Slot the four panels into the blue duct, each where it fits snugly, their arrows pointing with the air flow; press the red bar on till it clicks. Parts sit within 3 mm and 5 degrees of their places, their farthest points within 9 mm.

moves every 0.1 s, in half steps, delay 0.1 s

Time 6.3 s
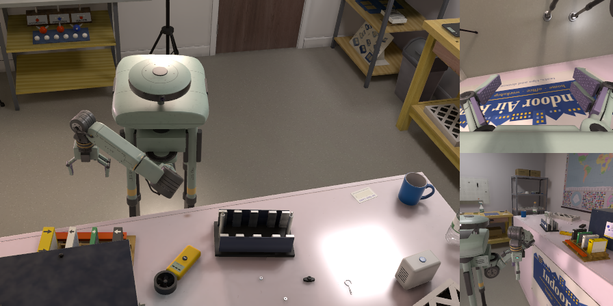C540 R389844610500600500599500510120e465827586

hold
R500496500
R500488500e500488500
R500476500e500474500
R500464500e500462500
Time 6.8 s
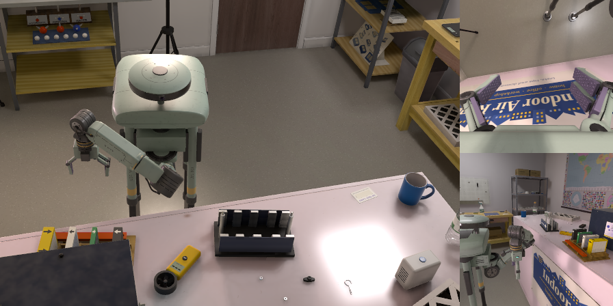C540 R389843610500600500599500510120e465826586

R500454500e498456501
R500446500e497452503
R500450500e499454503
R500456500e500458500
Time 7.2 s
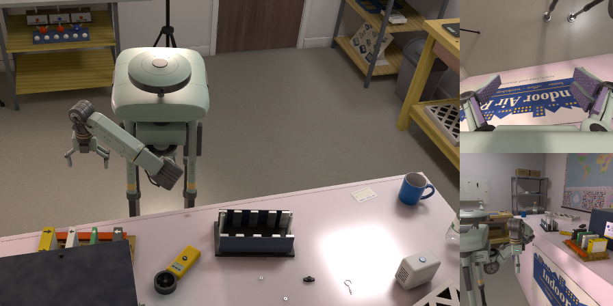C540 R389832610500600500599500510120e464817586

R500460500e500460500
R500462500e500462500
R500464500e500462500
R500460500e500460500
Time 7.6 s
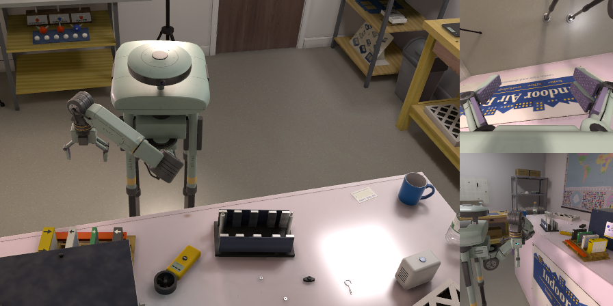C540 R389823610500600500599500510120e464806587

R500462500e500460500
R500460500e500460500
R500460500e500460500
R500460500e500460500
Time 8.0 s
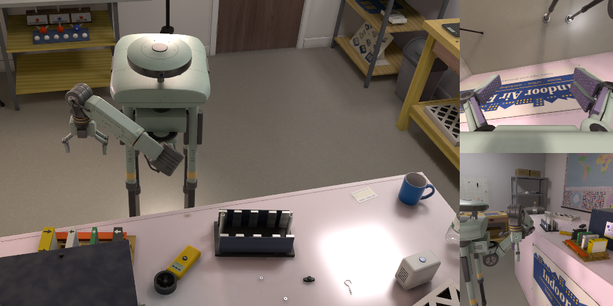C540 R389815610500600500599500510120e464800587

R500460500e499460498
R500460500e499458498
R500458500e500456500
R500460500e502458499
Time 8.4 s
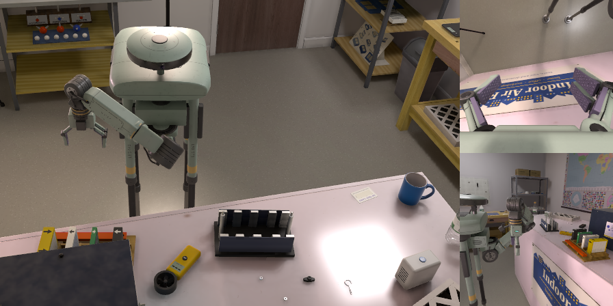C540 R389807610500600500599500510120e464791586

R500468500e503462497
R500480500e503474497
hold
hold
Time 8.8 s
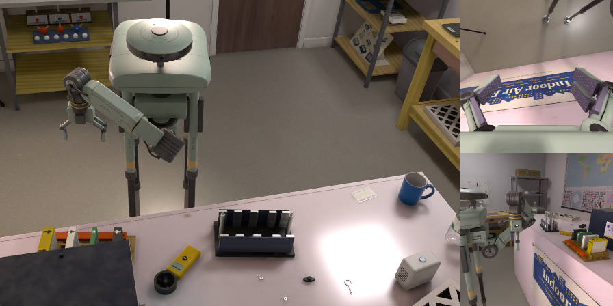C540 R389801610500600500599500510120e465783586

R500498500500500500460
R498498494498494501460
R492500486497486503460
R488502475494476507460
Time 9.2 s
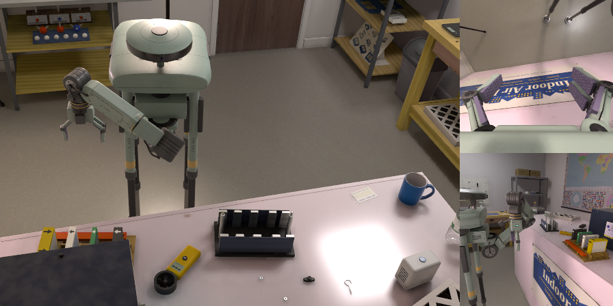C540 R389801609500600499599501513112e465783586

R487504466493468509460
R486504463491464510460
R487502460491464510460
R486500458492464512460
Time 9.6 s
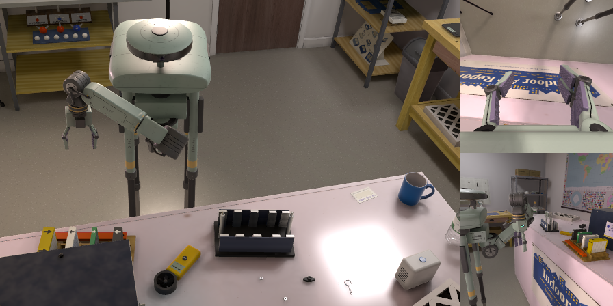C540 R386802602494600493593508535077e468782588

R488500457492464512461
R490502457492464512500
R492500456492462512500
R494500455492464512500
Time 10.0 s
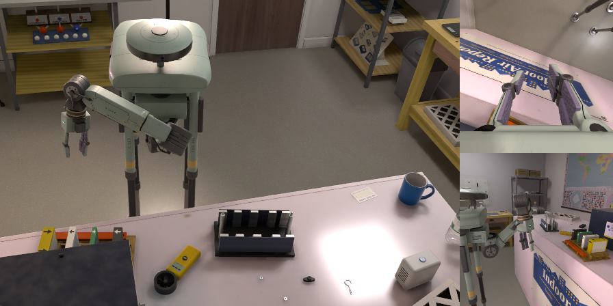C540 R384802593489598485580518558041e471780590

R494500455490464514500
R495498453490464514500
R497496452490464514500
R497498454490466514500
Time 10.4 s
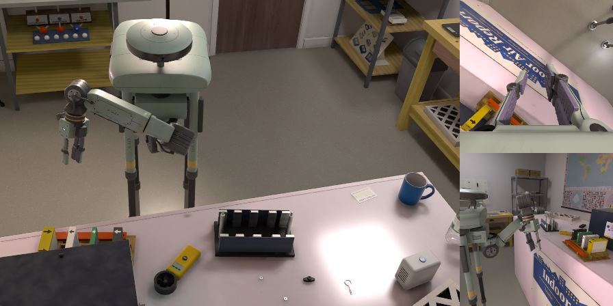C540 R383802583485596476559528575033e474780591

R499498451490464514500
R501496452490464514500
R502494450491464516500
R505494451491466516500
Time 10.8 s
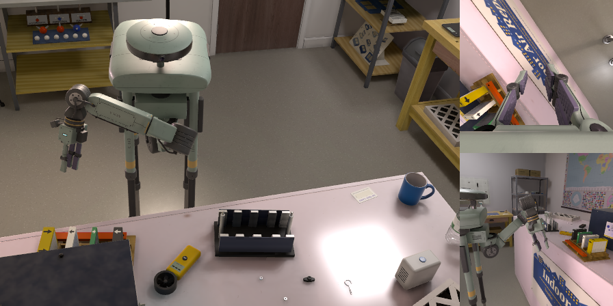C540 R382801573483592465534539586033e476780591

R505494451491466516500
R507494450489466517500
R509494450490466519500
R511492449490466519500
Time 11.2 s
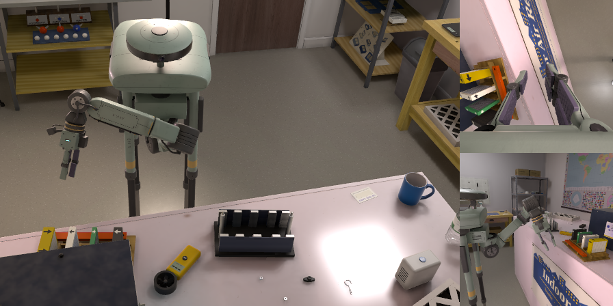C540 R384800562482587455507547588033e478780592

R511490449490468519500
R512490448488468519500
R517492449488468519500
R518490451488468519500
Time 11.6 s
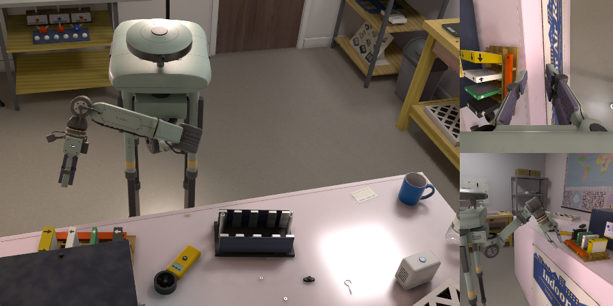C540 R386798551482581444479552583033e481781593

R518488451489468521500
R519488450487468522500
R521488449487470522500
R522488451487470522500
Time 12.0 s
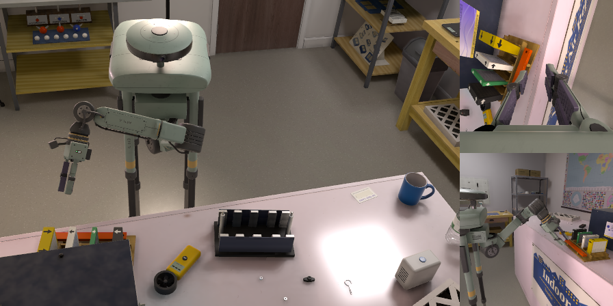C540 R390796541485573434453554570033e484781594

R524486450487470522500
R525486452485472523500
R528484451486472525500
R531484452486472525500
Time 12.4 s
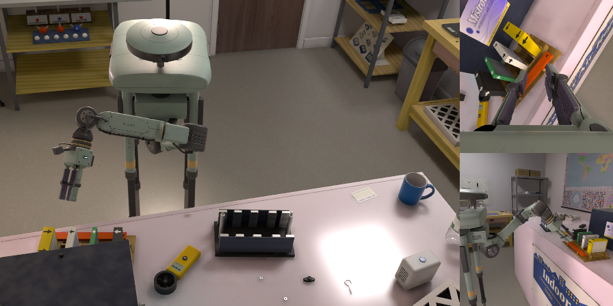C540 R395793530488564424431550553033e486781595

R531484452483474523500
R532484454481474524500
R534484453482474526500
R534484455482476526500
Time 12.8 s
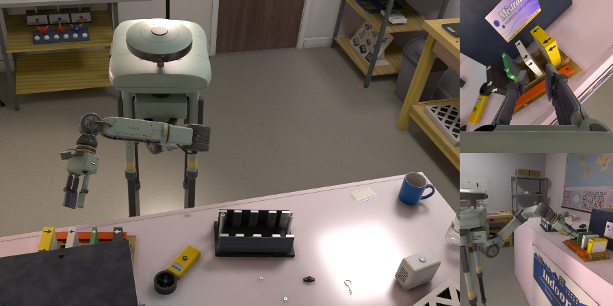C540 R402789520494553415414541532033e489782596

R534484455482478526500
R537484456482478526500
R539484455480478527500
R541484455480480527500
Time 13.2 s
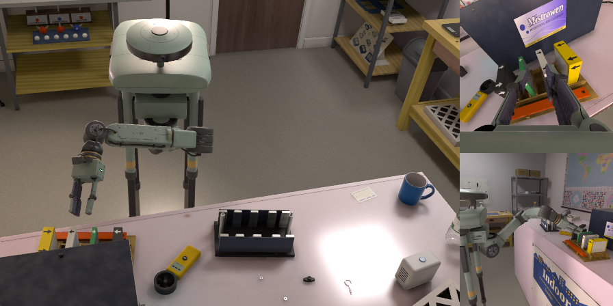C540 R410786510499541409404526512033e492784596

R541486455480482527500
R539490455480484525500
R535496457481486522500
R526506460485490516500
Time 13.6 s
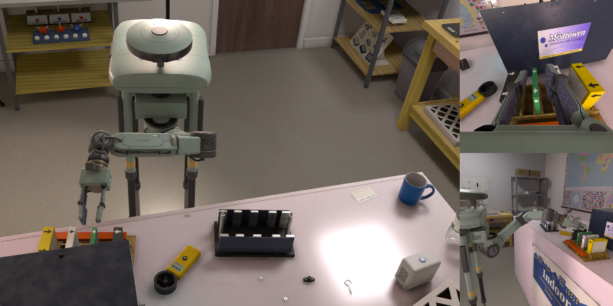C540 R418783501505528404400508497033e495788595

R519510465489492511500
R509510479496496506500
R503504492
hold
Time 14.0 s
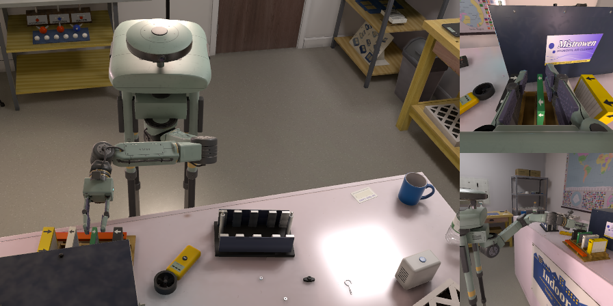C540 R422785495507522403400500493033e496792593

hold
hold
R495512504504500500500
R488528507513500499500
R486538509517502500500
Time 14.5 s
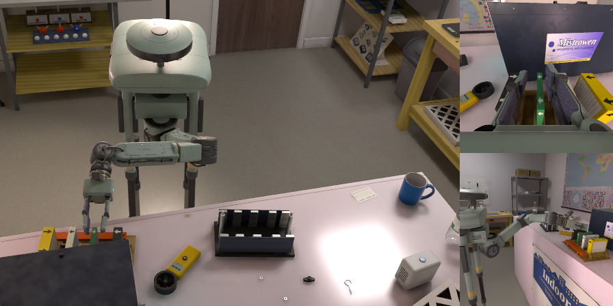C540 R421787495507525403400500493033e496792593

R491536510518502502500
R495534510516500503500
R497530510515500501500
R497530510515500501500
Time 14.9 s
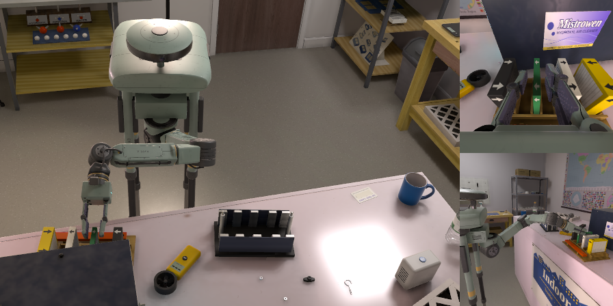C540 R419795498506537408400500493033e495794591

R499524509513500501473
R500516506509500501500
hold
hold
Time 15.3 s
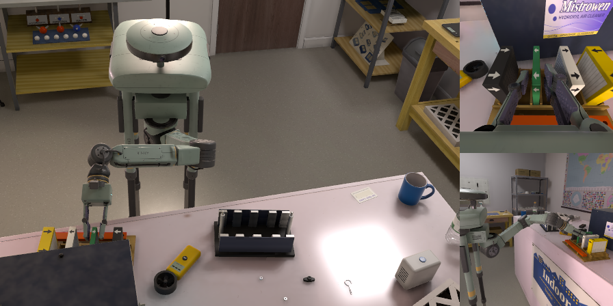C540 R419799499506544410400500493022e495794591

R500500500
hold
hold
hold
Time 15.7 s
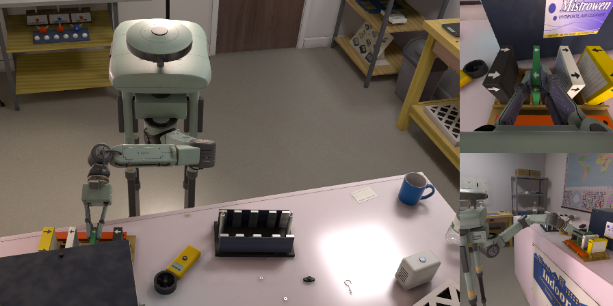C540 R419799499506544410400500493013e495794591

hold
hold
R500494500
R500470500
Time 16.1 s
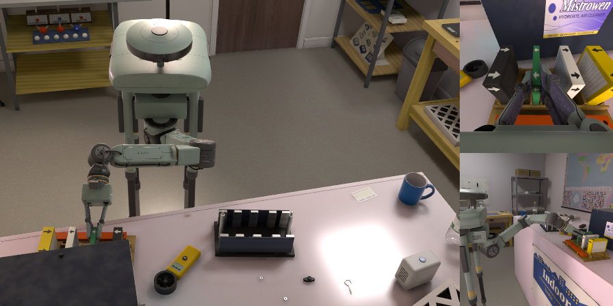C540 R419799499506544410400500493012e495794591

R500444500
R499426503
R500414504
R506412504500498500500
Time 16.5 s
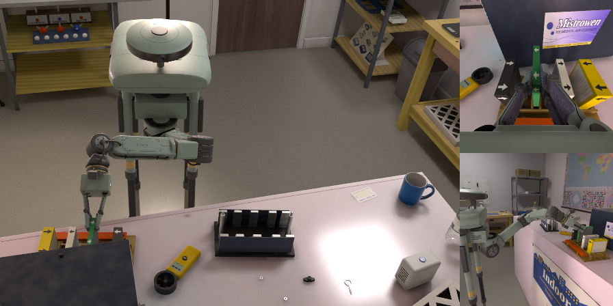C540 R419787499506544410400500493012e493790592

R519412506500494500500
R544422503500490500500
R571432501497484499500
R596448500497478499500
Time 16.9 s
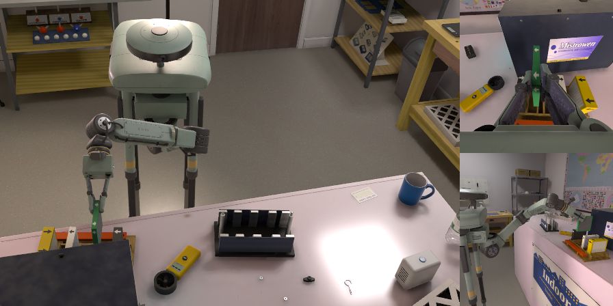C540 R427768500512544411401500487012e489782596

R607458500500474500500
R611466500500472500500
R612474502500472500500
R615478505499472498500
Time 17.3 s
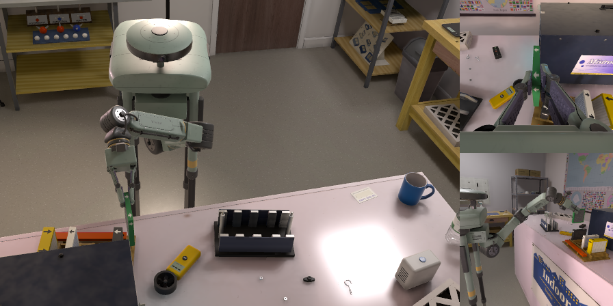C540 R448761500527544414404500470012e492781599

R614482508500474500500
R613486511500472500500
R615488514500472500500
R613490515499472498500
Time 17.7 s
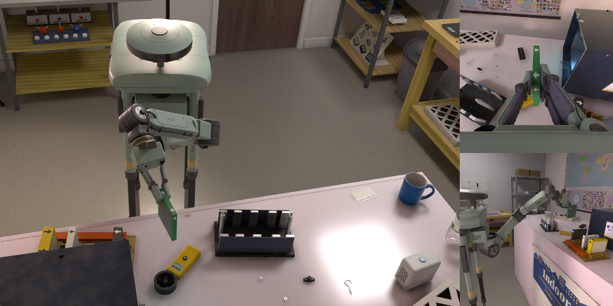C540 R472757502543544421412500452012e498781603

R613492517499470498500
R615496521500470500500
R615498522500470500500
R614498525500470500500
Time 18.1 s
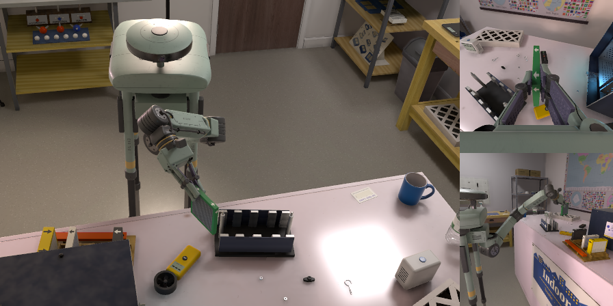C540 R496756506558544432424500435012e503781607

R611500526500470500500
R609504529500470500500
R610504531499470498500
R610506535499470498500
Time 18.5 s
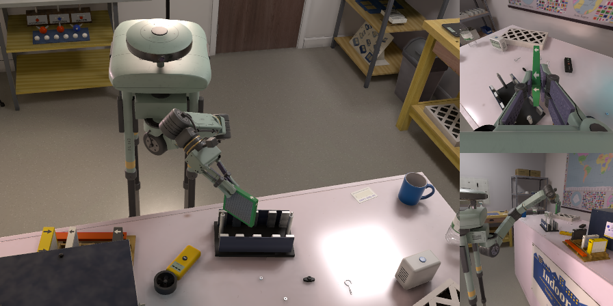C540 R520756512572544446440500420012e507781612

R610510537500468500500
R607512539500468500500
R606514541500468500500
R606516543500468500500
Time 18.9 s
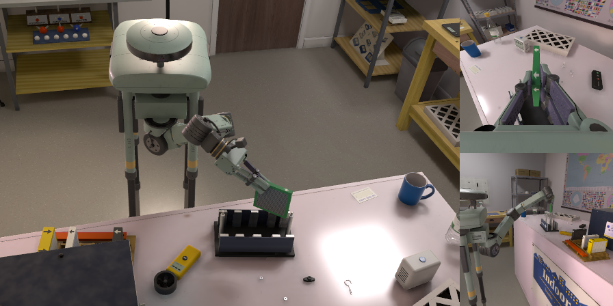C540 R543758520582544464460500409012e510782615

R605520546500466500500
R599526546499466498500
R598530549499466498500
R598534550502466499500
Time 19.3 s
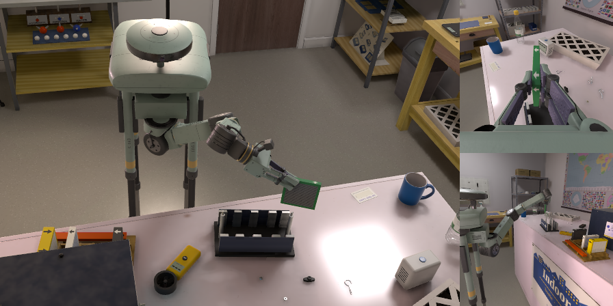C540 R567764531589544487486500401012e513784616

R597540553500464500500
R587548548500466500500
R585558549500466500500
R575568544500470500500
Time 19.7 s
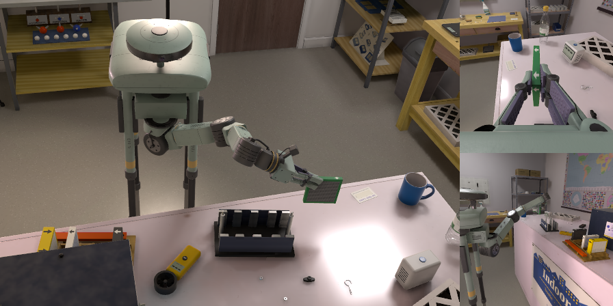C540 R585772541589544508509500400012e515788614

R564578540500474500500
R550580530501480497500
R533574520500488500500
R519560510500494500500
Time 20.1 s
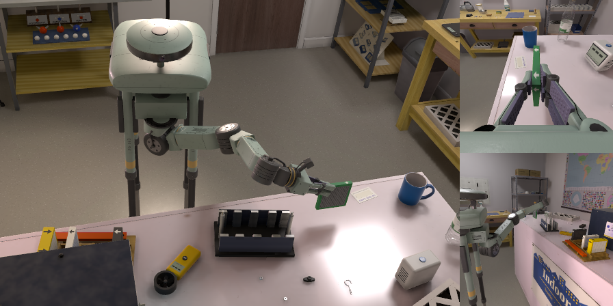C540 R598790549587543524526500404012e521797615

R510540505500496500500
R503520501
hold
hold
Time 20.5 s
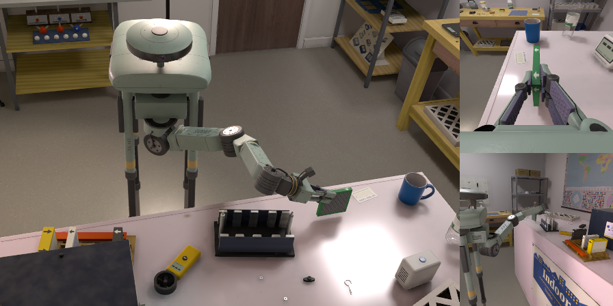C540 R599796549587543525528500404012e523799616

hold
R500510500
R500526500
R500530500
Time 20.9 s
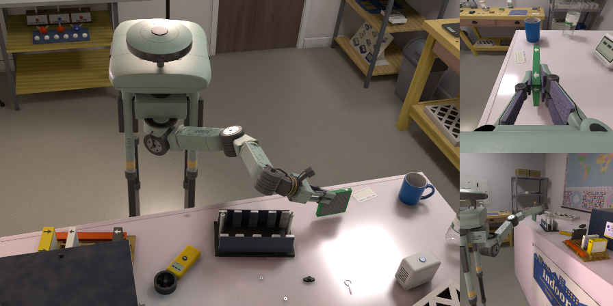C540 R599798549587543525528500404012e524800617

R500524500
R500512500
hold
hold
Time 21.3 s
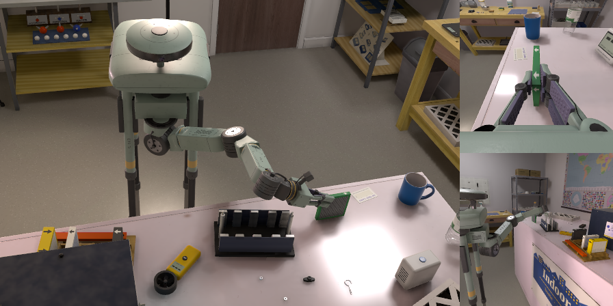C540 R599801549587543525528500404012e525802618

hold
R501502502
R501500502500500500510
R501500502500500500509
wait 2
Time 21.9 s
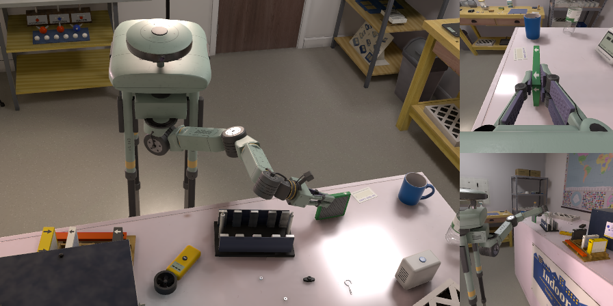C540 R599801550587543525528500404012e525801618

hold
hold
R502494499501500497500
R507480502503500490500
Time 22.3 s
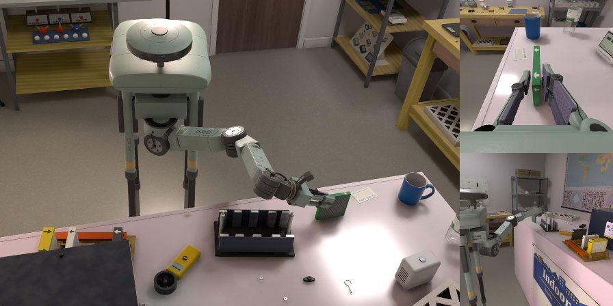C540 R599801550587543525528500404022e525801618

R512464504504500483500
R515452505507500478500
R510448503506500476529
R492456497504502483500
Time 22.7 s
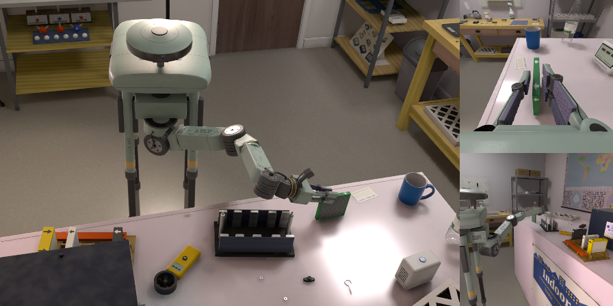C540 R601794550591533526528500404022e525800618

R467464487502504493500
R439466474500508500500
R417468463499514503500
R406472456500518504500
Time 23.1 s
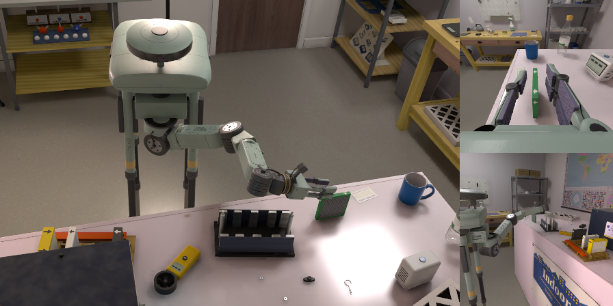C540 R593785547594527523524500403044e522794618

R406478455500520504500
R404482451500524504500
R402486451500526506500
R400490450501526508500
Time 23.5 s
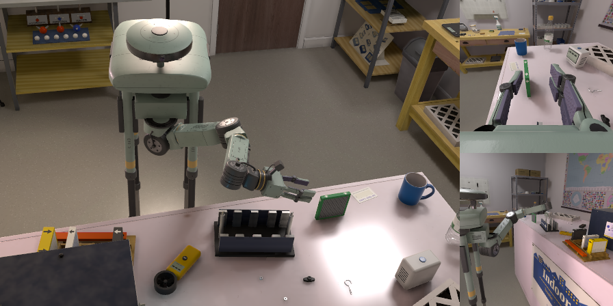C540 R575781538595529510510500401051e520791618

R403492453500526506500
R401494452500528506500
R403496453500526506500
R401498454501526508500
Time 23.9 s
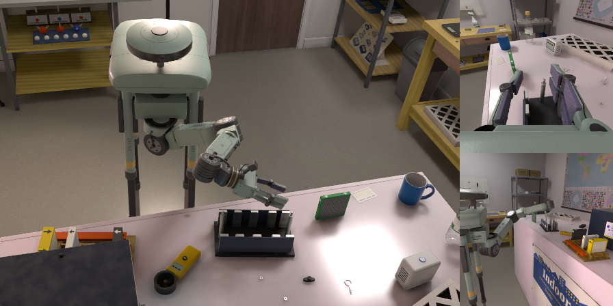C540 R551778526593534488487500401051e516788615

R400500457501526508500
R397498460500528506500
R398498462502528506500
R393500461502528506500
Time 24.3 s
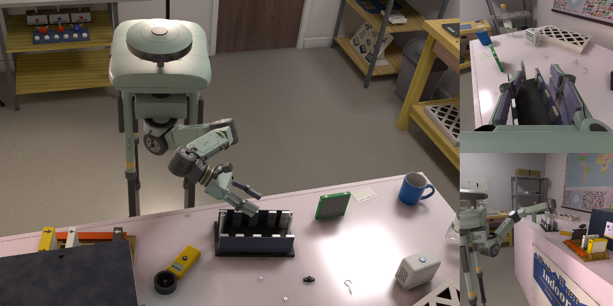C540 R530778518588538471469500405051e512787611

R393502461502526506500
R393502466502526506500
R394500470504528505500
R392502470505528507500
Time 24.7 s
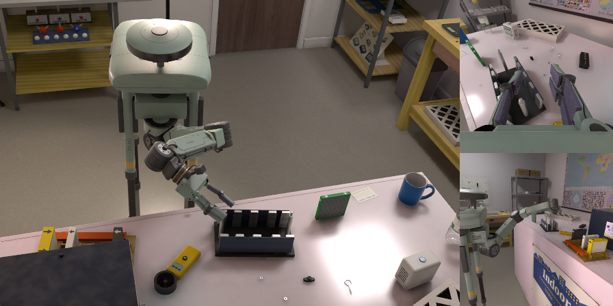C540 R507778510579542455451500413051e506786605

R395502471503526507500
R394504474502526506500
R391504477503526503500
R392504481504526505500
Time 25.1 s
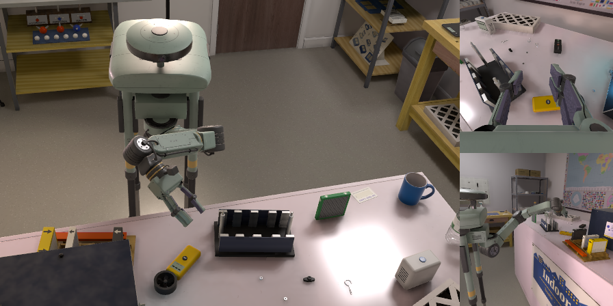C540 R487779505568546443436500423051e501786601

R392504481504526505500
R391504484504526505500
R388504487506526504500
R391504488505526502500
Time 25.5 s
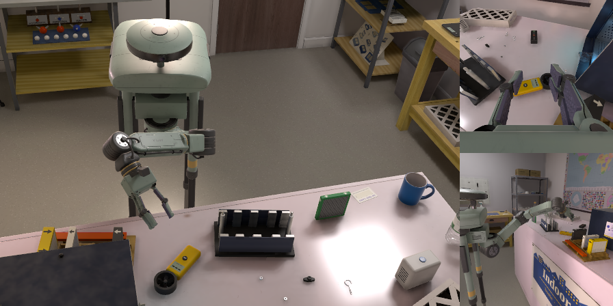C540 R461780500554550432422500438051e491786594

R391506490503526503500
R388506493503526503500
R387506496506526504500
R390506499506526504500
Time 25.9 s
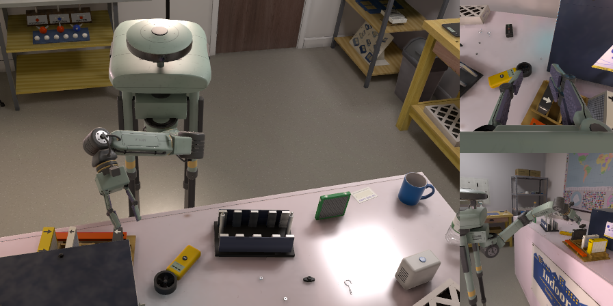C540 R441781499541553426413500451051e483786590

R391506501505526502500
R389506501505526502500
R388506504505526502500
R390506508505526502500
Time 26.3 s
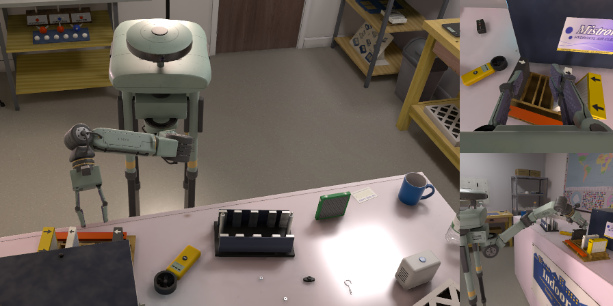C540 R414782498524558422404500471051e469786585

R395506510504524500500
R404506511504522500500
R420506509503520501500
R441506508503516501500
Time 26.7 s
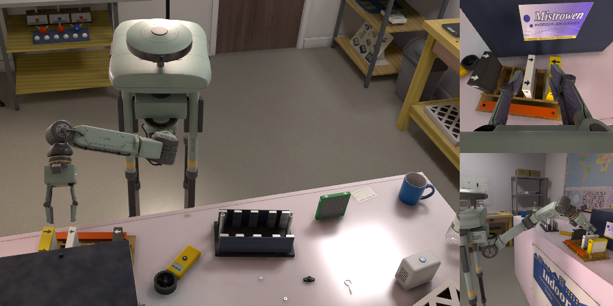C540 R395783500512560421401501485051e461786583

R464506505503510501500
R482502503
hold
R500500500
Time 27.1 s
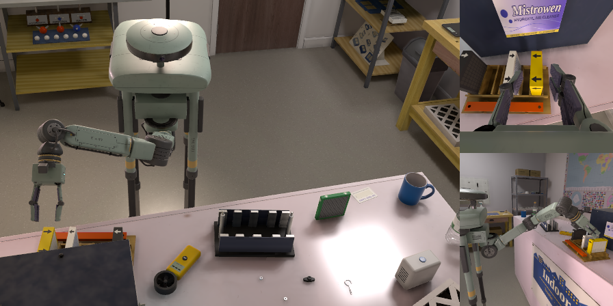C540 R386784501506562422400500493051e456787583

hold
R501504497
R503518492
R504532488
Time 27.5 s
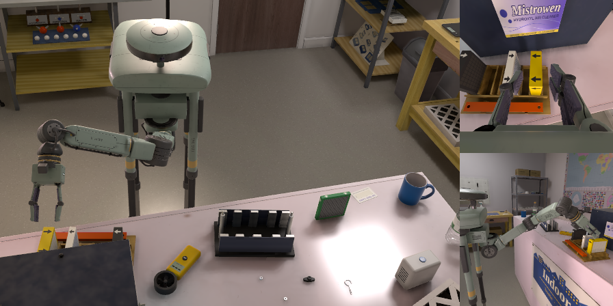C540 R386785501505562421400500493051e456787583

R503538486
R501536487
R502534489
R502532489
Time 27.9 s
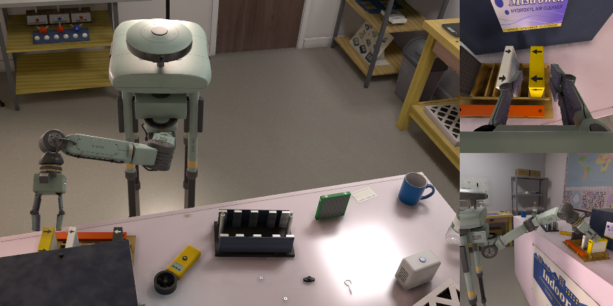C540 R386793498505562421400500493051e458791581

R502528489
R500522494500502500469
R500514496
hold
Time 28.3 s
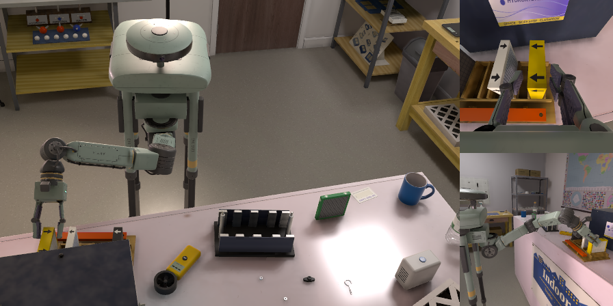C540 R387798496505562421400500494049e460793579

hold
R499498503
hold
hold
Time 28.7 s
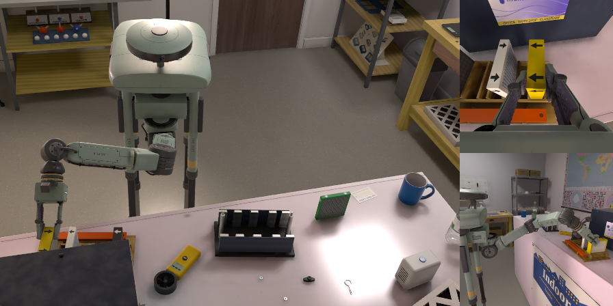C540 R387798496505562421400500494031e460794579

hold
hold
hold
hold
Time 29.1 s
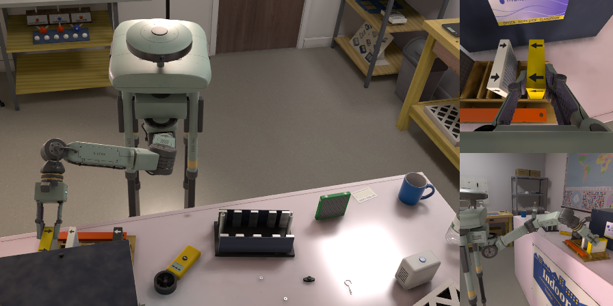C540 R387798496505562421400500494030e460794579

hold
R500492500
R500470500
R500446500
R501428502
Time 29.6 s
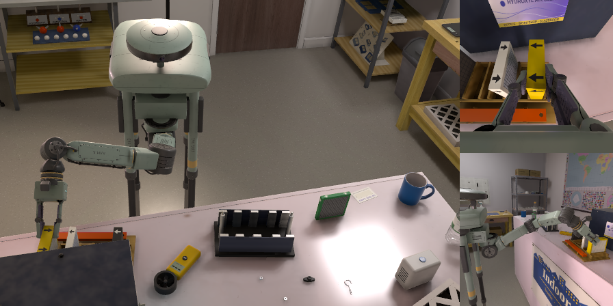C540 R387794496505562422400500494030e458791580

R506418504500498500500
R519406506500494500500
R534400506498492501500
R556404507497488499500
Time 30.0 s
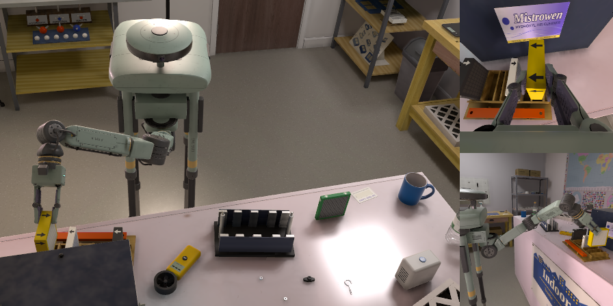C540 R388779497506562422400500492030e453785584

R574418504497484499500
R589434498500480500500
R599446497500478500500
R604460499499476498500
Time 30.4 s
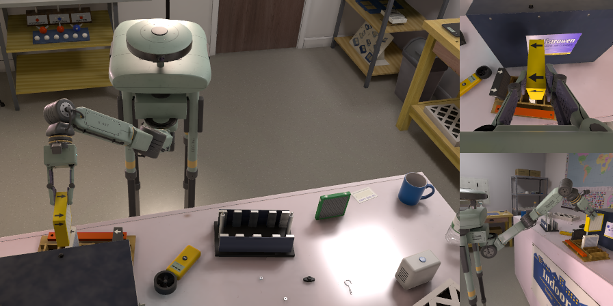C540 R405760498515562423402499480030e450781587

R609468499499474498500
R611476499499474498500
R613482500497474499500
R614488502497474499500
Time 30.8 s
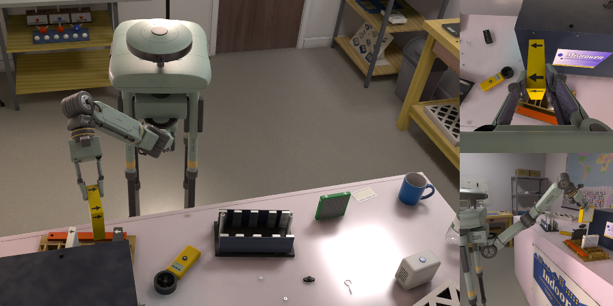C540 R425754498527562427406500465030e453780587

R617492503500474500500
R615496504502474499500
R613500504500474500500
R614504508499474498500
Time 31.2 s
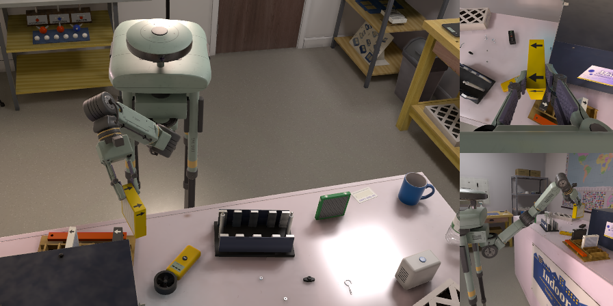C540 R449752498540562433414500449030e462780588

R611506509499474498500
R611510509500474500500
R611514511500472500500
R610516514500472500500
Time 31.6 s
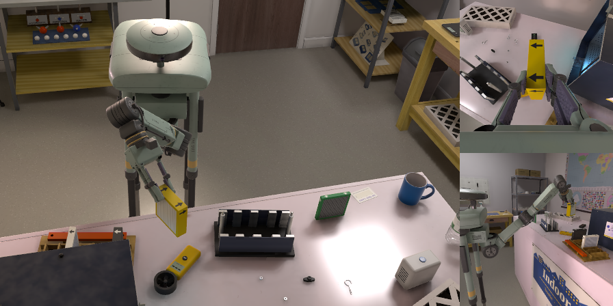C540 R476753501554562442427500432030e475781590

R608518515500474500500
R611520516500474500500
R606522515500474500500
R596522515502474499500
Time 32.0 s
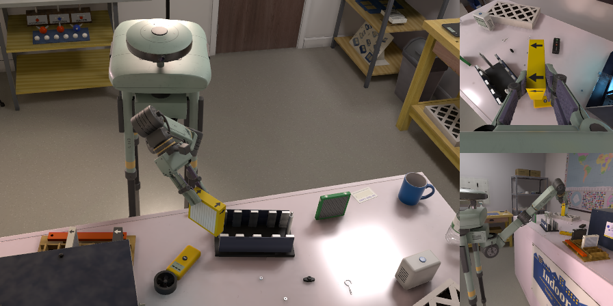C540 R497757503562562452440499420030e482783592

R578520513502478499500
R557516510499484498500
R540512508499490498500
hold
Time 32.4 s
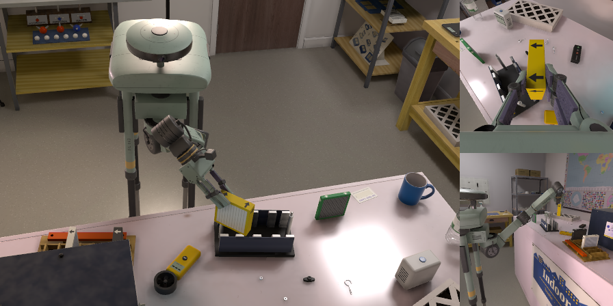C540 R514761506569562463453500412030e488784593

hold
hold
R500500500
B500499502
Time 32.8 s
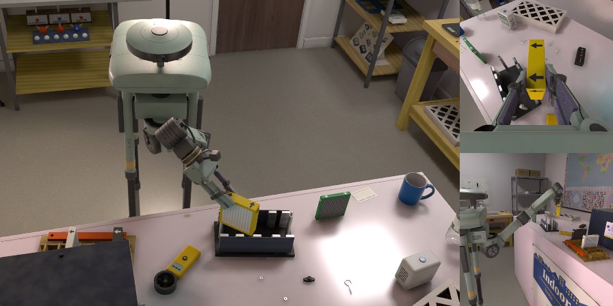C540 R516762507570562465455500411030e489785593

R500500500 B499495511
B498488526
B497480542
B496473556
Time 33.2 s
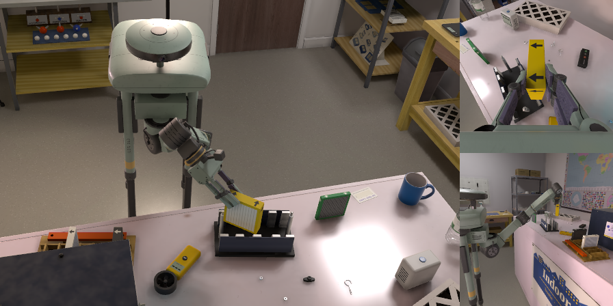C540 R521762509572562467458500409030e491785595

B496470563
B496467569
B496467568
B496471562
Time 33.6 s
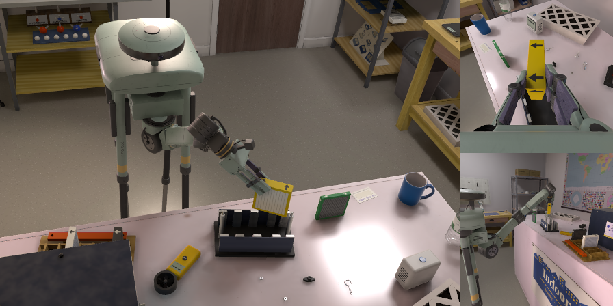C540 R544762526576562480475500403030e499785605

B496475555
B497481541
B498488525
hold
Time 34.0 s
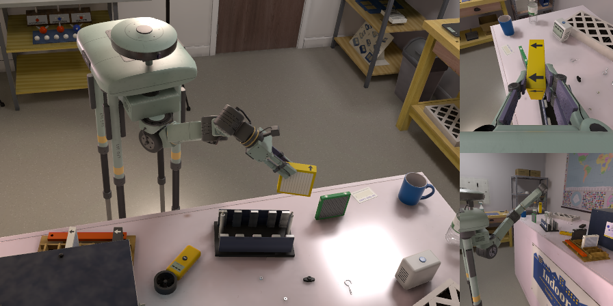C540 R562762544578562493490500400030e505785615

hold
hold
hold
hold
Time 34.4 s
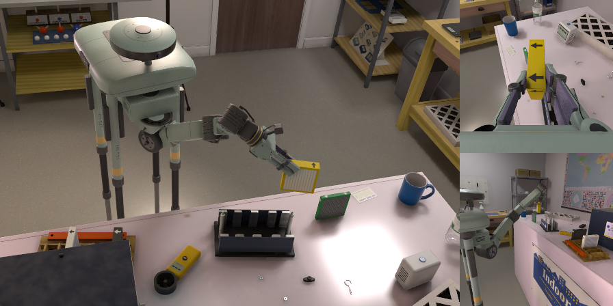C540 R564762546579562494492500400030e506785616

hold
hold
R516504509500496500500
R536508521500488500500
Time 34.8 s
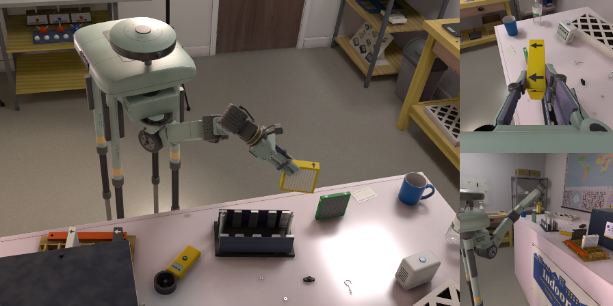C540 R564762546579562494492500400030e506785616

R560518535500480500500
R576528544500476500500
R585542549502474499500
R583554550502472499500
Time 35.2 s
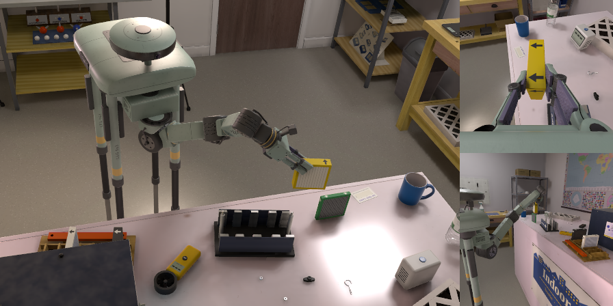C540 R577767554578562506507500400030e507786616

R573566545499474498500
R562578539499478498500
R548586531500484500500
R529582519501490502500
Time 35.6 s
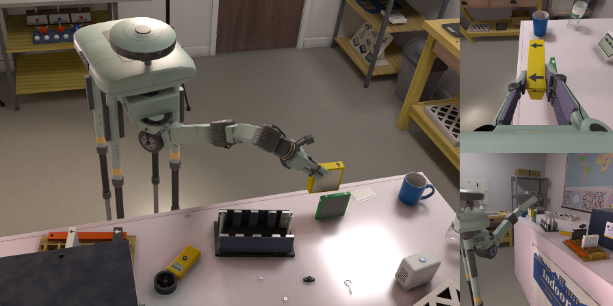C540 R592782563577561520525500403030e514793619

R512564510501494502500
R506550504
R503530501
R500510500500500500500
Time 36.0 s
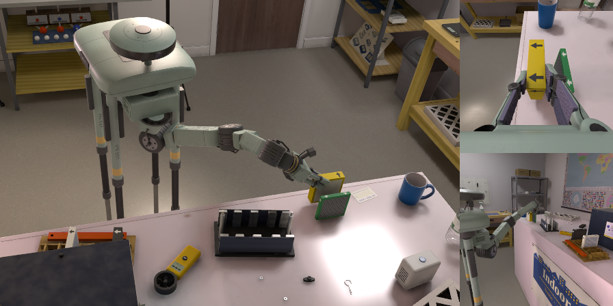C540 R595795565575562523528501404030e521801624

hold
hold
R500500500
R500512500
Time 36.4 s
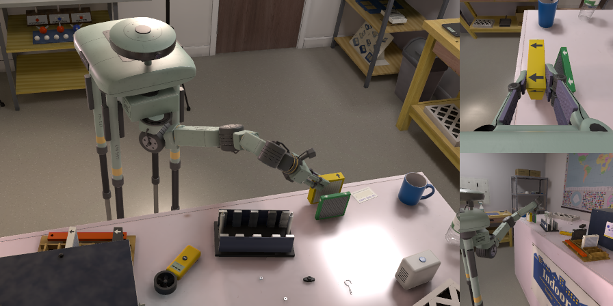C540 R595795565575562523528501404030e522802625

R500526500
R502530499
R502524499
R500514500
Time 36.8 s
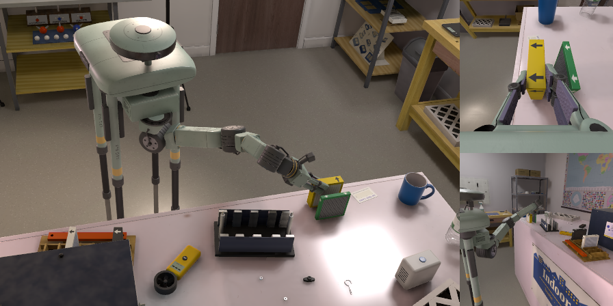C540 R595800565576561523528501404030e524805626

hold
hold
R500504500501500502510
R500504500500500500509
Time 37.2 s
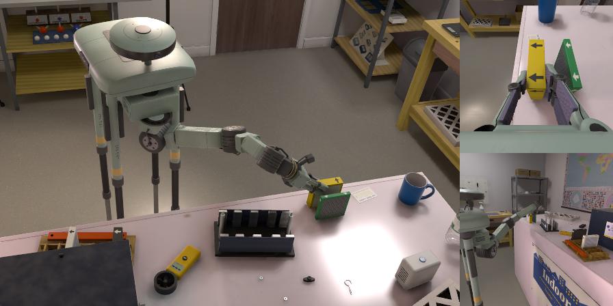C540 R595800565576561523528501404030e524806627

hold
hold
hold
R493482498
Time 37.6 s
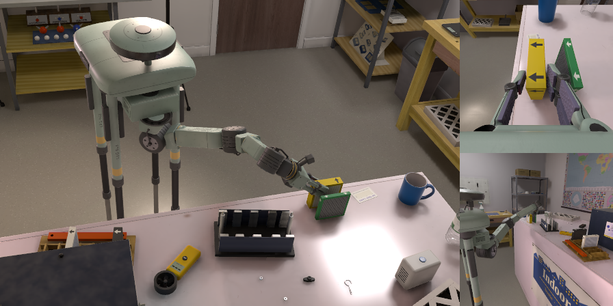C540 R595801565576561523528501404039e525806627

R485462495
R476444492
R472438487500502500500
R466448472500508500500
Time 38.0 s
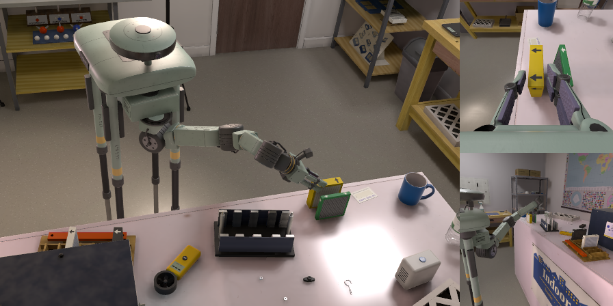C540 R591793564576561522528501404039e522802625

R459462454500514500500
R446478437500520500500
R435486424500526500500
R427490421498528501500
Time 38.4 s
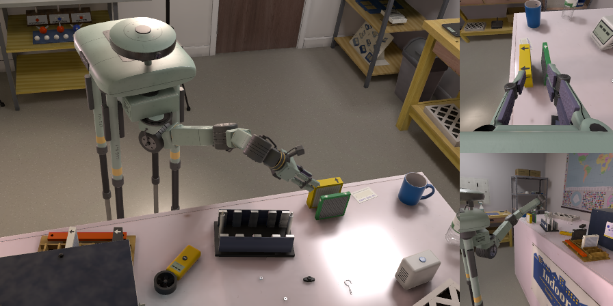C540 R580785551578562511514501401039e515796618

R423492422498528501500
R418494424500530500500
R415494429500528500500
R414496432499528503500
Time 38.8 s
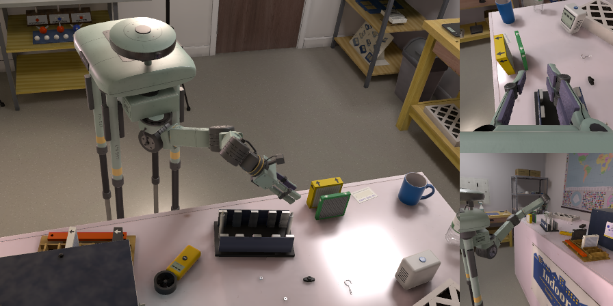C540 R563784535578562495493501400039e511796613

R413496435499528503500
R408498439500528500500
R405498442500528500500
R405498446499528503500
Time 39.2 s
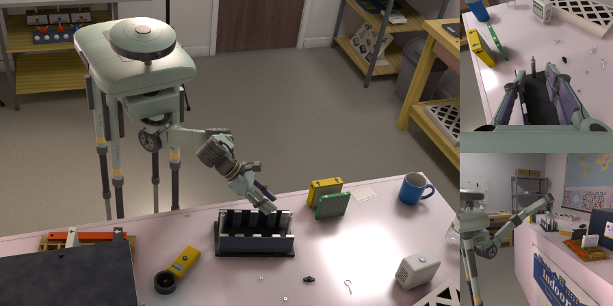C540 R546783523576562481476500403039e509795610

R404498449499528503500
R401500452500528500500
R397500454500528500500
R399500459500526500500
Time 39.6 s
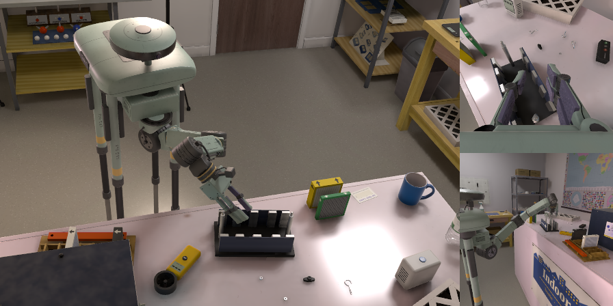C540 R522783511569562464454500411039e503795604

R398500464501526502500
R396500469499528503500
R395500471498528501500
R392500475500528500500
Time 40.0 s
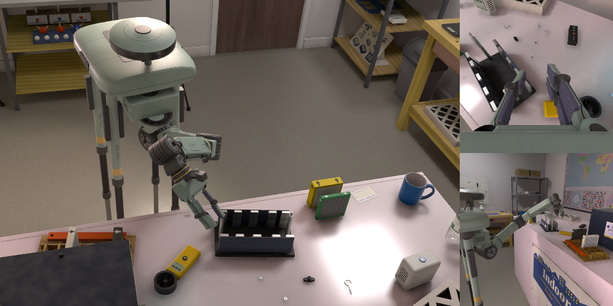C540 R503783505562563453440499420039e500795601

R391502477500526500500
R392500481500526500500
R389502484500528500500
R391502490500528500500
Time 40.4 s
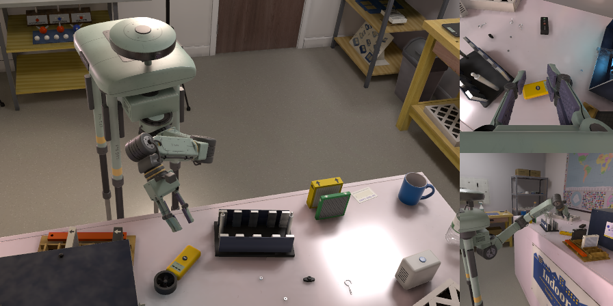C540 R480783500552562442426500433039e494795597

R388502493500528500500
R387502496501526502500
R390500499501526502500
R392502503498528501500
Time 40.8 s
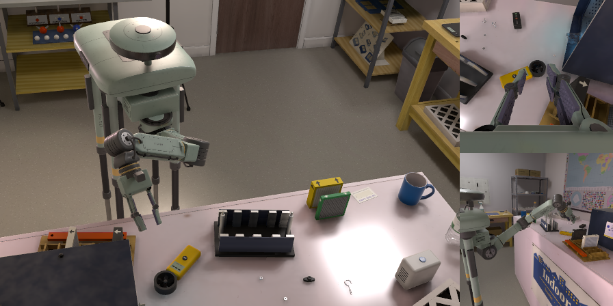C540 R454783499538563432413500451039e486795592

R391502507498528501500
R388504510500528500500
R389502512500526500500
R392502515500526500500
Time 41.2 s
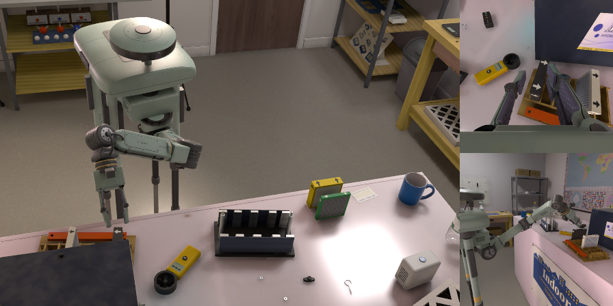C540 R431784501524562425405500469039e480794589

R391504516500528500500
R398504513500528500500
R411504508500524500500
R434502500500518500500
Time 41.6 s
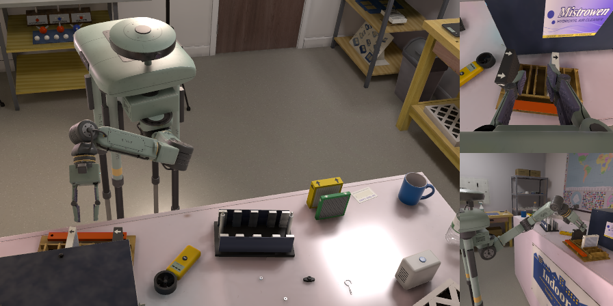C540 R412784504511562422401500486039e474794587

R456502491500512500500
R477500490
R492500495498504501500
R499500498
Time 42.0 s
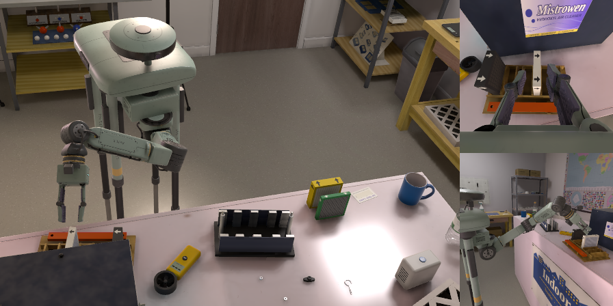C540 R403785502506562422400500493039e468794585

R502500499500500500500
R500500500
hold
R500512496
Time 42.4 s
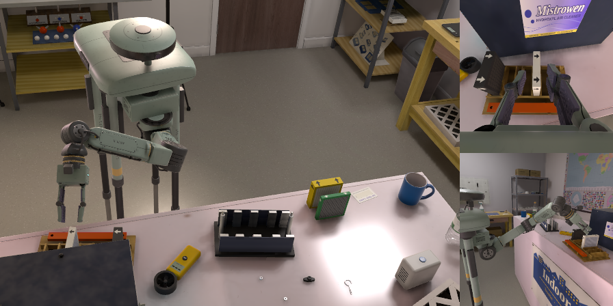C540 R403785502505562421400500493039e469795585

R501528491
R499536487
R499536487
R499534487
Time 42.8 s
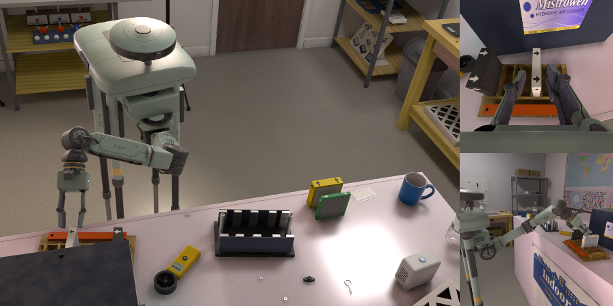C540 R403790500505562421400500493039e470797584

R501534487
R502530489
R501526491500500500470
R500516496
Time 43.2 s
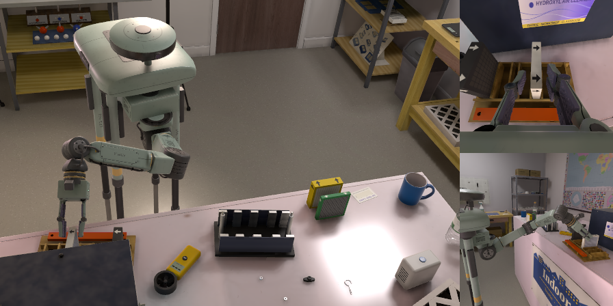C540 R403797498505562421400500493039e471801583

R501508497
hold
R500500500
hold
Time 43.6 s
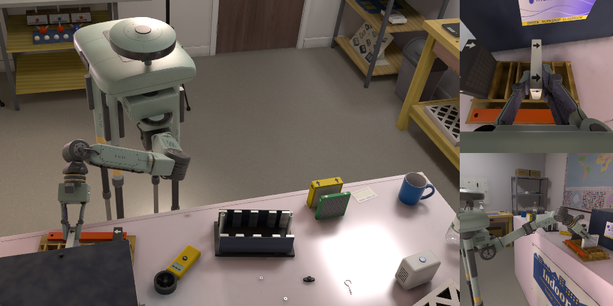C540 R403799497505562421400500493019e472802582

hold
hold
hold
hold
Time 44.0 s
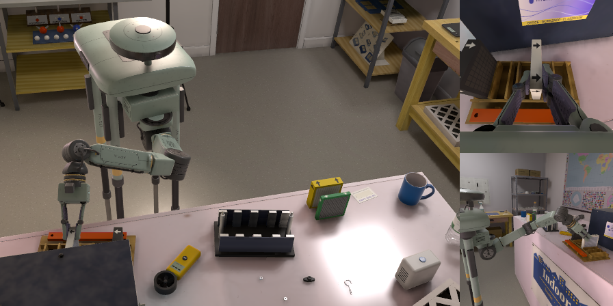C540 R403799497506562421400500493019e472802582

R500494500
R500474500
R501452502
R501436504
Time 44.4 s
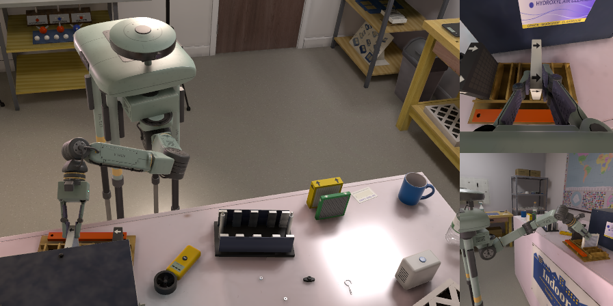C540 R403795497505562422400500493018e471801583

R505428509
R514420520
R525416531
R534418538
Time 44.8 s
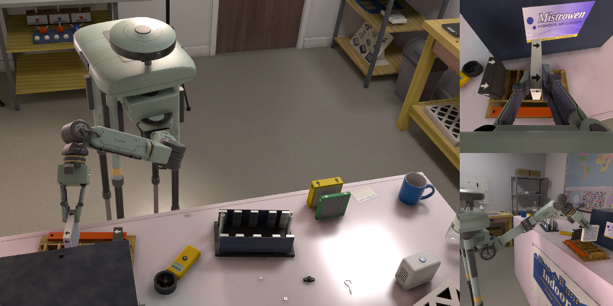C540 R405780500505562422400500494018e467793586

R535424542
R536438544
R533456541500502500500
R528478534
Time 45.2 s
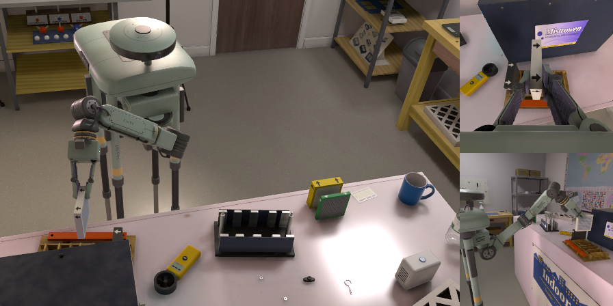C540 R413765509505562421400500494018e470785591

R520492524
R509498512
hold
R500500500
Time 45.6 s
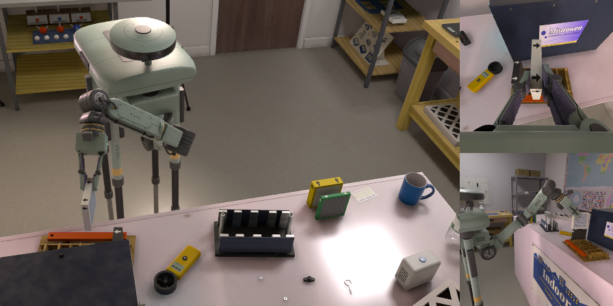C540 R416763513504562421400500495018e474784594

hold
B500501500
B501503500
B503507500
B504511500
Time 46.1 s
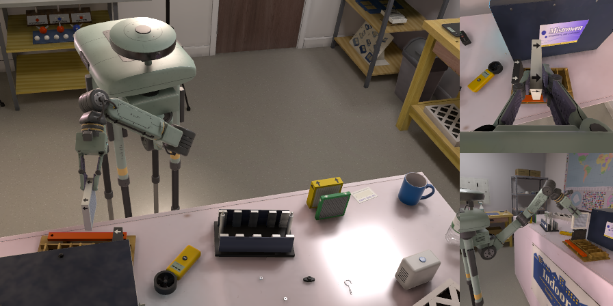C540 R416763514504562422400500494018e475784594

B505515500
B507519500
B509523500
B510527500
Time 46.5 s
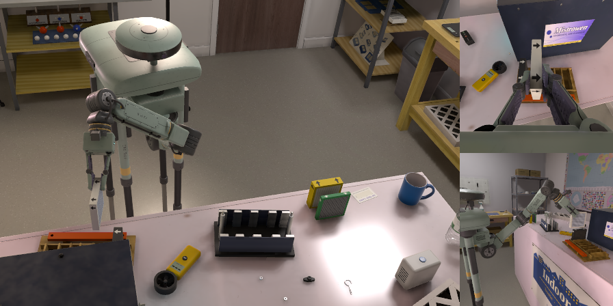C540 R424763515505562421400500494018e484784595

B511531500
B512534500
B513536501
B514538501
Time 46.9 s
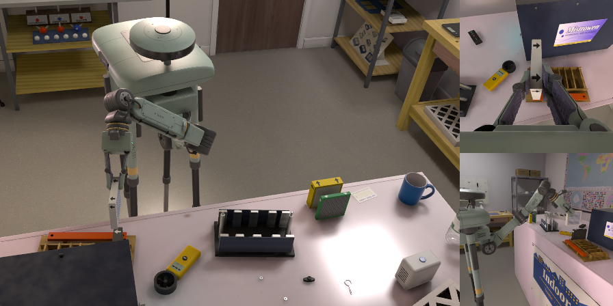C540 R438763517504562422400500494018e498784597

B515541500
B516542500
B516544500
B516545501
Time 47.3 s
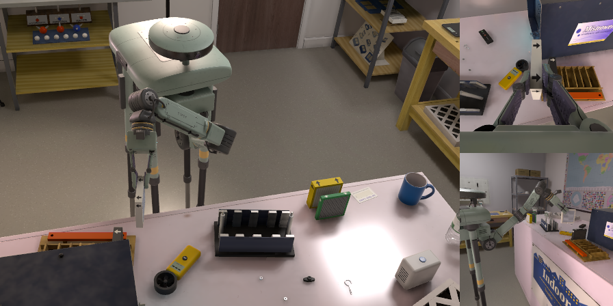C540 R454763519505562422400500494018e512784599

B516545501
B517545500
B517544500
B516544500
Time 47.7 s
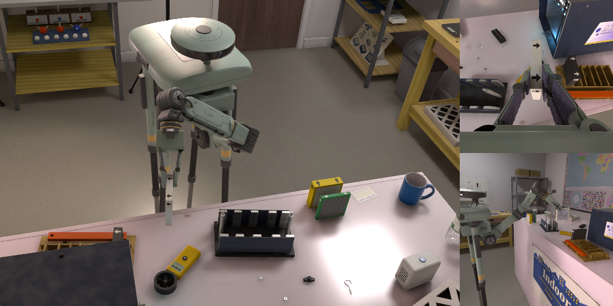C540 R475763522505562422400500494018e533784602

B515543501
B515542501
B515540500
B514537500
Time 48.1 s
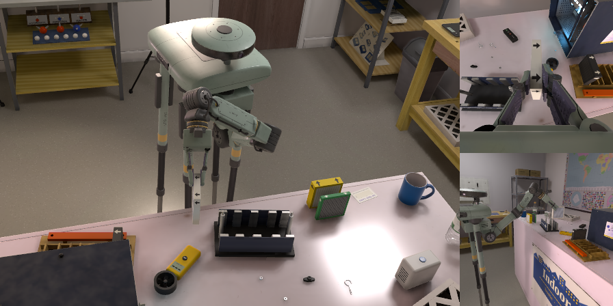C540 R495763525505562421400500494018e552784605

B513535500
B512532501
B511530500
B509525500
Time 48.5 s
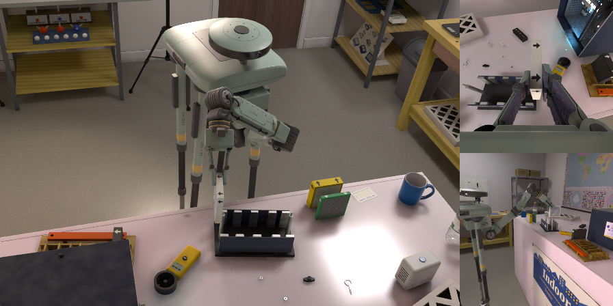C540 R512763527505562422400500494018e572784608

B507521500
B506517500
B505514500
B504509500
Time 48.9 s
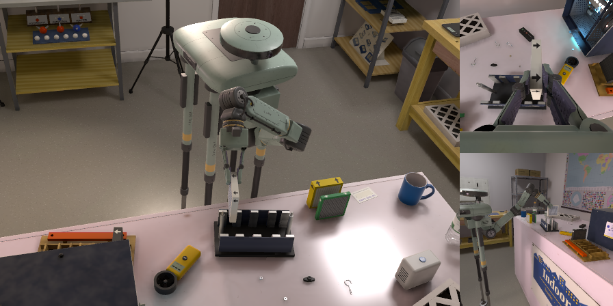C540 R521763529505562422400500494018e580784609

B502505500
hold
hold
hold
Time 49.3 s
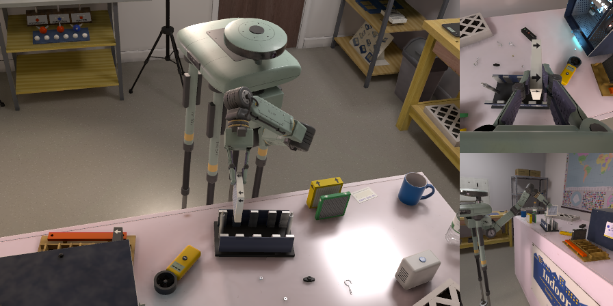C540 R523763529505562422400500494018e581784609

hold
hold
R498510501
R496528501
R494544500
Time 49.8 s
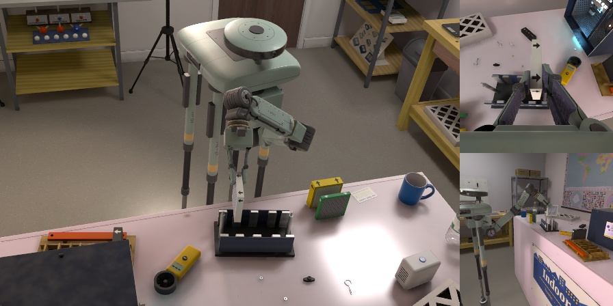C540 R523764529505562422400500494018e581784609

R492554501498502501500
R493550503
R494540502
R496524501
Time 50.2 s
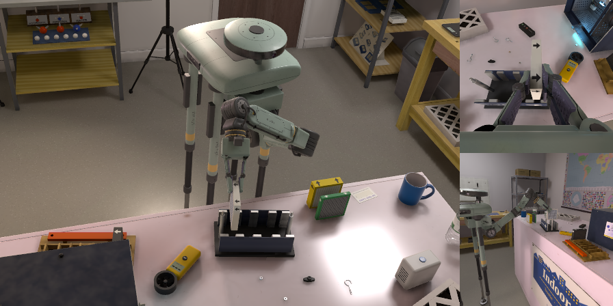C540 R521775529504561421400500495018e587790607

hold
hold
hold
R498504501
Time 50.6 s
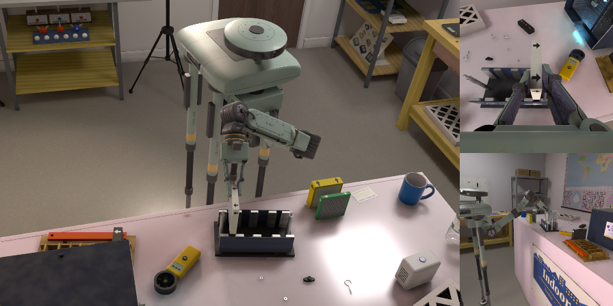C540 R521777529504561421400500495018e587791607

R499512503499500498500
R499520503
R500522500
R500522500
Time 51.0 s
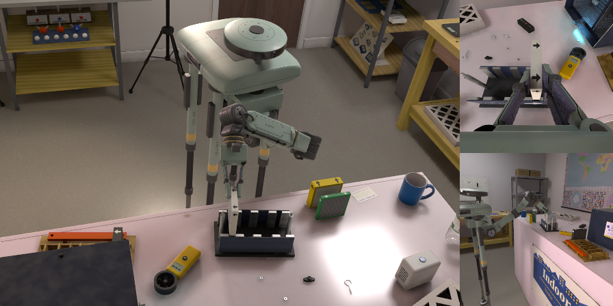C540 R521780530504561421400501495018e588792607

R500520500
R499520498
R501516497
hold
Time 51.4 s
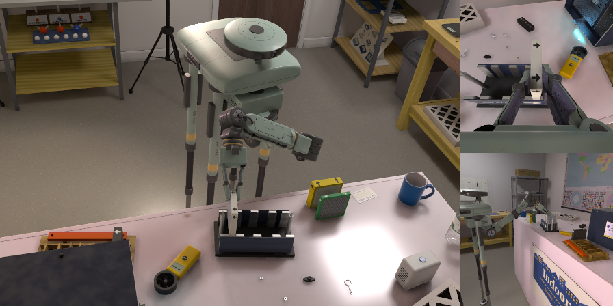C540 R521783530505560420400501495018e590794607

hold
hold
R500512496506500500500
R500522494
R500538494506500500500
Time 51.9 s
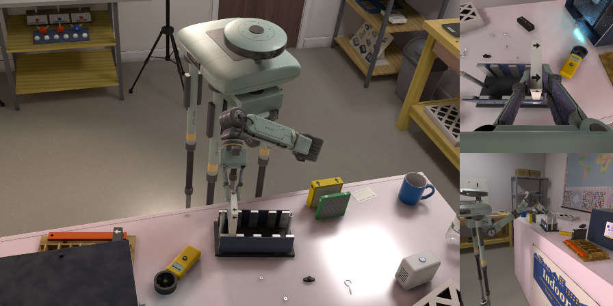C540 R521783530504560420400500495018e590794607

R500554496506500500500
R501562497
R501558497
R501546497
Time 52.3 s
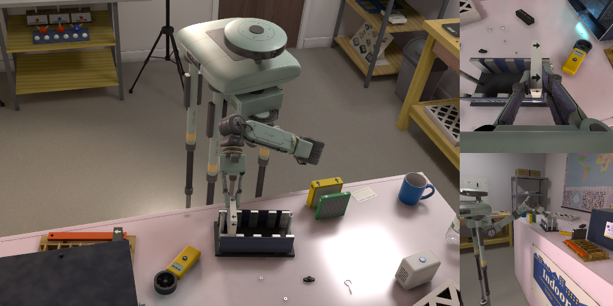C540 R521791529504561421400501495018e592797606

R501534497
R501524497
R499516498
hold
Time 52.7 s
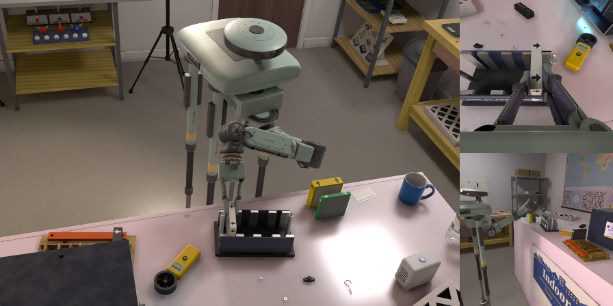C540 R521797529504562421400500495018e594800605

hold
R501508497
R501504497503500501500
R500500500500500500510
R500500500500500500509
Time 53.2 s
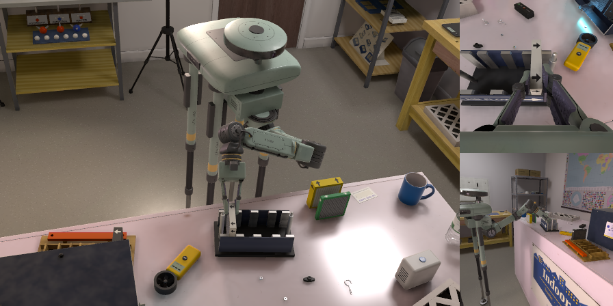C540 R521798529504562421400501495018e594800605

hold
hold
R499496503
R499480513
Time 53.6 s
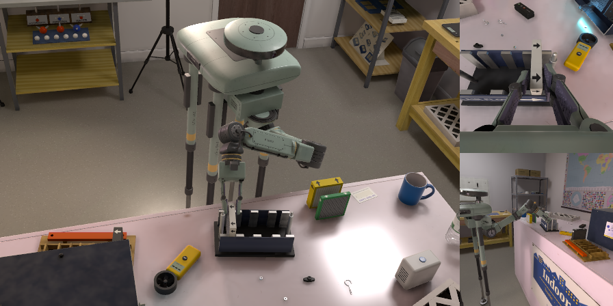C540 R521798529504561421400501495028e594800605

R499458526
R500446534
R503444535500502500524
R520456529500508500500
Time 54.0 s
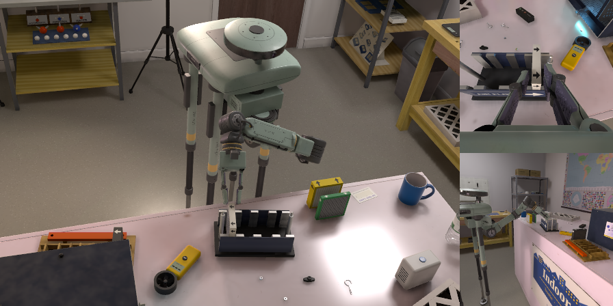C540 R521787536504561421400501495029e593794608

R539474524500514500500
R567488524500524500500
R585492528500532500500
R598494531500536500500
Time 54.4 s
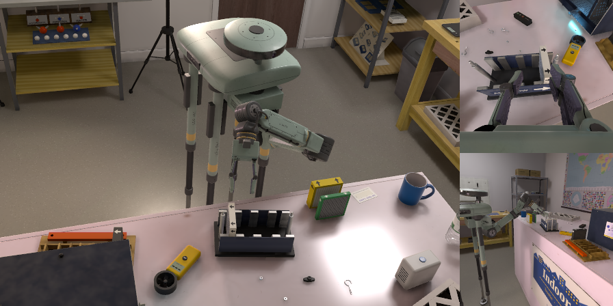C540 R530784541494561421400501508052e601797612

R603496534502538499500
R600498533502538499500
R603500534501540502500
R600500533501538502500
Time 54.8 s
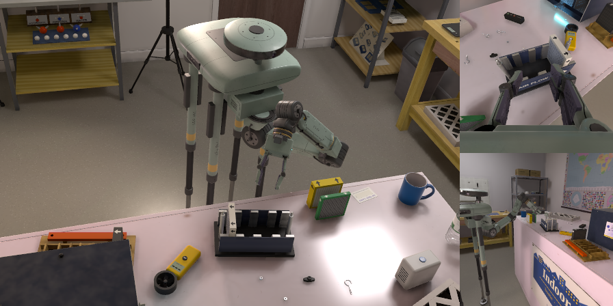C540 R552782548472561426407501535052e619811621

R602500532502538499500
R601500534502540499500
R601502534502538499500
R601502534500538500500
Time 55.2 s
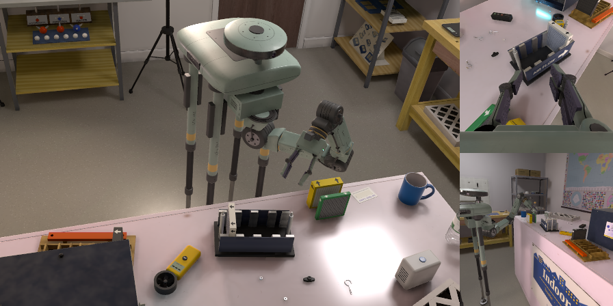C540 R573782556452561437420500561052e628822629

R600502533500538500500
R600504533502538499500
R598504533502538499500
R598502533502538499500
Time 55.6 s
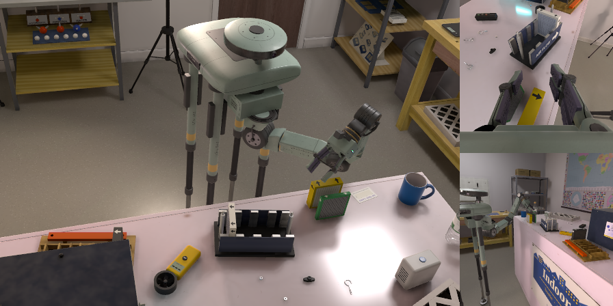C540 R595783563437561452440500580052e631826633

R596504534501538497500
R589506531501536497500
R576506527502530499500
R556506519502522499500
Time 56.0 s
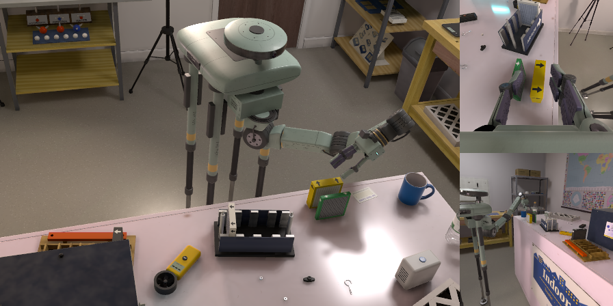C540 R614783570426561471464500593052e633816640

R532508511499512498500
R501514502499506498500
R485518495
R485512495
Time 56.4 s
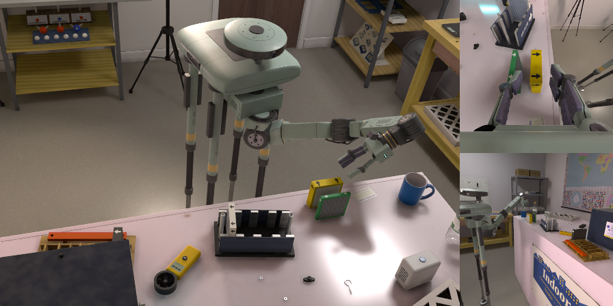C540 R619786572424562478472500596052e632803648

R493504498500500500500
hold
hold
R499502498
R492514497
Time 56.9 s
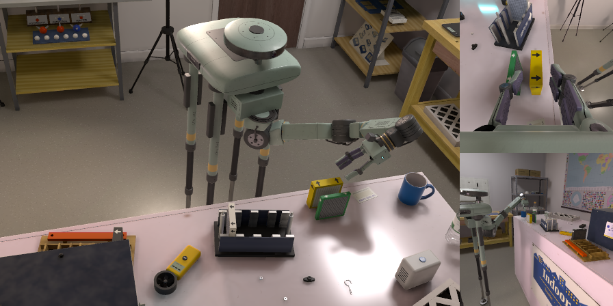C540 R617787571424562478472500596052e633805649

R487530494
R485538495
R485536495
R488534496
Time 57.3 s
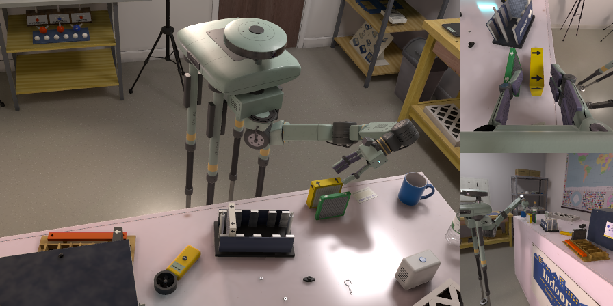C540 R615792570424562478472500596052e635809651

R488532496
R490530497
R492524497500500500468
R496514500
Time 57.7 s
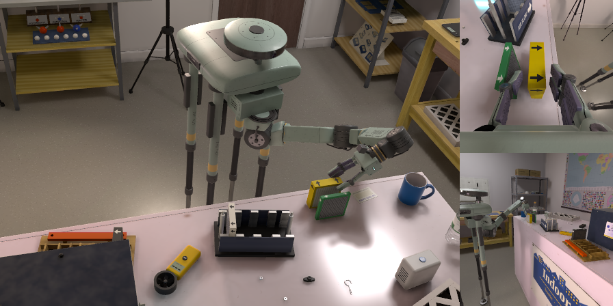C540 R612799570424562478472500596052e637815653

R498504501
hold
hold
hold
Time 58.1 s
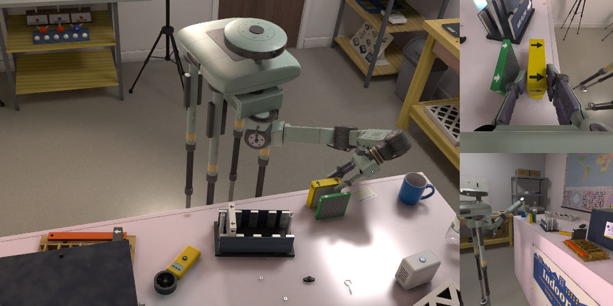C540 R612801570424562478472500596031e638816653

hold
hold
hold
hold
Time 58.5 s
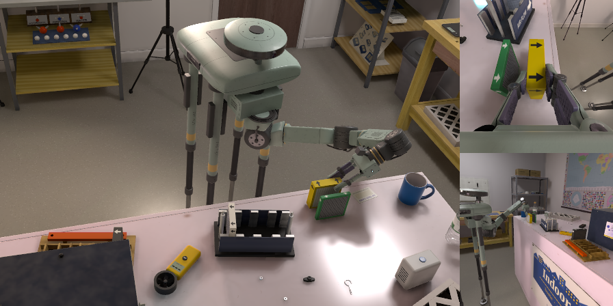C540 R612801570424562478472500596030e638816653

hold
hold
R501488502
R501464504
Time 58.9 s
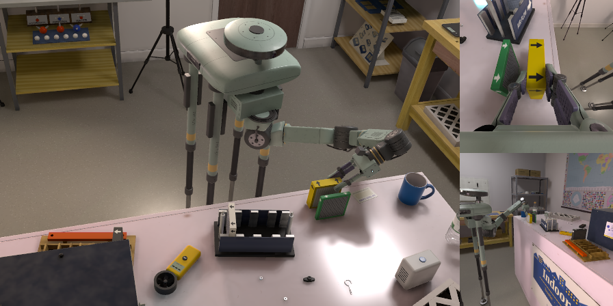C540 R612800570424562478472500596030e638816653

R496446506500496500500
R483440506500490500500
R464444495500480500500
R441444480500470500500
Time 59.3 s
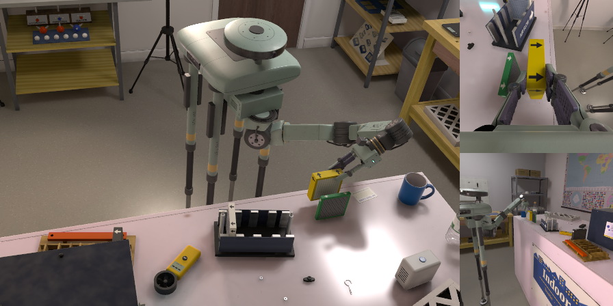C540 R610790570426562474467500595030e636810653

R424448464500464500500
R420454458498462501500
R418462454498460501500
R420468451498460501500
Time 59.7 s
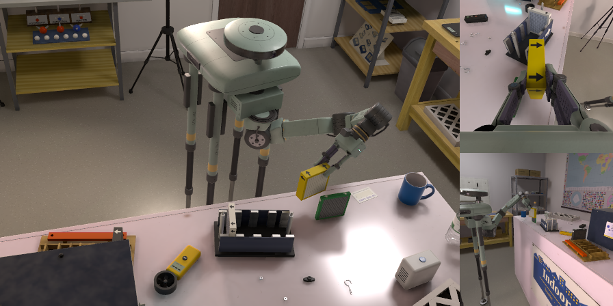C540 R594779563435562456444500583030e634802657

R422470453498460501500
R427474453499460503500
R429476454499458503500
R430480456500460500500
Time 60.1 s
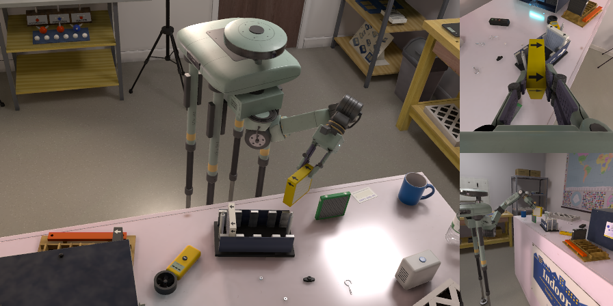C540 R576773552452562438420500561030e628788660

R433482459500460500500
R436486460498460501500
R439490463498460501500
R439492463498460501500
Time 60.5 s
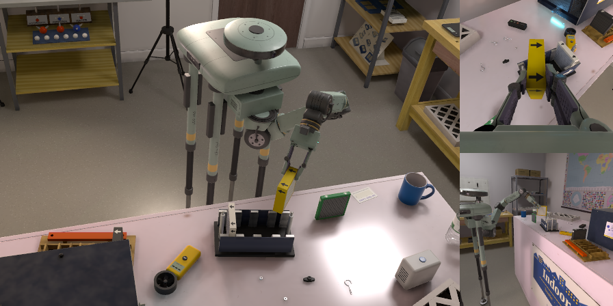C540 R564770544469562428408500539030e621780657

R442496466500460500500
R445502467499462498500
R452512469499464498500
R460524468498466501500
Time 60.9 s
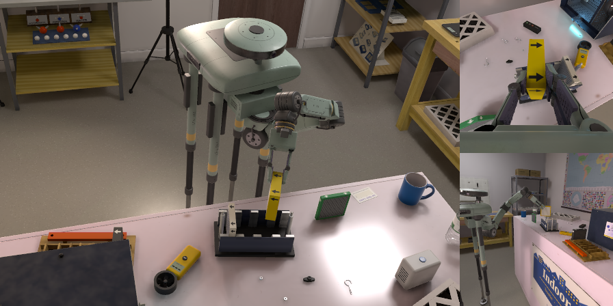C540 R552770537491562422401500512030e614780640

R472530472498474501500
R487532477500486500500
R499526485500494500500
hold
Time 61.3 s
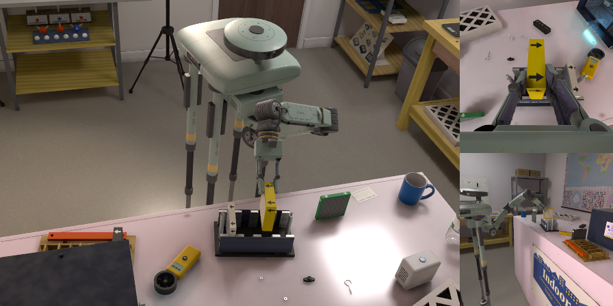C540 R547776532504562421400500496030e607780631

hold
R500498500
hold
R500506500
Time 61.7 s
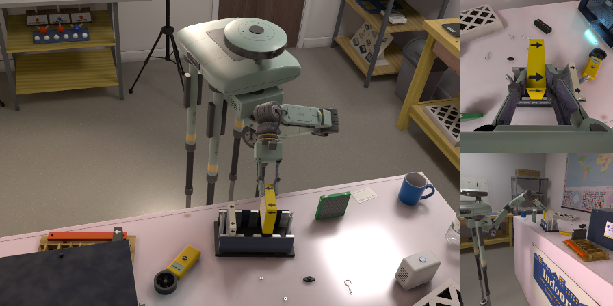C540 R548777531504562421400500495030e607781630

R500514500
R499520498
R499522498
R500522500
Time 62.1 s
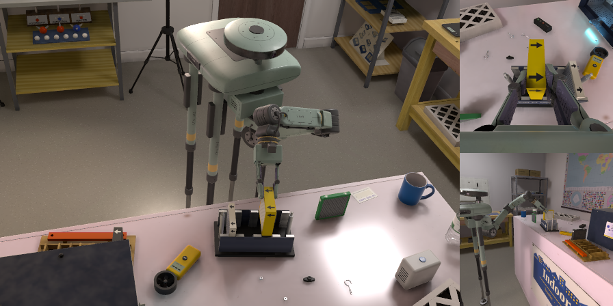C540 R547780531504561421400500495030e608782630

R501522502
R500522500
hold
hold
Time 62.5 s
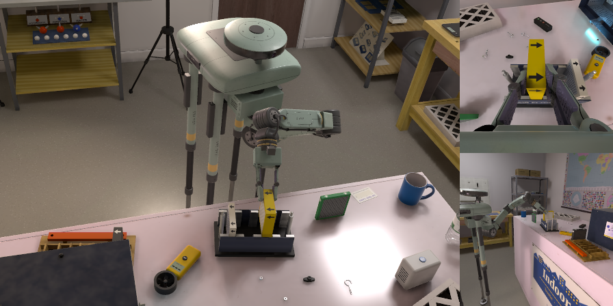C540 R547782531504560420400500495030e610783631

hold
R499512498
R500524496506498500500
R500538494509498501500
R500552496
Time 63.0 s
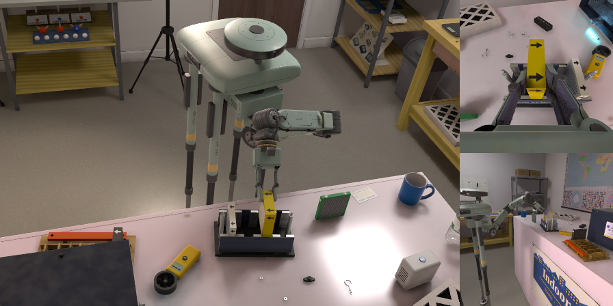C540 R547784531504560420400500495030e610783631

R500562496
R499562498
R499554498
R501542497
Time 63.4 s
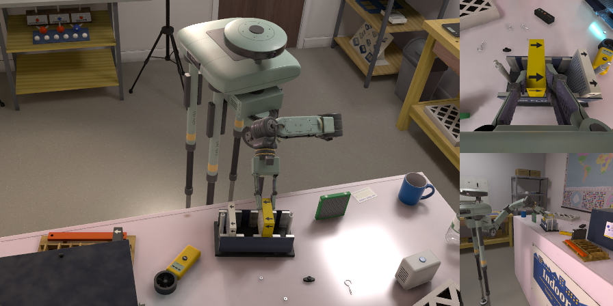C540 R547793531505561421400500494030e612786631

R501534497
hold
hold
R499512498
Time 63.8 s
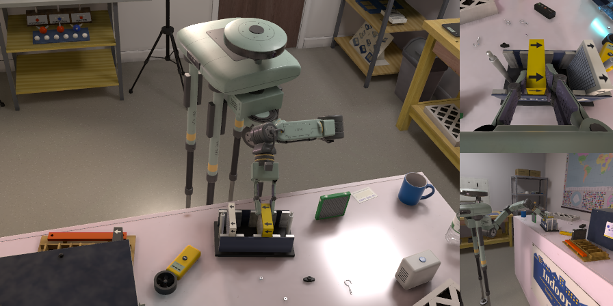C540 R547798531505561421400500494030e614788630

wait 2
R499506498502500499500
R500502500500500500510
R502500499500500500509
hold
R500498500
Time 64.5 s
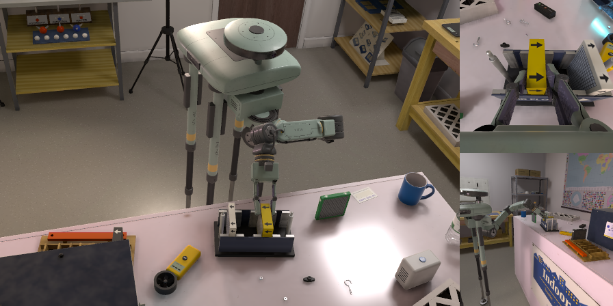C540 R548798531505561421400500494038e614788631

R499496503
R499480513
R498462524
R498446533
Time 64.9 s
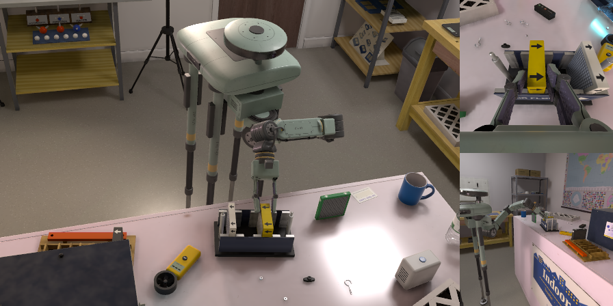C540 R547795533505561421400500494039e614787631

R502446533500502500495
R510460520498506501500
R519476504496512500500
R532490488494522500500
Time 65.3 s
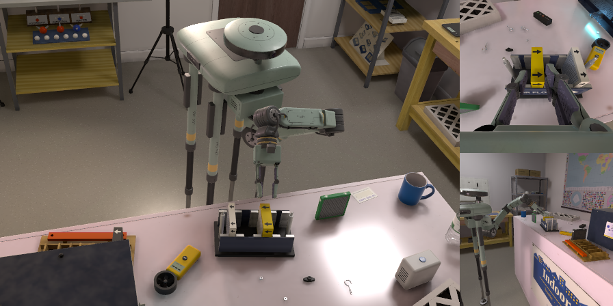C540 R548785538502561421400500497034e614784635

R544496481492528501500
R552498480488532502500
R551500483488536502500
R548502486488536502500
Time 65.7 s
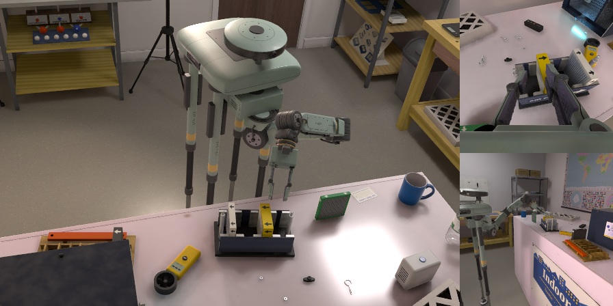C540 R558784535485555418402500518034e623795637

R550502490488536502500
R550502496489534504500
R551502500489536506500
R551504504489536506500
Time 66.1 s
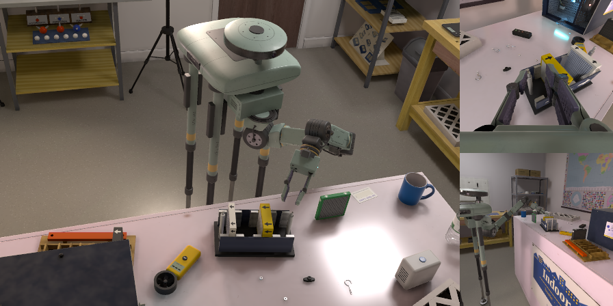C540 R568784533462548421410500543034e631811638

R551504511489536506500
R553502516489536506500
R555502520491534505500
R558502523492536507500
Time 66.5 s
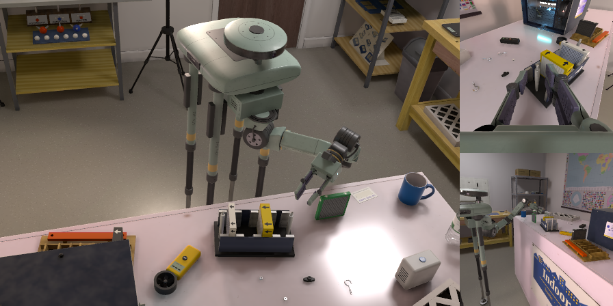C540 R580785536440540430424500565034e633826637

R559502527493536509500
R563504532493536509500
R565504537493534509500
R571502540495536508500
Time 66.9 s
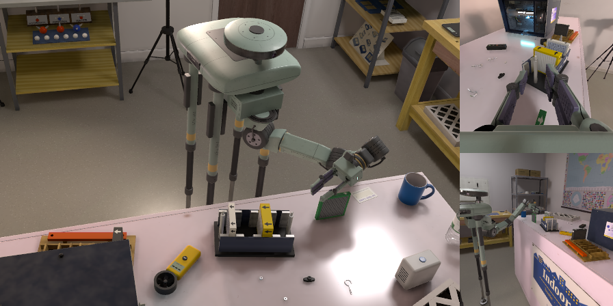C540 R595785543420530449446500584034e632834634

R571502541495534508500
R566502539497530508500
R561504537498528507500
R542508525500520504500
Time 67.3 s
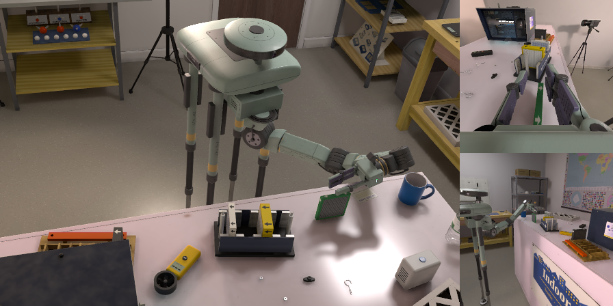C540 R609786551408523468467500594034e630830631

R526510512499512503500
R512506504
hold
hold
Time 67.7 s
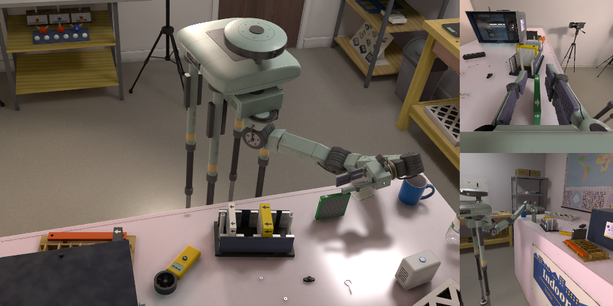C540 R613787553406521473472501596034e630828630

hold
R500504500501500497500
R504518500503500492500
R510530503505500485500
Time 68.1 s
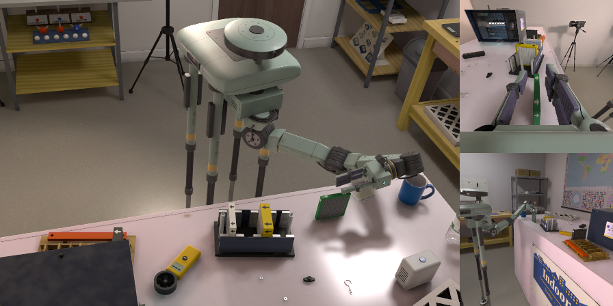C540 R613789553407524473472500596034e630828630

R511536502504500483500
R510534505504500483500
R510532503504500483500
R510528503505500485500
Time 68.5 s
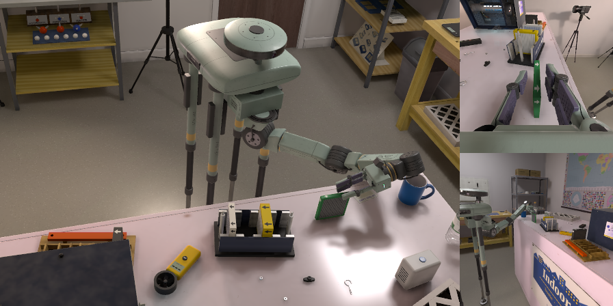C540 R615795554410534474472500596034e630827631

R510528503505500485500
R510524503504500488472
R505514502502500493500
hold
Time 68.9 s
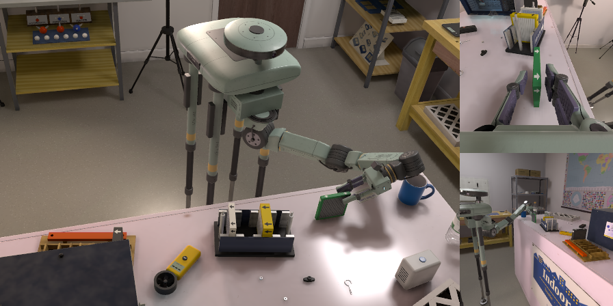C540 R617801555414544475472500596028e631826632

hold
hold
hold
hold
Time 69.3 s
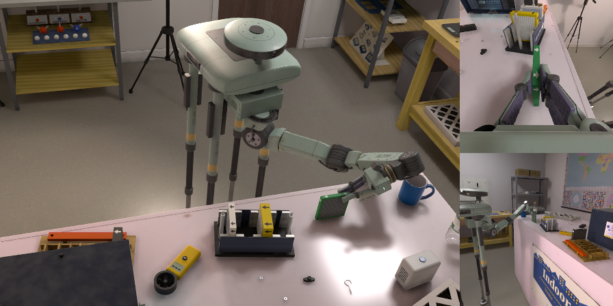C540 R617801554414544475472500596013e631827632

hold
hold
hold
hold
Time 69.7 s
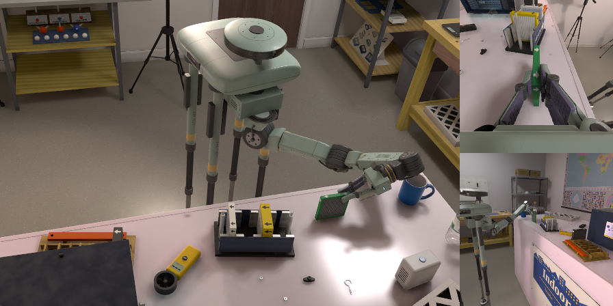C540 R617801554414544475472500596012e631827632

hold
R500488500
R500464500500498500500
R492446497500490500500
R479438491499478498500
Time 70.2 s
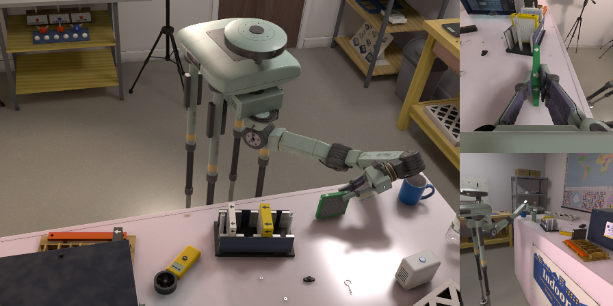C540 R617796554414544474471500596012e630822632

R464438484500468500500
R452436480500462500500
R445438478498460501500
R442442477498460501500
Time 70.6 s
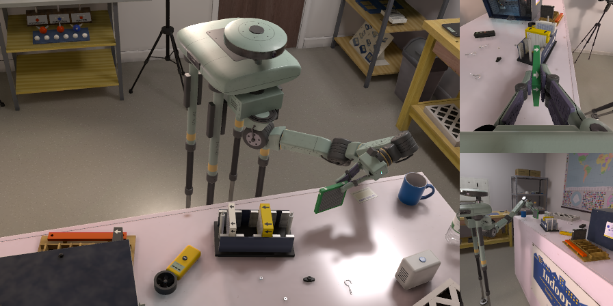C540 R610785551421545458453500588012e632821636

R442448477499460503500
R441452475499460503500
R441454475498460501500
R440456476500460500500
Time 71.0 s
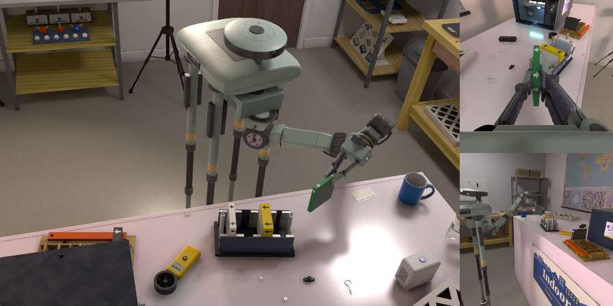C540 R598773546437544436429500570012e634817642

R438460477500460500500
R438464477498460501500
R438468477498460501500
R440474478500462500500
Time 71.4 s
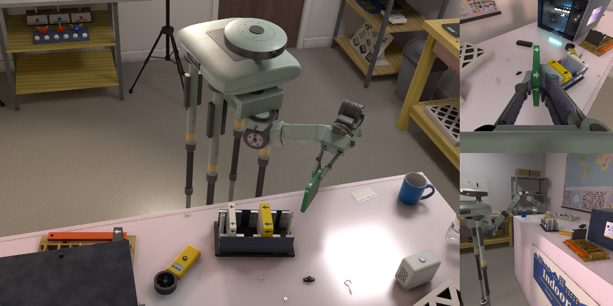C540 R584765541458544421412500547012e632805645

R438482477500460500500
R438490477500460500500
R438506478498462501500
R443524479498464501500
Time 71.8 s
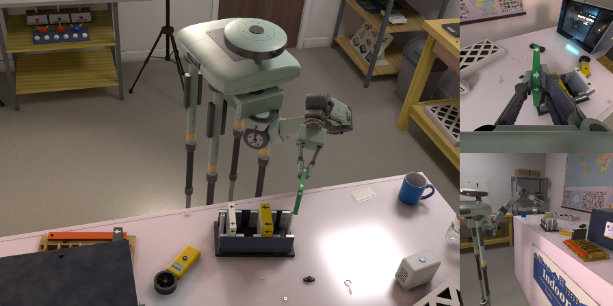C540 R570761535485544411401500516012e622785648

R455544483500470500500
R468562489500478500500
R480566493501486502500
R490556497
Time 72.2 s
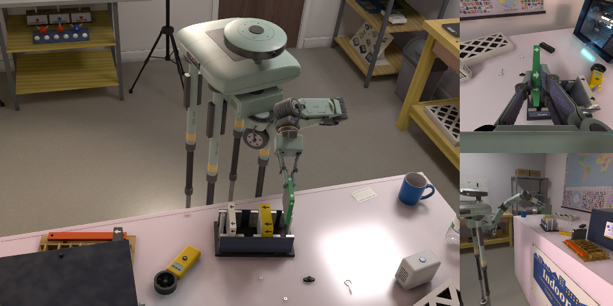C540 R561769532502544410400501498012e617780647

R497534499
R500516500500500500500
hold
hold
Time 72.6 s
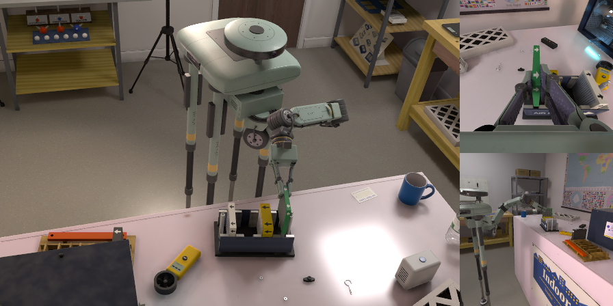C540 R560777532504544410400500495012e618781646

hold
R501504502
R501512502
R501518502
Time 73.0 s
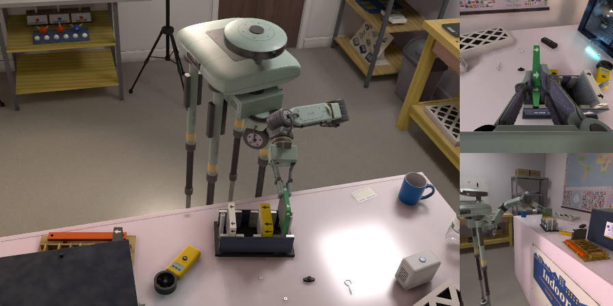C540 R560778532504544410400500495012e618781647

R500522500
R500524500
R500522500499500498500
R500518500
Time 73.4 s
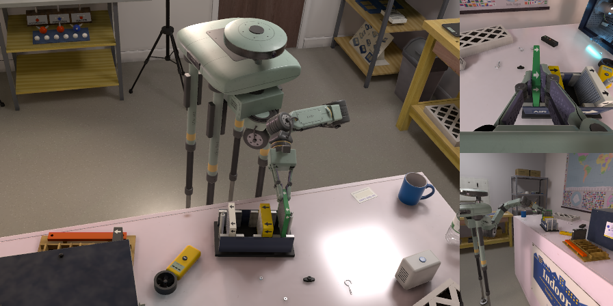C540 R560782532504543410400500495012e620783647

R502514499
hold
hold
hold
R501514497
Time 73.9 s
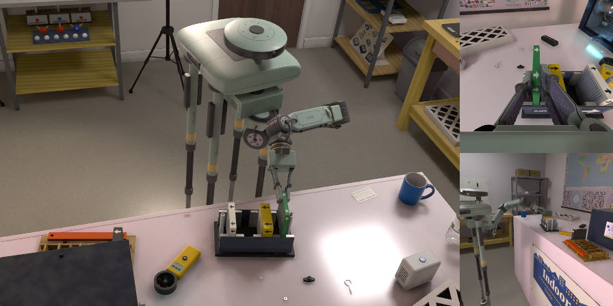C540 R560784532504542409400500495012e620783647

R501530497504498500500
R501546497
R501556497
R501554497
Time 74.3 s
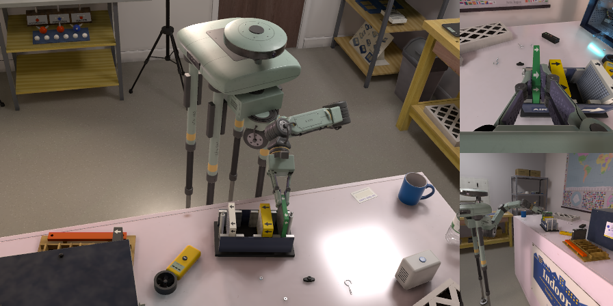C540 R560789532505543410400500494012e621784647

R501548497
R501536497
R502530499
R502522499
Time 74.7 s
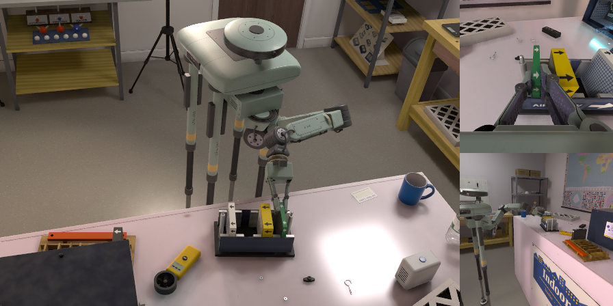C540 R560797532505543410400500495012e623787647

hold
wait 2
R502504499
R502500499500500500510
R502500499500500500509
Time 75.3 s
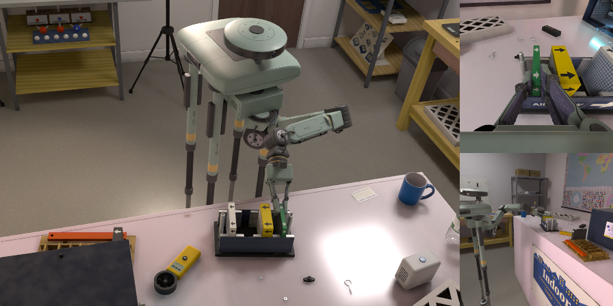C540 R560798532505543410400500495012e623788647

hold
hold
R499496503
R499480513
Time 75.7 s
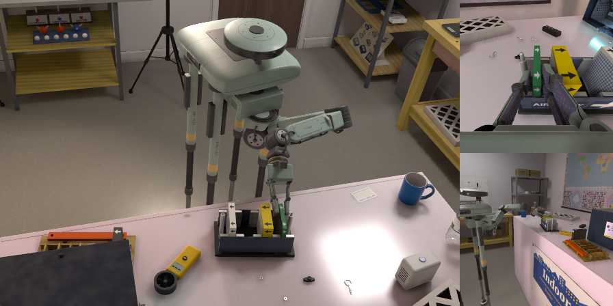C540 R560798532505543410400500495021e623788647

R498462524
R498448533
R496444534500500500524
R484454521
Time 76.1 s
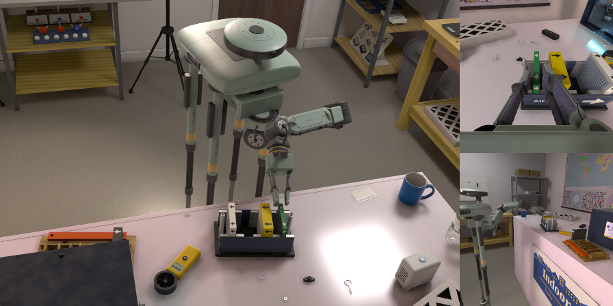C540 R560790537505543410400500495022e623786650

R471466507503500501500
R444476493506498500500
R422480485508498499500
R406484478509498501500
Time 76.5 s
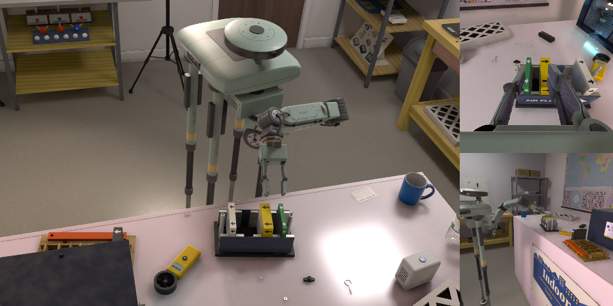C540 R551782538505546411400500494045e618781647

R403488477509500501500
R402490477509500501500
R397492477509498501500
R396494475509498501500
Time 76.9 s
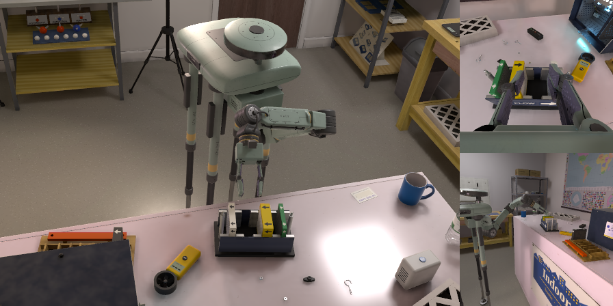C540 R531780533505552415400500494045e604781628

R396498475509500501500
R401502476509500501500
R403506475509500501500
R415512474507500502500
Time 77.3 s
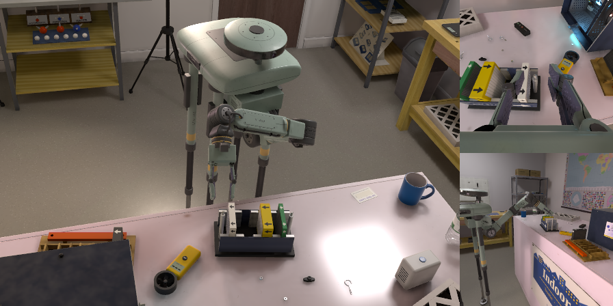C540 R510780528506558419400500492045e584781612

R431518477504500500500
R454522479503500501500
R475522484
R492514490500500500500
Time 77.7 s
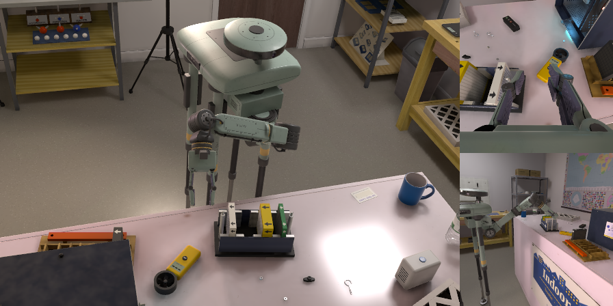C540 R496784523506561421400500492046e567783606

R499504496
hold
R500500500
hold
B499497500
B498491500
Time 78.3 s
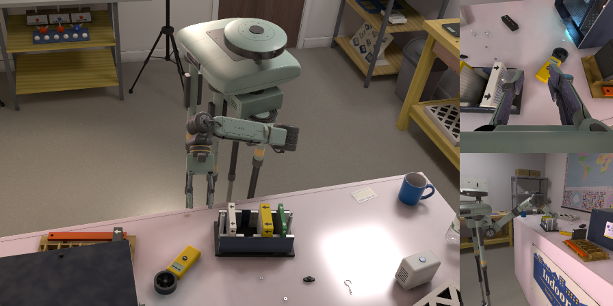C540 R496785522506561421400500492046e567783606

B497485500
B496479499
B495474499
B494469499
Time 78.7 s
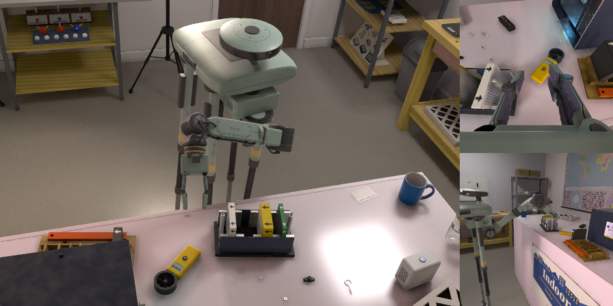C540 R489785520506561421400500492046e559783603

B493464499
B493461499
B492459499
B492458499
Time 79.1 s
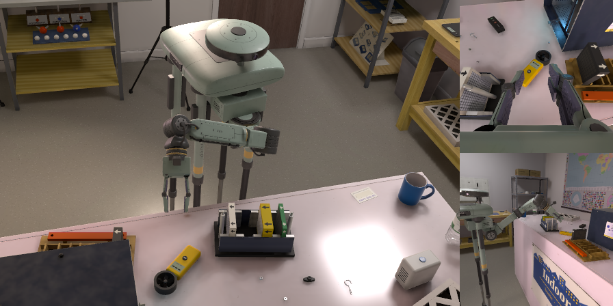C540 R476785516506561421400500492046e547783599

B491457498
B492457498
B492460499
B493462499
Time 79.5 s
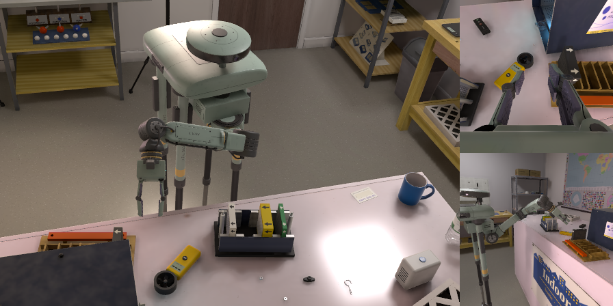C540 R457785511506561421400500493046e529783594

B493465499
B494469499
B495474499
B496479499
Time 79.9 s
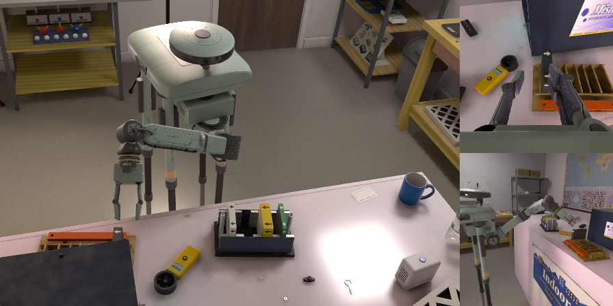C540 R441785507506561421400500493046e514783589

B497485500
B498491500
hold
hold
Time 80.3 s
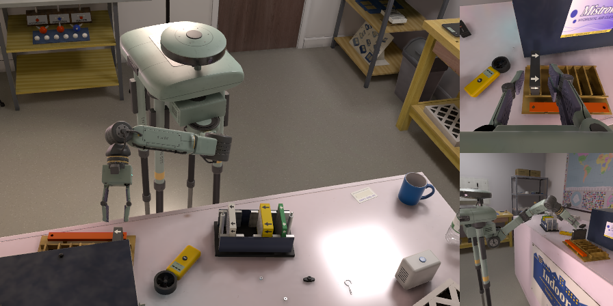C540 R435785505505561421400500493046e507783587

hold
R502512495
R505526490
R508536486
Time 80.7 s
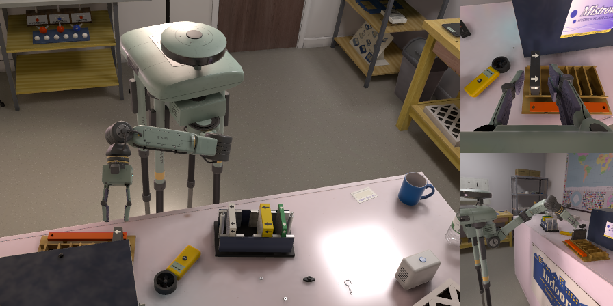C540 R435785505505561421400500493046e508783587

R507536485
R503534486
R502534489
R501532491
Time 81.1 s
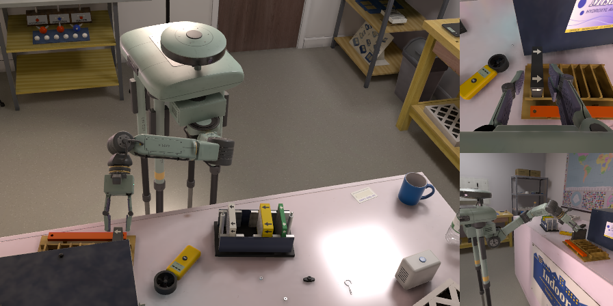C540 R436793502505561421400500493046e510787585

R501526491500500500469
R500518494
hold
hold
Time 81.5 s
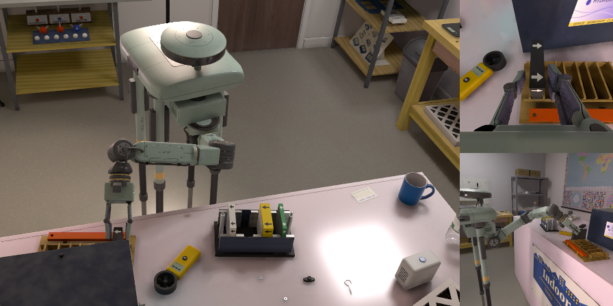C540 R436798500505561421400500493038e511789584

hold
hold
hold
hold
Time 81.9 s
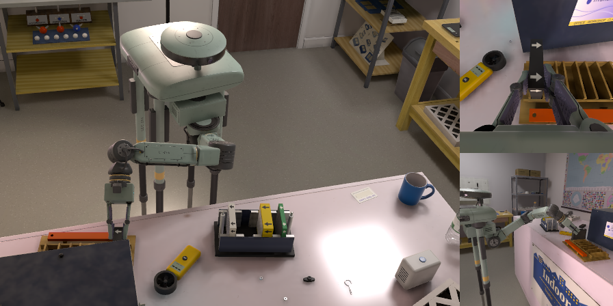C540 R436799500505561421400500493025e511789584

hold
hold
R500492500
R500472500
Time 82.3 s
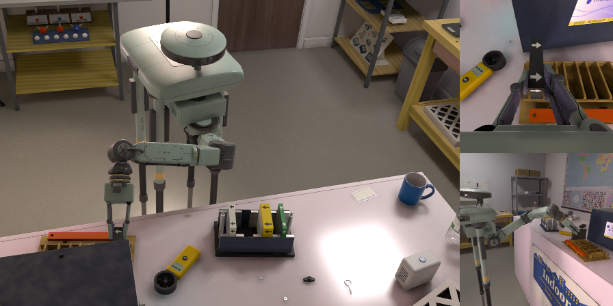C540 R436799500505561421400500493024e511789584

R503450501
R508440503500500500500
R517442506
R541446512
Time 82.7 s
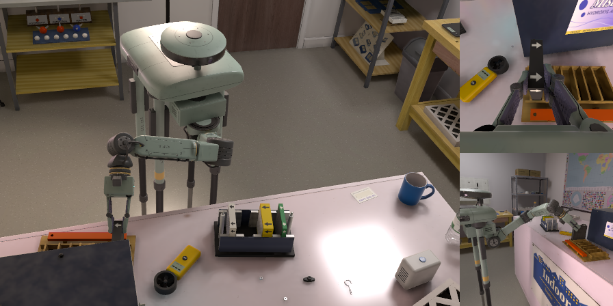C540 R437790500505562422400500493024e509786586

R565452520
R583456526
R594456528500500500500
R597458530
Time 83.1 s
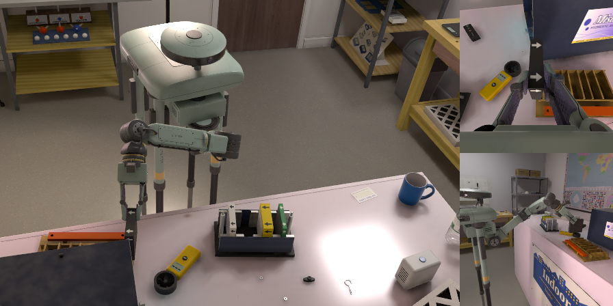C540 R449780504505561421400500493024e517782591

R595462530
R597464530
R599466531
R602468532
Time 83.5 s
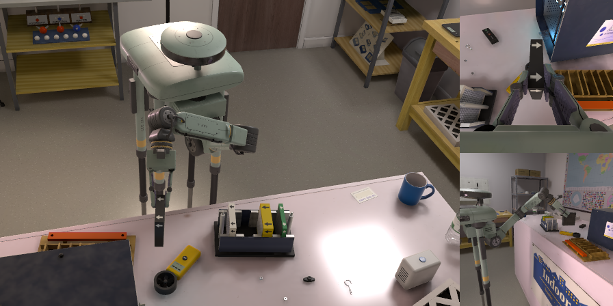C540 R472770511505561421400500494024e536781601

R602472532500500500500
R599474529
R603478529
R602482532
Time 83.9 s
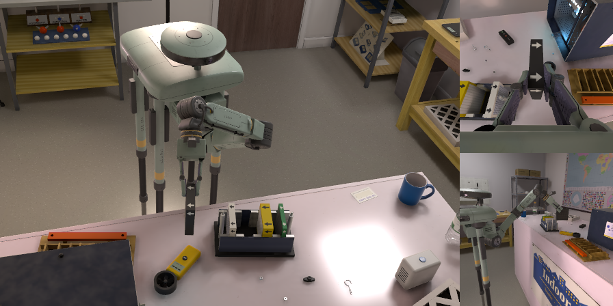C540 R491765517504561421400500494024e546783608

R602488532500502500500
R605492533
R601504530
R595520530
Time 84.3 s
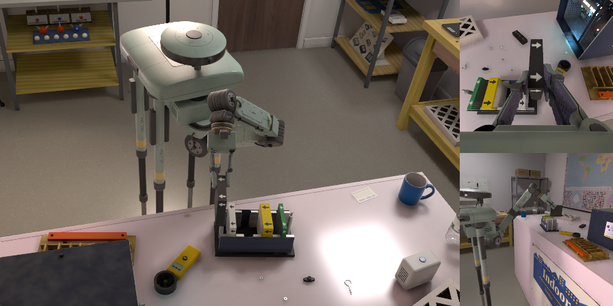C540 R513762524503561421400499495024e558787617

R587534527
R565548520
R544556513
R522550507
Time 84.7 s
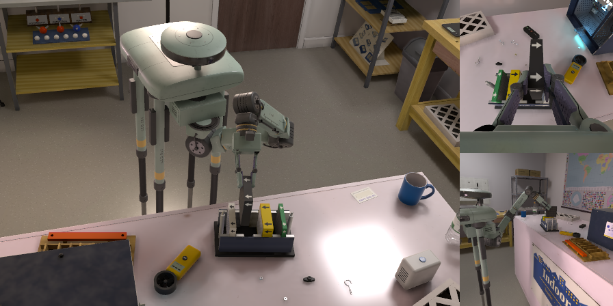C540 R532770530504561421400499495024e570799628

R510536503
R503518501
R500506500
hold
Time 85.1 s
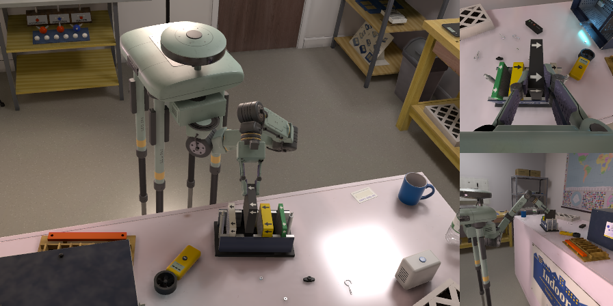C540 R534777531504561421400500495024e572802629

hold
R500502500
R497508499499500498500
R497516499
R497522499499500498500
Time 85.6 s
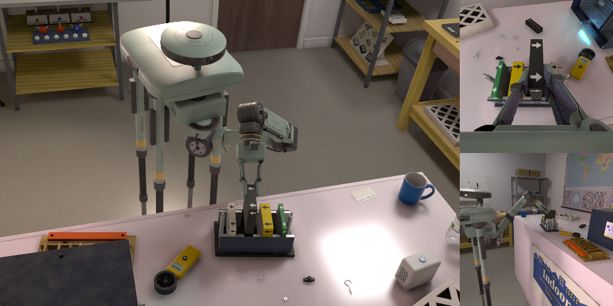C540 R534778531504561421400500495024e573803629

R500524500
R500522500
R500520500
hold
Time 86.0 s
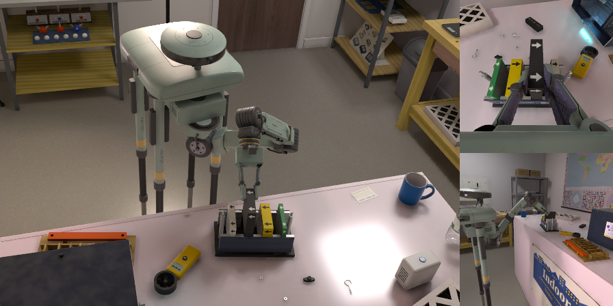C540 R533782531505560420400501495024e574806630

hold
hold
R499508498
R499516498504500500500
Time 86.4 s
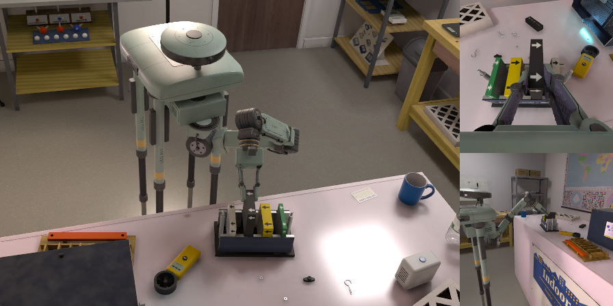C540 R533783531505560420400501495024e575806630

R499528498507500502500
R499544498
R499558498
R499558498
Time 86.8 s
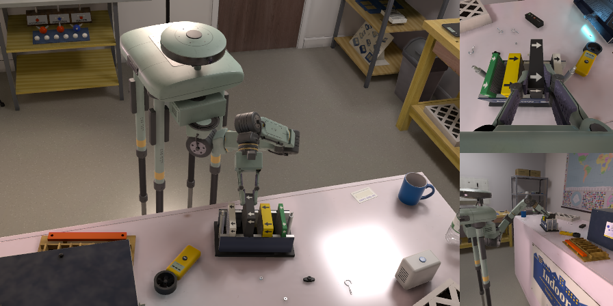C540 R533788530505561421400501494024e575808631

R499550498
R499540498
R500532500
R500522500
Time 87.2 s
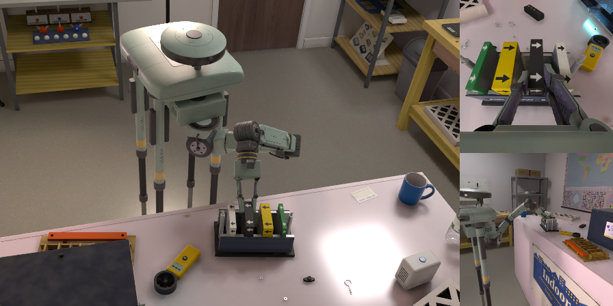C540 R533796530505561421400501495024e578814632

hold
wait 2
R502504499503500501500
R503500501500500500510
R503500501500500500509
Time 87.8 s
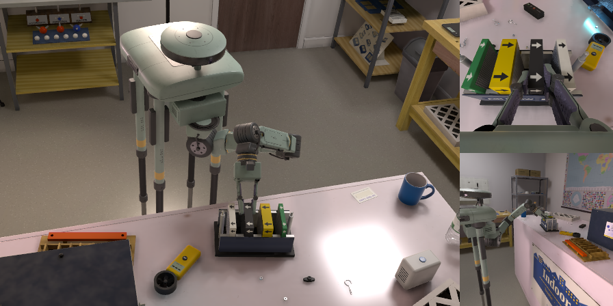C540 R533798530505561421400501495025e578815633

hold
hold
R500494504
R500474517
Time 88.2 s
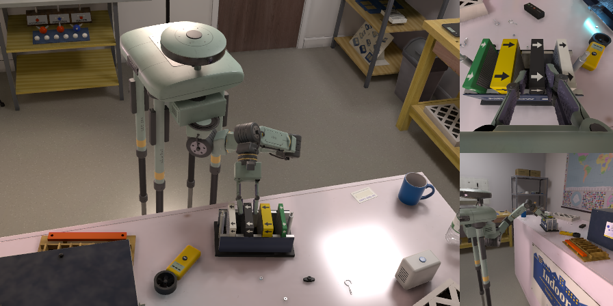C540 R534798531505561421400501495033e578815633

R498454529
R495442536
R489444534501498502505
R475460518503494507500
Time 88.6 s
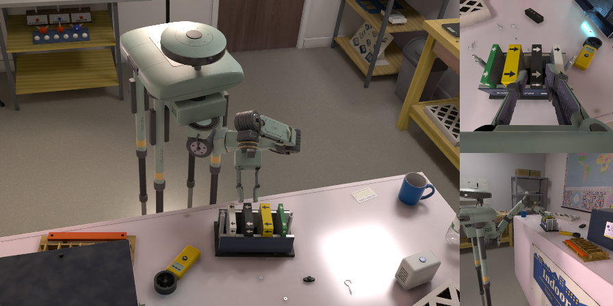C540 R533788537505561421400501495034e577810635

R455478504505490513500
R428492491508484521500
R411502487510478526500
R399508483511474528500
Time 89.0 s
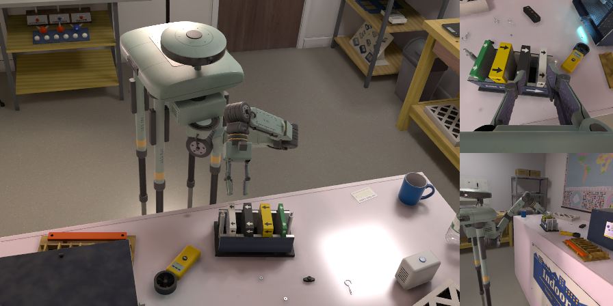C540 R522784537504565424402489485039e573802632

R397512483511474528500
R399514483510474526500
R399514483510474526500
R397514481510474526500
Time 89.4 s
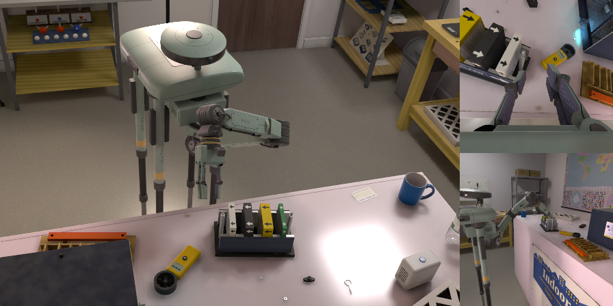C540 R500786533505572431410473465039e562791621

R401516482510474526500
R401518482510472526500
R399518481510470526500
R397518481509470524500
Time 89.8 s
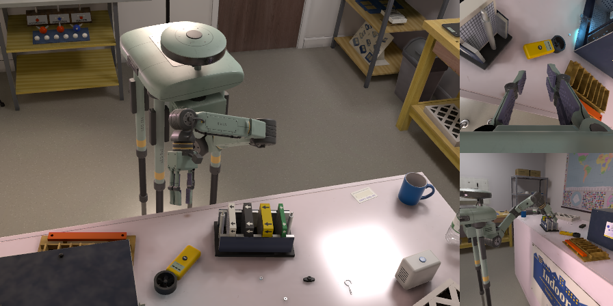C540 R479790529505578437426461446039e548782610

R399520481509470524500
R399522481509470524500
R399522481509470522500
R397522481510470522500
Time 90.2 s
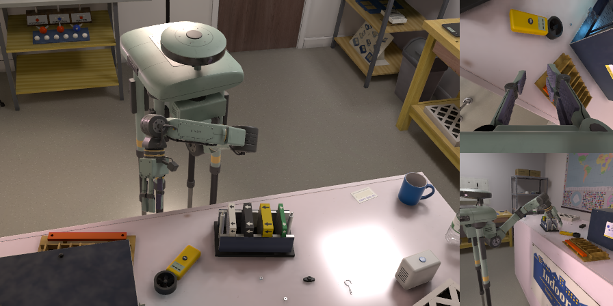C540 R457794525504583444448454428039e531781598

R399522481510468522500
R399524481510468520500
R401524482509468518500
R399526481510468520500
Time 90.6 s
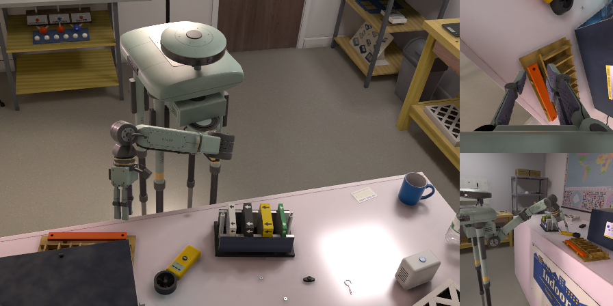C540 R436799521504588452473455415038e510782588

R403528481509468518500
R412530482508472516500
R425528483505476513500
R448524488504482509500
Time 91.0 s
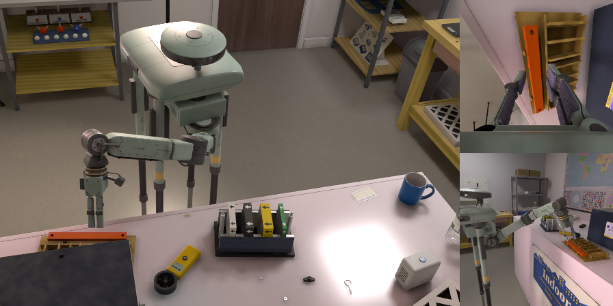C540 R416805517503591460498460409038e487786585

R466522494502488506500
R486512497
R497504497
hold
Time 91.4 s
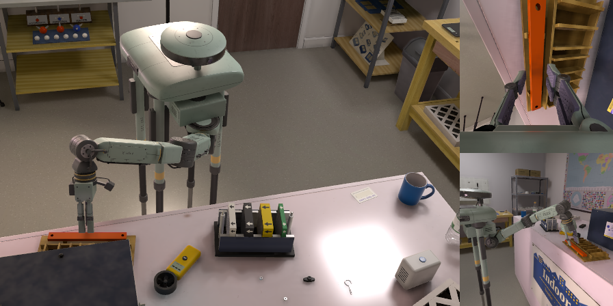C540 R410808516503592461506461408039e478789584

R500500500
R499504498
R502520493
R501534487
R501536485
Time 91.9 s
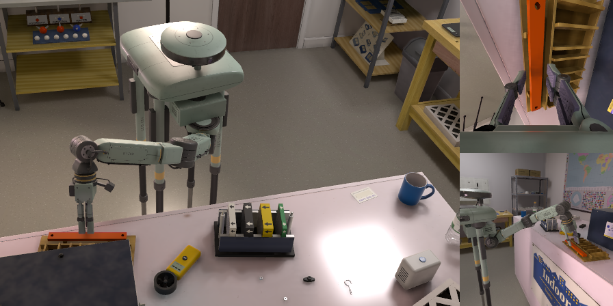C540 R410810516503592461506461408038e478789584

R502530489500500500480
hold
R499504498
hold
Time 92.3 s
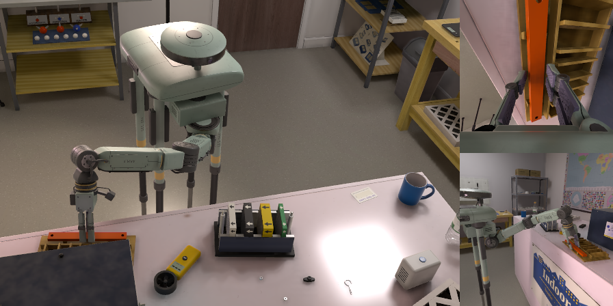C540 R410816513503592461506461408034e480792582

hold
hold
hold
hold
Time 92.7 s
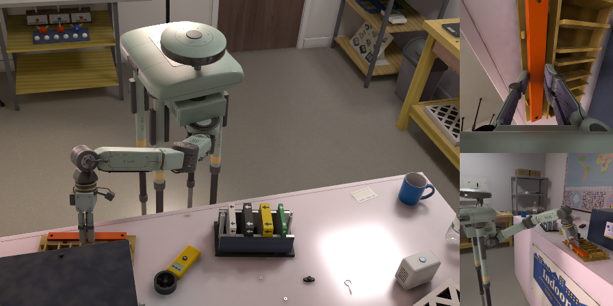C540 R410816513503592461506461408028e480792582

hold
hold
R500494500
R501472502
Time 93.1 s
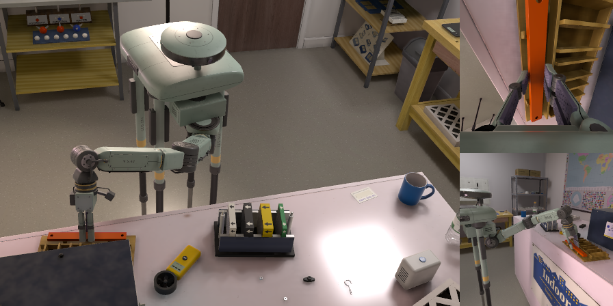C540 R410816513503592461506461408028e480792582

R506452504
R518448514
R538456522
R568462526
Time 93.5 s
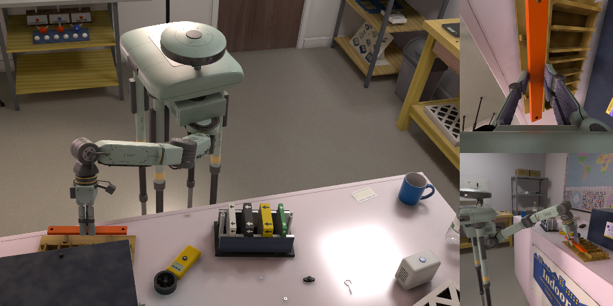C540 R411808514503592461506461408028e479789584

R592464529
R604466527
R608468525503502501500
R609472523
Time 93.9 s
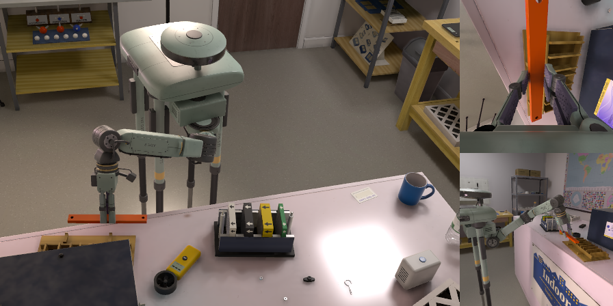C540 R429800520503592460506460409028e497783586

R612472519502500499500
R614474519
R613476517
R610476514
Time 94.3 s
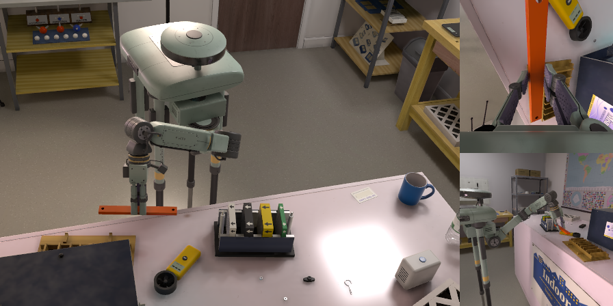C540 R452794525502592461506460408028e518782591

R610476514
R612478513
R611480511
R612480509
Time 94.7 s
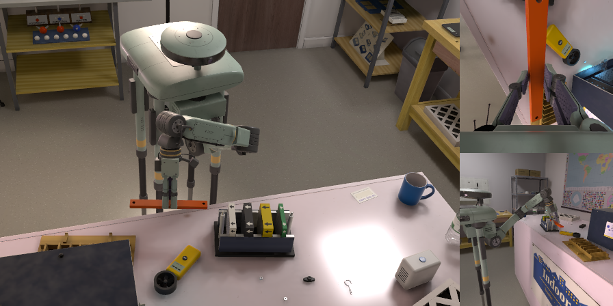C540 R475789528502592461506461408028e534782599

R610480508
R612480507499500498500
R611482505
R615484504
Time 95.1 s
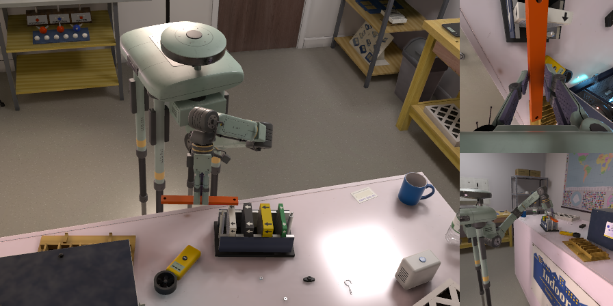C540 R502784530502592461505460408028e548784609

R613488500
R613490493
R609492489
R595498481
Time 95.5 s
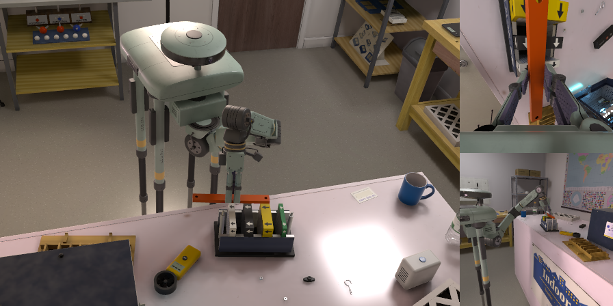C540 R523782530502592461505461408028e554785614

R580504474499502498500
R551510472
R527512475
R509508484
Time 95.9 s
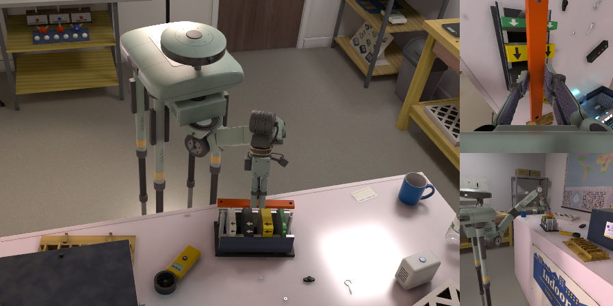C540 R540783525502592461504461408028e555787615

hold
hold
hold
R500502500
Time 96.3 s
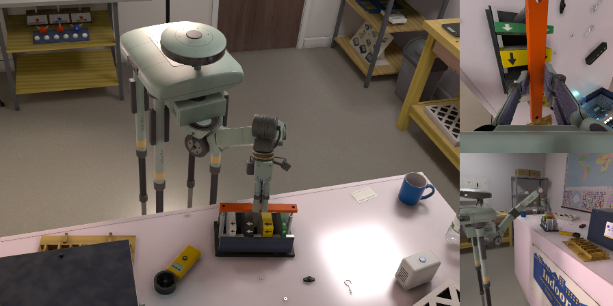C540 R541784523502592460504460408028e555787614

R498510501503500501500
R498516501
R498516501
R500514500
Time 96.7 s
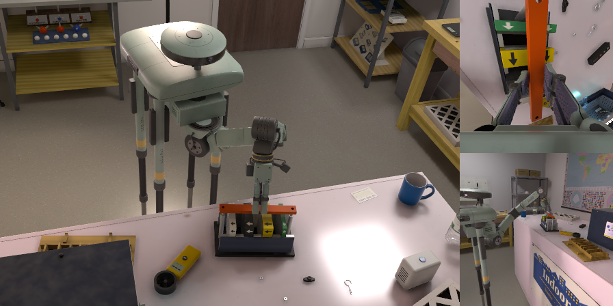C540 R541786523502592461504461408028e556788614

R500514500
R500512500
R500508500
hold
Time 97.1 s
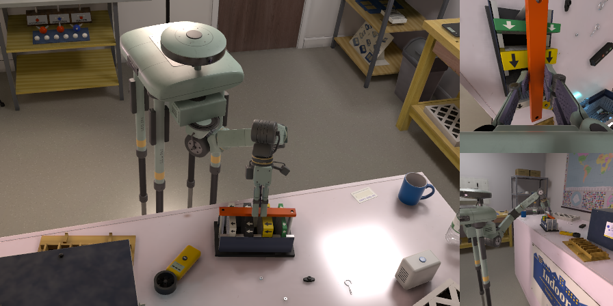C540 R541789523502592461504461408028e557790614

hold
R500500500
R500508500
R500512500500500500510
R500508500
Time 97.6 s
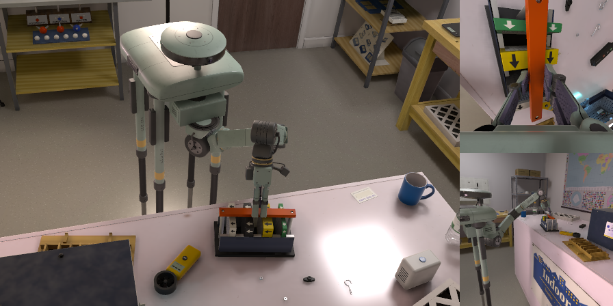C540 R541790523502592461505461408028e558790614

hold
hold
R501496502
R499482509
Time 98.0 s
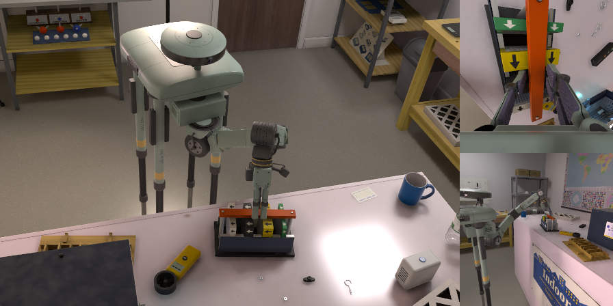C540 R541790523502592461504461408038e558791615

R498466511498500501500
R500460504494500500500
R500466496491500499462
R501478485487500499500
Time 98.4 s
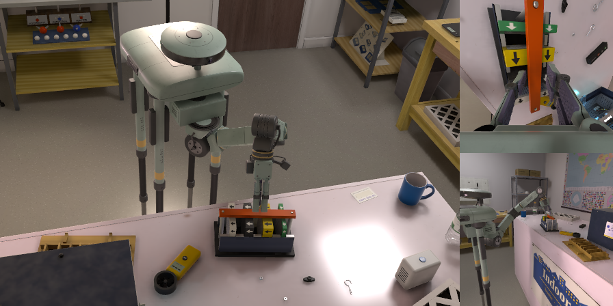C540 R541784524502591459504459409038e557788615

R500488478485500499500
R500500483487500501500
R500506489494500500500
R500506496496500500500
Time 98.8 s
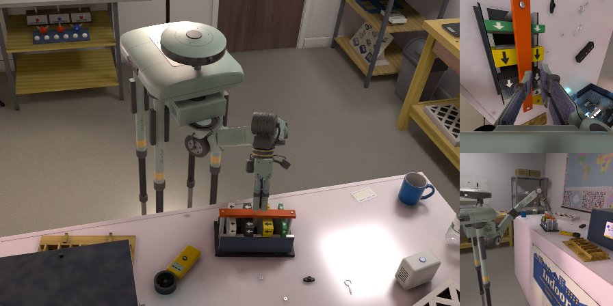C540 R541782521502587451504451413010e557788616

hold
hold
hold
R500504500
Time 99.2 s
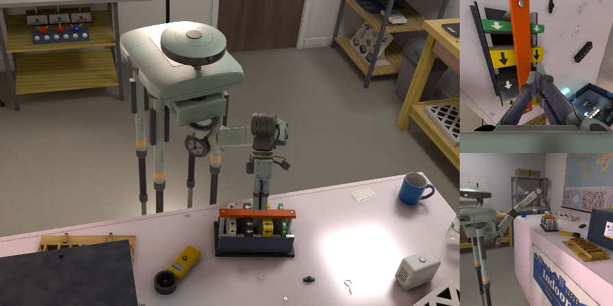C540 R541782521502586450504450414000e559789617

R500516500
R500528500
R500528500
R499522498
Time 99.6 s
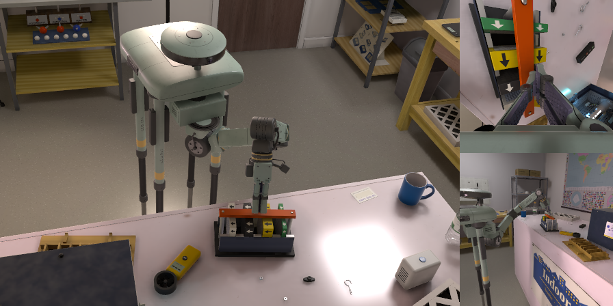C540 R541786521502586450504450414000e560791617

R501520497
R501522497
R501530497
R500536496
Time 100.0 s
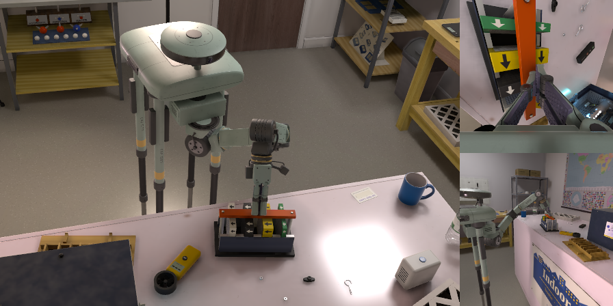C540 R541788521503585448504448415000e562792618

hold
hold
R500530496
R501514497
R501492502
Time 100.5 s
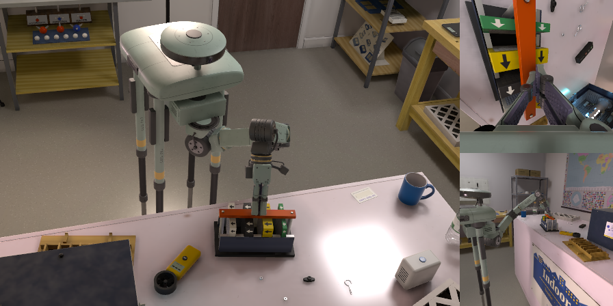C540 R541788521503585447504447415000e563793619

R500466511
R496446523502500499540
R492450535502500499540
R488464543500500500540
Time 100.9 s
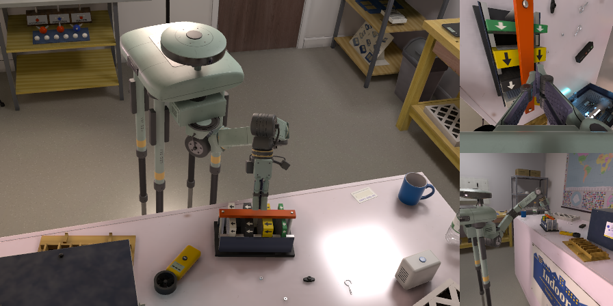C540 R541782523502586450504450414000e559788619

R484472560500500500540
R476472571500500500540
R476474571500500500540
R479480557503500501534
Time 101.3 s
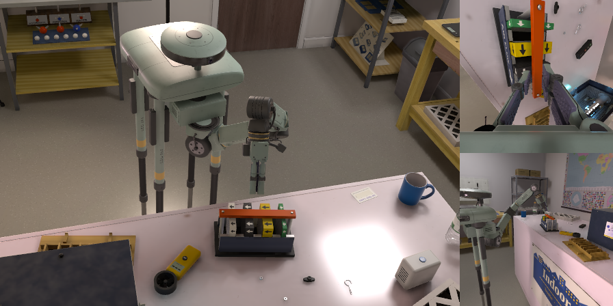C540 R537775535503586450504449414026e561785626

R485486544503500501500
R490490530
R495496515
hold
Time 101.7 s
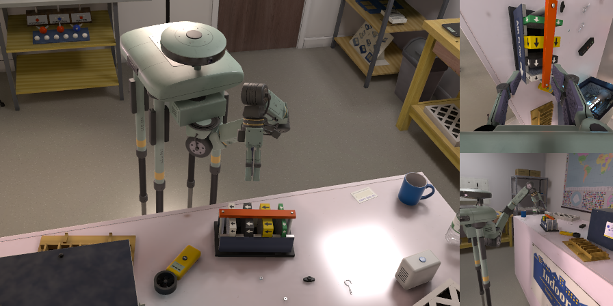C540 R534771545503586450504450414060e562783631

hold
hold
hold
hold
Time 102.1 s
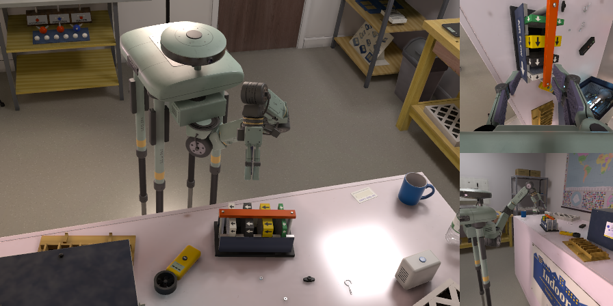C540 R533771545502587450504450413060e562783631

hold
hold
hold
hold
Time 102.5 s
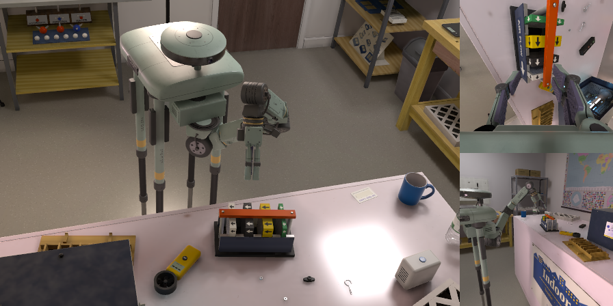C540 R533771545502587450504450413060e562783631

hold
hold
hold
hold
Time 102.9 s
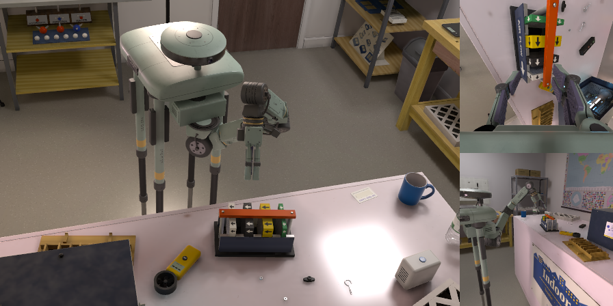C540 R533771545502587450504450413060e562783631

done
